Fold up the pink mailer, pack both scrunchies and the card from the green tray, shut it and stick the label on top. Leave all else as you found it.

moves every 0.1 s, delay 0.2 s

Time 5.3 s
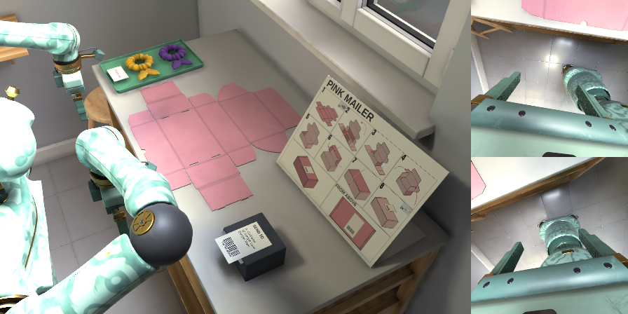C544 R434706411500600500537500407110e473638350 L390702509500600500537500407110e323633484

hold
R499496499e495490498 L499496499e502490496
R498488499e486473496 L498489499e505474491
R498480499500500499500e479461494 L498480499500500499500e506463490
R498475499e479460493 L498475499e505462492
R500474500e483465493 L499475500e505465495
R501479500e487471495 L501479500e504470499
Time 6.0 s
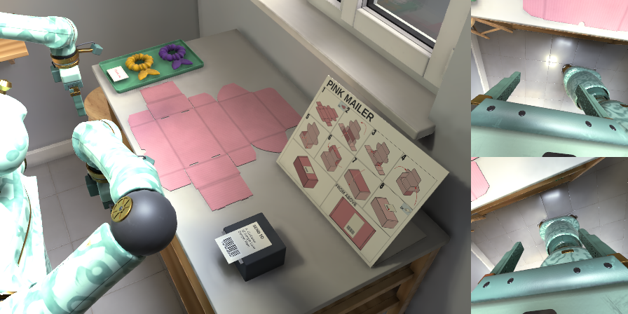C544 R434700410501600500537500407110e468629349 L389697509500600500537500407110e325625481

R502486500e491478497 L502486500e505477503
R501495500500500501500e495489499 L501495500500500501500
hold
hold
hold
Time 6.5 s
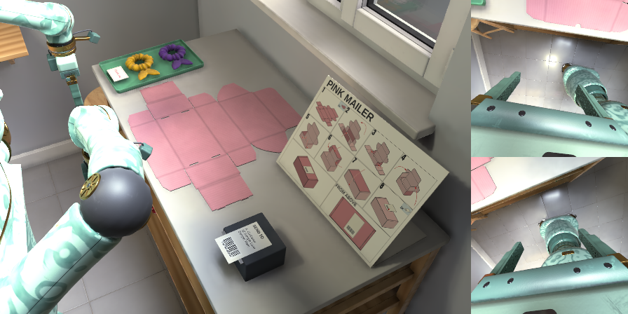C544 R434693411500600500537500407110e461615347 L389689509499600500537500407110e327611481

hold
B500501500
B501505501
B502512502
B503520503
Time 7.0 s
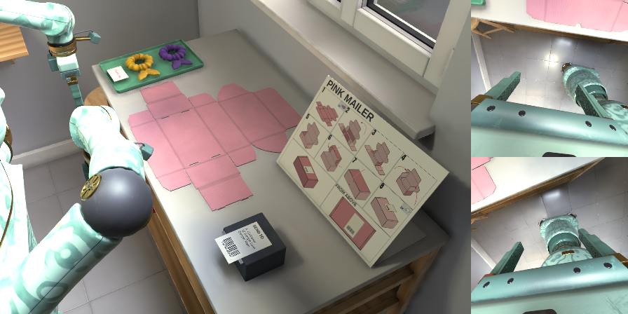C544 R434692411500600500537500407110e461616347 L389689509499600500537500407110e327611480

B504528504
B505536505
B505542506
B506547507
B507551508
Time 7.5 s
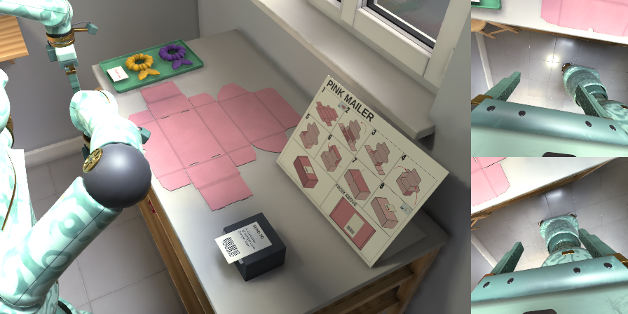C544 R430692425500600500538500408110e459616359 L385689523499600500538500407110e323611491

B508556509
B508558509
B508560509
B508560509
B508560509
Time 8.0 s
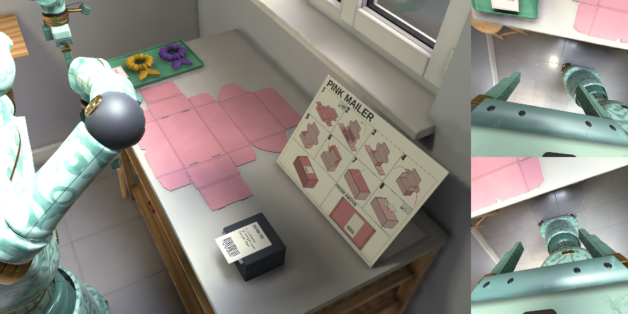C544 R422693455500600500541500409110e453616389 L373690551499600500541500409110e313611517

B508557509
B508555508
L500499499 B507551508
B506546507
B505539506
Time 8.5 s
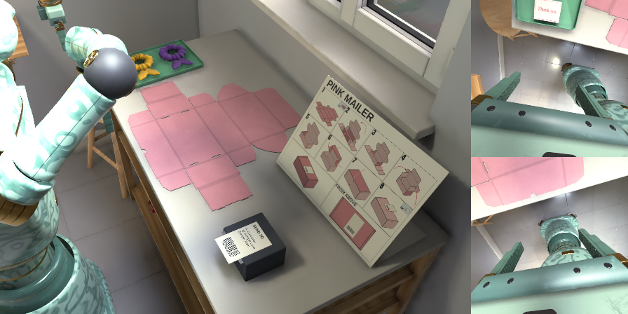C544 R412692486500600500544500410110e445616422 L360689581499600500543500410110e301611545

B505533505
B504526504
B503518503
B501510502
hold
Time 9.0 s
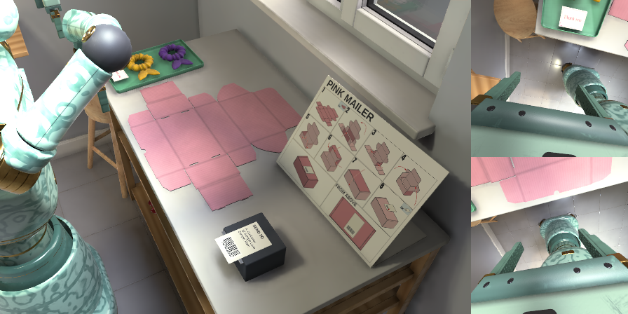C544 R405693505500600500545500411110e439616443 L352690599499600499545500411110e293611563

hold
hold
hold
hold
hold
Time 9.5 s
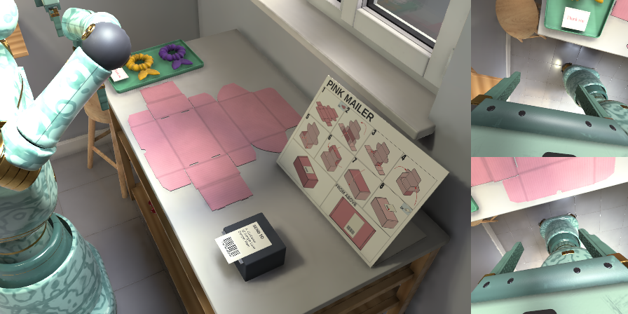C544 R405692506500600500546500411110e438616445 L351689600499600500545500411110e292611565

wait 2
L501500499499500499500
L502501499498499498500e496507504
L504503498497498496500e493512508
L507504498496497495500e490518511
L510505497495497493500e489523514
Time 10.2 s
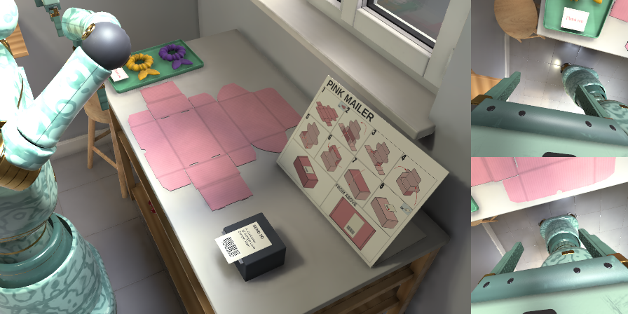C544 R405692506500600500546500411110e438616445 L351690599501600498546498411110e291612566

L514506496493497492500e489529517
L518506494492497491500e490534519
L522507492491497491500e493539522
L527506490490498490500e497543524
L532504488489499490500e503547527
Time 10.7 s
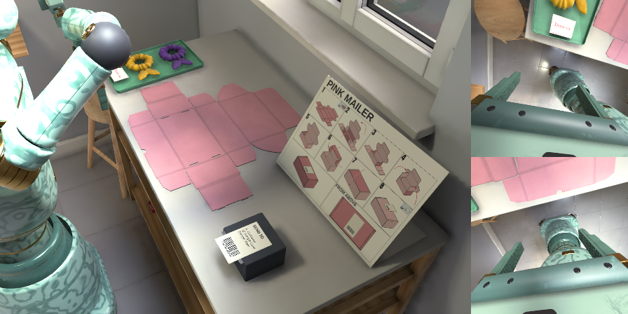C544 R405692506500600500546500411110e438616445 L357693598513598488549483415110e286625574

L536502485488500490500e511550528
L542501481487501491500e518550528
L547500476485500492500e529549528
L551499470483499495500e539544527
L554499463480498499500e548541525
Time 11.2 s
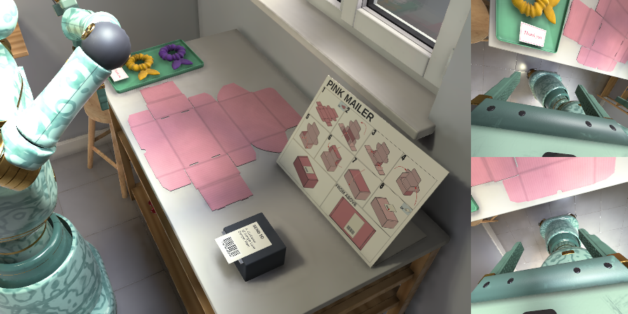C544 R405692506500600500546500411110e438616445 L375695591530590469546458422110e289649587

L556501456478496503500e554537520
L557503450477495508500e562530516
L554506447479496512500e566524510
L551509447485498514500e568518504
L547513451493501514500e568511498
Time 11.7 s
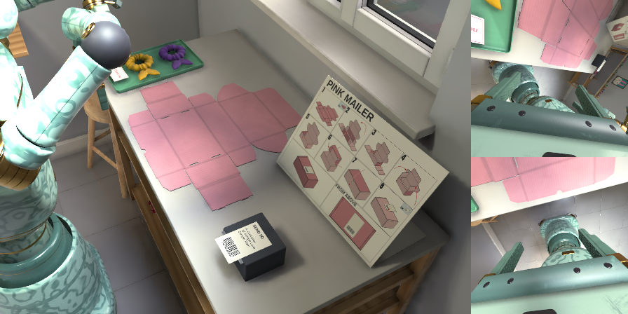C544 R405692506500600500546500411110e438616445 L403696571531574441550434444110e316670599

L543517457502504512500
L541520465510507509500
L538521471516509506500
L535520476520510504500
L532518481522509502500
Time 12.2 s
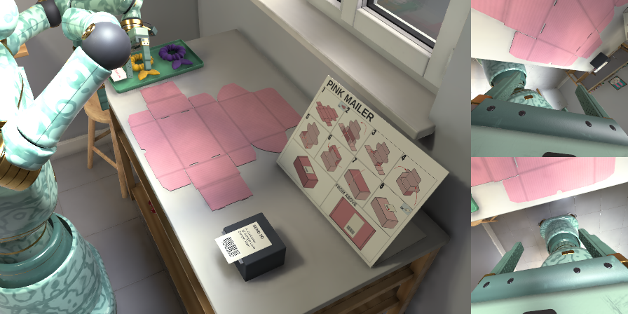C544 R405692506500600500546500411110e438616445 L428704547511575435563444446110e352675597

L530514484523509500500
L528510487522508499500
L525506489521507499500
L522504491520505498500
L519501493518504498500
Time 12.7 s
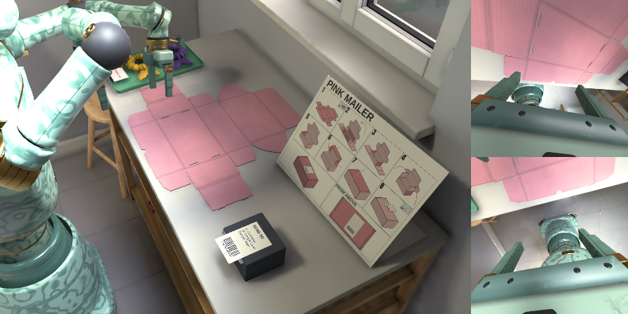C544 R405692506500600500546500411110e438616445 L445712537498594466553473420110e379669583

L515499495515504498500
L512498496511503498500
L509498497508502498500
L505498498505501498500
L502499499503501499500
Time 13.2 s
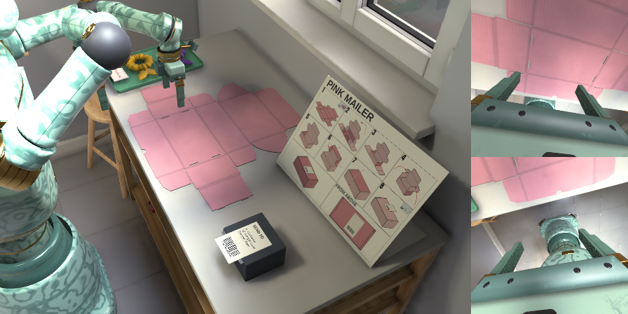C544 R405692506500600500546500411110e438616445 L454712533499600495546496411110e392663571

hold
L500500500500500500500
hold
L499500500500500500466
R509505494 L499512500
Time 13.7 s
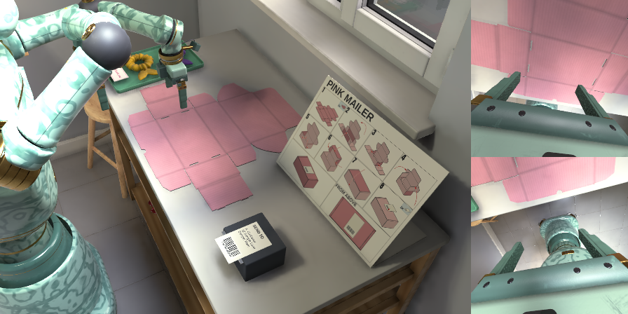C544 R405692506500600500546500411110e438616445 L456712533500600500545500411110e393662569

R523512487 L499529499
R535518481501500500500 L499543499499500500500e498532501
R541521478 L500548499
R543522477501500500500 L499535499
R544522476 L499515499
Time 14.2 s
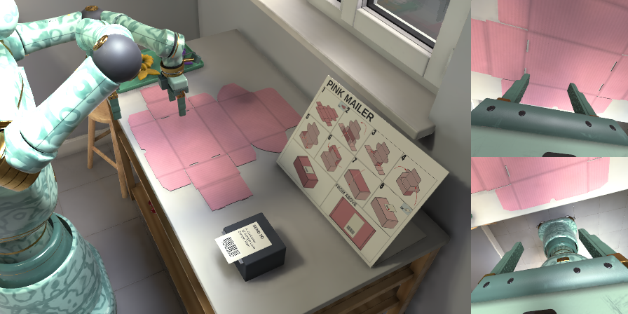C544 R415698501500600501546501411110e444619440 L455725533500600500545500411076e393669569

R545523475501500501500
R545523475
R545523476
R544522476500501499500
R543524476501501500500
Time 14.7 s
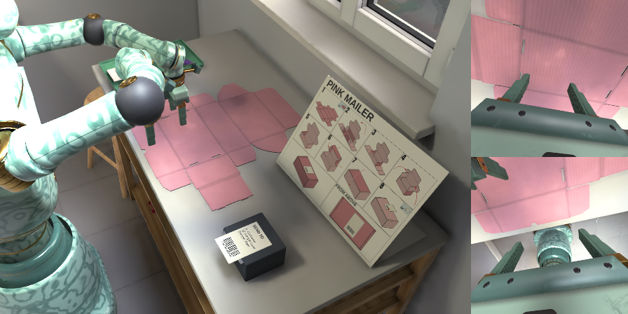C544 R439710489498600503546503411110e455631422 L455732533500600500545500411076e392675569

R541527477
R530534484
R515541492
R504532497
R500514499
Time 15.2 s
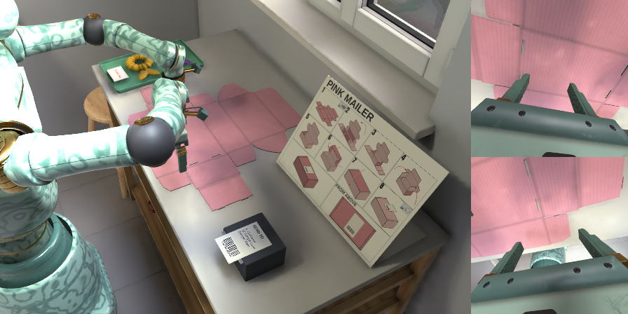C544 R458725478497600504545505411110e460644408 L455731532500600500545500411076e392675569

hold
hold
hold
hold
hold
R499499500
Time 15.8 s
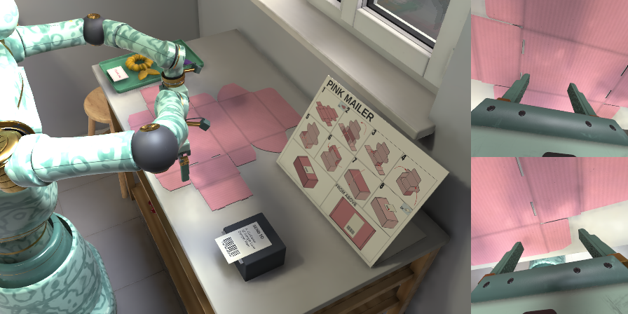C544 R459731478498600504545504411110e461649408 L455731533500600500545500411076e392675569

hold
R499499500
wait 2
R501512500 L502514502500499500500
R502524500 L503527503
R502526500 L503529502
R502519500 L502521501
R500512499 L500514500
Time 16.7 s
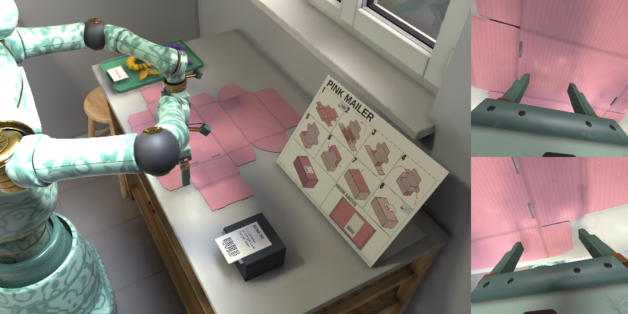C544 R459737478498600504545504411110e462652409 L456739533499600500546500411076e392678568

R499508500 L499509500
R500505500 L499508500
hold
hold
hold
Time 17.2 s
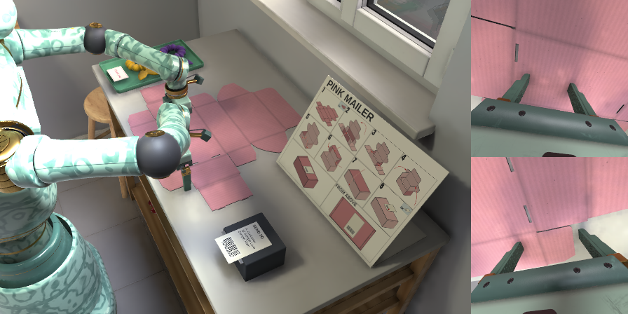C544 R459741478499600503545503411110e463656411 L456742534500600501546501411076e393682566

R498502505 L499508500
R496500509 L499509500
R495499511
R496499509
R498496505
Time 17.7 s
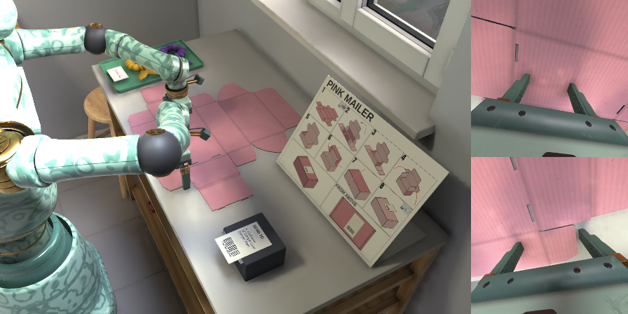C544 R458741480498600503545504411110e463656412 L456742534500600501546501411076e393682566

R498492506
R497484508
R497479509
R499482505
R502492498
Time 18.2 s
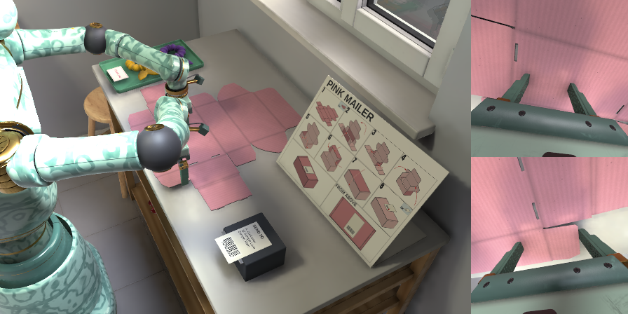C544 R457737482498600503545503411110e462654414 L456742534499600501546502411076e393681566

R505508493
R504520493
R502520497
R500512501
R499505504
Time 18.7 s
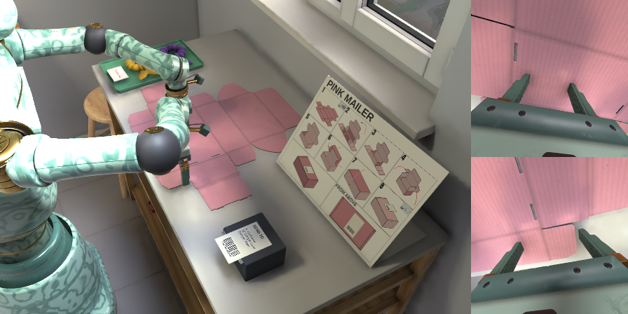C544 R458739480498600504545504411110e462654412 L456742534499600501546501411076e393682566

R498501506
R498494505503500501500
R499486504507500503500
R498479506512500506500
R496475509515500508500
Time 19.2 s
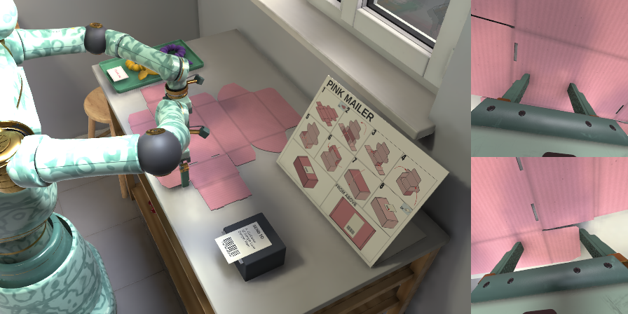C544 R458740481497600506545507411110e463656413 L456742534499600501546501411076e393681566

R494474513513499507500
R492477518509500505480
R491483519
R492489518502500501461
R493497515499500499500
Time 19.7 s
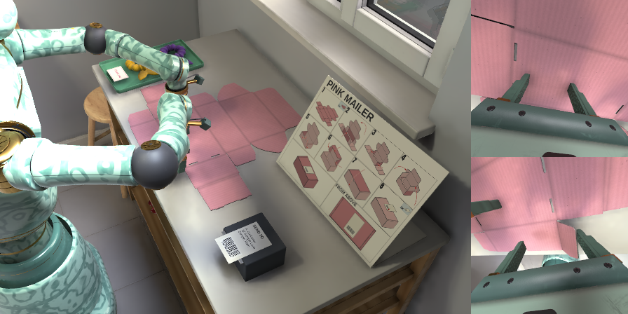C544 R455728487488596524543527414090e462655403 L456742534500600501546501411076e393682566

R494504515498500499474
R494511513498500499500
R494517512498500499495
R495522511
R495524510
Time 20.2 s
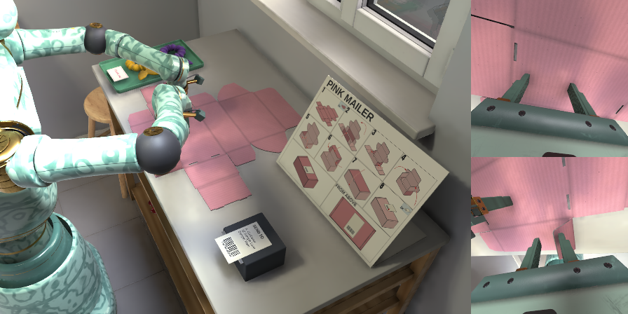C544 R451729494489597522544525414029e462654412 L456742534499600501546501411076e393681566

R497521507
R499514503500500500510
R501497500
R502482497500500500516
R505476492501500500500
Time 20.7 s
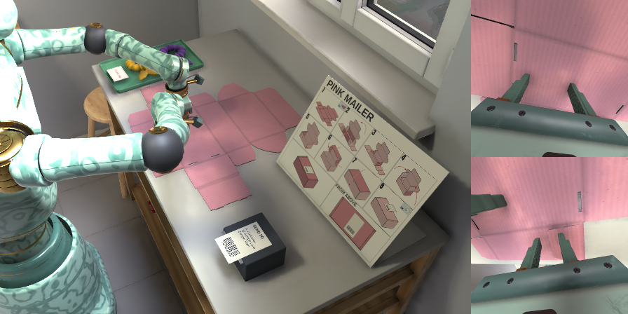C544 R449738497489597521544524413039e463659418 L456742534499600501546501411076e393681566

R510477486501500501540
R520485480501500501540
R532494478500500500530e498497476
R542503490498500498500
R549509505495500496500
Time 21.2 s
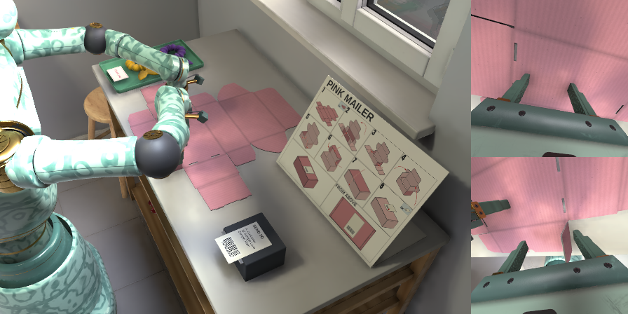C544 R455728490489597523543525414095e462655410 L456742534500600501546501411076e393681566

R551513514494500495500
R551513515493500495500
R551512514494500495500
R549511515494500494500
R543510513495501494500
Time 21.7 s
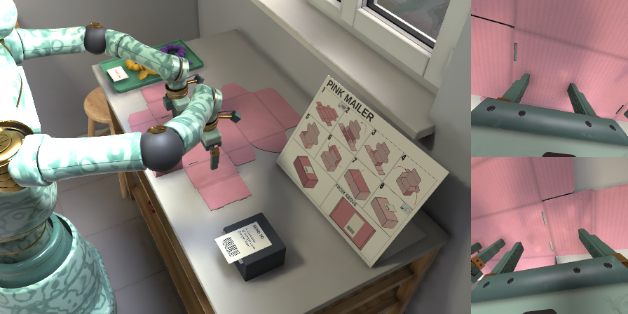C544 R481733493495599514545515412110e463658417 L456742534499600501546501411076e393681566

R537510512495501495500
R526512508
R514514505498500498500
R506513502
R502510502
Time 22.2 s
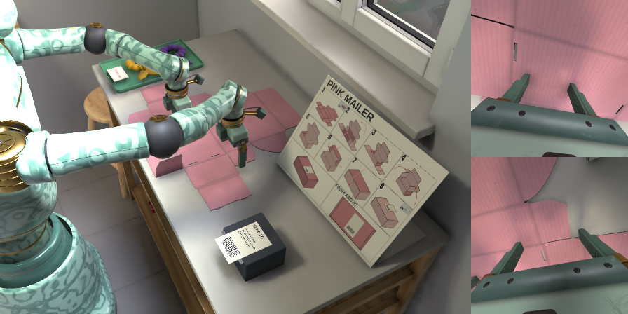C544 R499738498501600507545505411110e460666435 L456742534499600501546501411076e393681566

R501506501
hold
hold
R498501507
R495500512
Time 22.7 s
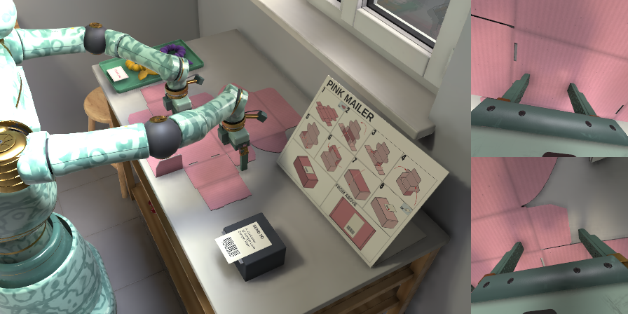C544 R500741499503600506545504411110e459668437 L456742534500600501546501411076e393681566

R494500513501500500500
R497499508
R498497505
R498493506
R497485508
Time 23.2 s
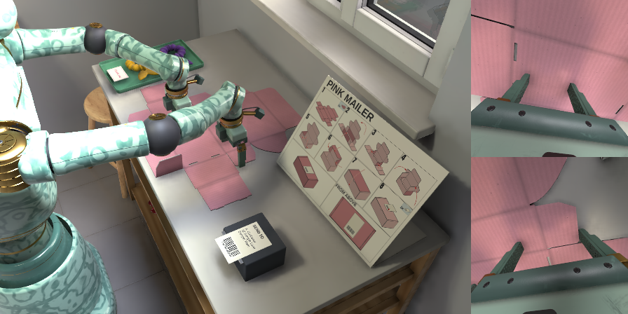C544 R498741502503600506545504411110e459669440 L456742534499600501546501411076e393681566

R496480509e500486502
R497484505
R500493498
R503509494
R505520493
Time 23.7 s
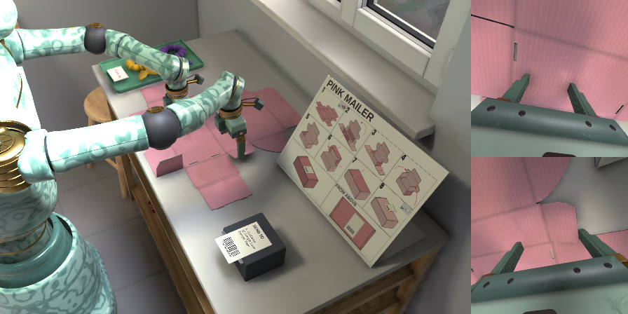C544 R498734503503600506545504411110e459664440 L456742534500600501546501411076e393681566

R502521497
R500513501
R498505504
R498501505
R498494505503500501500
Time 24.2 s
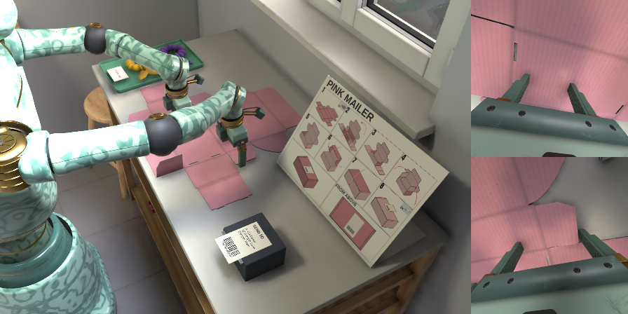C544 R498741502503600506545504411110e459668439 L456742534500600501546501411076e393681566

R498487506507500503500
R497479508512500506500
R496475510515500508500
R493475514514500507500
R491477518511500504480
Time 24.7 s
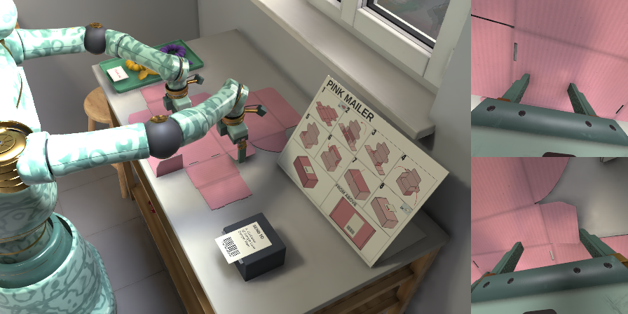C544 R498735503498599517544516412110e460667436 L456742534500600501546501411076e393681566

R491482520506501500500e500489500
R492489518502501498464
R493497516500501496500
R494504514500501496474
R494512513499501496500
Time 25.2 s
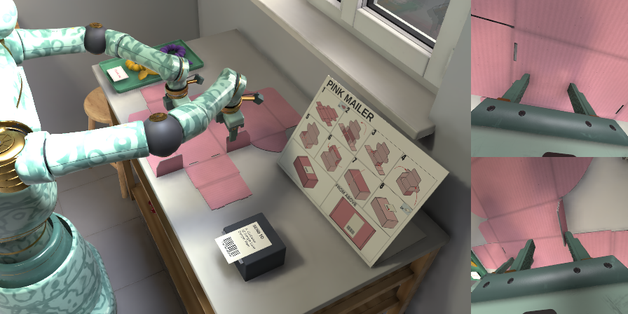C544 R494726511496596529543528414060e461663433 L456742534500600501546501411076e393681566

R494518512499501497495
R494522511
R496524509500500499500
R498521506
R499514504500500500511
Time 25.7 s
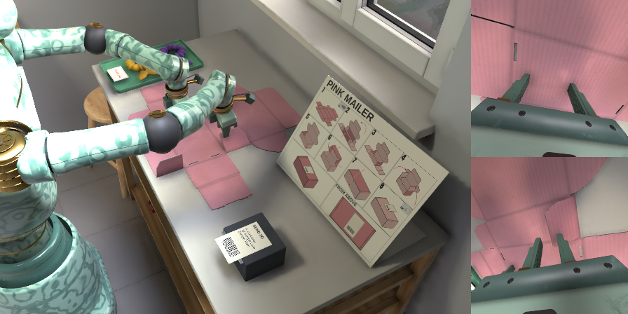C544 R491733517502596528543524413029e459665438 L456742534500600501546501411076e393681566

R501497500
R502482497500500500509
R505475492
R507478485501500502540
R506487472500499504540e507489474
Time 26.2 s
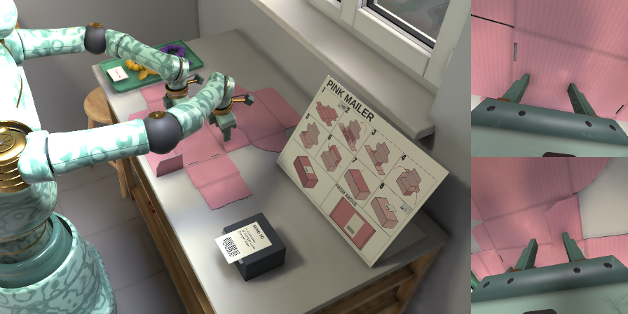C544 R490733518502596528543524413049e459666439 L456742534500600501546501411076e393681566

R502497459498499505531
R493507453496499503500
R486514452493499502500
R491514450492499501500
R500512447492499500500
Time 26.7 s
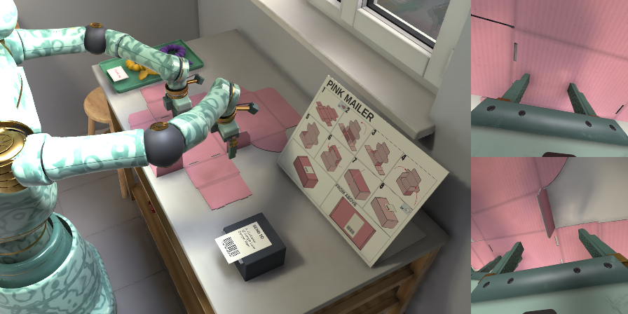C544 R490730500497597525543523413110e462661424 L456742534500600501546501411076e393681566

R507510445492499500500
R508509447492499501500e497496469
R507507453493500501500
R506507460494500500500
R505510472495500500500
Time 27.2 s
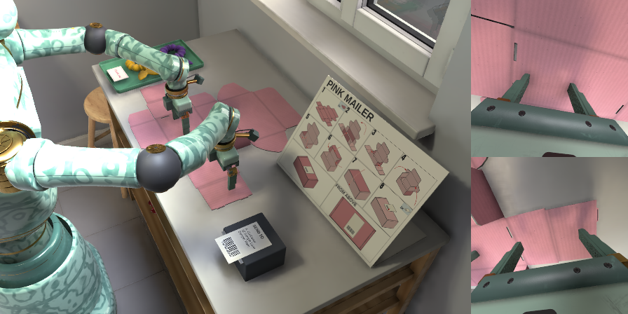C544 R491735473497599512544512411110e462660406 L456742534500600501546501411076e393681566

R503512483
R501512493
R500510498
R501506501
hold
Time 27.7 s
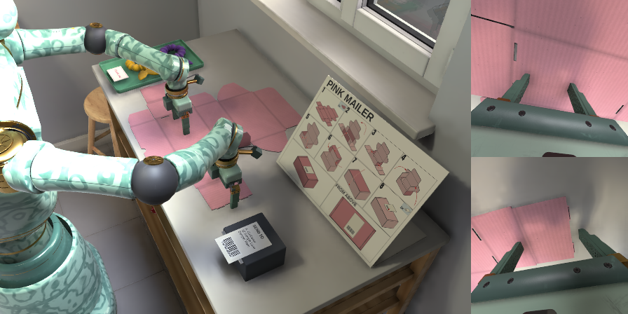C544 R493740462497600507544507411110e461661398 L456742534500600501546501411076e393681566

hold
R499502507499499500500
R497502512498499499500
R496501513
R497500509
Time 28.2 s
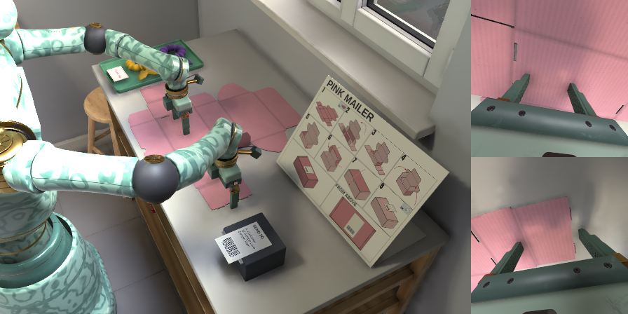C544 R492741463498600505544505411110e462662400 L456742534500600501546501411076e393681566

R499495505
R498489506
R497481508
R496476511
R494473514
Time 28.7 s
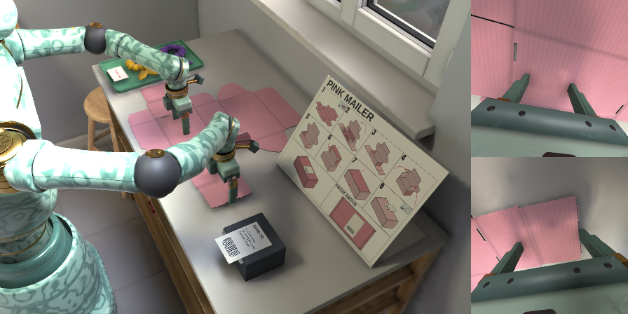C544 R492738465499600503545503411110e462661403 L456742534499600501546501411076e393681567

R493474515
R496481509
R501491500
R506507490
R508522485e500509492
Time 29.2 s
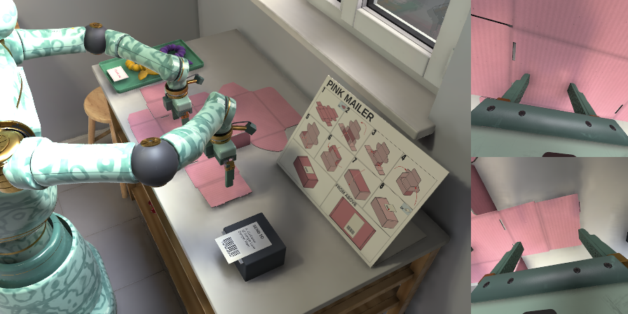C544 R489727470498600503545504411110e462654404 L456742534499600501546501411076e393681566

R507531488
R504530494
R501524499
R499515502
R498507504
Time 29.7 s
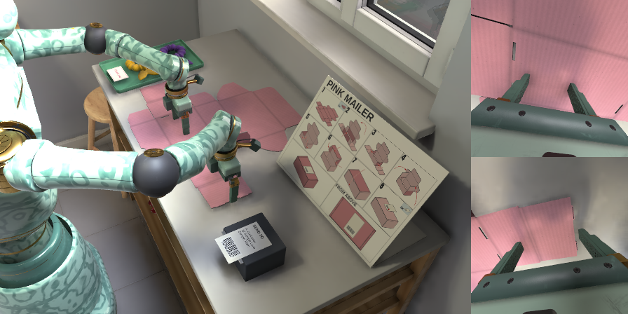C544 R492738465498600504545505411110e462659401 L456742534499600501546501411076e393681567

R498501505
R498492505502500501500
R499484505506500503500
R497475507511500506500
R496470511515500507500
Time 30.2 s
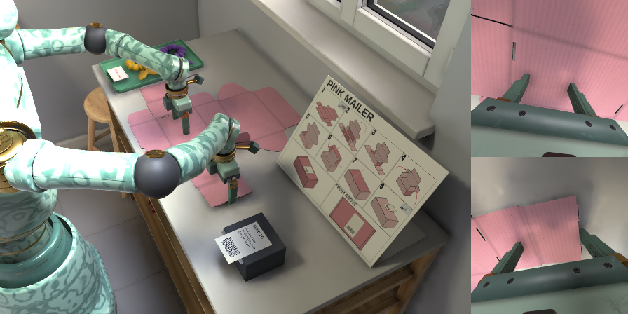C544 R491739466497600506545506411110e462661402 L456742534499600501546501411076e393681567

R493467516514500507500
R490469522511500505480
R489475524505500503500
R490482522500500501468
R491489521496500499500
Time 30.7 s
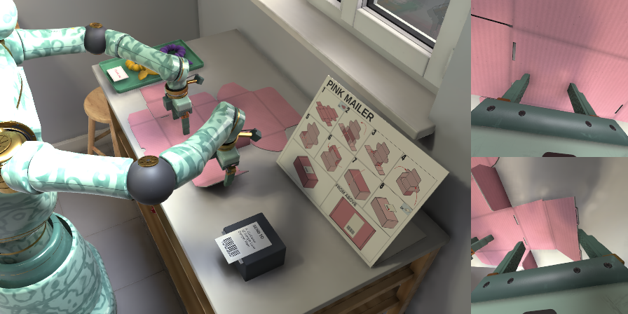C544 R488724472488596525543527414090e461658396 L456742534499600501546501411076e393682567

R491496521494500497479
R490503521493500496500
R490508521493500496490e502493529
R491513521494500497500e501496529
R491516520495500497490
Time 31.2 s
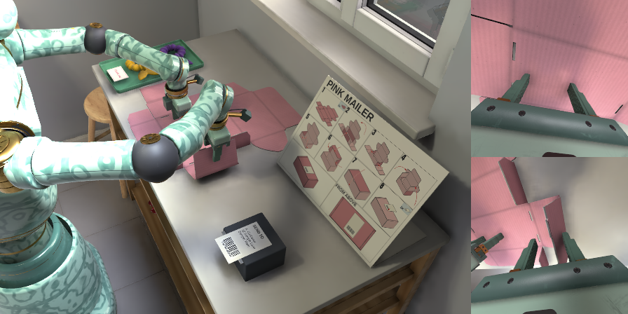C544 R483721482492598516544518412040e462653406 L456742534499600501546501411076e393682567

R492520517
R492523516499500500500
R493523514
R497517508501500501510
R502499499
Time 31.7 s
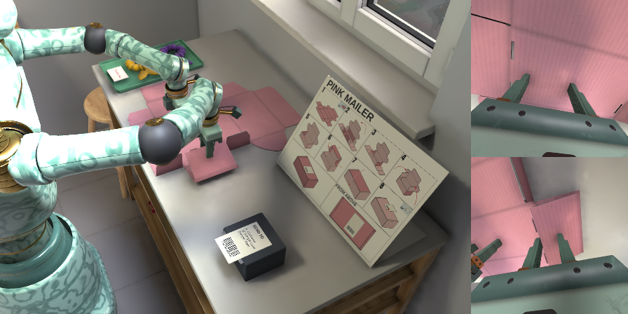C544 R479730491496600508545509411030e462654419 L456742534499600501546501411076e393681566

R505481491501500500510
R509474484
R512478479
R513487475
R515494471500500501480
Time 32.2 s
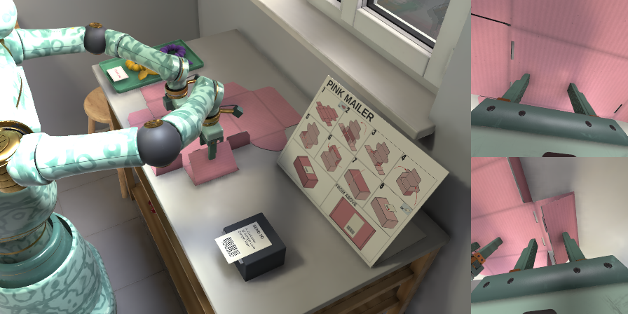C544 R480725488496599510545511411050e462653416 L456742534499600501546501411076e393681566

R517503467
R518509466
R512509477499500500500
hold
hold
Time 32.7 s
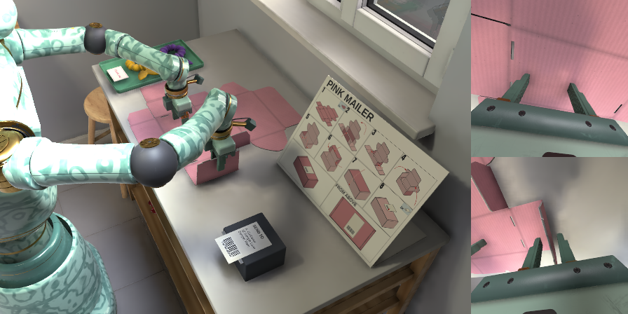C544 R489725472495599510544511411030e462654403 L456742534499600501546501411076e393681566

R500500501500500500470
hold
hold
hold
R502500499
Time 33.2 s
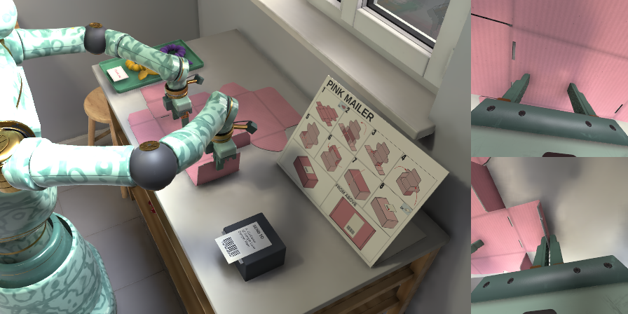C544 R488725471495599510545511411002e461654402 L456742534499600501546501411076e393681566

R502494500498500499500
R501486502496500498500
R498479508492500496500e499478519
R495476513488501494500
R492472520486500493500
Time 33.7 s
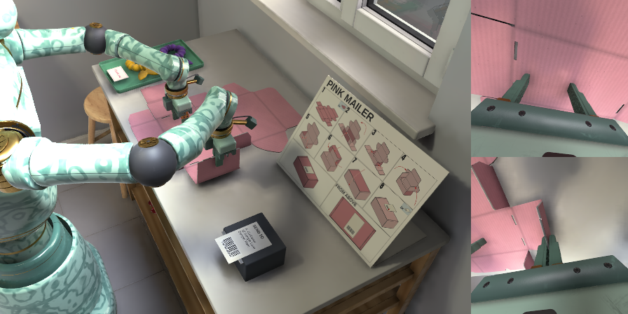C544 R488721472496600508545509411002e461653403 L456742534499600501546501411076e393681566

R490471524487500493500
R488473528490500494500
R487476530493500495500
R486482531496500496500
R487486531498500497500
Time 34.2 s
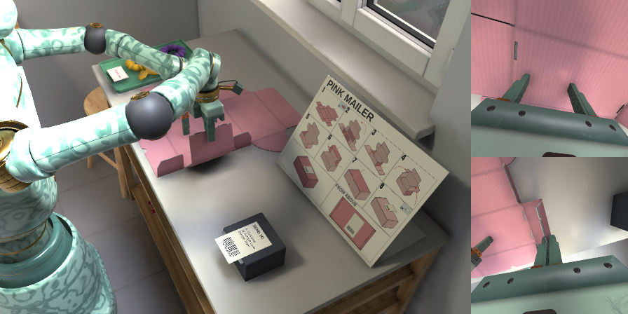C544 R482708483505599486545485412002e459640421 L456742534500600501546501411076e393681566

R488492528
R492495520
R503499498505500499500
R514502475508500501500
R520509462511501503500
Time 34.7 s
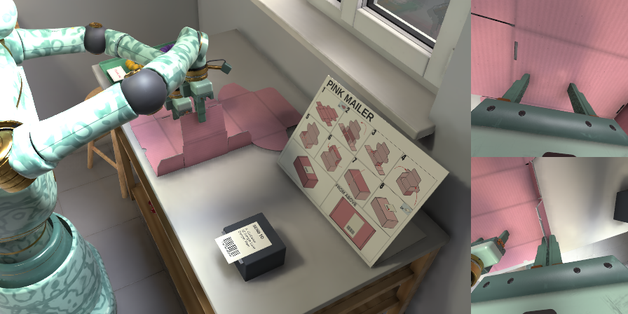C544 R476704496507598483545481412002e455636436 L457742533500600500546500411076e393681567

R519515465510501505540
R512511478506501503540
R505504492501501501540
R500501500499500500510
R500498501500500500500
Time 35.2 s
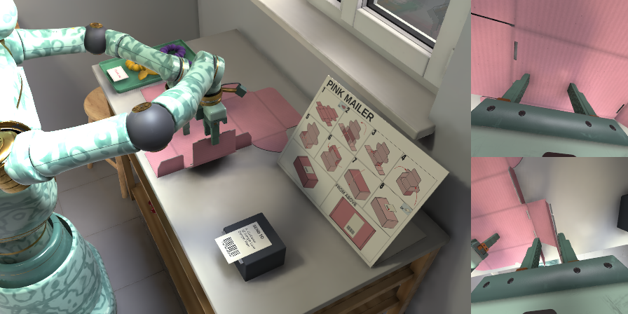C544 R484708481502600498545497411042e460641415 L457742533499600501546501411076e393681566

R502483496503501502500
R504467493504501503500
R504473494503500502500
R502490498
hold
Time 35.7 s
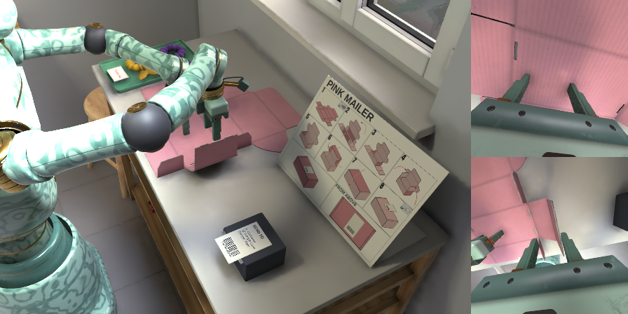C544 R485699479500600501545501410045e459639412 L457742533500600501546501411076e393681566

hold
hold
hold
R501501501
R501502501
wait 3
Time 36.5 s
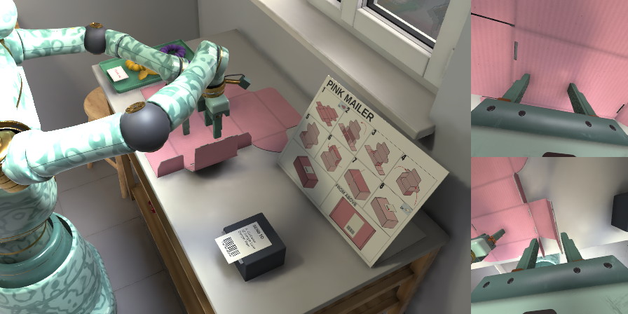C544 R485699479499600501545502411045e459638411 L457742533500600501546501411076e393681566

R493502516500500500531 L497494501
R486503531 L492482503497501499534
R479504543 L478479509
R476505545 L461485513498500499500
R476514543500500499500e495502541 L451494516498500499500
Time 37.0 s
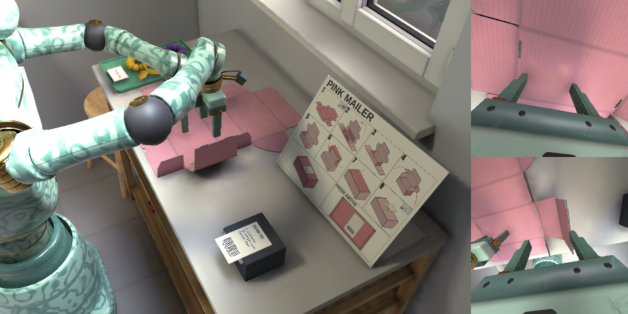C544 R482700487499600501545502411076e459638416 L455738535500600499545499411099e392680569

R479526538 L449499517
R484539527500499499500 L454502516498500500500
R489548516 L462505512
R492552509500500500500 L477512507
R494551507 L491517503
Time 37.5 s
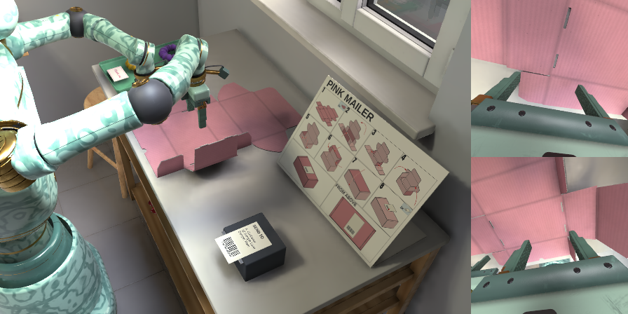C544 R471713506500600500545500411076e457642435 L432736543503600496545496411110e374678586

R496546504500500500500 L499516500
R498540502 L500511499499500500500
R499531500
R499523500 L499503500
R500516500
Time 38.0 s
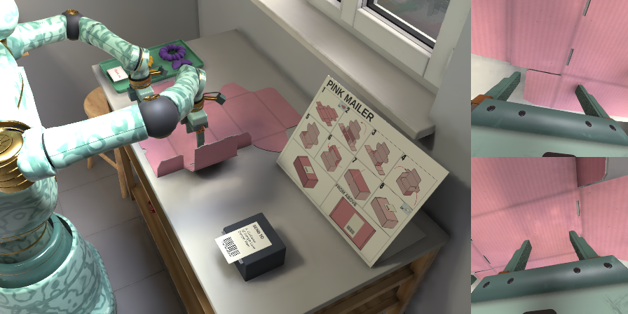C544 R469736509499600500545500411076e458656441 L428742544502600496545495411109e368682589

R500510500
R500506499
hold
L499503500499499500500
hold
hold
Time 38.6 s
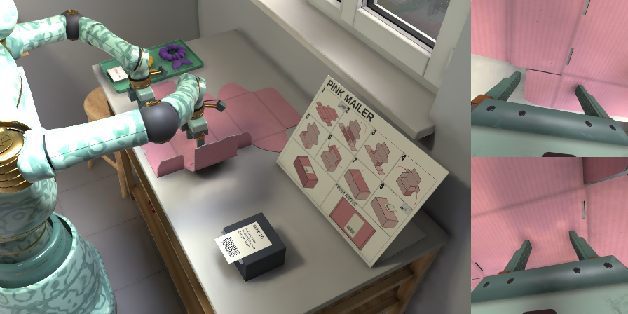C544 R469741509500600501545501411075e458661442 L428742544502600497545496411109e368682589

R500508499 L502502496
R500510499 L504500492499500500500
R500510499499500500500 L505500490
L505499493
L504497496
L504492495
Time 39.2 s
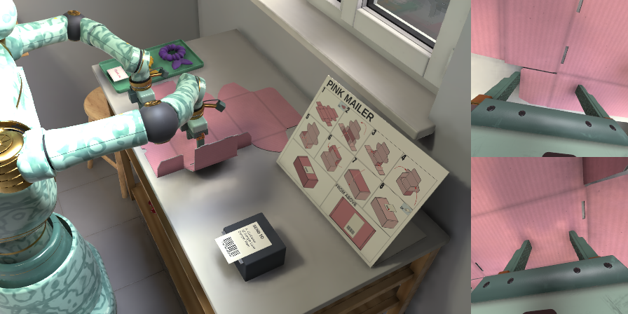C544 R469741509500600501545501411075e458661442 L429742542502600497545497411110e370682587

L505485493
L505480492
L503483497
L500492503
L498508507
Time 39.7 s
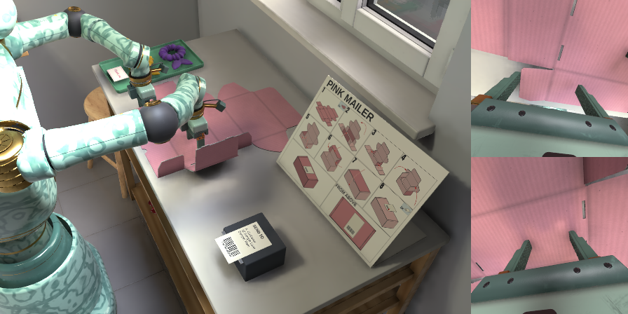C544 R469741509500600501545501411075e458661442 L429736540501600497546497411110e372678587

L497520507
L499520504
L502512500
L503505496
L503501495499500500500
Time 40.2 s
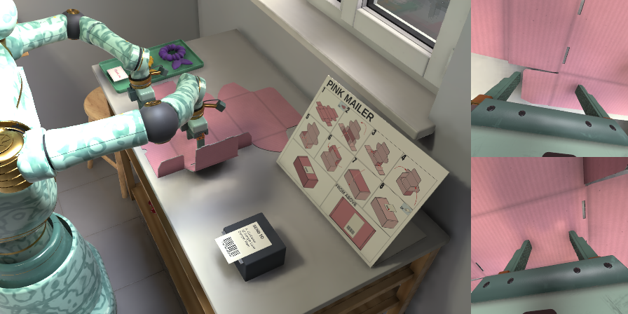C544 R469741509500600501545501411075e458661442 L429742542502600496545495411110e370681588

L503494495497500499500
L503486496493500497500
L504479494488500494500
L505475492485501492500e481504509
L507474487487501493500
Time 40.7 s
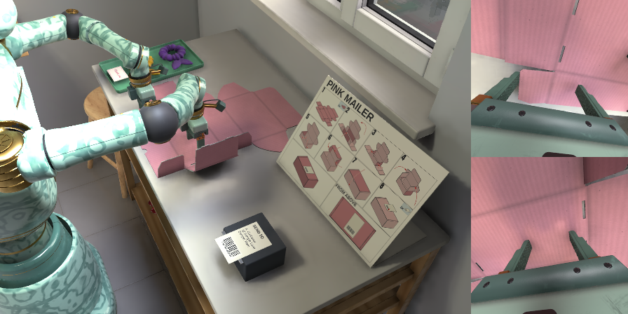C544 R469741509500600501545501411075e458661442 L429739541505599490546489412110e369681588

L509476483490500495480
L509483483495500498500
L509489484499500500460
L508498485501500501470
L508504487502500501465
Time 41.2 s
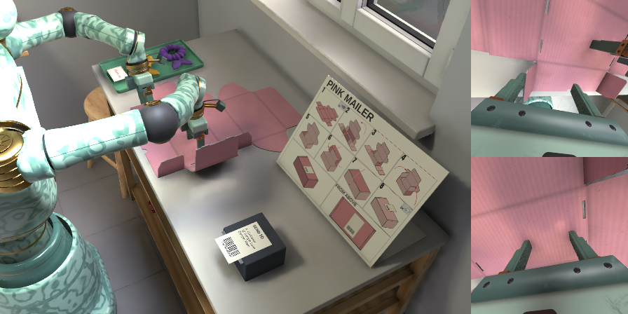C544 R469741509500600501545501411075e458661442 L433728534513596475544472415076e366680590

L507512488502500501500
L507517488502500501495
L506522490
L506524490
L504521494
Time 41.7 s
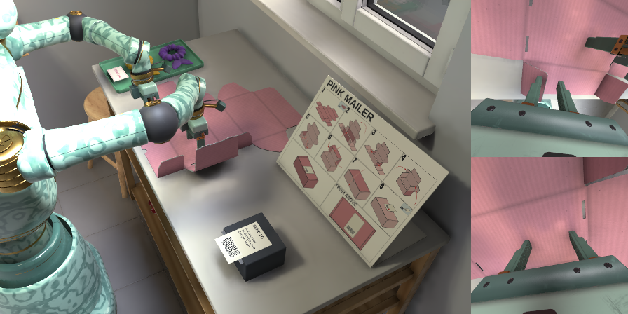C544 R469741509500600501545501411075e458661442 L436732527511597478544476414030e374681585

L502514497500500500510
L500497501
L499482504500500500510
L496475509499500500500
L495478516499500499540
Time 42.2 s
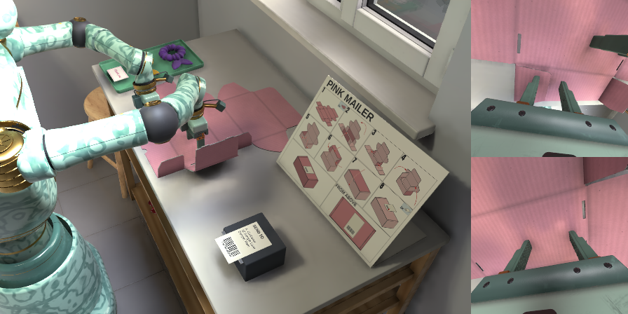C544 R469741509500600501545501411075e458661442 L437737525511597478544476414050e375685583

L496486529499500499540
L502494539500500500530
L518503541503500501500
L534509536506500502500
L542512533508500502500
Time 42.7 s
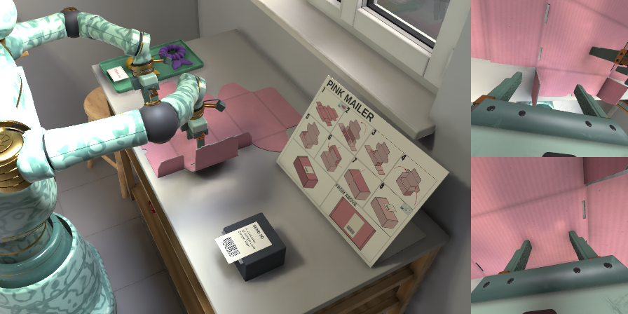C544 R469741509500600501545501411075e458661442 L436729538512597478544475414110e369680589

L544513533508500502500
L543513533508499501500
L542512531508499501500
L538511528508499501500
L532510523507500501500
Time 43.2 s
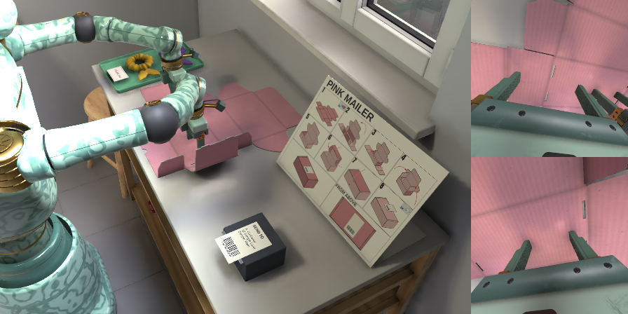C544 R469741509500600501545501411075e458661442 L457735556508599490545487412110e381679580

L522512516505500500500
L513514509
L506513504
L503510501
L502506500501500500500
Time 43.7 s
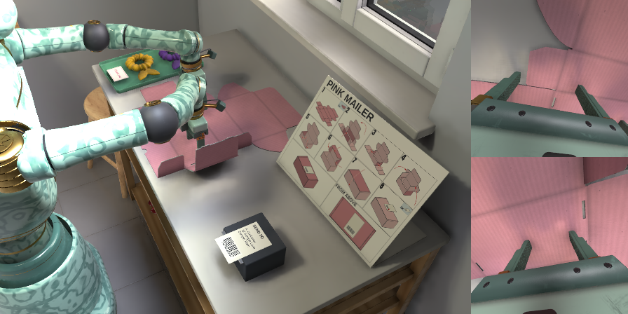C544 R469741509500600501545501411075e458661442 L468741565506600497545494411110e392680568

hold
hold
hold
L502501495
L503501491
L503500490499499499500
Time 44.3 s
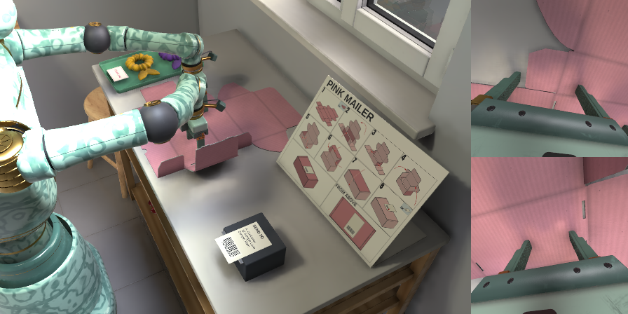C544 R469741509500600501545501411075e458661442 L468742565506600499545496411110e393681566

L503500493
L503498495
L503493495
L504485492
L504481491
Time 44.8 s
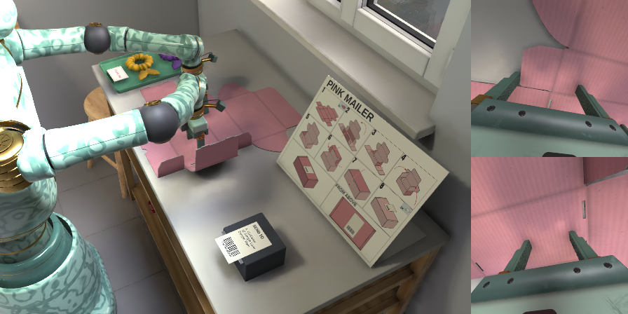C544 R469741509500600501545501411075e458661442 L469742562507600499546496411110e393681566

L502484495
L499493501
L498509507499500500500
L498521508
L499521503
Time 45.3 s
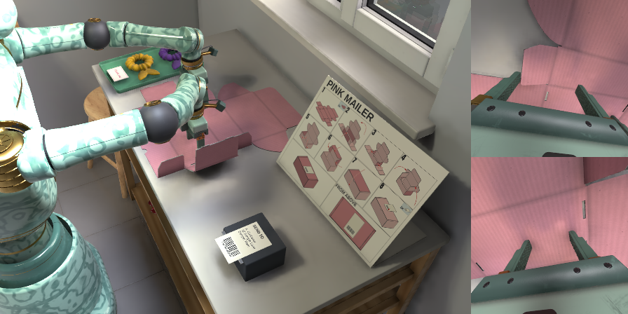C544 R469741509500600501545501411075e458661442 L469735561507600499546496411110e393678567

L501512499
L502505496
L504501495499500500500
L504494496497500499500
L504486495493500496500
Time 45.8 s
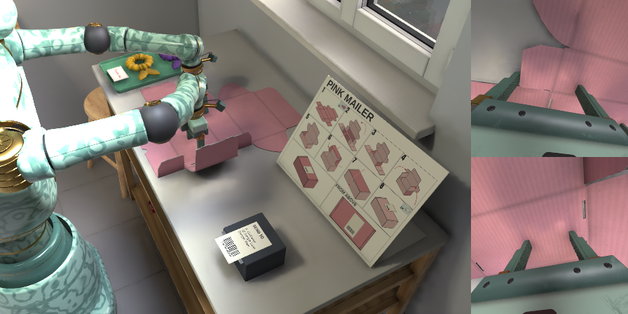C544 R469741509500600501545501411075e458661442 L469742562507600498546495411110e393681566

L504479494488500494500
L505475491485501492500
L507474487487500492500
L509476483491500493480
L510483482496500496500
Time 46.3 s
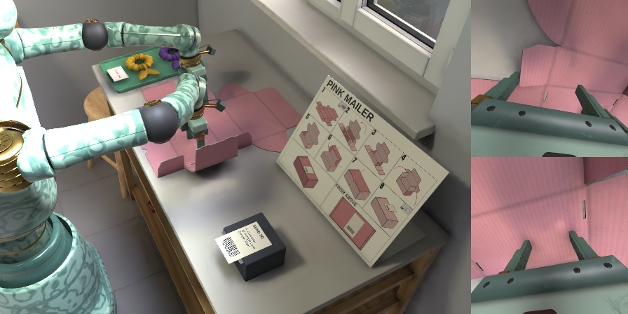C544 R469741509500600501545501411075e458661442 L470735560514598485545480413110e390680570

L509490484500499497461
L508497485503499498500
L507504487504499498474
L507512487504499498500
L507518488503499499496
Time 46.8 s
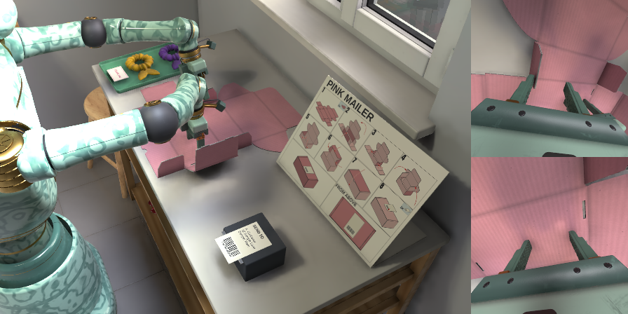C544 R469741509500600501545501411075e458661442 L474727552521596480544472415060e390678571

L506523489
L506524491
L504521494
L502514498500500500510
L500498501
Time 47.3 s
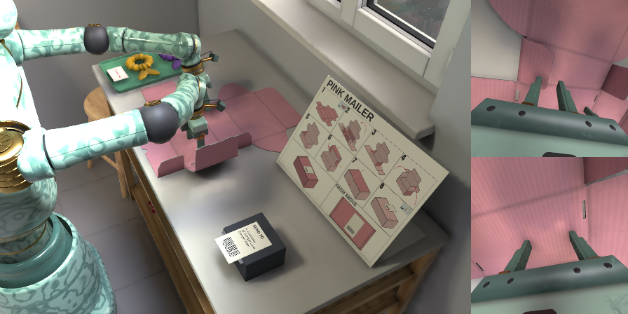C544 R469741509500600501545501411075e458661442 L477736546523596485545475414030e393682566

L499483504500500500512
L496475509
L492478515499500501540
L480488522497501502540
L467498526497502504530
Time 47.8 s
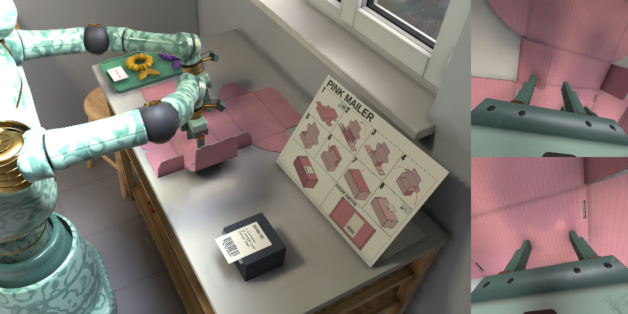C544 R469741509500600501545501411075e458661442 L476733547523596485545475414050e392681567

L455508524500501506500e467501533
L451513520503501507500
L451512526505501508500
L455509535505501508500
L459506539505500507500
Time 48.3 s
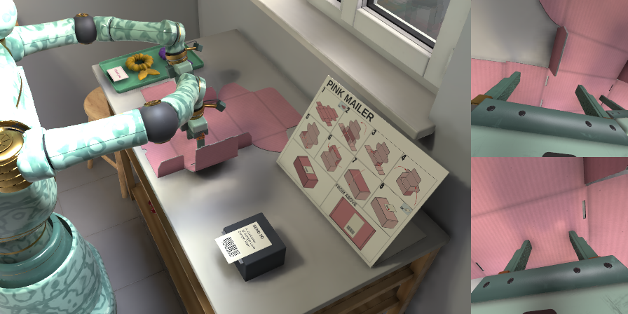C544 R469741509500600501545501411075e458661442 L459732558517597484545478413110e379681581

L463506537504500506500
L468505531504501506500
L475504525503501505500
L486502515
hold
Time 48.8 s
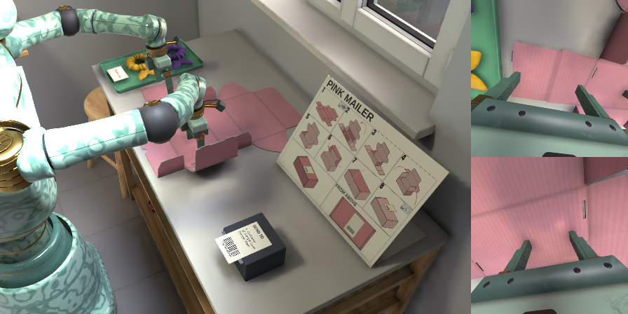C544 R469741509500600501545501411075e458661442 L438735576506599492546490412110e363679592

L500501501500500501500
hold
L501502500
L502508499
L503514498
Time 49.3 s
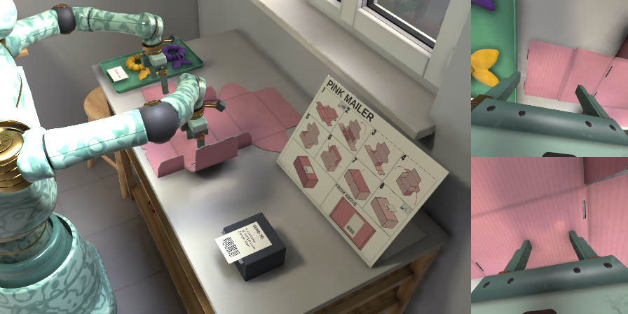C544 R469741509500600501545501411075e458661442 L434735579503600493546492411110e361679593

L502516499
L501514500
L501511500
L501508500
hold
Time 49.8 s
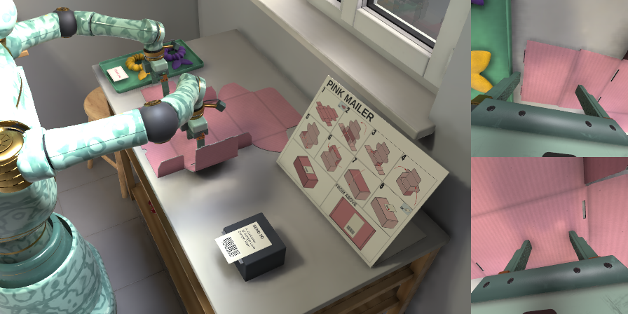C544 R469741509500600501545501411075e458661442 L435741579503600493546492411110e361682592

L501504500500501500500
hold
hold
L501503499500500500500
L502502497501500501500
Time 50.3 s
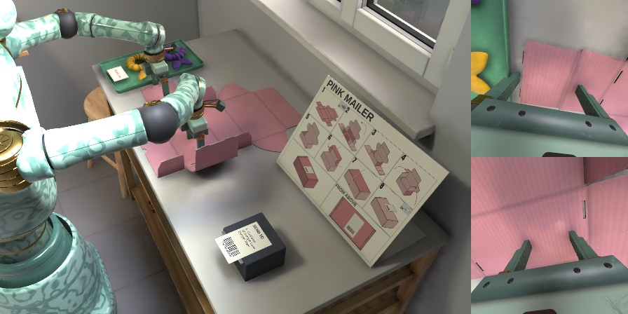C544 R469741509500600501545501411075e458661442 L435742579503600494545494411110e362682592

L503501494
L504500494
L503495495
L503490494
L504482492
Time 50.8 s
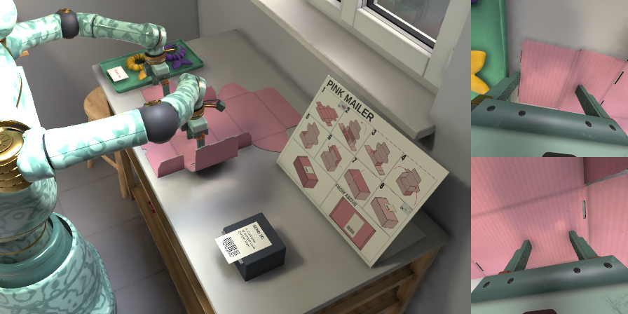C544 R469741509500600501545501411075e458661442 L435742578501600497546496411110e363682591

L505477489
L507474486
L508476485
L505482491498501499500
L501491500
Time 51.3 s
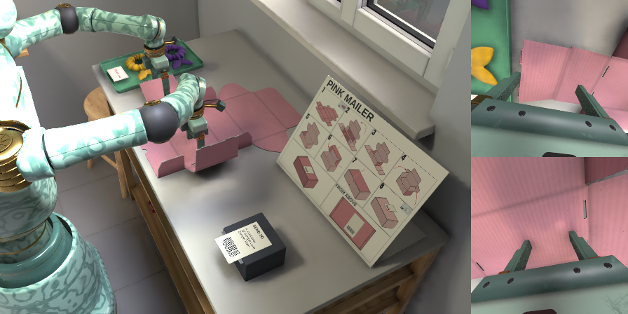C544 R469741509500600501545501411075e458661442 L436733576501600497546497411110e365677591

L496508510
L494522515
L495530512
L498530507
L500523502
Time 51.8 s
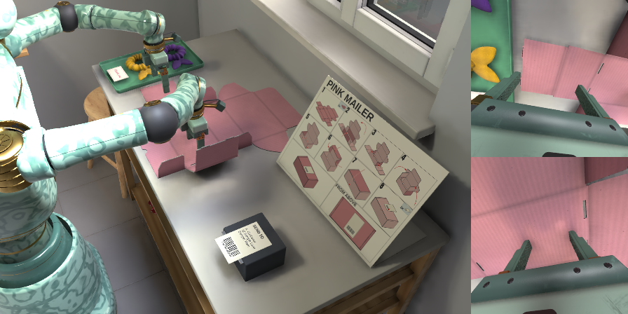C544 R469741509500600501545501411075e458661442 L436732577502600496545495411110e363677592

L502515498
L503507496
L503501495
L503493495498500499500
L504484494494500497500
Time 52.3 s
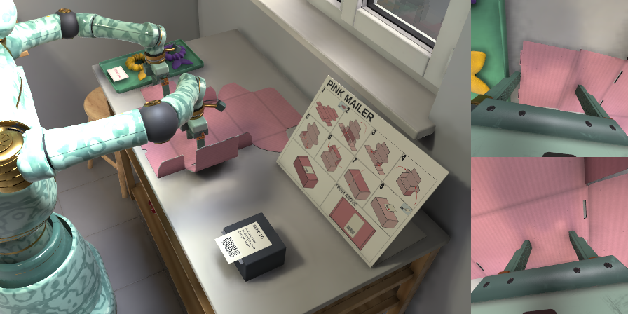C544 R469741509500600501545501411075e458661442 L435742578502600496545495411110e363682591

L505474492488500494500
L506469489485500492500
L508468483486501493500
L511470478489501495480
L512476478
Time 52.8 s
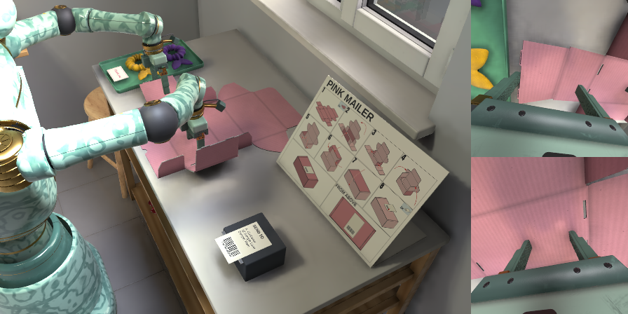C544 R469741509500600501545501411075e458661442 L436733577508598484545482413110e360679593

L511482480499500500461
L510490481503500502500
L510496480506500503480
L510504480507500504500
L511509480507500504490
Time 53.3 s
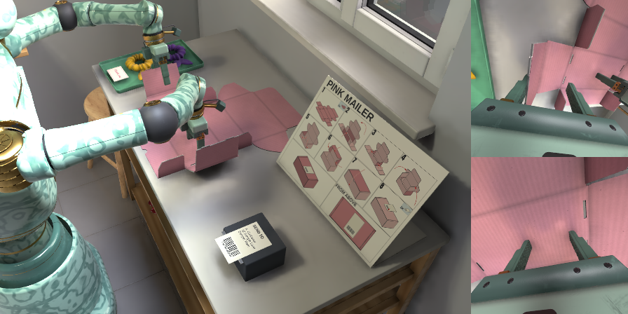C544 R469741509500600501545501411075e458661442 L441722566511597477544474414070e364675592

L511513480506500503500
L511518480505501503489
L510524480
R502501500500500500500 L502501500500500500500
hold
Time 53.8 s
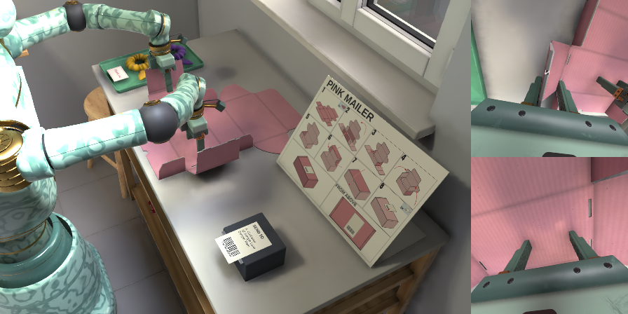C544 R469741509500600501545501411075e458661442 L445724558504599491545490411031e375673586

hold
hold
hold
R499502499 L500502499
R498506499 L502511494
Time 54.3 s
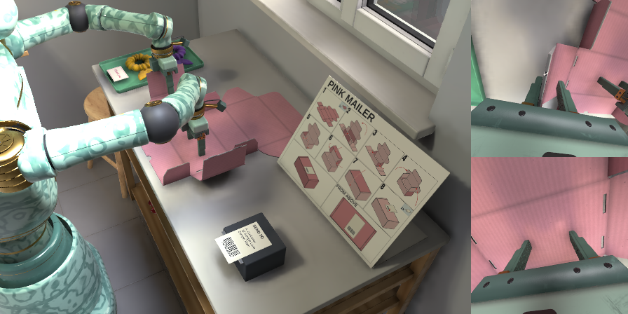C544 R469741509500600501545501411075e458661441 L446725557504600491545490411030e375673586

R497510499499500500500 L505521489
R497511499 L507527486
L508526483499501499508
L506510486
R504501498500500500500 L499490510501499500500 B500500500
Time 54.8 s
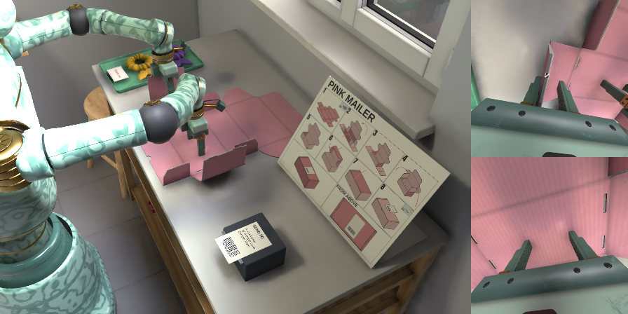C544 R469741509501600501545501411074e458661441 L446730557504600493546492412033e377676584

B500500501
R503501499500500499500
R503501499
hold
R500499499 L499492501497500499500
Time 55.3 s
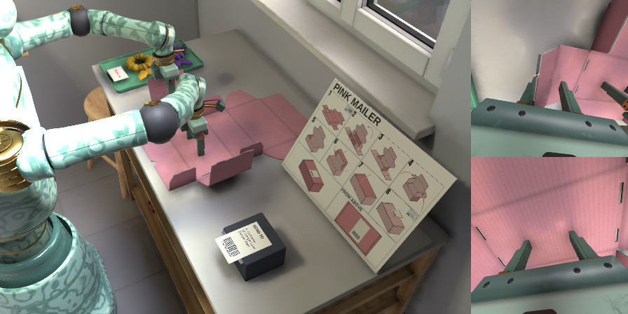C544 R469741509500600501545501411075e458661441 L447730556503600493546492411040e377676584

R500495499 L497480503493499496500
R500493500 L496470505490498494500
L495466505488498493500
L497474504490499495500
L498487502
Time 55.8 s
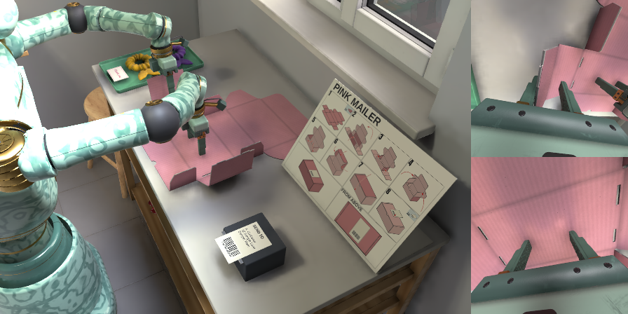C544 R470740509500600501546501411076e458660441 L446724558508598485547482413040e372674588

hold
R500499499
L500500500500500500460
hold
hold
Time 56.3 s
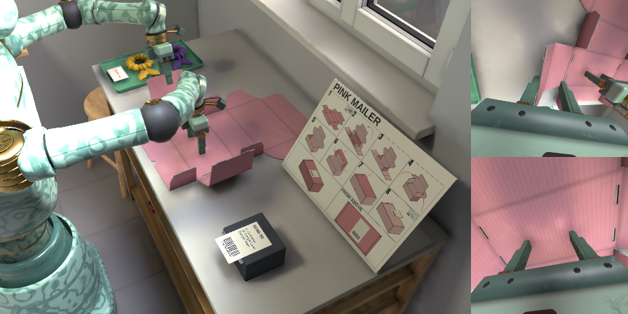C544 R470739509501600501546500411076e458660441 L445717559513596476546473416040e369673590

hold
L498500501
L495500506
L492500513500500500500
L489500519
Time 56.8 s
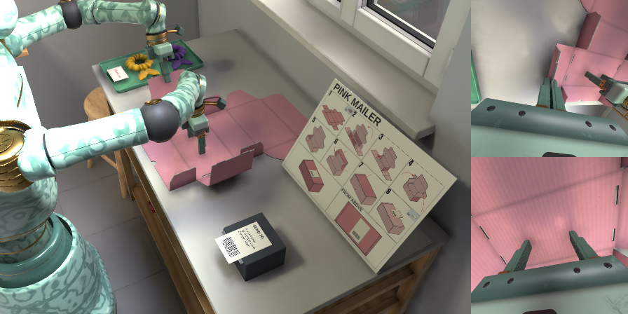C544 R470739509501600501546500411076e458659441 L445717559513596476547473416002e368673590

L489500520
L490500517
L493499510
L497499504
L499499501500500500540
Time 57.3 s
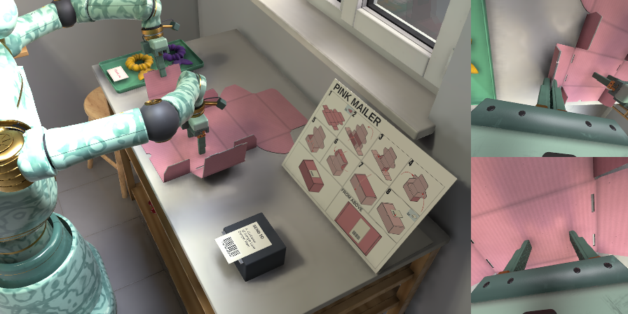C544 R470739509501600501545500411076e458660441 L440717568513596475547472416002e363673593

L500500500500500500540
L500500500500500500535
hold
L498492501
L496479504
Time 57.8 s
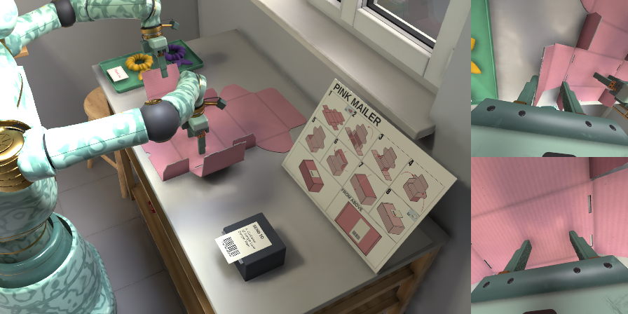C544 R470739509501600501546500411076e458660441 L440717569513596475546472416045e362673593

L495468507
L495464508
L496472507
hold
L499497501
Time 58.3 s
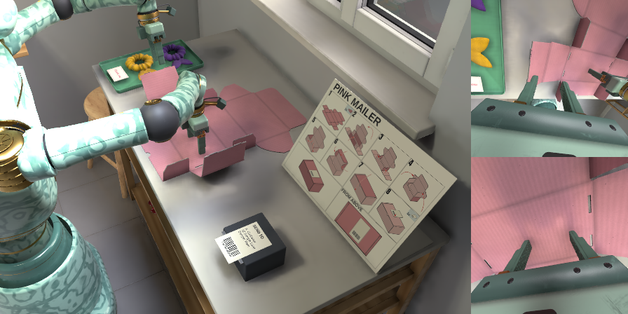C544 R470739509501600501546500411076e458660441 L438704572513596475546472416045e361667594

hold
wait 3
R499499499 L499499499
L499499498
hold
R500499499
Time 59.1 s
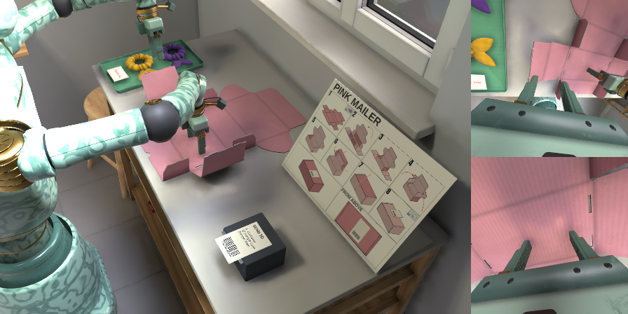C544 R470739509501600501546500411076e458659441 L438702572513596475546472416045e360665595

hold
R500499499 L499501501500500499496
R505500494500499500500 L497507505494500497500
R509502489500498500500 L495515510488500494500
R509506489 L493519513485500492500
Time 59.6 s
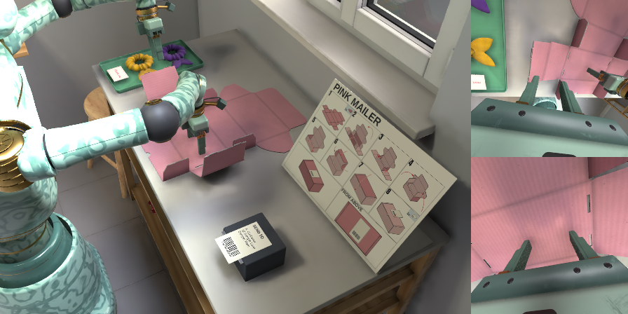C544 R470739509501600501546500411076e458659441 L438703572514596475546471416041e360665595

R505509493499499500500 L493519513485500491500
R502509497 L493518513485500491500
R500509499 L494519512485500492500
L498523505488500493500
R500509499499500500500 L504526496492500495500
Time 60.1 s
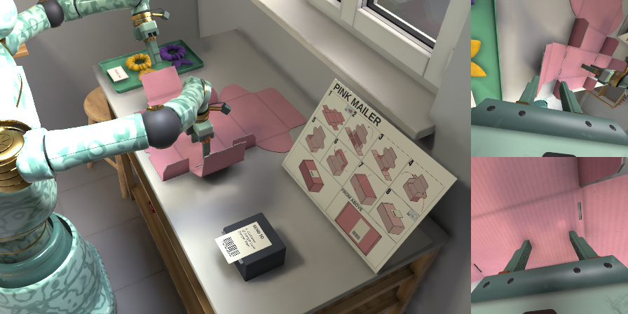C544 R473741505500600501547501412075e459661438 L434712578527583451540444427041e349675597

L508525488
L509521486
L506513490500500500500
hold
hold
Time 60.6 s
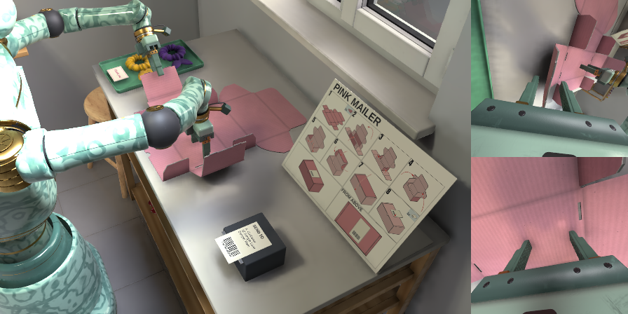C544 R473741505500600501547501412075e459661438 L436725575531576443536435433041e348684596

L501499500500500500496
hold
L501500500500500500496
hold
L500500501500500500496
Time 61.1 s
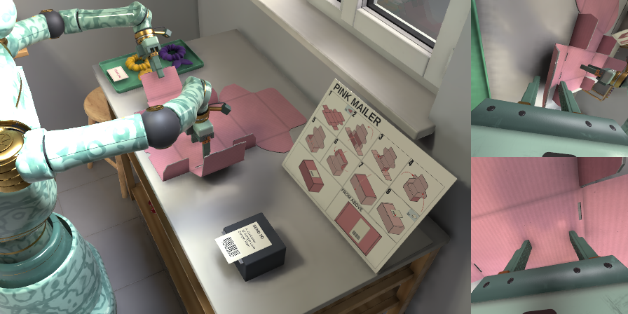C544 R473741505500600501547501412075e459661438 L437725574531576443536435433033e348685596

hold
L501500500500500500496
hold
L501500500500500500496
hold
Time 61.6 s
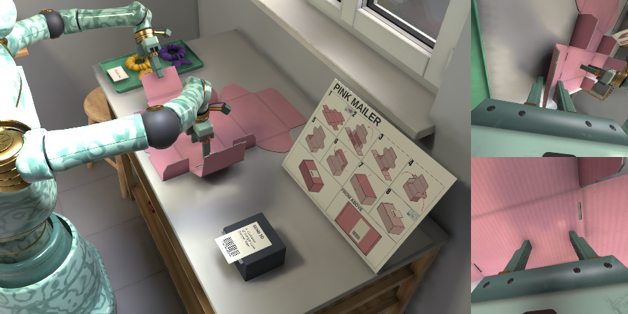C544 R473741505500600501547501412075e459661438 L437725574531576443536435433026e348685596

L501500500500500501496
hold
L501501500500500500496
hold
L501500501500500500496
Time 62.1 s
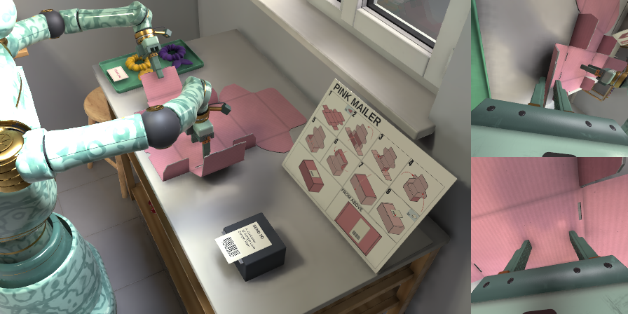C544 R473741505500600501547501412075e459661438 L437725574531576443536435433013e348685596

L501500500
L501500500500500500497
hold
L501499499501500501497
L504492494507500504500
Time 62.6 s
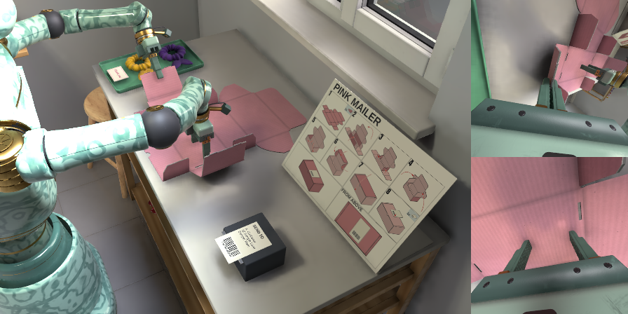C544 R473741505500600501547501412075e459661438 L437725574531576443536435433003e348685596

L506484489513500507500
L509479483516500509506
L511477480517501509500
L513477476517501509500
L515478472517501509500
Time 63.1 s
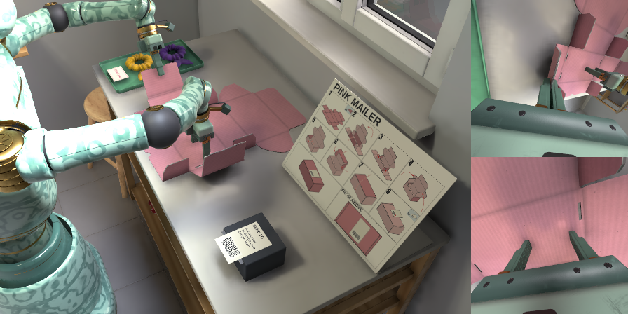C544 R473741505500600501548501412075e459661438 L439718570522588459543453423002e353679596

L517481468517501509500
L519485466516501509500
L520490463516501509500
L520496462517501509500
R500509499 L520502462517501509500
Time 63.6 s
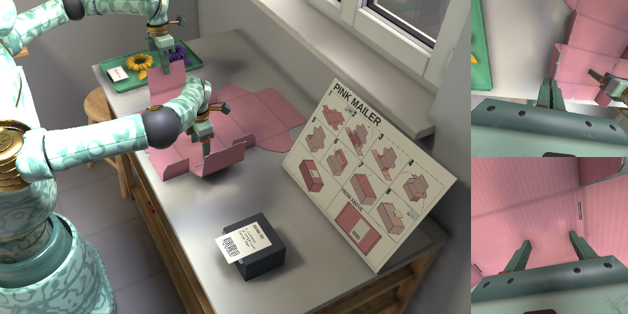C544 R473741505500600501548501412075e459661438 L447707556505599489548488413003e374664587

L516506469514501507500
L502507495503501501500
L486507523490500495500
L478511540483500492500
L478515539482500492500
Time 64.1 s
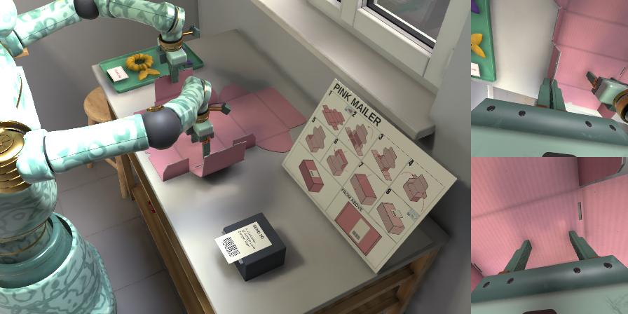C544 R473741505500600501548501412075e459661438 L453705546496600509548510413003e391654570

L483517530485500493500
L488516522489500495540
L494511511494501498540
L499504505497500500522
L501500500499500500500
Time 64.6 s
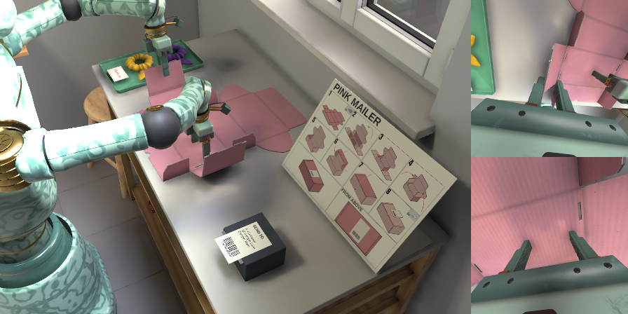C544 R473741505500600501548501412075e459661438 L443711562509598485547482414038e371665589

L500497501
L498479504
L497462507
L498469505
hold
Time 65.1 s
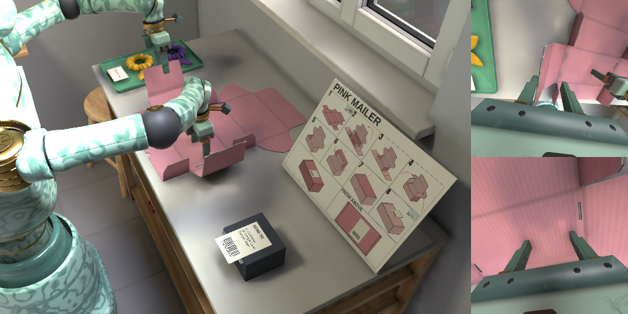C544 R473741505500600501548501412075e459661438 L443705563509598483547481414045e369664590

hold
L501501500
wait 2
L502501501
hold
L502501501
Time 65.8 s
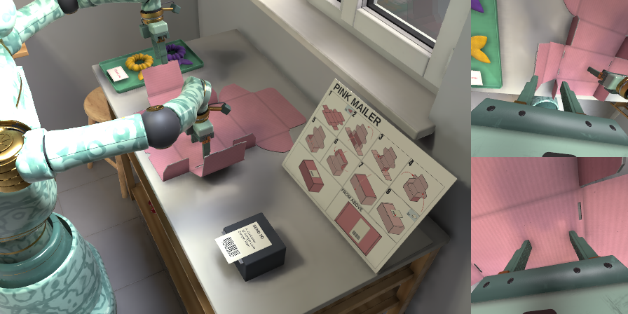C544 R473741505500600501548501412075e459661438 L442700564509598483547481414045e368660591

hold
hold
hold
R500503499 L493503485504499497500e495504503
R499497501499500500534 L486505469507499494500
R492494514 L480506458510499492500
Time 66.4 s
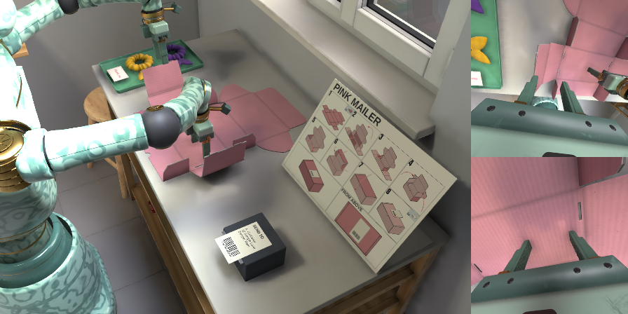C544 R473741505500600501548501412075e459661438 L443700564509598483547481414045e369660590

R485493527499500499500 L477507454511499491487
R487498522 L475514455512498490500
R494504509 L477522459513498490500
R499508500 L480534466513498490500
R500509499 L483543475511499491500e516521491
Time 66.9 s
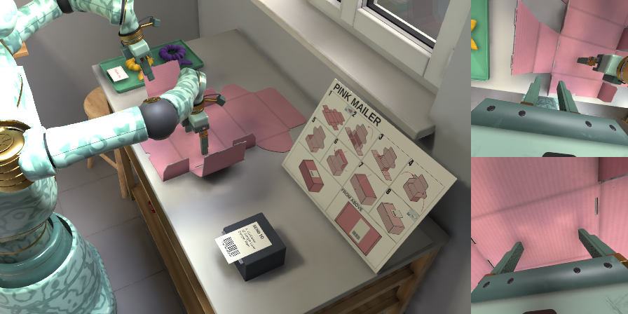C544 R469739513501600499548499412109e457661445 L433704545524597502547490412032e367660591

R500510499 L486547485508499493500e512530492
R500513499 L491547491505499495500
R500513499 L497541495
L501534497
R500513499 L502520500500500500500
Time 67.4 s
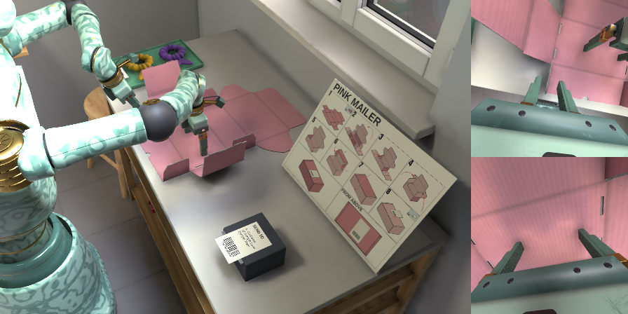C544 R469741513500600501548501412109e457662445 L425725533538590520549500413032e374670587

hold
L501501501
L502500501500500500468
hold
hold
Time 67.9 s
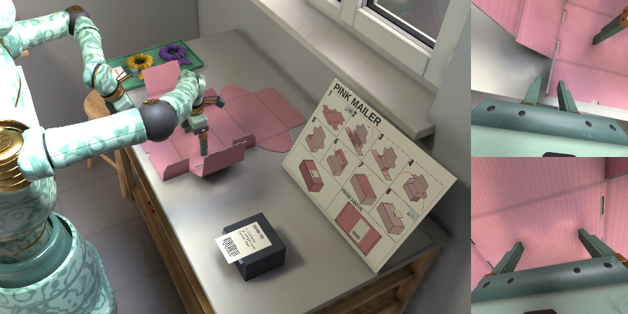C544 R469741513500600501548501412109e457663445 L425734532538590521548500413032e374677586

R501513498498500499500
hold
L500500501
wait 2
L502497503497500507505
L504495504494500513500
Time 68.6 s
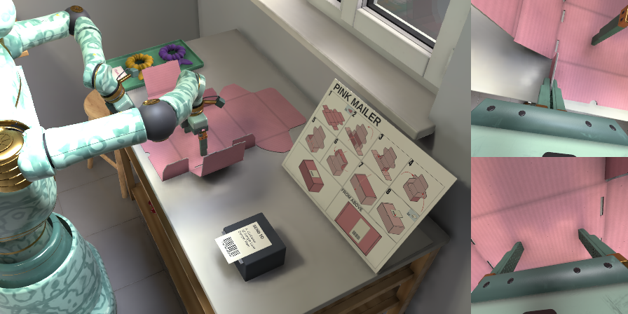C544 R469741513500600501548501412109e457663445 L425734532539590521548500413002e374677586

L506493505492500516500
L507493505492500516500
L509493506492500517500
L510493506491500517500
L511494507491500517500
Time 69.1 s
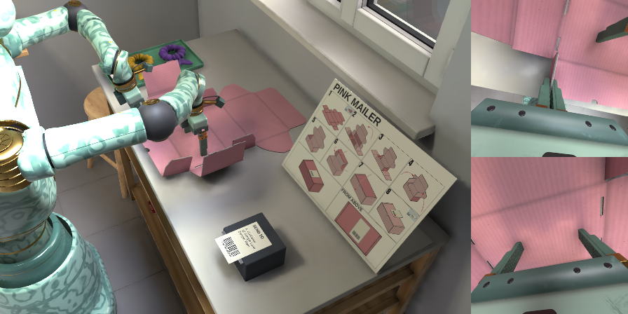C544 R469741513500600501548501412109e457663445 L427731533516598508548500412002e374673586

L512494507491500516500
L513496508492500515500
L516497510494500512500
R500513498 L520498512497500507500
L524500513
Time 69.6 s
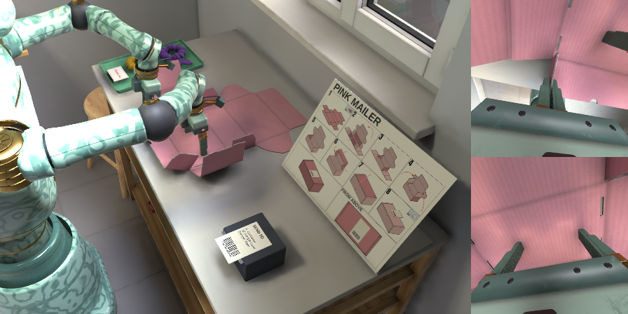C544 R469741513501600501547501412109e457663445 L431728535485599492548500412002e380669582

L526504514502499497500
L525508514503499494500
L524511513504499493500
L523514512504500492500
L520516511504500492500
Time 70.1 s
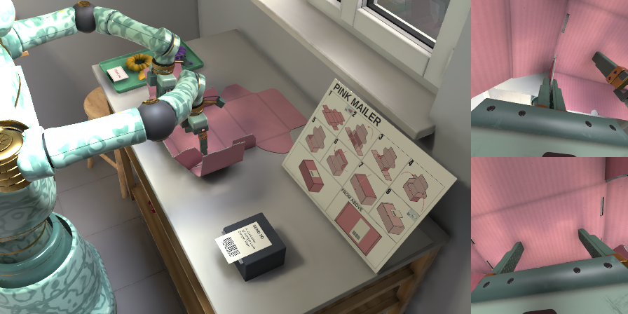C544 R469741513501600501547501412109e456663445 L441728541483598491548500412003e385669577

L517517509503499493500
L513516507502500494500
L509514504501501495523
L506511503
L503507501
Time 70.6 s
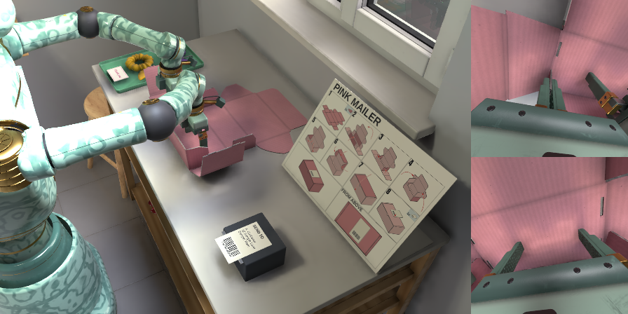C544 R469741513501600501547501412109e457663445 L449733545492600497548501412003e387672575

hold
L501497500500500499500
L502483500502499496500
L505467502504500493500
L517463509506500489500e498484505
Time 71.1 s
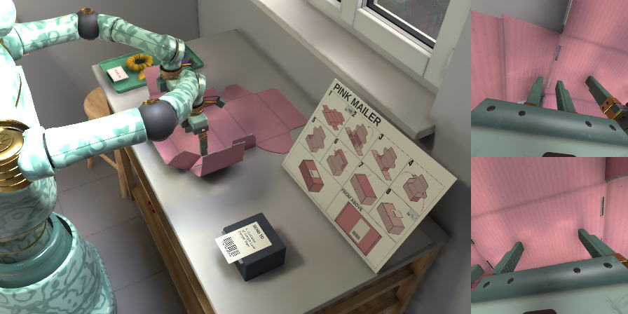C544 R469741513501600501547501412109e457663445 L449734546494600497548500412026e386674576

L531470518507500487500
L544485525507500487500
L551497529507500487500
L554506530507500487500
L552511529507500488500
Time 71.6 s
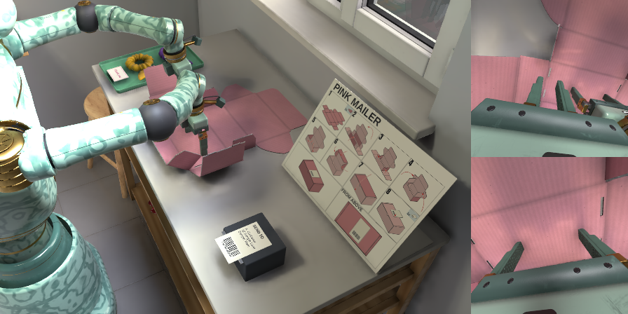C544 R469741513501600501547501412109e457663445 L463720553515599508548500412026e387668576

L540524522505500491500
L526537513503500494495
L513540506
L505535501501500498495
L501521500
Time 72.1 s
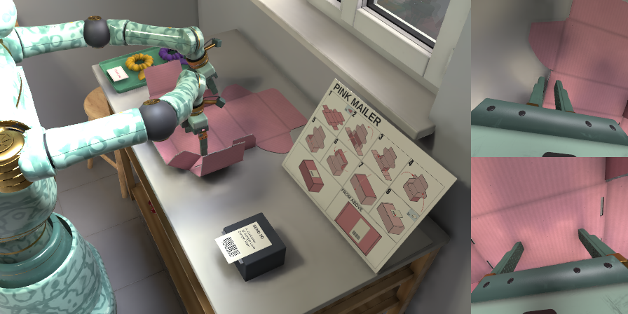C544 R469741513501600501547501412109e457663445 L483731564529594516548500412021e395675565

L501509500500500500495
L501502500500500500500
L501502500500500500497
hold
L501501501500500500497
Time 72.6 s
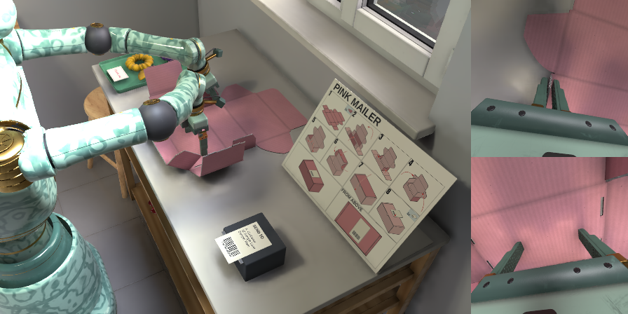C544 R469741513501600501547501412109e457663445 L483738564530594516548500412005e395680563

hold
hold
L499498501502500497500
L498495500504501494500
L496493499503501495505
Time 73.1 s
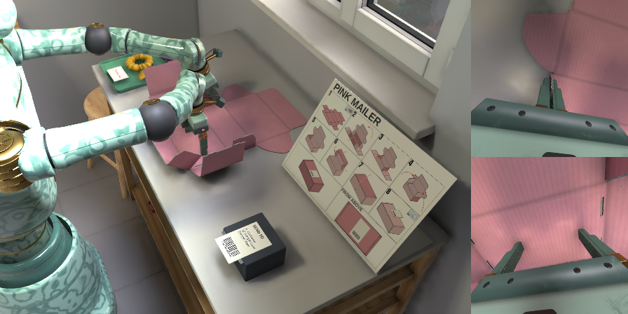C544 R469741513501600501547501412109e457663445 L483738564531594516548499412002e395680563

L495492498
L494490496500500501500e497491506
L493488495
L491486493499500502500
L489486492
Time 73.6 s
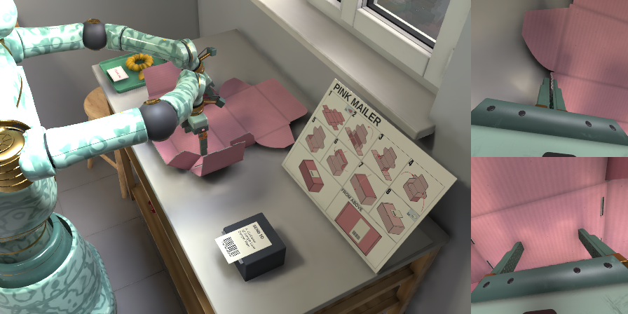C544 R469741513500600501548501412109e457663445 L481735563537591520548500412003e391679569

L485483490
L483483488498499501500
L481486487
L481491487498500501500
L480495486
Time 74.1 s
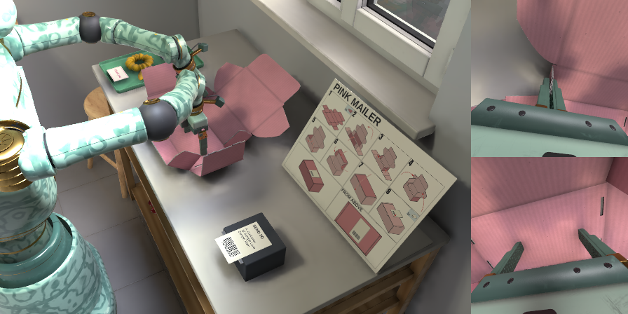C544 R468741513500600501549501413109e457662445 L474729560536591521549501413003e388676574

L479498486
L479502486
L480505486
L483513488
L485511489
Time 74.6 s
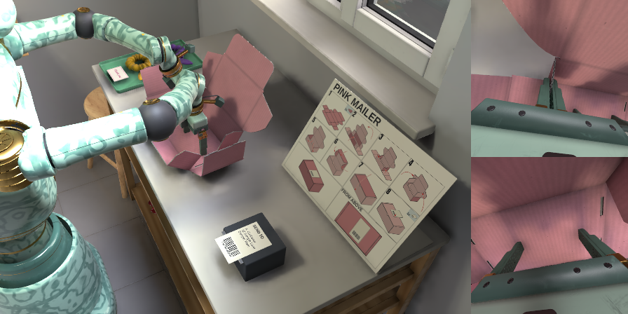C544 R468741513500600501549501413109e457663445 L465728555537590522549501413003e383675579

L487512490
L491512492
L494513494
L497514496
hold
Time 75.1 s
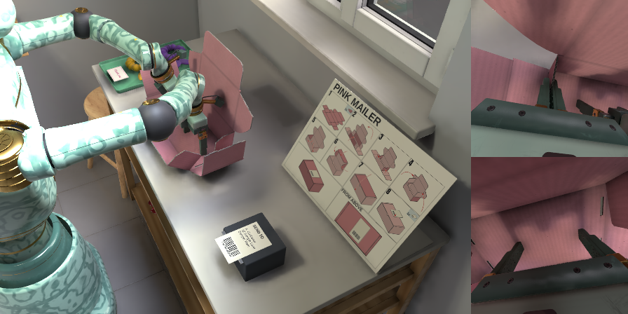C544 R468741513500600501549501413109e457663445 L459731552537590522549501413003e380676581

hold
hold
L500512499498500502500
L498514498498499502500
L497516497
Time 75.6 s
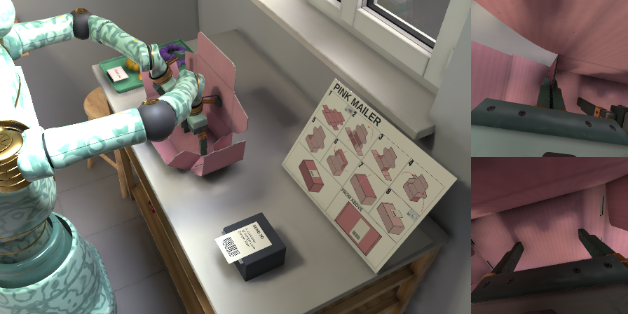C544 R468741513500600501549501413109e457663445 L458732551537591522549501413002e380677581

L497516497
hold
hold
hold
L499510499498500501490
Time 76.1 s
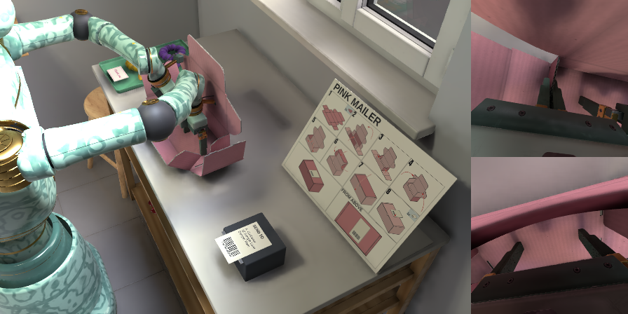C544 R468741513500600501549501413109e457663445 L457734550536591522550501413003e380678581

R502511496498501499500 L498509498
R499497491497496498500 L497509498
R496480485497490496500
R493466483498485495500e504469483
R493462483498482495500
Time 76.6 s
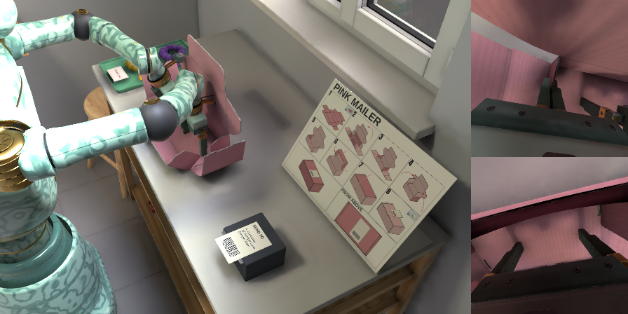C544 R468740511502600499553498415109e457662444 L457734550536591522550501413002e379678582

R495470484498481495500
R496477486498480495500
R496482488498480496500
R497483488498480496500
R497484487498481496500
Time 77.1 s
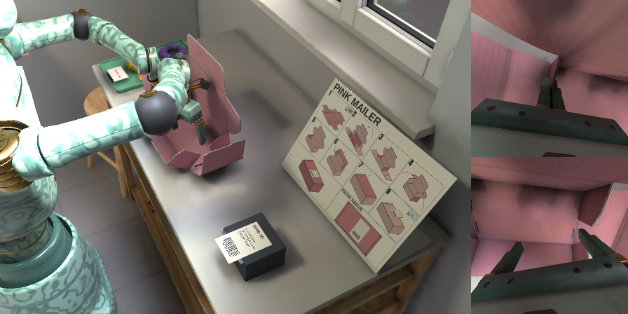C544 R465724503512599499577490437109e459649435 L456734550536591522550501413002e379678582

R497484486498481495500
R497486486498481495500
R497488486498481495500
R497491486498481496500
R497493486498481496500
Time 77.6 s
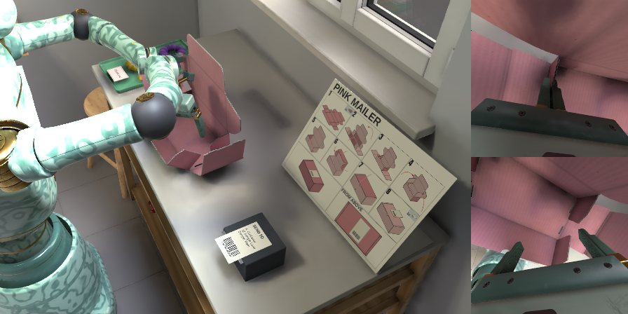C544 R463716496520598502593481467109e460644426 L456734550536591522550501413002e379678582

R498494486499481495500
R498495486499481495500
R498497486498481496500
R498498486498481496500
R498500487498481495500
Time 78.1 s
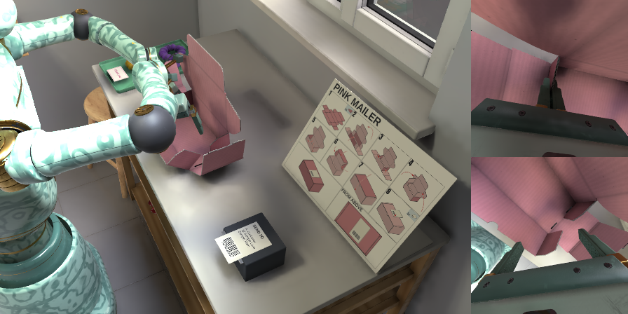C544 R462713489527596508596472501109e460644416 L456734550536591522550501413002e379678582

R498503488498481495500
R498511488498481496500
R498519489499482496500
R499528493499486496500
R500532498499490497500
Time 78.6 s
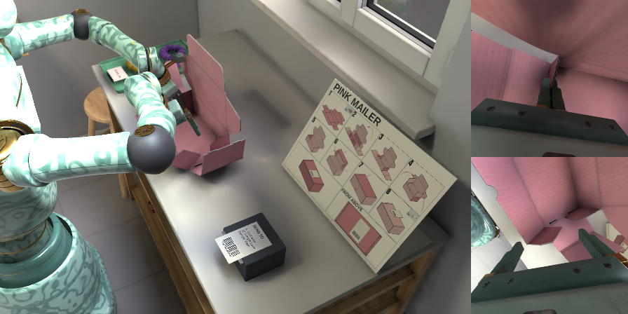C544 R461715482531594515587465535109e461648406 L456734550536591522550501413002e379678582

R506522503
R512506507
R514493508
R514488508500500501500
R516488509499500502500
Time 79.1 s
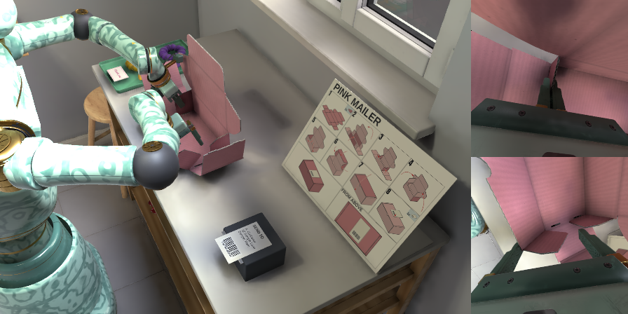C544 R464725483532593518581463545110e462656404 L456734550536591522550501413002e379678582

R517490510498500503500
R518494510497500505500
R518498510496500507497
R517503508495500510500
R514507506494500511500
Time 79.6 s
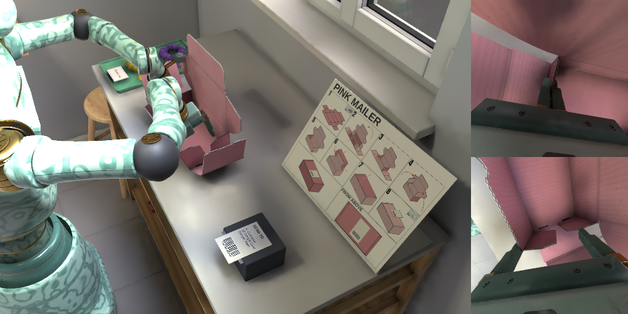C544 R472720487526595515583470547110e462654407 L456734550536591522550501414002e379678582

R509506503
R503503502499501502500 L498509498
hold
hold
hold
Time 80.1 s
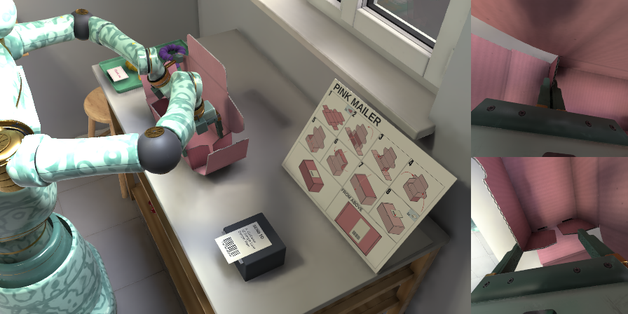C544 R477722489514599509586484548107e462655413 L456734550536591522551501414002e379678582

hold
hold
R501500501 L497509498
R504500502500498499500
R507500502500496499500
R506501501
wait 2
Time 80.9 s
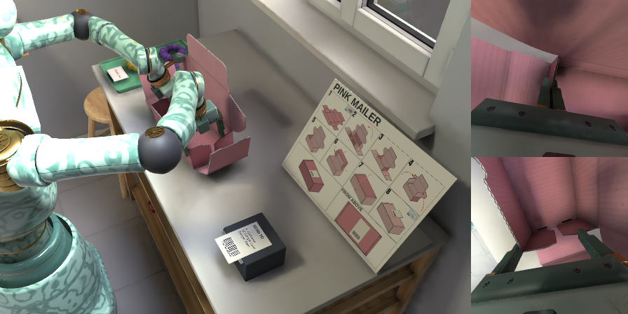C544 R478722490514599509584483551107e463656414 L456734550536591522551501414002e379678582

hold
R504502501500498500500
R506505502500497500500
R505509502
R502511501
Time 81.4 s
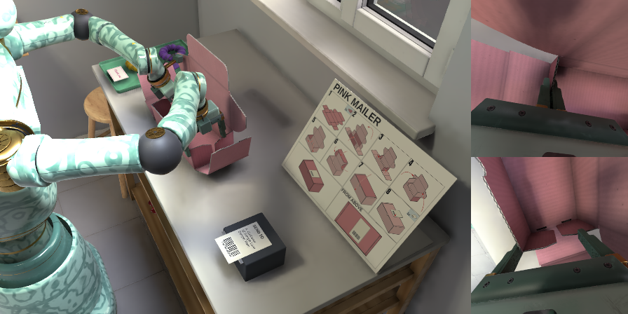C544 R479722490513599509583484553107e463656414 L456734550536591522551501414002e379678582

R501510500
R501510500 L498508498
L499504498
L501504499497502501526
L501503500
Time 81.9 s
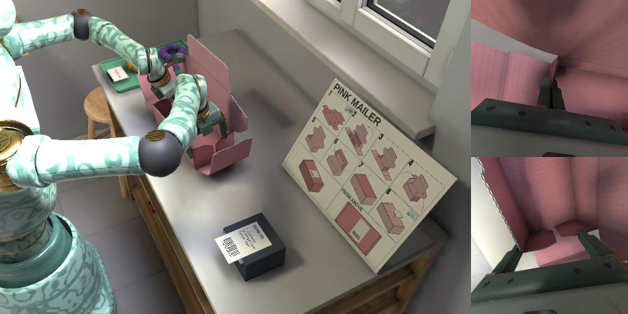C544 R480723490515598511583481553107e463658414 L456734550535591523552502414002e380678581

L502502500
L501500500
L500501500499501501500
L498503499496500507500
L496504498492499513500
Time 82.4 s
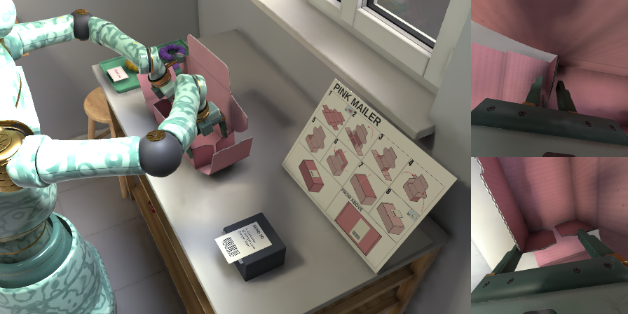C544 R480723491516598511582481553107e463658414 L456734550535591520550500414028e379678581

L495504497490498516500
L494505496490498516500
L494504496490499516500
L494503496490499517500
L494503497491498517500
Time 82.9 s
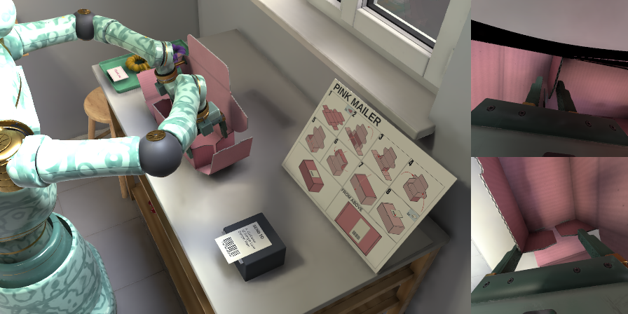C544 R480723491516598511582481553107e463658414 L453736548513599507553499415028e383676579

L494503496491498516500
L496502498494499510500
hold
hold
hold
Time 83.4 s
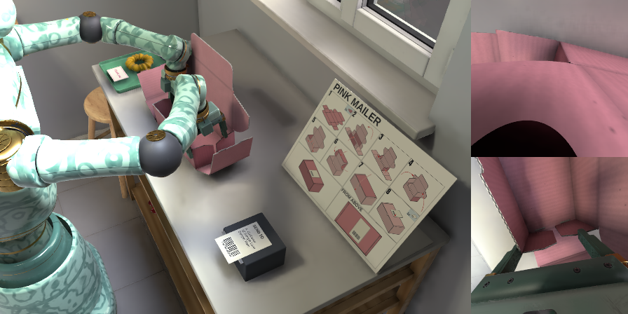C544 R480723491516598511582480553107e463658414 L451736546489599493555500416028e388676573

R500510499
L501501500
hold
R501510500498500502495
hold
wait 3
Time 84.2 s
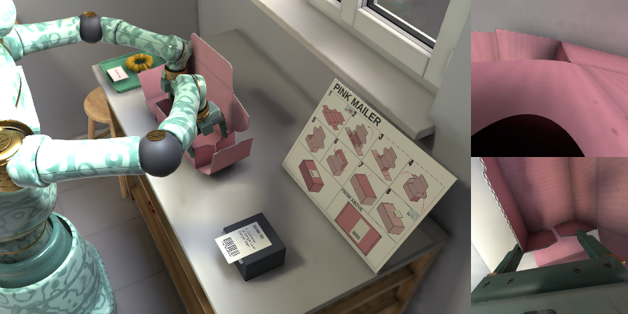C544 R481724491517598511582480553103e463658414 L451737546489599493555500416028e388676573

hold
L501500500500500500472
hold
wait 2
L501502501
L501503501
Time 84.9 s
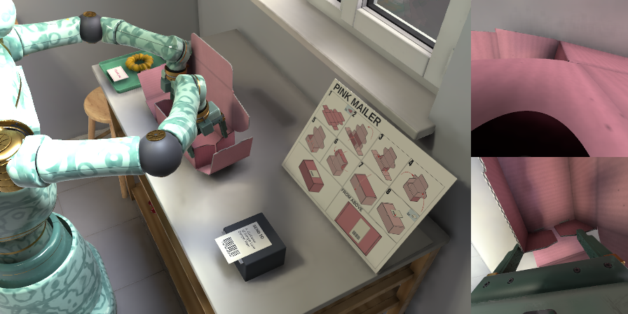C544 R481724491517598511582480553103e463658414 L451736546489599494555501416002e389675573

R498507498 L501504501
R496501496
R495489496498502505500
R498473499500506508500
R502463501501510509497
R503464498502513510500
R504470495502515511500
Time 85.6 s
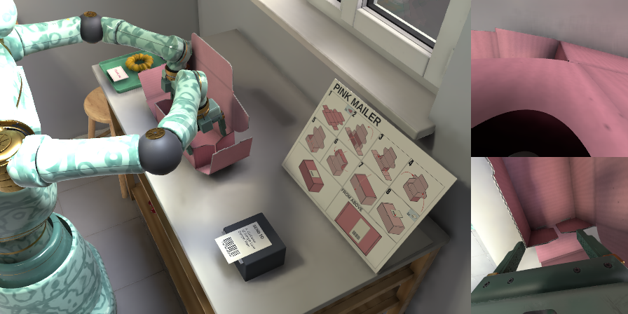C544 R480718490512599510585484550102e462655413 L451736546488599494554501416002e389675573

R504476494502516512500
R505480493502516512500
R505482492502516511500
R506483491502516511500
R506484491502515511500e498493494
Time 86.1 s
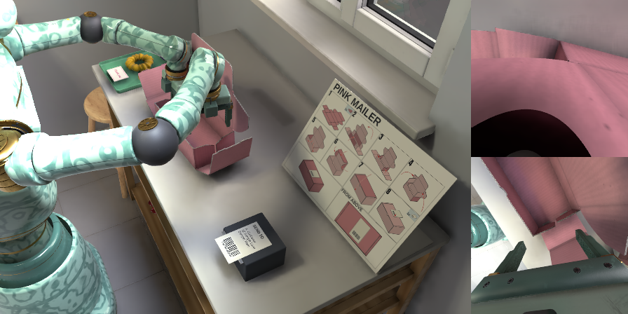C544 R482703488496599513597501526099e461648412 L451736546488599494554501416002e389675573

R508486489502515511500e498493493
R510487486502515511500
R514490483502516512500
R517492481502516511500
R518495478502516511500e502511490
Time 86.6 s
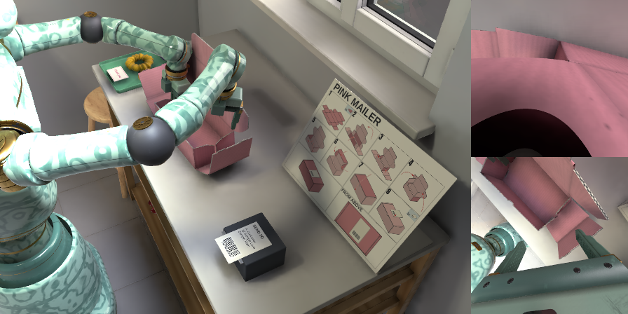C544 R485695482480596520598520499099e460645408 L451736547489599494554501416002e389675573

R519497477503515511500e502516489
R519500478503515511500e503519492
R519502479502516511500e502519494
R517507480502516511500e503520495
R516513482502515511500e502522497
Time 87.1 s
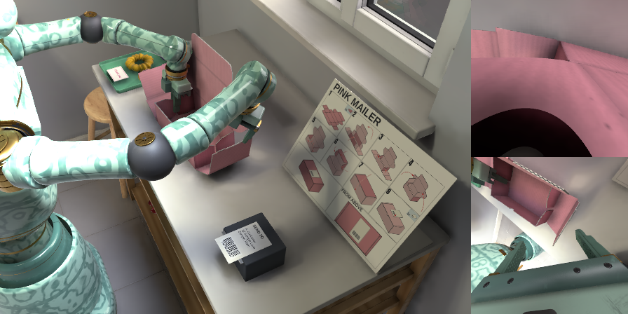C544 R495692471468589532588540474099e461651403 L451736547489599494554501416002e389675573

R513521486502515511500e502526498
R510529490502516511500e501529497
R509536491502516511500e499531496
R508539492502516511500e498532497
R508540493502515511500e497532501
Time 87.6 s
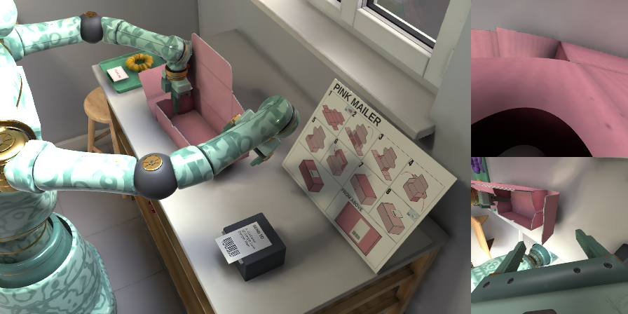C544 R503701463462580545567558454099e462663401 L451736547489599494554501416002e389675573

R507539493502515511500e497531503
R505531495501512508500e497524503
R503516498500506504500
hold
R500500500
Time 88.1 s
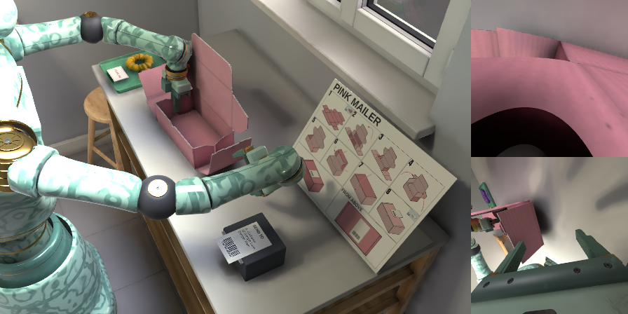C544 R507720459460571558540570442099e461679402 L451737547489599494554501416002e389675573

hold
R496504504500501500500
R489512513500502500500e495515490
R483512521
R482503526
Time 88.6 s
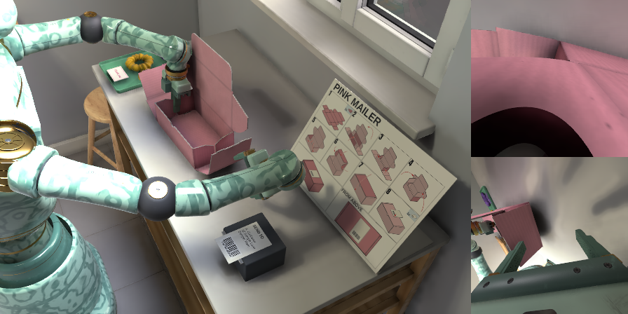C544 R506722460461571559539571441099e460680402 L451737547489599494554501416002e389675573

R482493529
R482491529
R479496533
R474503540
R476505537501500500496
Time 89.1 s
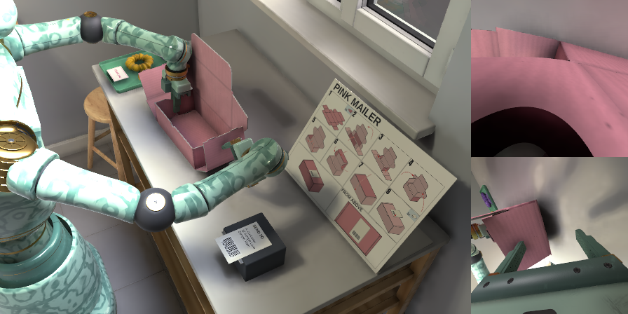C544 R497722473462571559538571440099e459684399 L451737547489599494554501416002e389675573

R485499524
R493493512500500499483
R495491508499500499500
R494492510497500498482
R492493513494500497500
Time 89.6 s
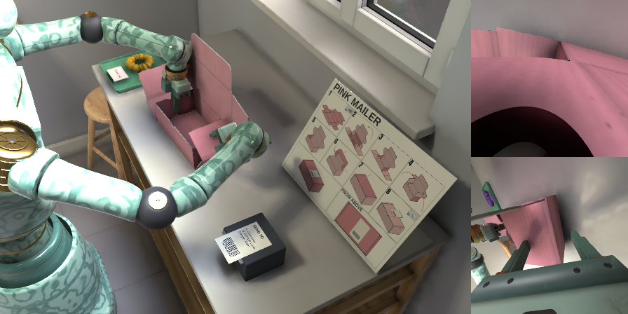C544 R488722487462571560538571440078e459687402 L451737547489599495554501416002e389675573

R490494517491500495495
R489497519490500493500
R489500518488500492495
R491503513486500491500 L499504498
R494505508484499490500
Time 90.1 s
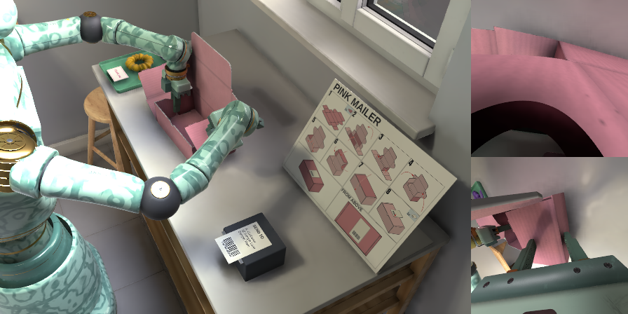C544 R484719494468580551543560432056e460682406 L451737547490599494555500416003e388676574

R496508506484499490500
R497511505484499490500
R497514504484500490500
R498520503484500490500
R500521500485500491500
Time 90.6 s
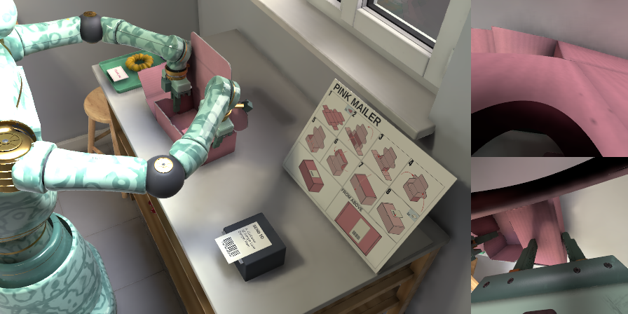C544 R482721497484595527551531420050e462675416 L451736547489599494555501416003e389675573

R501525497487500492494
R503527495489500494500
R504521493493500496491
R504510492
R505501492499500499487
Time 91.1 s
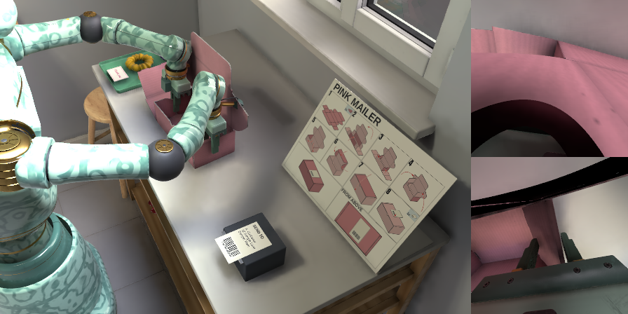C544 R482731497499600503554503416045e461675426 L451736547489599494555501416002e389675573

R505498492
R504498494
hold
R501499498500500500500
R501500499500500500477
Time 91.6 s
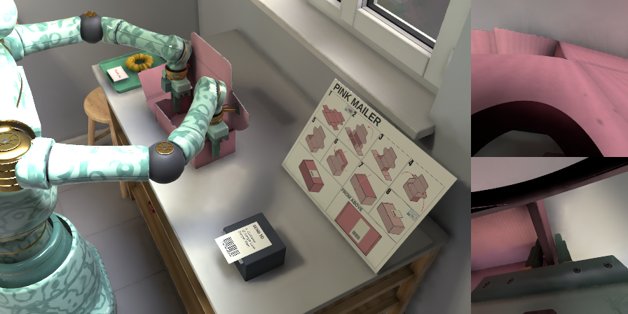C544 R484734494500600500554500416023e461675424 L451736547489599493555500416002e389675573

hold
R500500500
hold
hold
hold
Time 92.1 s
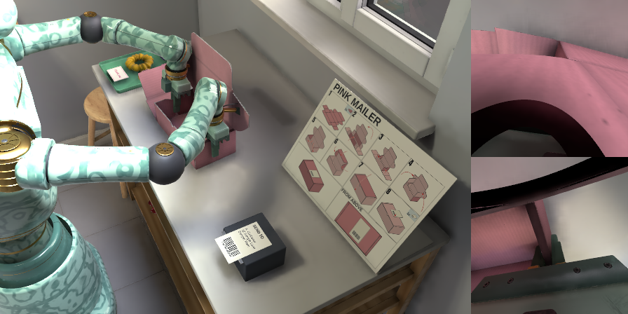C544 R484733493500600500554500416008e461675424 L451736546489599493555500416002e389675573

hold
hold
R500500501
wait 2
R505506503504501495508
R510512505507501489500
R511516505508501487500
R508521503506502490500
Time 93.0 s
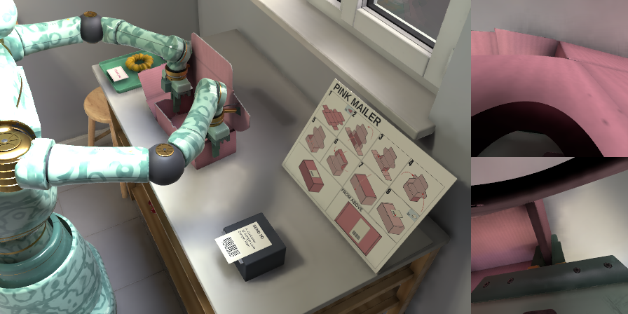C544 R485734494503600503555501416009e461676424 L451736547489599494555501416002e389675573

R506525501503503494500
R504528500
R503525499500502499508
R501517499
hold
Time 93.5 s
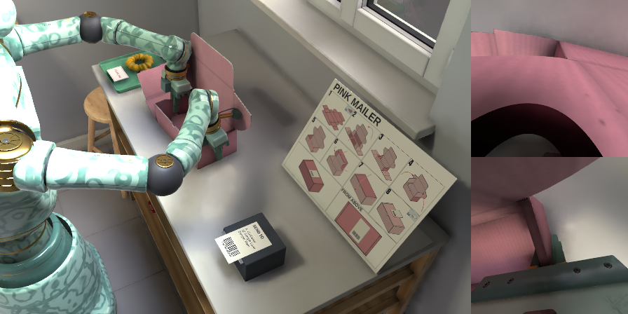C544 R487739496515598510554501416010e461680420 L451736546489599494555501416002e389676573

R502516499
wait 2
R502516498499501500528
hold
R502516499500501499500
hold
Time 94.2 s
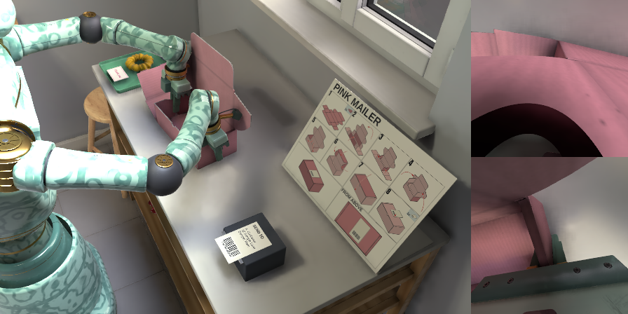C544 R487739496514599510554501416027e461681420 L451736547489599494555501416002e389676573

R502515499
hold
R502510499
R502500499
R502495499
R502495500
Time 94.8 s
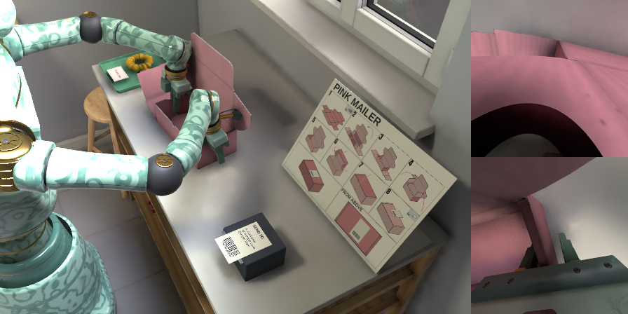C544 R487739496514599510554501416038e461681420 L451736546489599494555501416002e389676573

hold
hold
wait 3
R500501500
hold
hold
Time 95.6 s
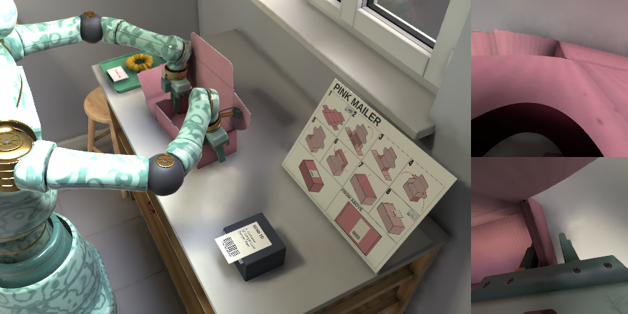C544 R487738495515598510554500416038e461680420 L451736546489599494555501416002e389675573

R501501500
hold
R500501500
R499506500
R500510500500500500462
R500509500
hold
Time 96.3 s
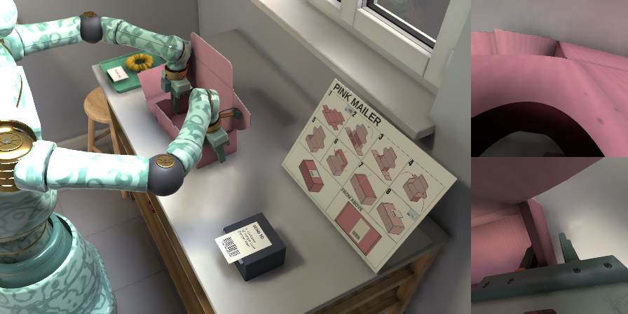C544 R488739495515598510554500416038e461680419 L451736547489599494555501416002e389675573

hold
L499504500498500500533
hold
hold
hold
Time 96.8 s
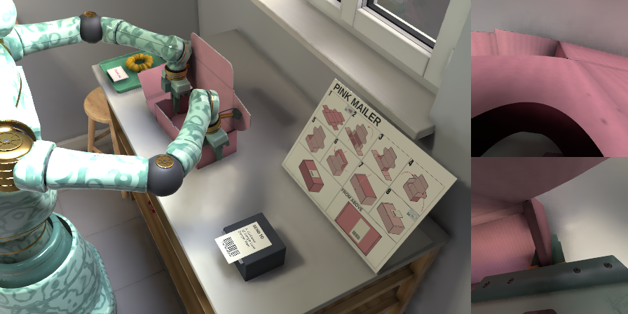C544 R487739496514598511555501416009e461680420 L451737547489599494555501416011e389676573

L501497499
L500483498
L498467497
L496454496
L495448497
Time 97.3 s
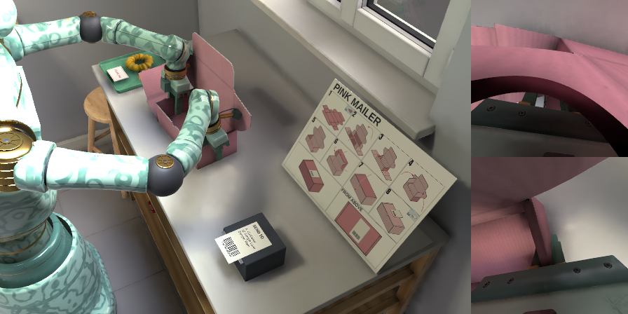C544 R487739496515598511554501416009e461680419 L450735546489599492555500416035e388675574

L495444498498500499500
L493445500495499497500
L488452509492499494500
L484461520490499491500
L479474533488499490500
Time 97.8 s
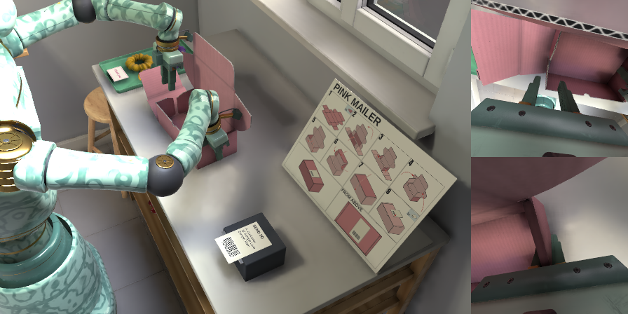C544 R487739496515598511554501416009e461680420 L448708545492599489555495417035e385659578

L476486541487498489500
L475493545487498488500
L475495546487498488500
L476498545487499488500
L478504541487499489540
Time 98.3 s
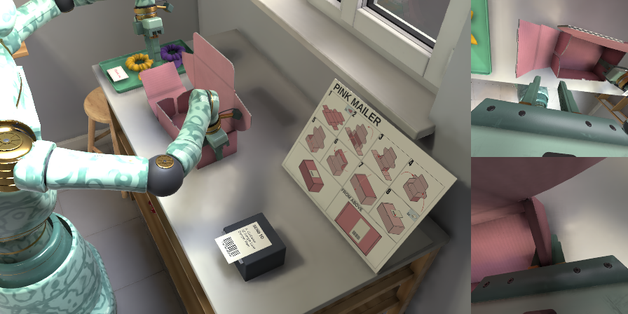C544 R487739496515598511554501416009e461680419 L437696561512594469554468422035e362660594

L483519533488499490540
L489536524490498491536
L495549516491499492500
L497552511492499493500
L499551509493499493500
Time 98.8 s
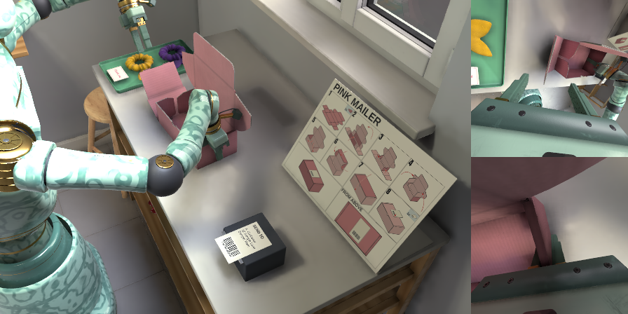C544 R487739496515598511554501416009e461680419 L426702580530581450546442433080e339671600

L499545507494499494500
L500528504496499496500
R500508499499500500500 L500511501
hold
hold
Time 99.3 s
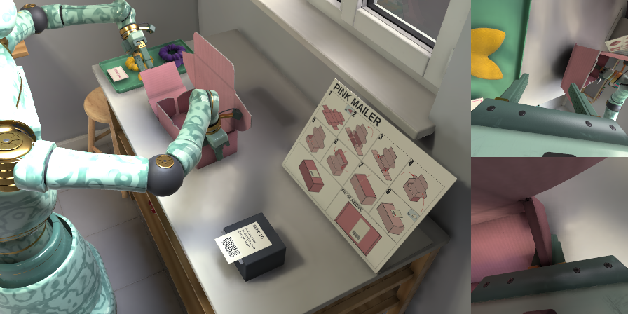C544 R487739496515598510554501416009e461680420 L425726585540570441540429442080e333682598

L512504491500502500500
L524507480500503500500
L527501472
L524491468500501500510
L522487465
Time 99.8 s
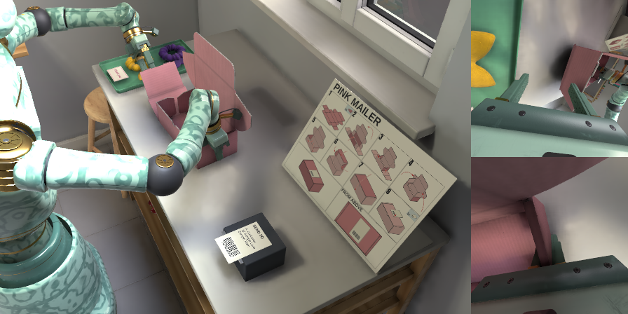C544 R487739496515598510554501416009e461680420 L429727581539570440538429441080e338684598

L524491462500500500512
L527499459
L528505457500500500495
L520502469
L511496483500500500478e511496497
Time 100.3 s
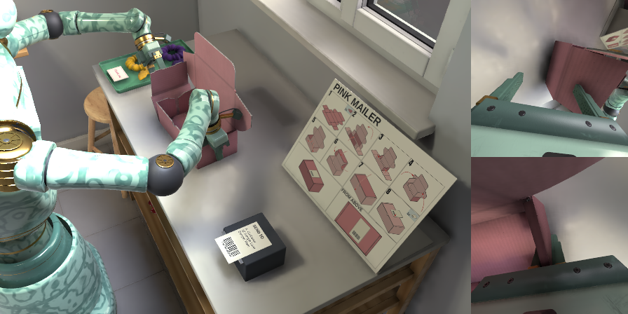C544 R487739496515598510554501416009e461680420 L442724562538571440538429441100e349686595

L506493492501500500500
L506493491502500501482
L508493488505500503500
L510494485507500505495
L512496482509500506500
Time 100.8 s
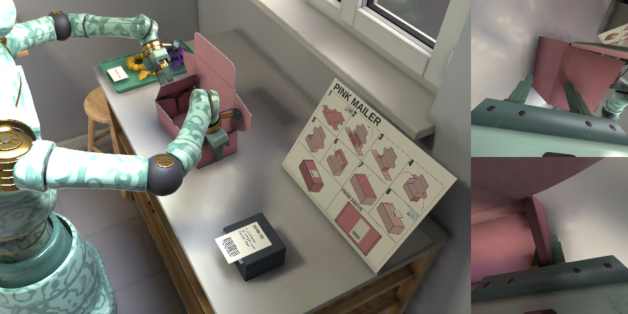C544 R487739496515598510554501416009e461680420 L448722552538571441538430440060e356685593

L512499481511500508495
L509502485514500509500
L506505491516500510500
L503509496516500511500
L502511498516500511500
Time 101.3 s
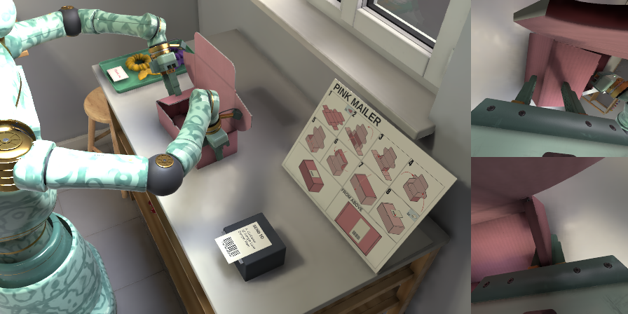C544 R487739495515598510554501416009e461680420 L454721544528585455546447429049e369678589

L501514499517500511500
L501516499517500510500
L500518500516500510500
L499520502514500509495
L498523503511500508500
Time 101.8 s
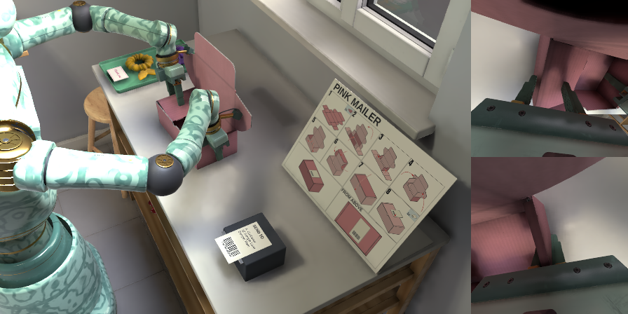C544 R487739495515598510554501416009e461680420 L454726543511598482553479418050e382670581

L498524504508500505488
L497516506504500503500
L497506507501500501487
L496499508
L496498507
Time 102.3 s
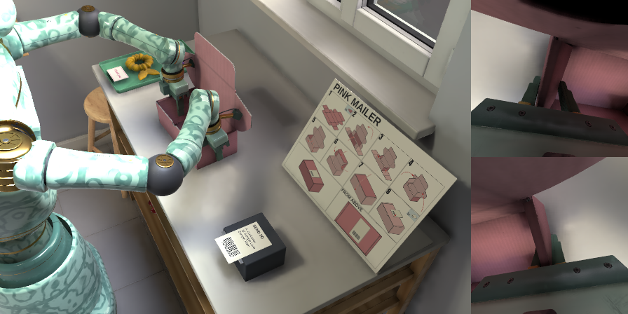C544 R487739495514598510554501416009e461680420 L453736544500600500554500416036e388671574

L497498506
L498498505501500500490
L499499504501500500475
hold
hold
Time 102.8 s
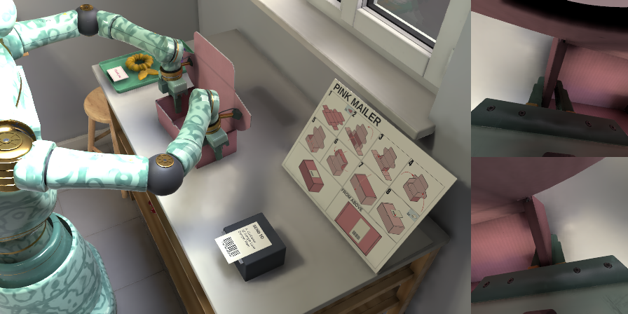C544 R487739496514598510554501416009e461680420 L452735546500600499554499416019e386671576

hold
hold
L505506503502499494508
L509512506506499489500
L510517507507500487500
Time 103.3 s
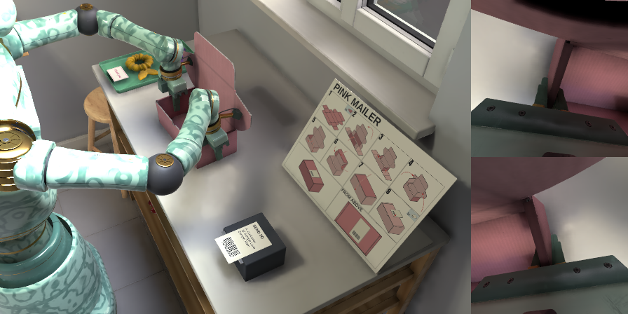C544 R487739496514598510554501416009e461680420 L452735547500600501554501416009e387671576

L507520505504500491500
L503520502501499495500
L501520501
L501518500
L501517500499500500508
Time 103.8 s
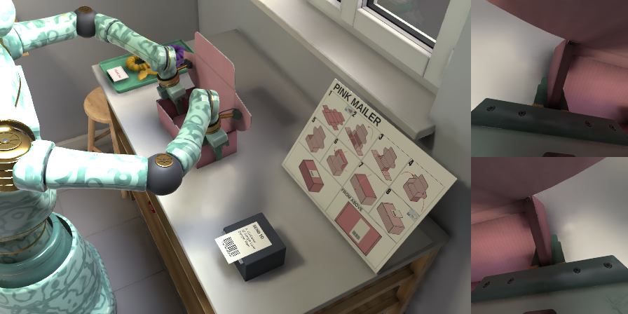C544 R487739496514598510554501416009e461680420 L455740549514598510554501416010e385674578

hold
L501516501499500499500
hold
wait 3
L501515501500500499528
hold
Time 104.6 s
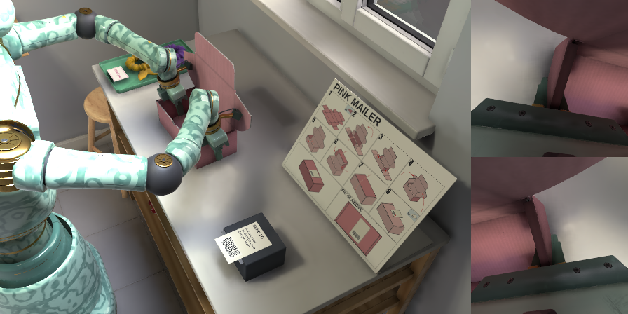C544 R487739496514598510553501416009e461680420 L454741549513599510554501416010e385675577

hold
hold
hold
hold
L501509502
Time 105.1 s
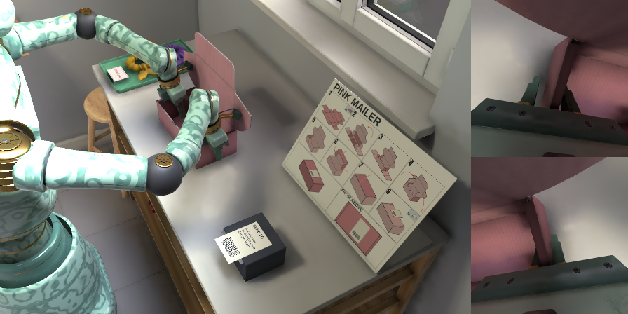C544 R487739496514598510553501415009e461680420 L455741549513599508554500416038e385675577

L501500503
L501495502
hold
L501498500
hold
hold
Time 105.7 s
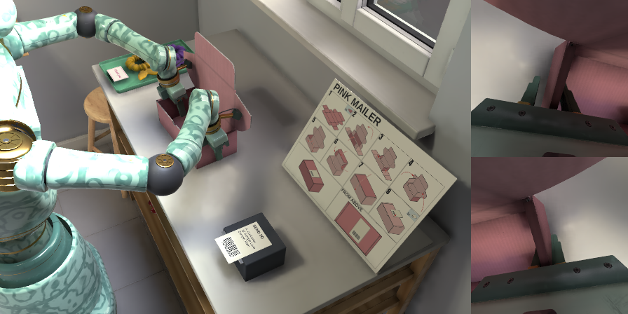C544 R487739496514598510554501416009e461680420 L455740549514599509554500416038e384674578

L500500501
R499507500 L498500502 B502498500
R496507502 L496500503 B503496500
R494507503 L494501504 B504493500
R492507505 L491501505 B505491500
R490507505 L489501505 B507490500
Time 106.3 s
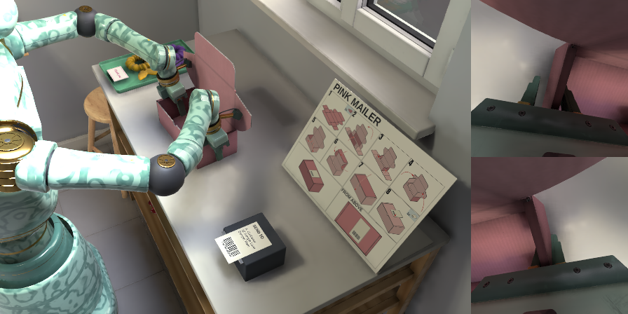C544 R487739496514598510554501416009e462680420 L455739550514598510554500416038e384673579

R488507506 L489501506 B508489500
R487507507 L488501508 B509488500
R487507508 L487500508 B509487500
R487507508 L486500508 B509487500
R487507508 L487501507 B508487500
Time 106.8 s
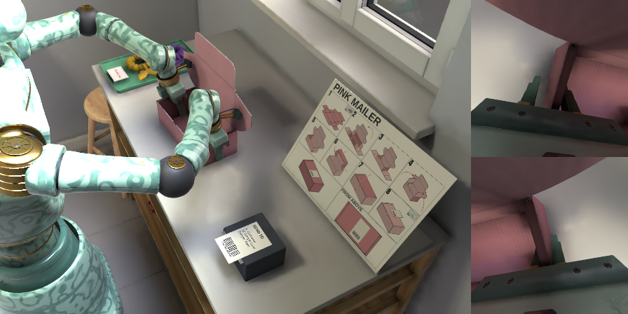C544 R487739495514598510554501416009e467680419 L455739550515598510554500416038e385673580

R488507507 L488501507 B508488500
R489507506 L489501506 B507489500
R491507505 L491501506 B506491500
R493507504 L493501505 B505492500
R495507503 L495500503 B504494500
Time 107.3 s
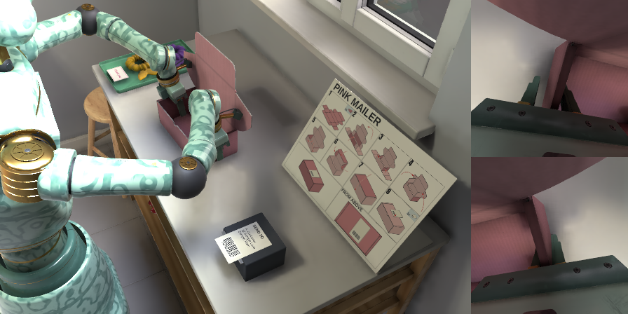C544 R487739495514599510554501416009e473680418 L455739549514598510554500416038e385673580

R497507501 L497500502
R499507500
hold
hold
R499500500500500500523 L498483498
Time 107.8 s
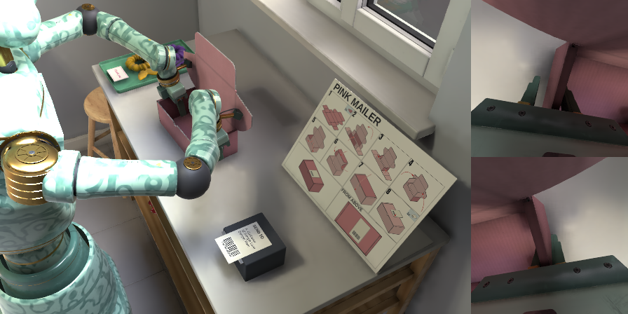C544 R488739495514599510554501416009e476680417 L455739549514599509554500416038e385673580

L496465497
R499500500500500499500 L494452499
R498498500 L491450504
R497484498 L483456516
R496466496 L476466528500501500500
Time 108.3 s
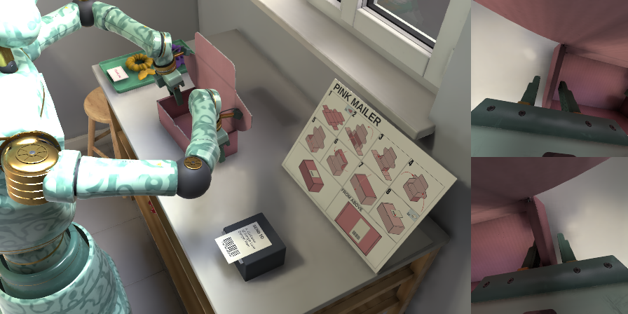C544 R487739495514599509554500416032e476680418 L453725549515598509554500416038e384666582

R495453493 L470480539
R495449492500499500500 L469491544501501500524
R498455492502495500500 L469498547
R501465492504490500500 L471502547501501500500
R503475493505486499500 L472505548501501500500
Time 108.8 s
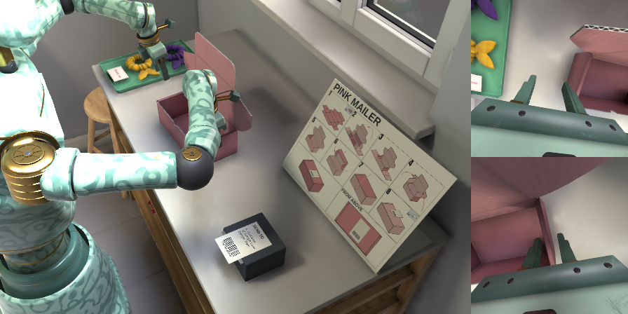C544 R485719492515598510555500417032e478669414 L440712566515598509553500415062e367659589

R504480494506483499500 L474507549501502499500
R504483495507482499500 L475509549501502499500
R505483494507482499500 L475510549501502499500
R505483494507482499500 L476510548501502499500
R505483493507482499500 L476510547501502499500
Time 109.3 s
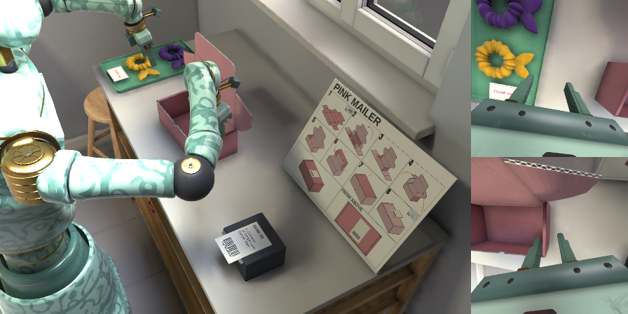C544 R487707489512596525576507435032e478667405 L426716591517598509550500413062e346663592

R505483493507482499500 L478508543501502499500
R505483493507482499500 L481507537501502500500
R505483493507482499500 L488504522
R505484493507483499500
R506485494508482499500
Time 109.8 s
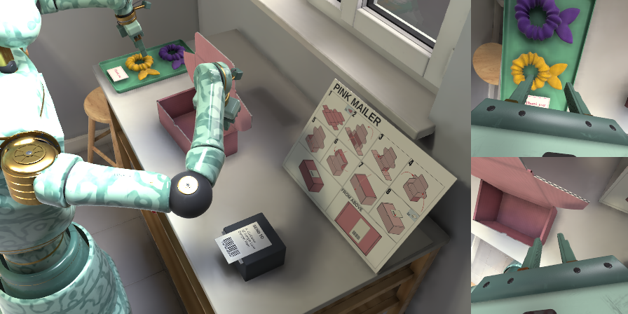C544 R490698486503592539593512464032e478669396 L414721613518598509547500412062e334665591

R507487495508482499508 L500500499
R508488496507482498500 L500500500
R510491497507482498500
R514493498507482498500
R517495499507482499500
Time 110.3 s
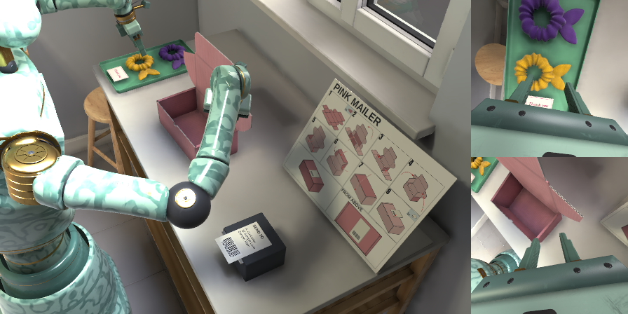C544 R494691483491586550599512497040e477671391 L414721614518598509547500412062e334665591

R520498501507482499500
R523502502507482499500
R524504503507483498500
R524504503507483498500
R525504503507482498500
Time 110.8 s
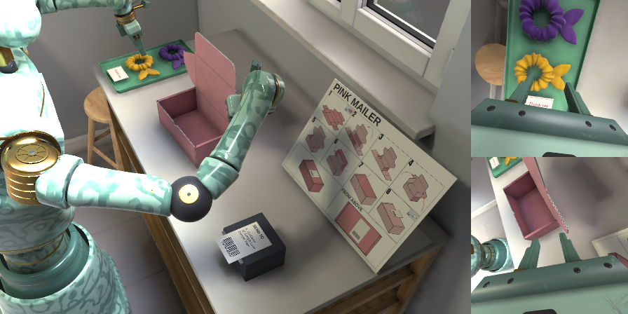C544 R504690483475579556595508531040e477674397 L414721614518598510547500412062e334665591

R523504504507483498500
R514503503504490499500
R505501501502497499500
R500499499500500499500
hold
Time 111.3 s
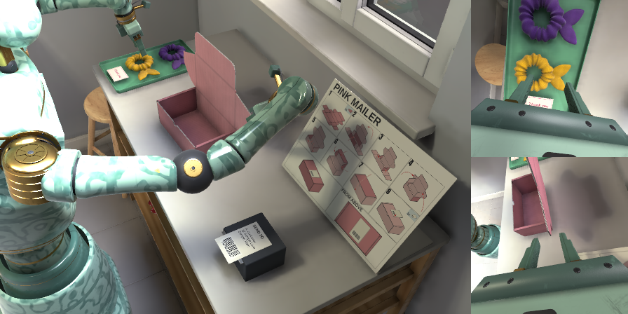C544 R514692485462574556584502554040e478671413 L414721614518598509547500412062e334665591

hold
hold
hold
R499498499 L499499499
R499498499 L499498499
hold
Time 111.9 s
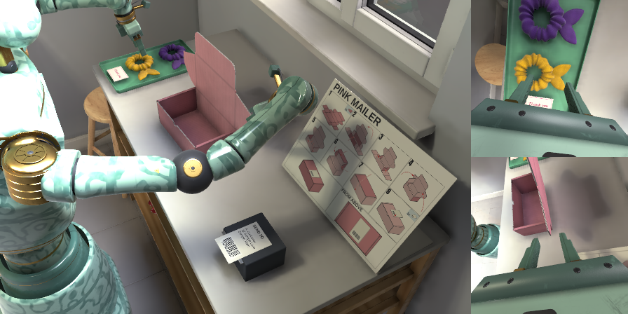C544 R514692485463574556584501554040e478671413 L414721614518598509547500412062e334665591

hold
L499500500
hold
L498508499499501503500
L497521499496501508500
L497532499494501510500
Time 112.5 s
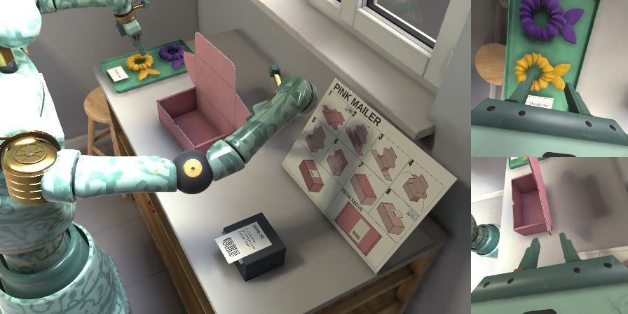C544 R514692485463574556584501554040e478671413 L414721614518598509547500412062e334665591

L498535500495501509500
L498531500498501505500
L499525499e506505500
L499517499500500500500e503502500
L500508500
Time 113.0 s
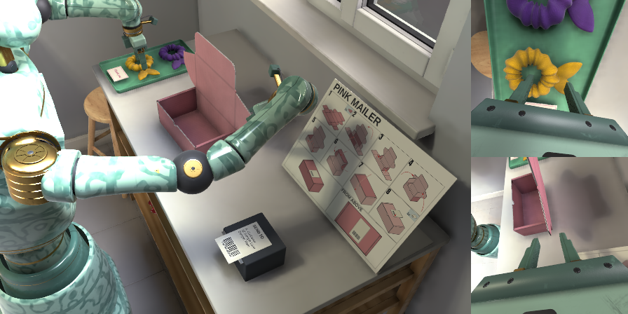C544 R514692485463574556584501554040e478671413 L413736614505600502545500411062e341669591

hold
hold
L499499500500500500460
L499499500500500500460
L500499500500500500460
L500500499500500500490
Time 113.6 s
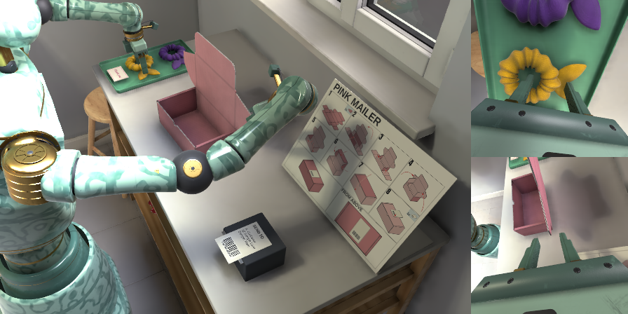C544 R514692485463574556584501554040e478671413 L413740614505600502545500411062e342670591

L500500499500500500490
L499500500500500500490
L499499500501500500493
L499500500501500500492
L500500500500500500493
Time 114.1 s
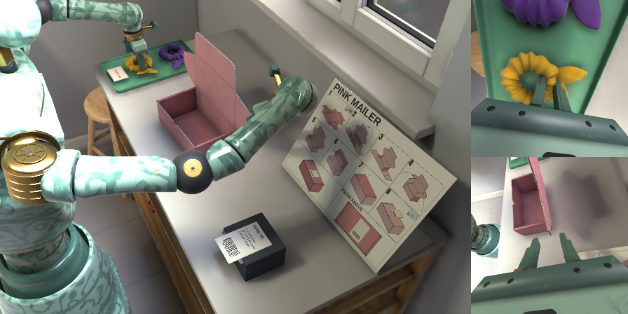C544 R514692485463574556584501554040e478671413 L413740613505600502545500411015e342670591

L500500500500500500495
hold
hold
L499492500
L499477500
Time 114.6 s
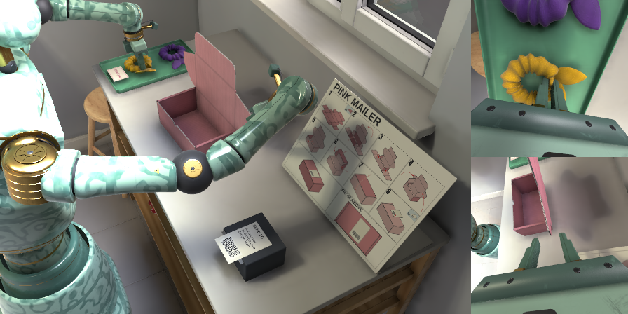C544 R514692485463574556584501554040e478671413 L413740614505600503545500411007e342670591

L501461498
L502452495
L507453485500499500500
L514462470500498501500
L521473458499497501500
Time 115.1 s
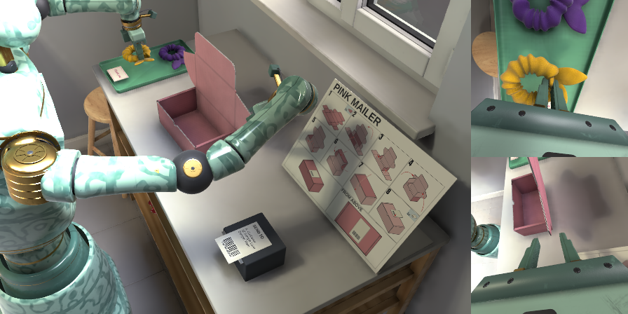C544 R514692485463574556584501554040e478671413 L413726613505600503545500411007e341666592

L525482452499496500500
L526488450499495500500e526490499
L526491449500496500500e530488498
L527492449500497500500e532491497
L529494449499498500500e536494495
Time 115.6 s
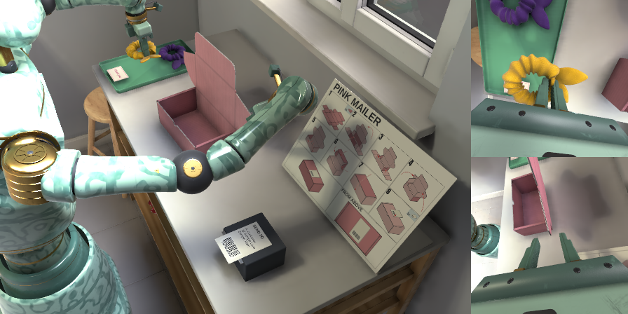C544 R514692485463574556584501554040e478670413 L424713592504600503550500414007e349661592

L530496450e539492492
L530498451e541493489
L531500452
L532501452499499500500
L532501452
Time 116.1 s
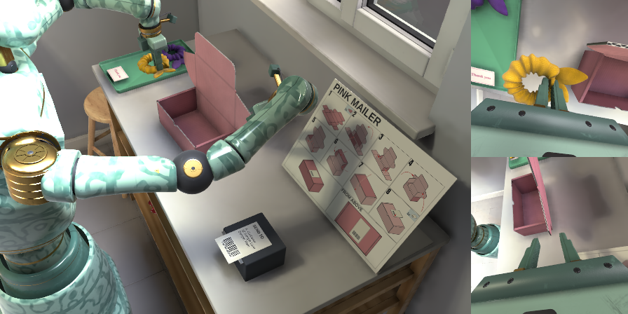C544 R514692485463574556584501554040e478670413 L439710567504600503553500415007e368656588

L532500452
L532500452
L531500452
L530500454
L527500459
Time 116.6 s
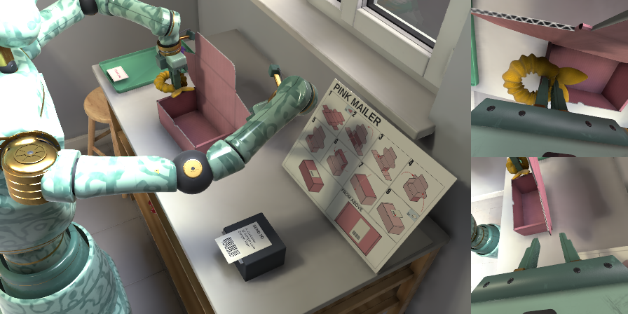C544 R514692485463574556584501554040e478671413 L457711542504600503554500416007e391654576

L519500470
L509500486
hold
hold
L499500500
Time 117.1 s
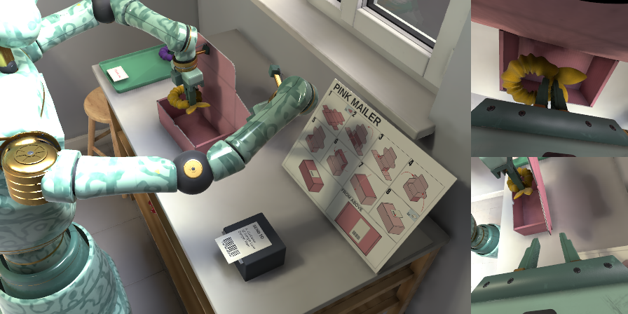C544 R514692485463574556584501554040e478671413 L468711524504600503554500416007e406653563

hold
L499503500
L500519501
L501538500
L501549499
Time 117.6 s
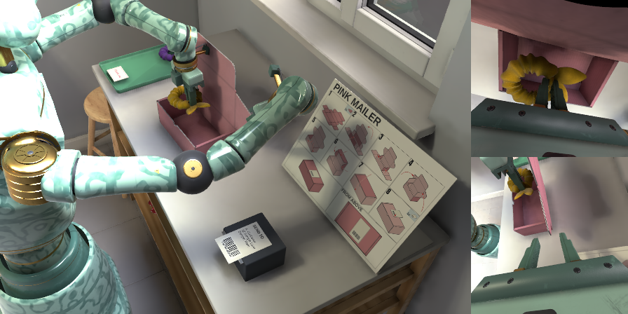C544 R514692485463574556584501554040e478671413 L468712524505600503554500416007e405654563

L500548499
L499542500
L499533500500500500533
L500519500
hold
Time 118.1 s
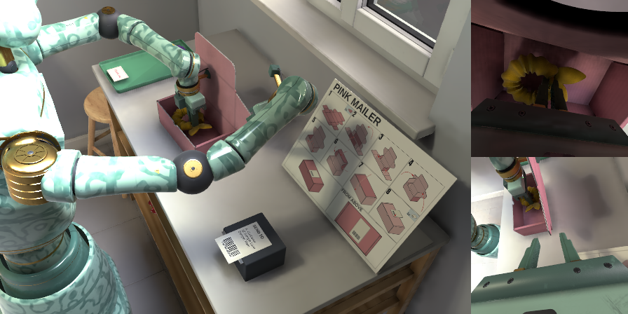C544 R514692485463574556584501554040e478671413 L469734524504600503554500416007e407667562

hold
L499495499
L498481499500501499500
L497465499
L494453502
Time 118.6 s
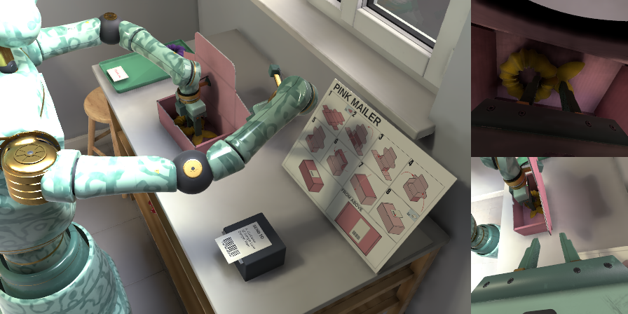C544 R514692485463574556584501554040e478671413 L469738524504600503554500416040e407670562

L490450506
L482458520501501500500
L475470533501501499500
L470483543
L468492547
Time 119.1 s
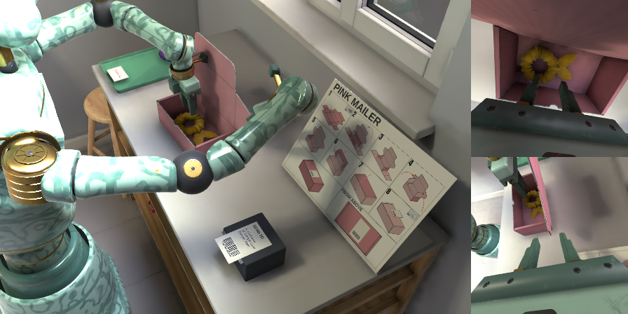C544 R514692485463574556584501554040e478671413 L465717528505600503553500415040e402657567

L468497548500501500500
L468497548501501500500e456507526
L468498549
L469498550501500500522
L474500551501501499500
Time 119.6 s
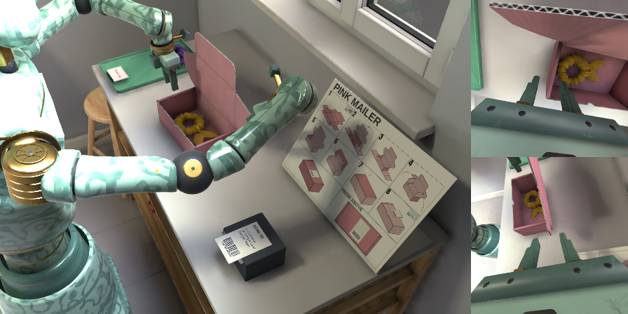C544 R514692485463574556584501554040e478671413 L449712551507600503551499414040e381656583

L480501553501502498500
L490503555502503497500
L498506556503504496500
L503507557503505496500
L505508558503505495500
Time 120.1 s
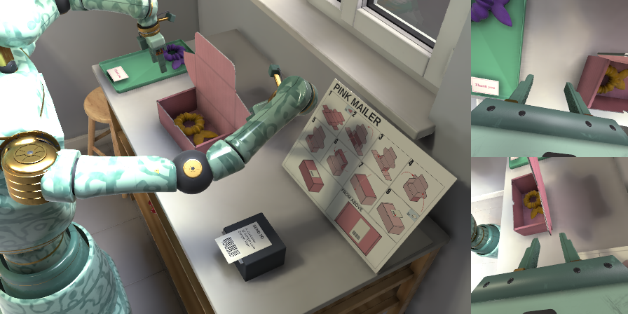C544 R514692485463574556584501554040e478671413 L437713578510599504549499413062e361660590

L507507557503505495500
L507507557504505495500
L507507556504505495500
L507508555503505495500
L506507551503504495500
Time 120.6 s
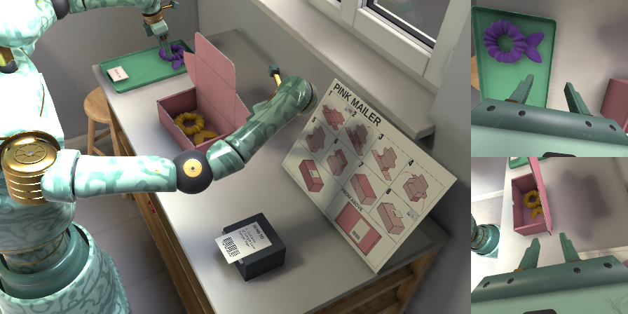C544 R514692485463574556584501554040e478671413 L439717608518598507541499409062e358665591

L506506543503503495500
L504503526502502497500
hold
L501499500
hold
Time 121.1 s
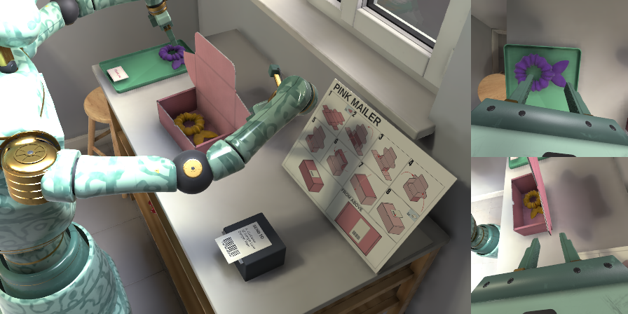C544 R514692485463574556584501554040e478671413 L441720631525596508534499406062e365669589

L500502500
L501515499500496500500
L502529498500492500500
L501535498500493500500
L501532499500496499500e501509499
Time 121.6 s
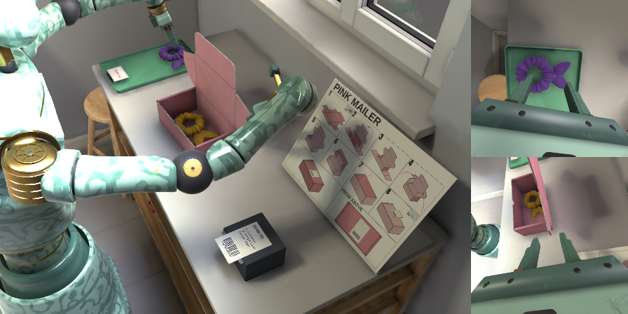C544 R514692485463574556584501554040e478670413 L442723631525596509536500407062e365670589

L500525499500498499500e502507499
L500519499
L500511499
L499504500
hold
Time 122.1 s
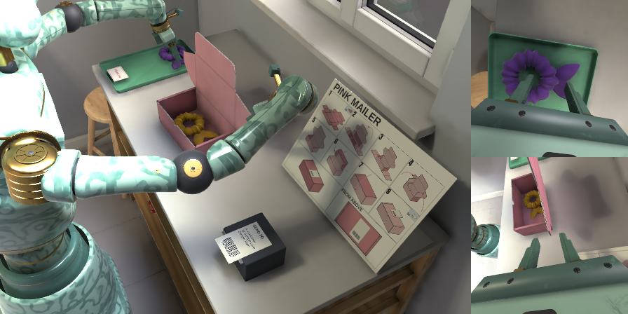C544 R514692485463574556584501554040e478670413 L443738630525596511543500410062e367675588

L499499500500500500460
L500499499500500500460
L500499499500500500460
L500499500501500500490
L499500500501500500490
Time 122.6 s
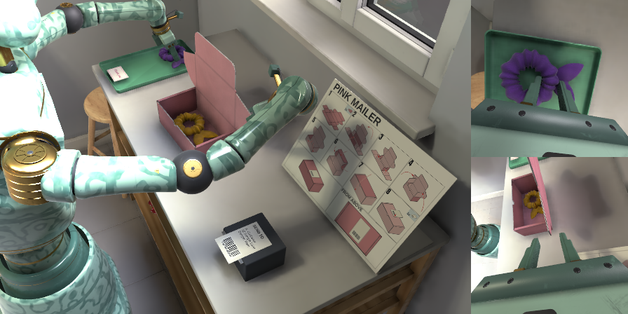C544 R514692485463574556584501554040e478671413 L442739630525596511542500409023e367675588

L499500500500500500494
L499500500500500500493
hold
hold
hold
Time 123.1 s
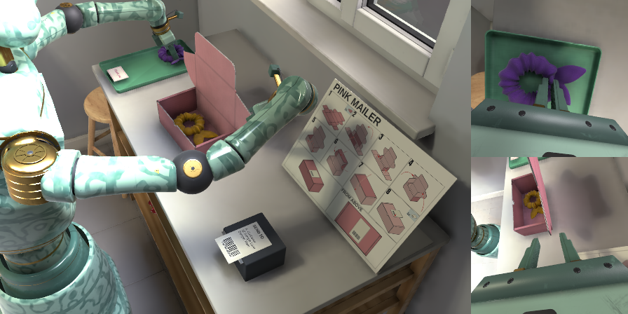C544 R514692485463574556584501554040e478671413 L442739630525596512542500409008e366675588

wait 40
L500497500
L500484500
L500468499
L498455495
L497451490
L494458475499498500500
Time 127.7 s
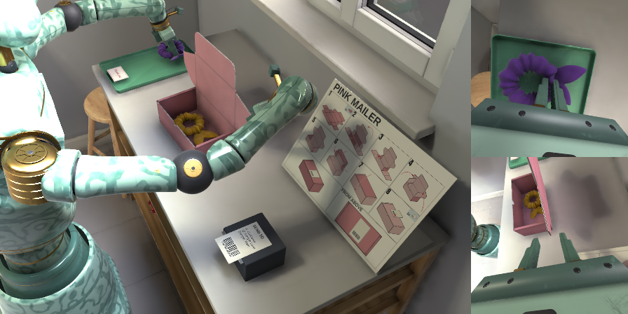C544 R514692485463574556584501554040e478671413 L443733630525596512542500409008e366673589

L491469459499497500500
L488480448500497501500
L487488444500497501500
L488492442499496501500e483491502
L488493442499496500500
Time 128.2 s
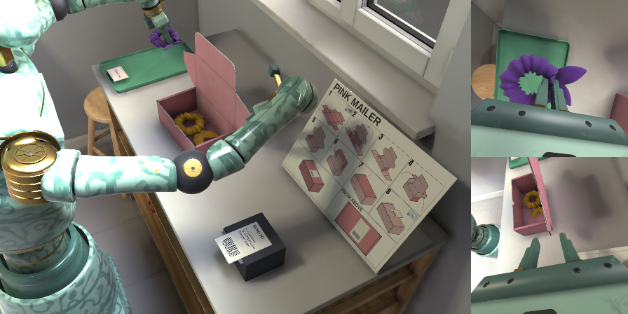C544 R514692485463574556584501554040e478671413 L440714616525596513546500411008e355665591

L491494442499496500500
L496494441498497501500
L504496442498498501500
L512497443499499501500
L521500445
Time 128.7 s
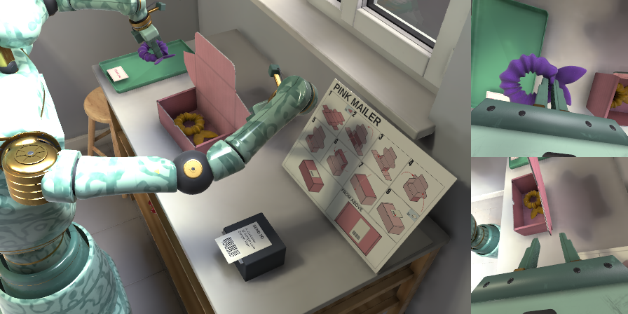C544 R514692485463574556584501554040e478671413 L435710586524596515552500414008e351662592

L527500448
L529501449499500500500
L529501450
L530501450
L530500451
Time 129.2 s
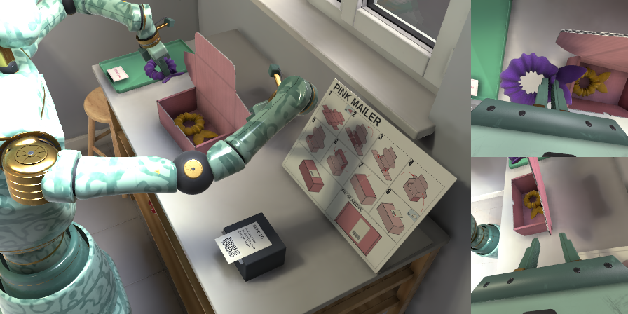C544 R514692485463574556584501554040e478671413 L447710559523596515553501415008e371659587

L530500451
L530500451499499500500
L530501451
L530501452
L527500456
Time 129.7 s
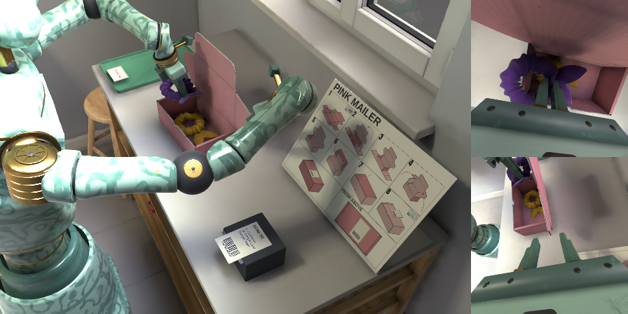C544 R514692485463574556584501554040e478671413 L463710533523596515553500415008e396656573

L523500462
L514500478
L505500492
hold
hold
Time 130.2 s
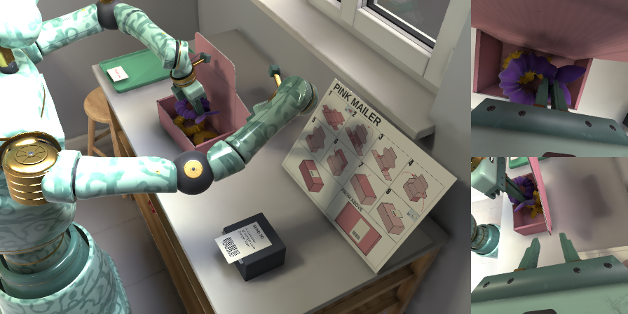C544 R514692485463574556584501554040e478671413 L475711513523596515554501416008e411655556

hold
hold
L501515501
L503531501
L503540500
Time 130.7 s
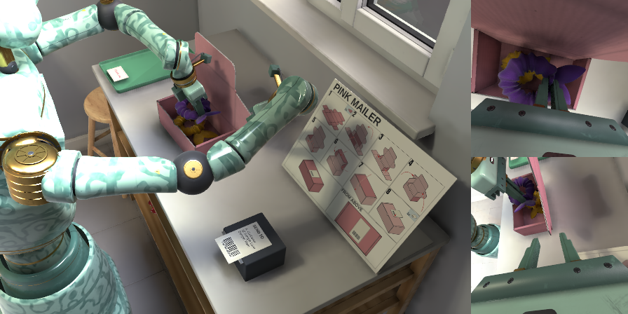C544 R514692485463574556584501554040e478671413 L476711513523596515554500416008e411655556

L501538500
L499533500
L499526500500500500532
L499515499
hold
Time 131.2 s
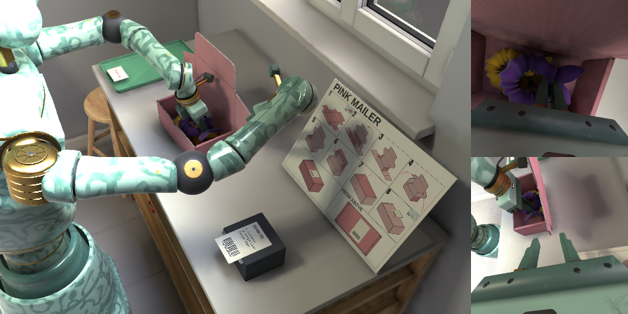C544 R514692485463574556584501554040e478671413 L477729513523596515554500416008e412666555

hold
L500496500
L499482500
L497467500
L492457506
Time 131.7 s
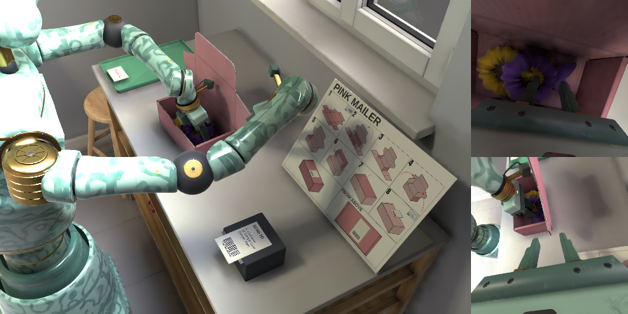C544 R514692485463574556584501554040e478671413 L476733513523596515554500416040e412669555

L487456514
L480469527500501501500
L473484539
L469494545499500501500
L469496547
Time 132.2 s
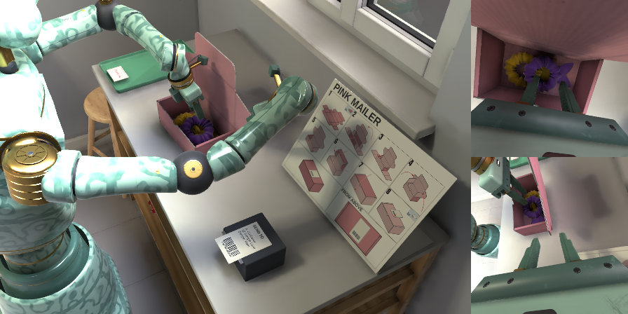C544 R514692485463574556584501554040e478671413 L472714519523596514553500415040e407657562

L469498546
L469498546
L469499546
L469498547500500502500
L468499547
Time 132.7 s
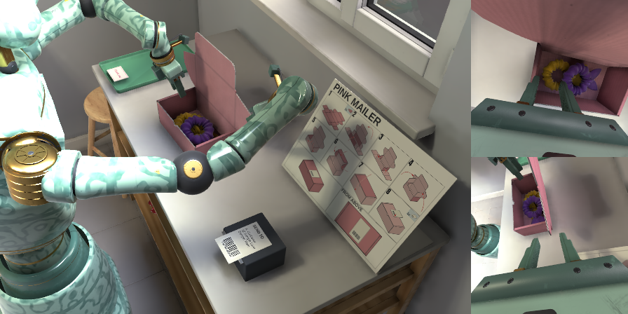C544 R514692485463574556584501554040e478671413 L456712542523597513553499415040e387657580

L468499546500500501540
L467500544500500501540
L465501542500500502540
L462505539499500503538
L459508536498500504500
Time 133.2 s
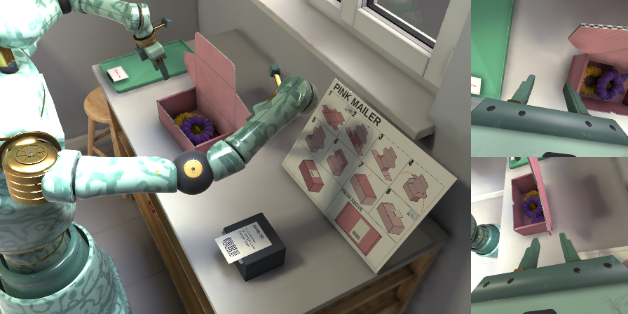C544 R514692485463574556584501554040e478671413 L440712566521597512553499415072e363659590

L457509533498500505500
L456509532498501505500
L456510532498501505500
L456511532498500505500
L457510532498500505500
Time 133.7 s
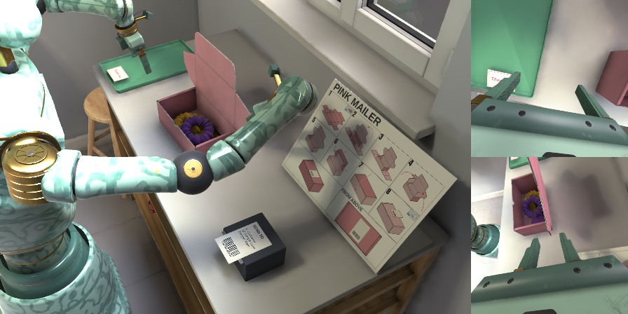C544 R514692485463574556584501554040e478671413 L418716585515599509552500414110e339663592

L457510531498500505500
L461509528498500505500
L467508524498500504500
L480504514
L492501505
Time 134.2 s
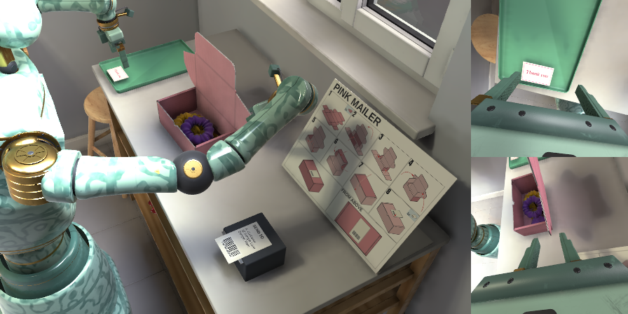C544 R514692485463574556584501554040e478671413 L396721601506600504551500414110e321664588

hold
hold
L499515499500501500500
L499531498
L499536498
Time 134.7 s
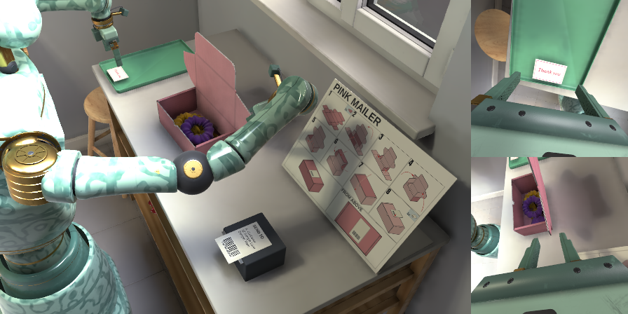C544 R514692485463574556584501554040e478671413 L391722604505600503551500414110e318664587

L499531498500500500489
L499525499
L500520499
L500512499
hold
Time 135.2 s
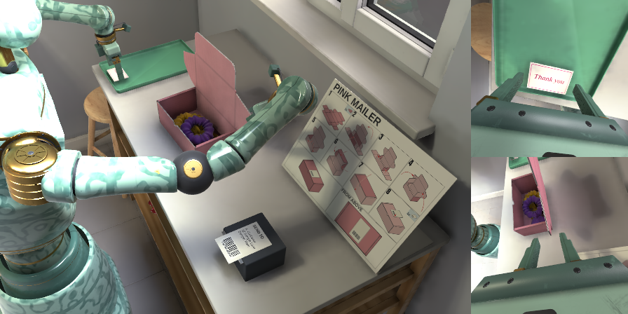C544 R514692485463574556584501554040e478671413 L390738604504600502550500414099e319666587

hold
hold
L500499500
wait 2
L500499500500500500497
hold
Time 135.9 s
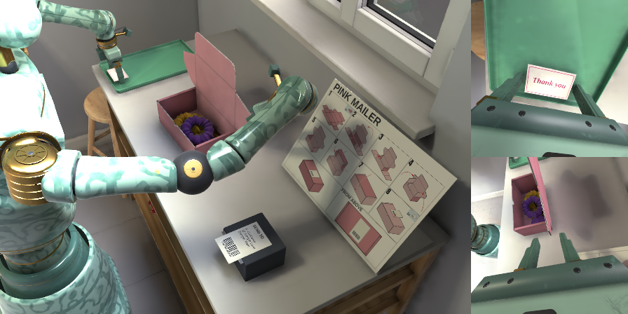C544 R514692485463574556584501554040e478671413 L391741604504600503550500414099e320666587

L499499500500500500497
hold
L499500499500500500497
L500500499
L500500500500500500497
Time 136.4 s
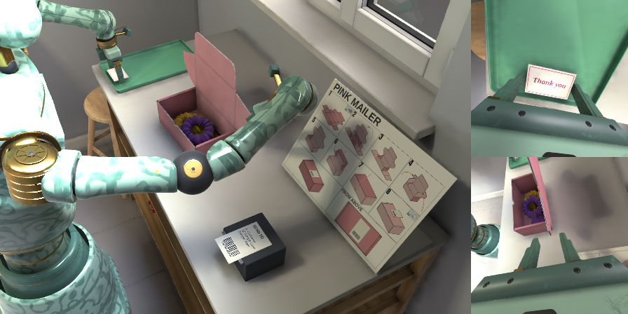C544 R514692485463574556584501554040e478671413 L391741604504600503550500414093e320666587

hold
L500499500500500500497
hold
L499499499500500500497
hold
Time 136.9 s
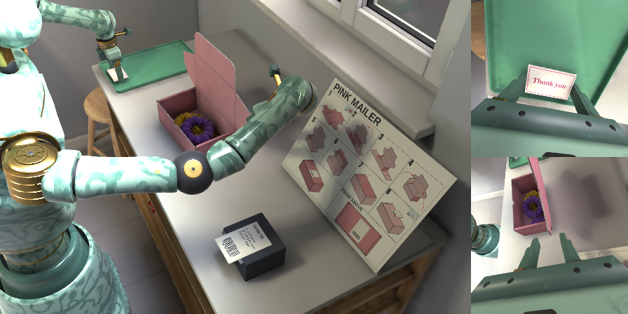C544 R514692485463574556584501554040e478671413 L391741604504600502550500414085e320666588

L499491500
L500477500
L501462499
L504453497
L513454492
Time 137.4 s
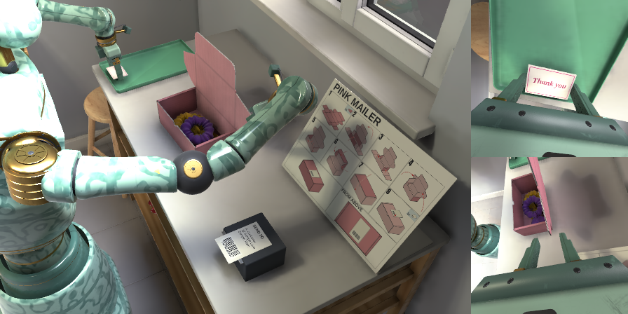C544 R514692485463574556584501554040e478671413 L391737604504600502550500414084e319666587

L526462483
L538473476500499500500e535493511
L545482473e543494510
L547487472500499500500e548494508
L547490470
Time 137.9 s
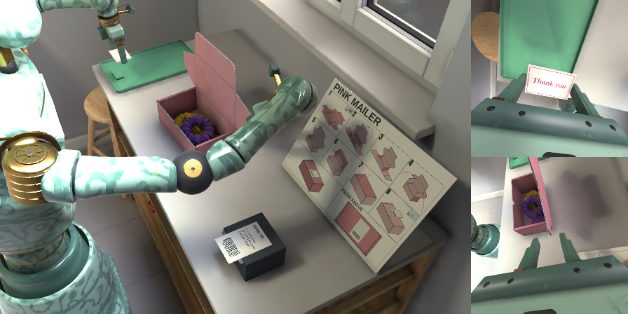C544 R514692485463574556584501554040e478671413 L401717598504600502551500414084e326663589

L547490469500499500500
L546491466
L543493463500499500500
L539495460
L536497457
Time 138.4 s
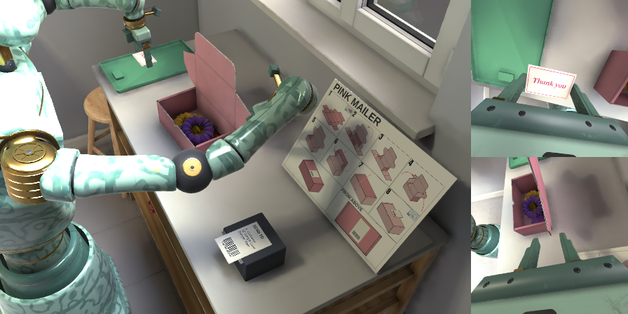C544 R514692485463574556584501554040e477670413 L426711582504600503552501415084e352661591

L533498454499500499500
L531500452
L530501452
L531500452
L531500452
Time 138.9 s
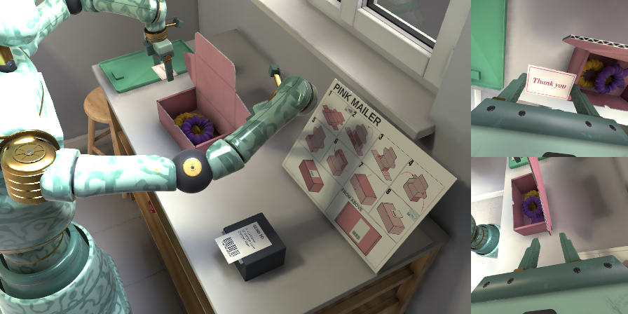C544 R514692485463574556584501554040e477670413 L445710560504600503553500415084e375658586

L530500452
L530501453
L529500456
L526500459
L519500470
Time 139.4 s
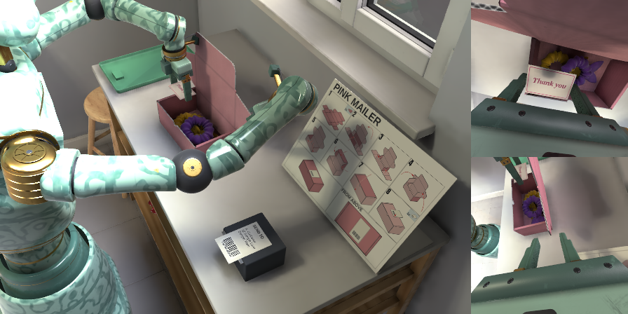C544 R514692485463574556584501554040e477670413 L461711535504600503553501415084e397656572

L509500486
hold
L499499501
hold
L500506500500500500490
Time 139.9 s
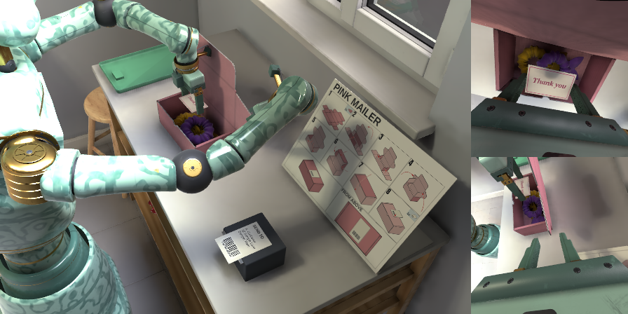C544 R514692485463574556584501554040e477670413 L469711523504600503553500415084e407655561

L500520501500500500490
L500530501500499500490
L500533501
L499529500
L499525499
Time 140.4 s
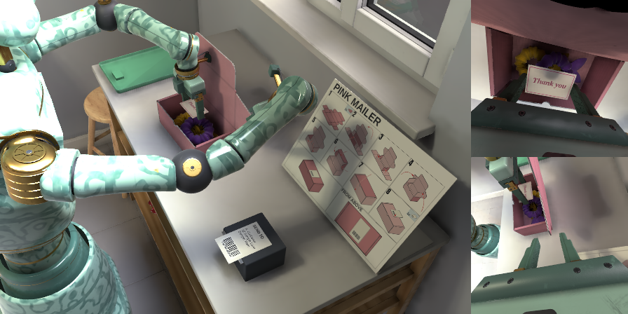C544 R514692485463574556584501554040e478670413 L469718523504600503553500415084e407660562

L499517499500500500519
L500508500
hold
hold
L497490499
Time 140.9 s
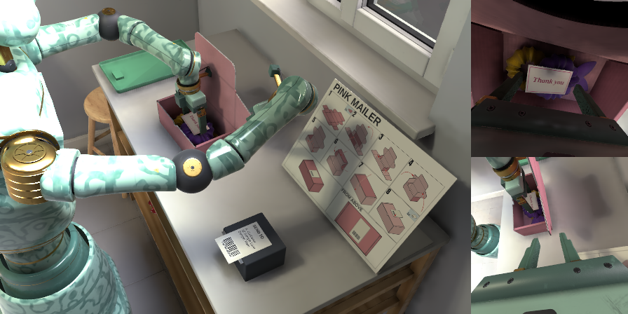C544 R514692485463574556584501554040e478670413 L469730523504600503554501416103e407667561

L494473499
L488463504500504499460
L482464513499511498460
L477469522499517498460
L475473528500519498478
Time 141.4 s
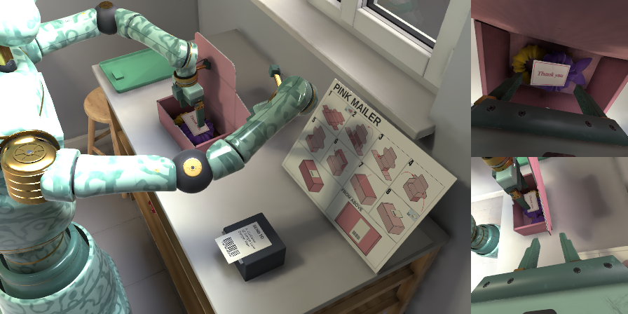C544 R514692485463574556584501554040e477670413 L467721523505600503552500415091e405661564

L473475529500520499500
L472474530500520499500
L473474529499520498500
L473475530500521498500
L477477528500521498500
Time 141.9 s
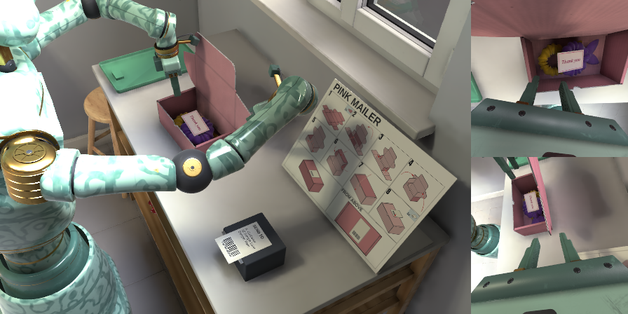C544 R514692485463574556584501554040e478670413 L455706536509600499522498402040e390656577

L483479525500520499500
L488483522500520499500
L492486519500520498500
L495488516499520498500e491507505
L496489515499520498500
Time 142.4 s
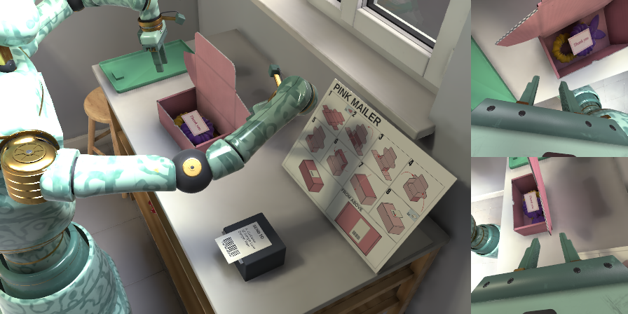C544 R514692485463574556584501554040e478670413 L444695550511599494485496401040e375655585

L498490515500520498500
L500489514500519498500
L503491513500519498500
L507492513500520498500
L515493513500520498500
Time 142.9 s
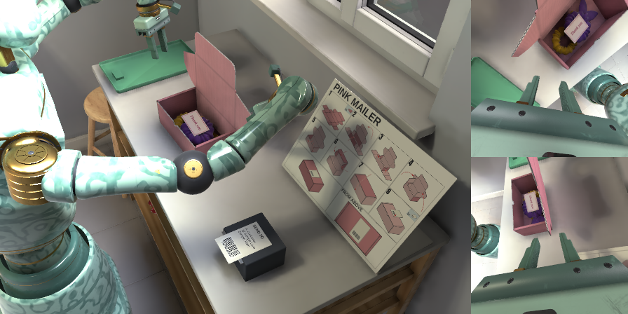C544 R514692485463574556584501554040e478671413 L443689558512599488451496413040e371657587

L526493513500520498500
L535495513500519498500
L540497512500519497500
L532499508500514498500
L516500503500507499500
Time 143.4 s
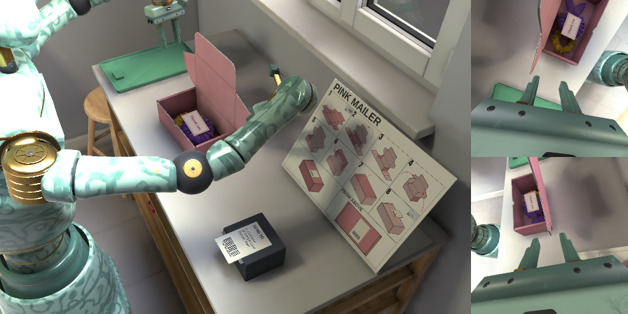C544 R514692485463574556584501554040e478671413 L453686565510598483423497436040e381658583

L504499501
hold
hold
R493511509 L502515497501499499500
R486521518 L503529495
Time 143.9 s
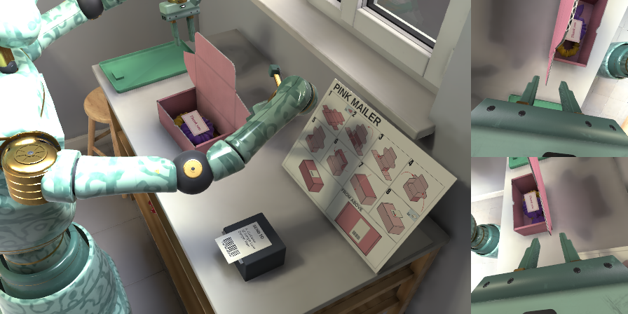C544 R514692485463574556584501554040e478671413 L462686567509598481415497447040e389658579

R485526521 L503533495
R488521517 L502526495
R493512509 L501515496
R497503502500500500500
hold
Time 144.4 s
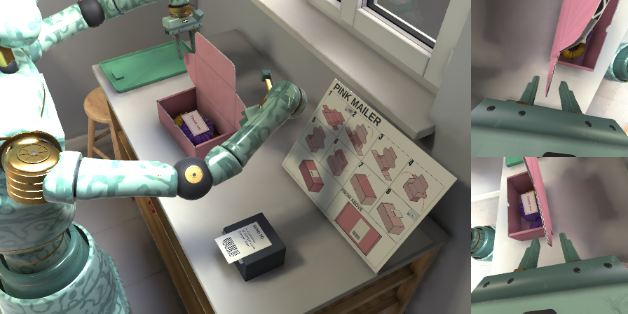C544 R509701492463574556584501554040e477678414 L463698565509598482416498446040e389666579

R499499499500500500460 L499499500500500500460
L499500500
hold
R500500500
R499500499500501500500 L499499499500498499500
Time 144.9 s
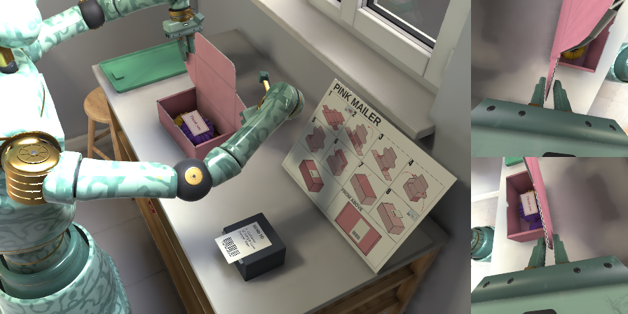C544 R508702493463574556584501554002e477678414 L463699565509598482416498446002e389667579

R496500498500508500500 L497499498500492500500
R493500496499515500500 L495499496500486500500
R490500495499518500500 L494499495500482500500
R489500496499519500500 L495499494500481500500
R489500497499519500500 L495499495499481500500
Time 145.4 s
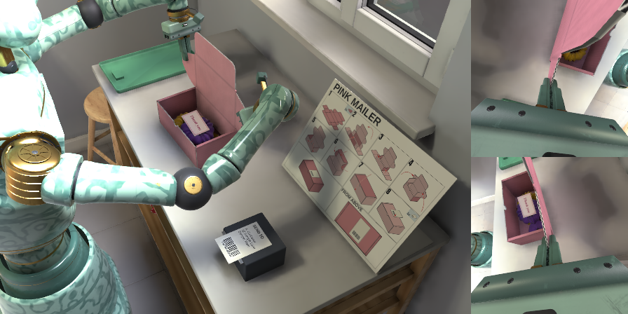C544 R507702492469574559589501545002e477681408 L462699565511598483422498438002e387667580

R489500497499518500500 L495499494499481500500
R489500498499518500500 L495499494500481500500e494500503
R489500499499519500500 L496500493500481500500
R489500500499519500500 L497500493500481500500
R489500500499518500500 L497500493499481500500
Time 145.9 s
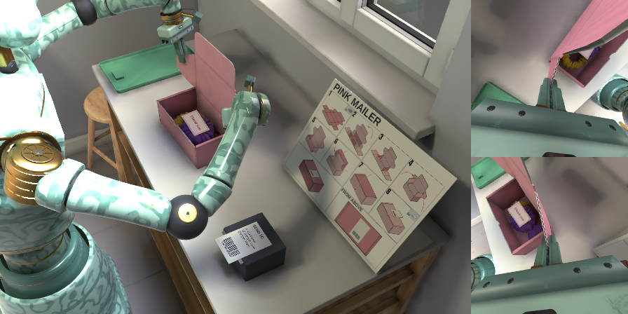C544 R502702491491575566599501512002e474686394 L460699562516598489447499415002e383666582

R489500501499518500500 L497500493499481500500
R489500502499518500500 L498500494499481500500
R489500503499518500500 L498500493500481500500
R490500503499518500500 L499500493500481500500
R490500504500519499500 L498500492500481499500
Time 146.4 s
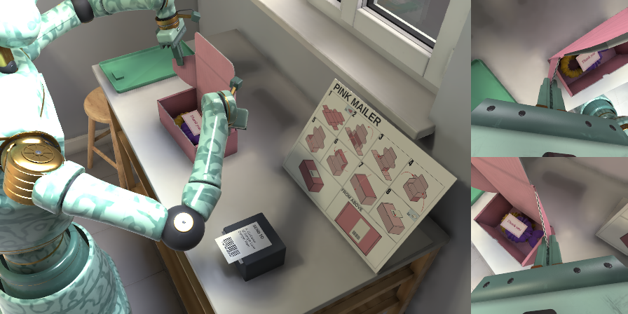C544 R496702491514575565598501478002e473685388 L458699558519598495479499402002e381663583

R489501504500519498500 L498501492500482498500
R489501504501519497500 L498501492500482497500
R489502504502518497500 L498501491500481497500
R490502505502518497500 L498501491501481497500
R490502506502518497500 L499501491500481497500
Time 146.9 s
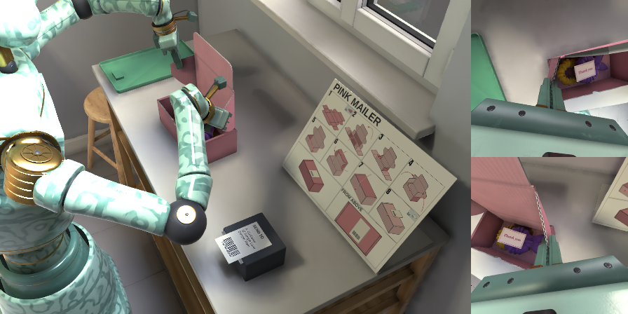C544 R491702493537573557585499447002e474685392 L458700554522597504512501401002e381660583

R490502506503519497500 L499502492500481496500
R491502507503519497500 L500502492500481496500
R492502507503519497500 L500502492499481496500
R492503507504517497500 L500502493500483495500
R492507502507511492500 L496505493503489491500
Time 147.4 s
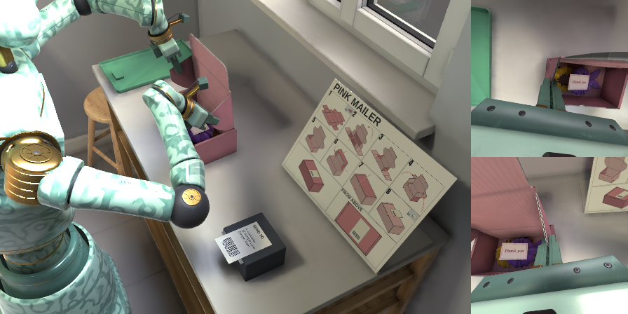C544 R486703495558568545562499421002e475686404 L457700550526595515545502411002e383656582

R492511497509504486500 L491509493507496486500
R492513494510499483500 L488511492509500483500
R493514494509498483500 L488511493509501484500
R495512495507498486500 L491509494508502487500
R497510496505498489500 L493507496506502490500
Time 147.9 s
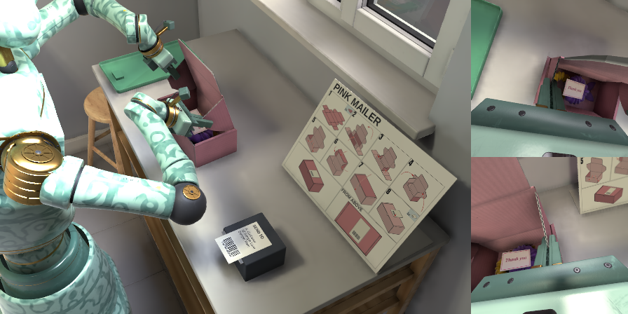C544 R482707496575551543549502413002e473693408 L455704547541587529559499419002e382657583

R498509496505498491500 L494506497505503492500
R498509496504498492500 L495506497504502493524
R499506498502499495500 L496503498502501496500
R499503499501500498500
hold
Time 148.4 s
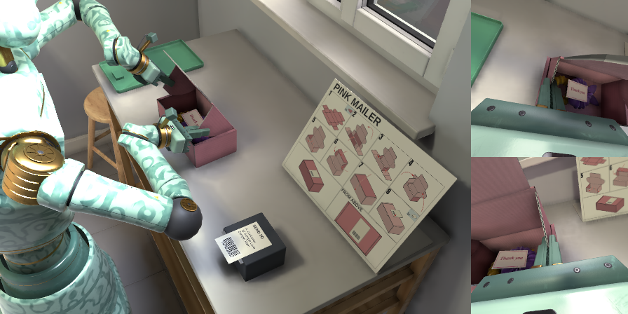C544 R480712494581530551553501415002e471697402 L452708545557573538556500417006e380663584

L498498499500501500500
L490489494501502500500
L482477490502504502500
L481467488503509505500
L485461489503514508500
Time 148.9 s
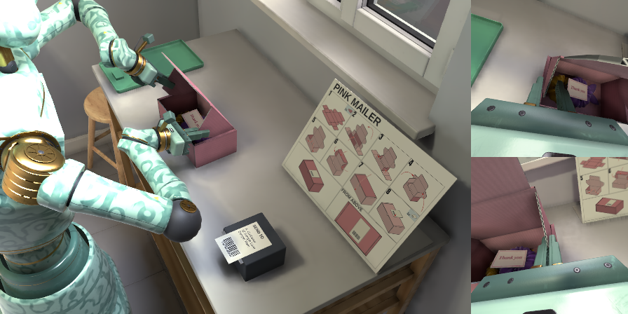C544 R480713494582527551553501415002e470698402 L450707544558572538554500416026e379662584

L487459491503517509500
L488459491503517509500
L489459490504517510500
L491459490504517510500
L496464491503517510500
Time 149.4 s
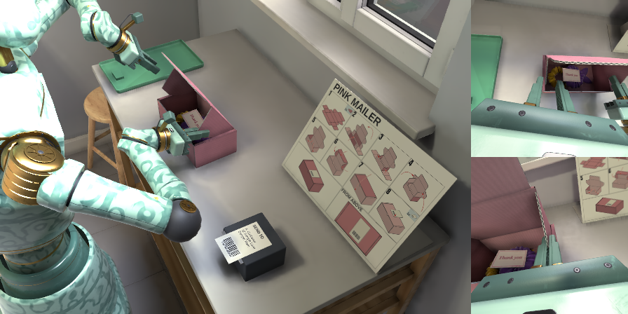C544 R480713494582527551553501415002e470698402 L442688539557578527533509406026e373649585

L502471492503517510500
R500500500 L507479492503517509500e511495494
L510484492503517509500
L513488493503517509500
L515489493503517509500
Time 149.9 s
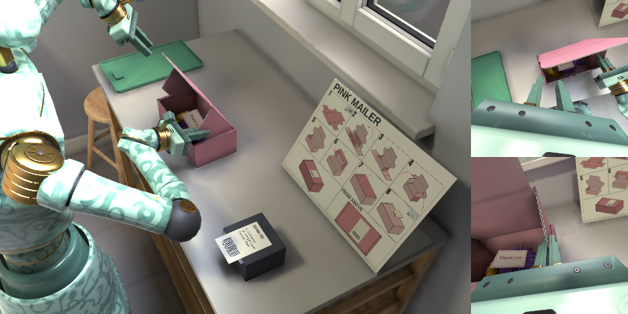C544 R480713494582527551553501415002e470698402 L441671534549586515500517402026e373640583

L516491493503516509500
L517492494504516509540
L519494494504517509540
L521496493503517509524
L522499493503516509500
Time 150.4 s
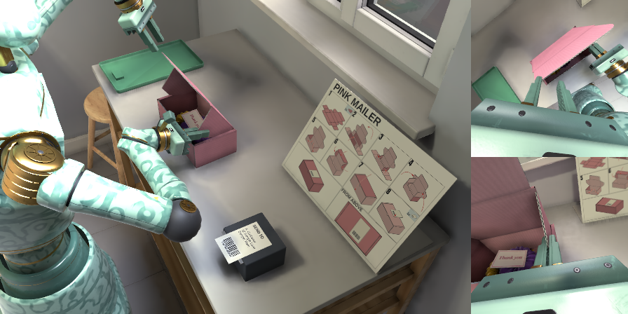C544 R480713494582527551553501415002e470698402 L449666530537593507468520408046e383639578

L523501493503516509500
L523502494503517509500
L523504495503517509500
L525509496503517508500
L528515496503516508500e528514474
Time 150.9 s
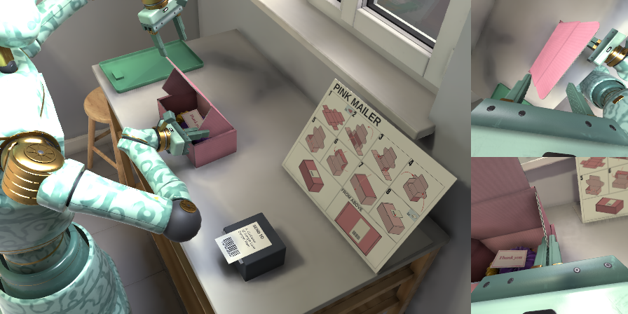C544 R480713494582527551553501415002e470698402 L460665527521598503438515423070e396638568

L529522498503515508500e529519472
L527525499503513506500
L517517500502507503500
L506506501
L500500501
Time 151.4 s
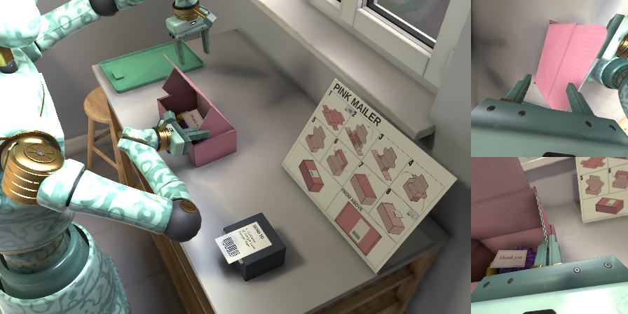C544 R480713494581527551553501415002e470698402 L474674526506600503417507445070e410645554

L500500500500500499500
hold
hold
L491504496500501500500
L484510492500503500500
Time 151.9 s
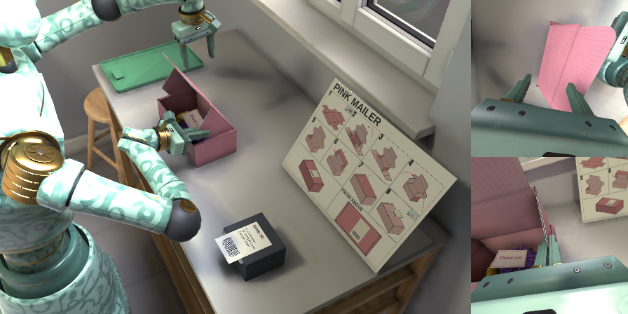C544 R480713494581527551553501415002e470698402 L476676526506600504416507446070e411647553

L481514490500502501500
L483516490499501502500
L486519491
L489522493499500502500
L492525496499500502500
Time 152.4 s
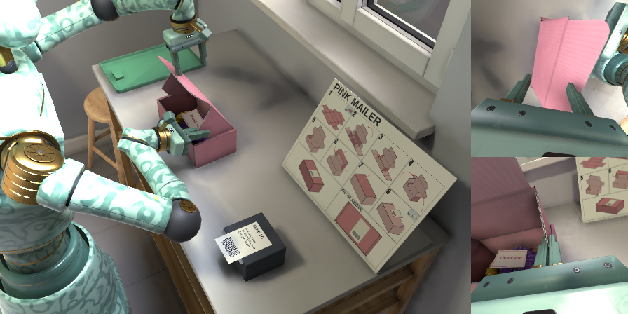C544 R480713494581527551553501415002e470698402 L469681522505600503415506448070e409649558

L495526498499500502500
L499525500499500502500
L503523502
L506521504500500501500e503520498
L508521506499500501500
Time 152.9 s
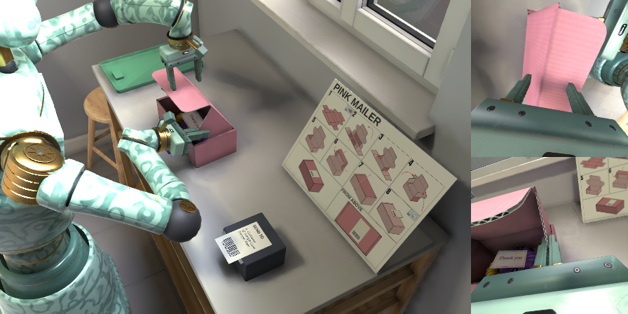C544 R480713494581527551553501415002e470698402 L466693520502600501414502448070e408656560

L511520507499500501500
L511517507500500501500
L507511504500500501500
L503505502
hold
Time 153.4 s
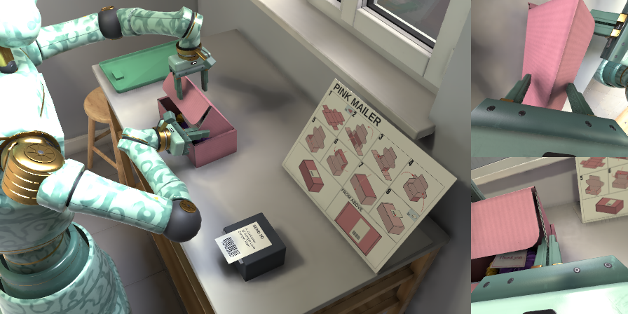C544 R480713494582527551553500415002e470698402 L470702522498600499414498448070e410664558

L501501501
L501501501501500499471
hold
hold
hold
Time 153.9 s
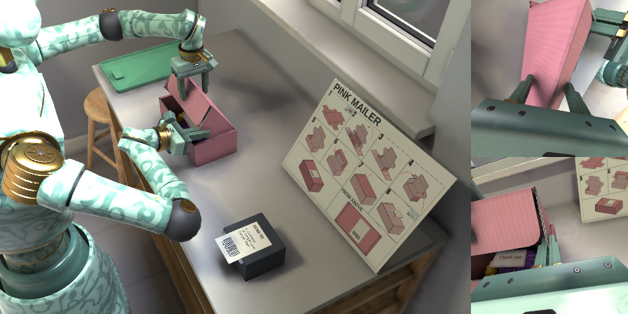C544 R480713494582528551553501415002e470698402 L471703523498600499414498448049e410665558

R500500500500500500515
hold
hold
hold
R497498498500501499500
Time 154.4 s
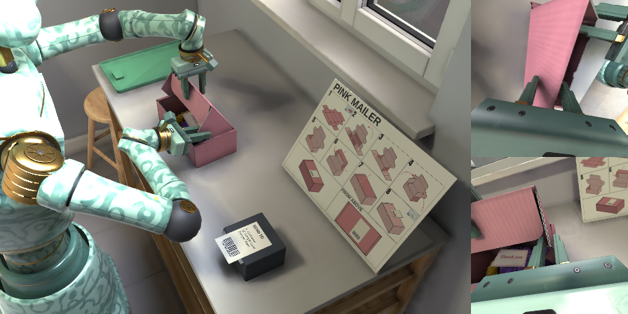C544 R480713494581528551553501415017e470698402 L471703523498600500414498448042e410665558

R483492488503505495500e490518504
R472487477505509490500e482531505 L499501500500500499500
R489492472501506489500e493512490 L496505498504500494500
R517501473494500490500e509480472 L493509496507500488500
R536503473488495490500e517457459 L491512495509500485500
R541499473485494489500e515450458 L491514495509500484500
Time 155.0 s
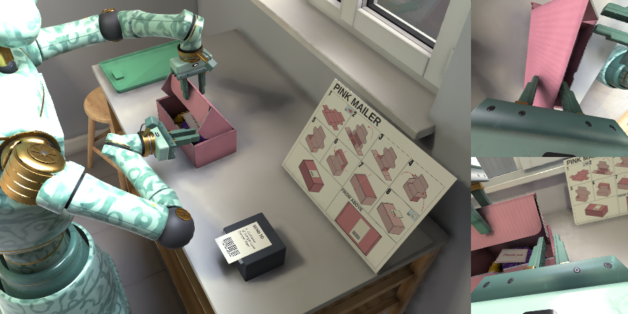C544 R474710487587518545546499411017e466705401 L470704523502600501414502448042e410666559

R541494474485494489500e509450460 L491514495509500485500
R541491473485494489500e502453460 L492515496509500485500
R537491470485494489500e496457458 L493516497509500485500
R531492465484493489500 L494515497508500487500
R524493457484493489500 L494511497503500496500
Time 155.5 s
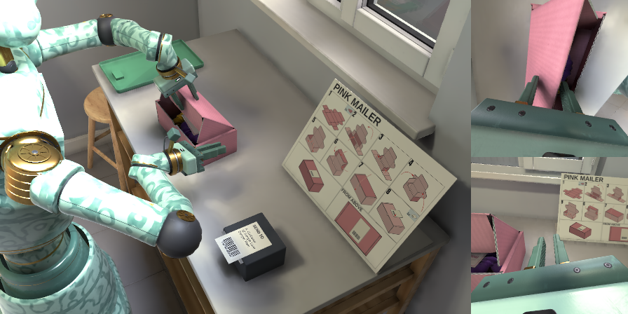C544 R494709473585512551552468420017e472681381 L466710520530594518420535451042e404674564

R517494449485494490500 L493506497497500505508
R509495444485494490500e453491438 L493505496495500508500
R502495443485493489500 L494505497496500507507
R497496443485493489500 L493506496495500509500
R493496444485493489500 L493506496494500512505
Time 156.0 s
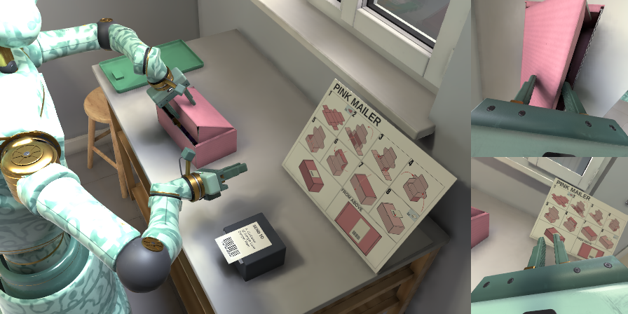C544 R506705450581510557550438439017e458669353 L464714519535591521422541453051e403677565

R487496445485493489500 L492508496493500513500
R481496446485493489500e426498470 L491509495493500511510
R477496452487494490500e429500479 L492509496495500508500
R476497457488495491500e436497487 L494509497
R475497457488495491500e450479494 L496510498499500502506
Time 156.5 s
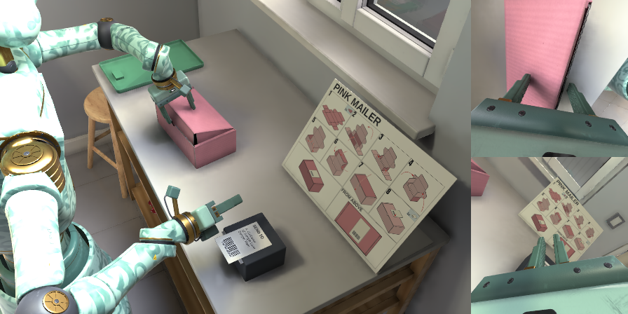C544 R501703421576510564541416465017e423667331 L460717516519597512417522450074e403676565

R473497454487494491500e462457499 L496511498
R472498454487493490513 L498511499
R473501457486492490500 L499511500
R479509469486491489500 L499509500
R488520484486491489500
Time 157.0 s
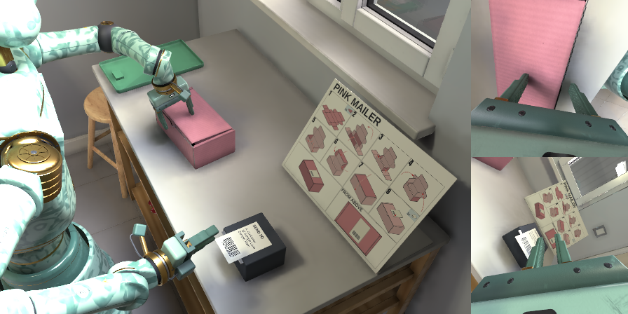C544 R488703397572514568527404490030e398653328 L458722515516598510416518449080e403679564

R495522496489494491500e508510498 L500497501499500502500
R499513501494497496500e503509498 L500483501498500505500
Re500503499 L503470507497500506460
R499499500 L507463517496500506460
L512463525496500506460
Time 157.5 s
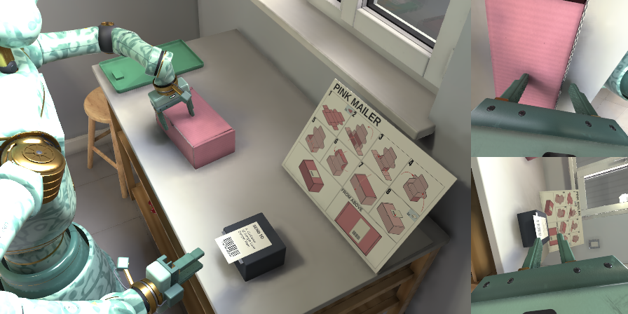C544 R482710388567518572512402513030e397649329 L458721516513599509415516449080e403678564

L515462530496500507484e502475501
L515464528496500507500e504477497
L514467525497500506500
L510477518498500504500
L504489510
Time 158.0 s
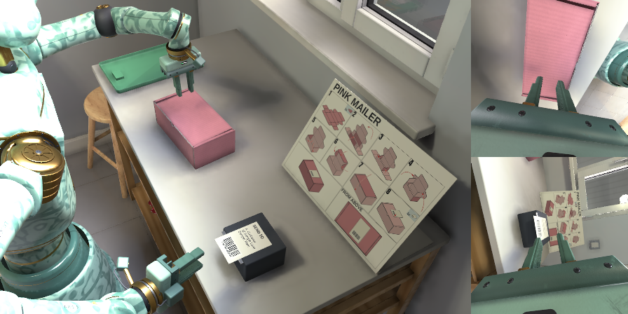C544 R482710388567518572512402513030e397649329 L464702528501600501414501449028e405665565

hold
hold
hold
hold
L500500500
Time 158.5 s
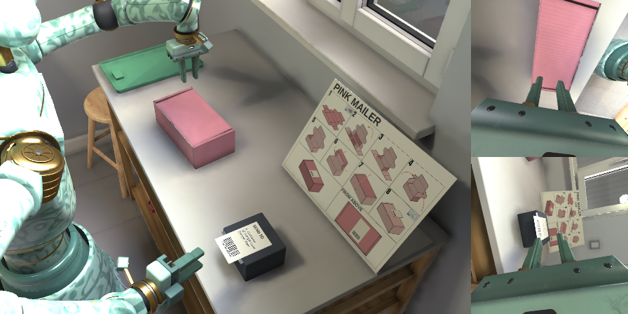C544 R482710388567518572512402513030e397649329 L467696533498600499414497449028e405660564

hold
L500500500
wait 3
R509514508
R518528517
R523530522
R522522522
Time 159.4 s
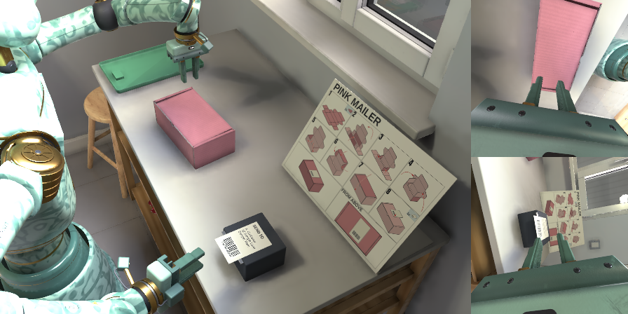C544 R483712389567518572512402513030e399651328 L467696533498600499414498449028e406660564

R519513520
R516507517
R509503510
hold
R499499500
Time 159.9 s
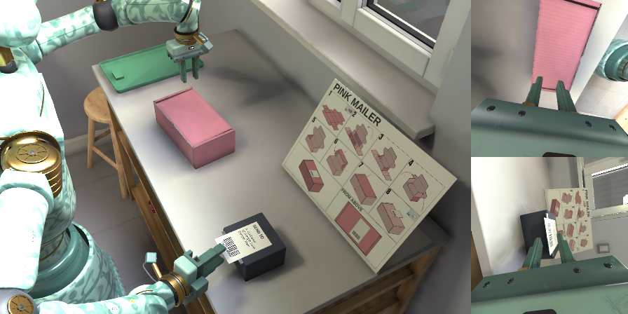C544 R494722400567518572512402513030e415662329 L467696533498600499414498449028e405660564

R500499499500500500470
hold
hold
hold
R498500500
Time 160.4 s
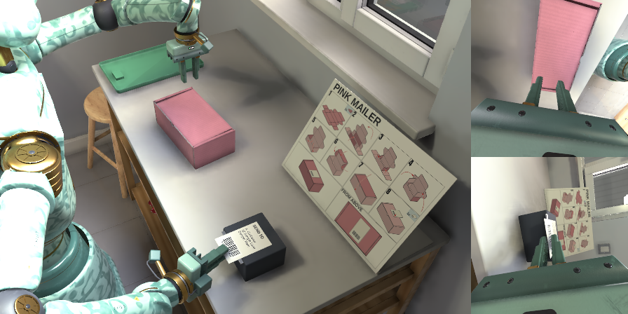C544 R495722401567518572512402513001e416663329 L467696533498600499414498449028e405660564

R497492499e489498498
R495481497
R493468495
R494461497
R499461510
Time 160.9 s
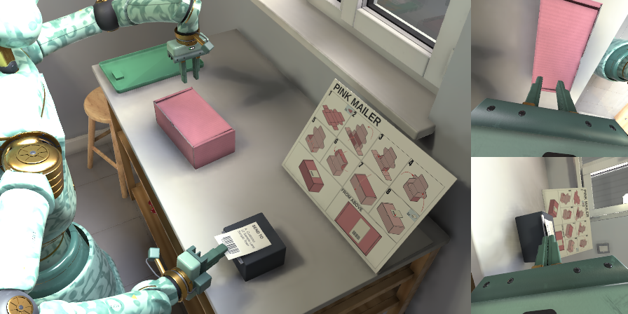C544 R494719401567518572513402512000e412662328 L467696533498600499414497449028e406660564

R505466523500499499500e494501499
R508478530
R508491531
R508499531501500500500e513535501
R506499530501499500500e518527502
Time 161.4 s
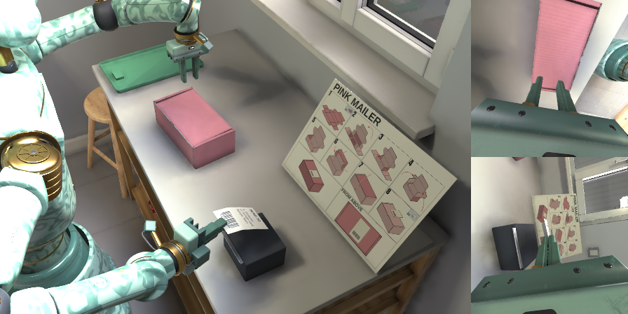C544 R495702407566518573512402514000e407659328 L467696533498600499414498449028e405660564

R505499527
R504500523499499500500
R505501522
R506500523
R507500532
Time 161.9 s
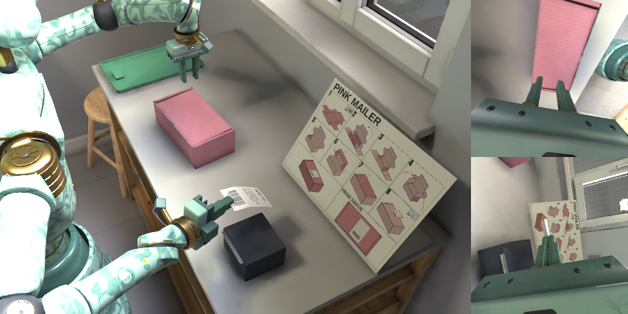C544 R498701422565517574512402513000e418666329 L467696533498600499414498449028e406660564

R508501544500499500500
R507502552
R504501555500499500500
R498500556
R492500555500499500500
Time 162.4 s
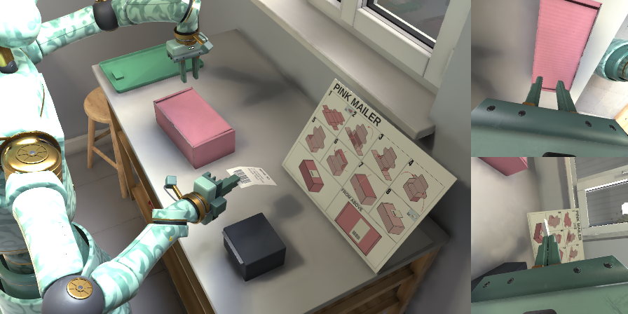C544 R502702441564518575511402513000e439666338 L467696533498600499414498449028e406660564

R484500553e540510540
R477500551500499500500
R471499548
R466500544500499500500
R462500541500498500500e523516547
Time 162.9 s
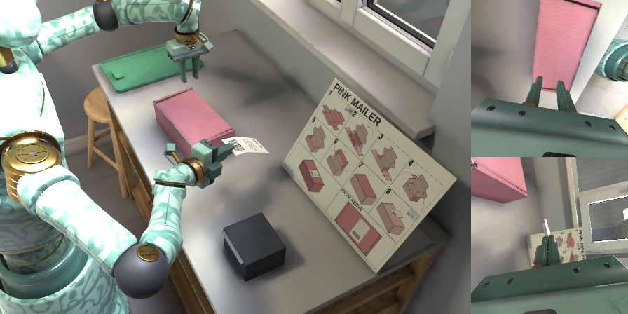C544 R496702469563518576511402514000e461673358 L467696533498600499414498449028e406660564

R460500540e520517550
R460500540500499499500e516521554
R460499540500499499500e510524557
R462500541500499500500e505525559
R465500542500499500500e500523559
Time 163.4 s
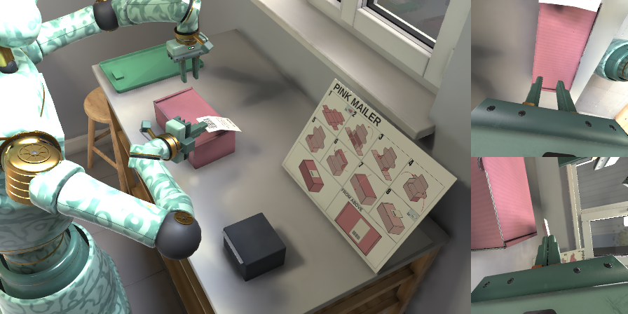C544 R477702491561518577511402514000e473682383 L467696533498600499414498449028e406660564

R471500543501499500500e496518555
R478500541e494512548
R487499528500499500500e495506531
hold
R499499501
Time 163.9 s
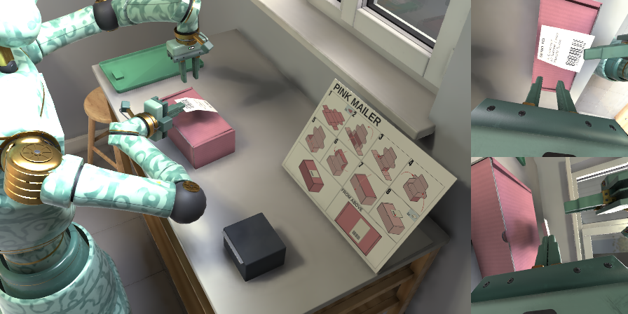C544 R461703513560517578511402514000e473692412 L467696533498600499414498449028e406660564

R500499499
R500500500 L499500500
R499509497 L503510493500499500500
R496521493 L509524483500498500500
R495527492 L512533478500497500500
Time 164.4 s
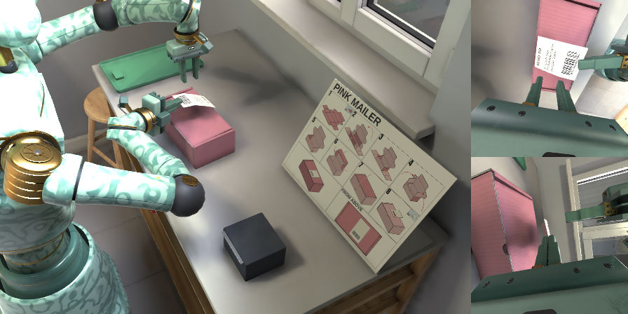C544 R460703516559518579511402514000e472693416 L467696533498600499414498449028e405660564

R495524494500499500513 L511534480
R496515497 L507531487500498500500
R498506499 L503529494
L500525498500500499500
L499521500
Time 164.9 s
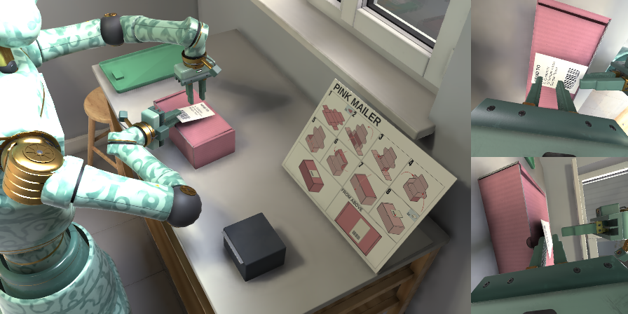C544 R458713514559518579511402514013e470699412 L472711524497600499416497445028e410670557

L500516500
Re501498502 L500514499e499514498
R495498493 L500509499
R489496484
R494496473e500502480 L499509500499500501500
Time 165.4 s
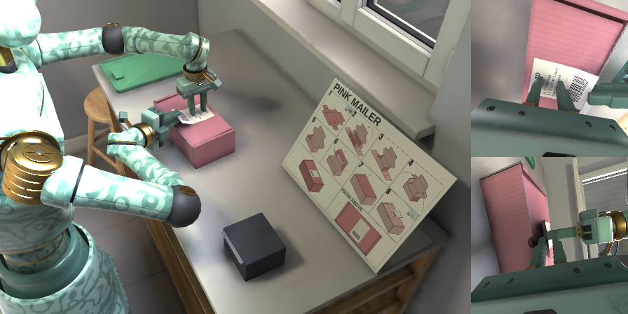C544 R458713514559518579510402514013e470698413 L472721524498600499416498445028e409677557

R504497466e504494468
R517497461e506483456
R527498459e505474447
R536498462e502468445
R541498465500501500540e498466447
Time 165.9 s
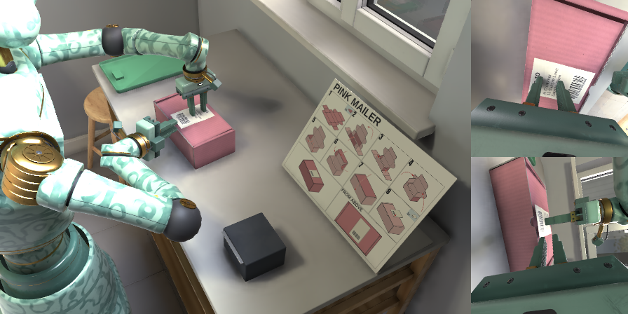C544 R458712499559518579510402514013e471696399 L472721524499600500416499445028e409678557

R542494469500501500540
R541490471500500500540
R535488474500500500521 L497503498
R529486477 L494494496
R518489485 L486492491
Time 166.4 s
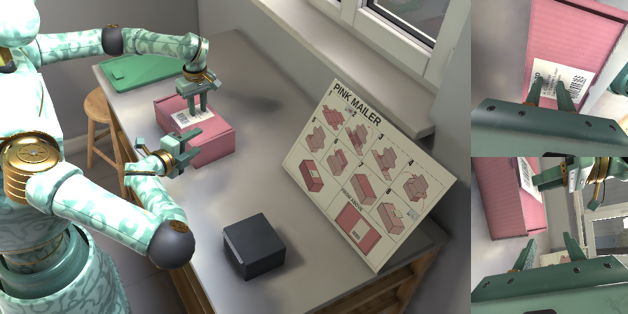C544 R477709481559517579510402514058e469680373 L472721524499600500416499445028e409677557

R507493493 L478494486
L479502487
L488507493
L495510498
R499500500 L498510499
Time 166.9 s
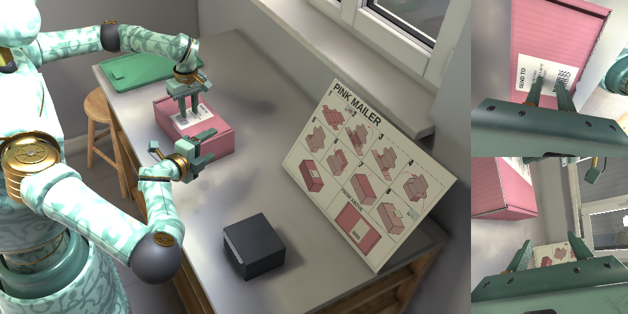C544 R486705475559517579510402514070e465674363 L465719519498600499416498445028e407676560

L499509499
hold
hold
hold
hold
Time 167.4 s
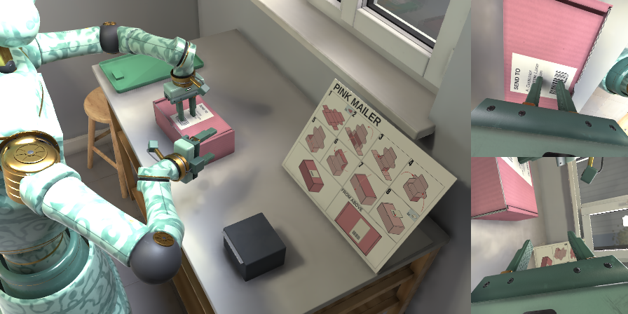C544 R485705475559517579510402514070e465674363 L464721519499600500416499445028e407677560

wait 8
R502501501
hold
hold
hold
R503497496 L499495499
R505494490 L497481501499500502540
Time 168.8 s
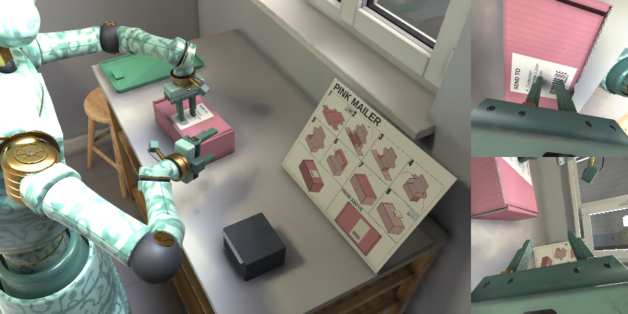C544 R486705475559517579510402514070e465674363 L464721519499600500416500445028e407677560

R506491486 L492468506499500501540
R506489483 L484462512499500500540
R507488482 L475467521499500500513e481479524
R508488482 L469473528500500501500e474483528
R508489482 L465476531e469484529
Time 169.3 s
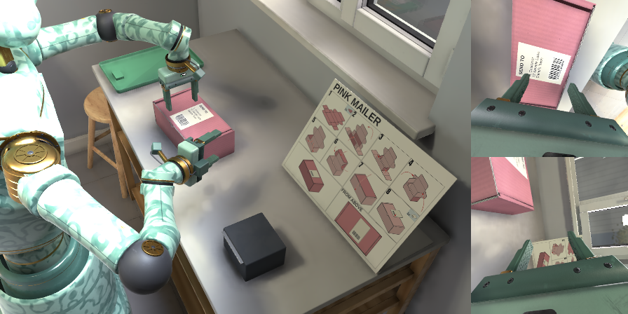C544 R489702469559517579510402514070e461671357 L460708522499600499416498445080e405669564

R508489483 L465476531
R507491485 L466477530
R506493488 L468478528
R504495493 L472481525
R501497497 L476485521
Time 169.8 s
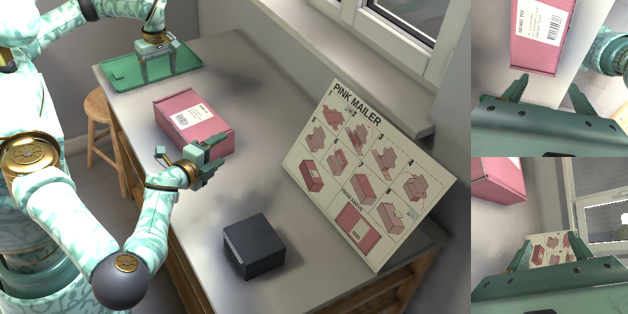C544 R493696460559517579510402514070e453668348 L443696537498600498416498445080e389660579

L485491513
hold
hold
hold
hold
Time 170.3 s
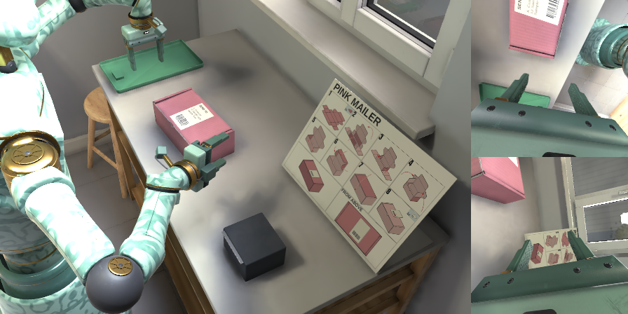C544 R493696459559517579510402514070e451667346 L435691545498600498416497445080e378656584

hold
R499500500
hold
hold
R499499499
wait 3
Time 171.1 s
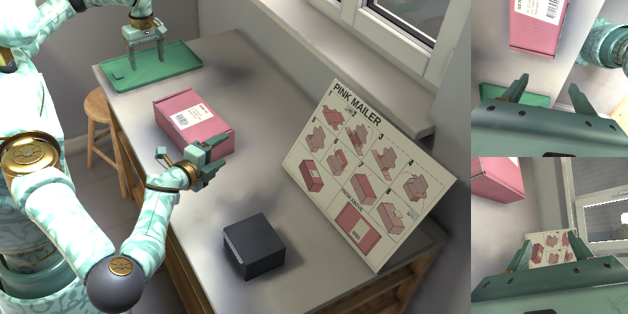C544 R493696459559517579510402514070e451667346 L435691544498600498416497445080e378656584

hold
hold
hold
hold
hold
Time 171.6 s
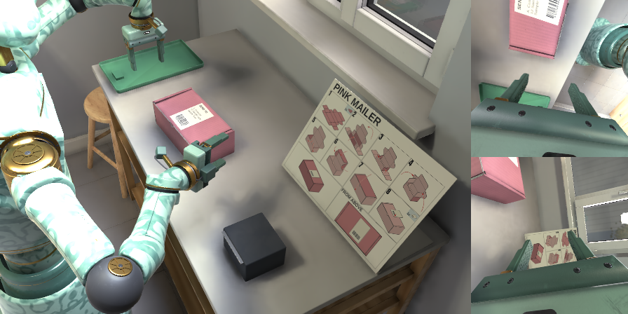C544 R493696459559517579510402514070e451667346 L435691544498600498416497445080e378656584

hold
hold
hold
hold
hold
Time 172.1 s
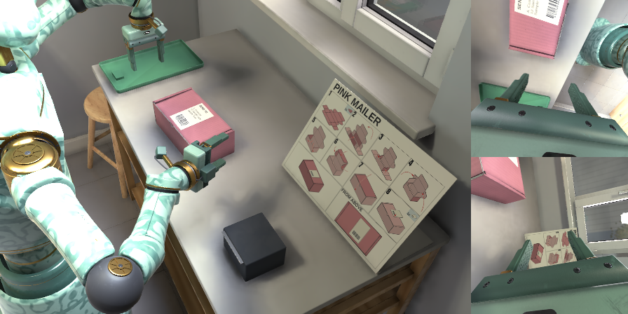C544 R493696459559517579510402514070e451667346 L435691544498600498416497445080e378656584

done
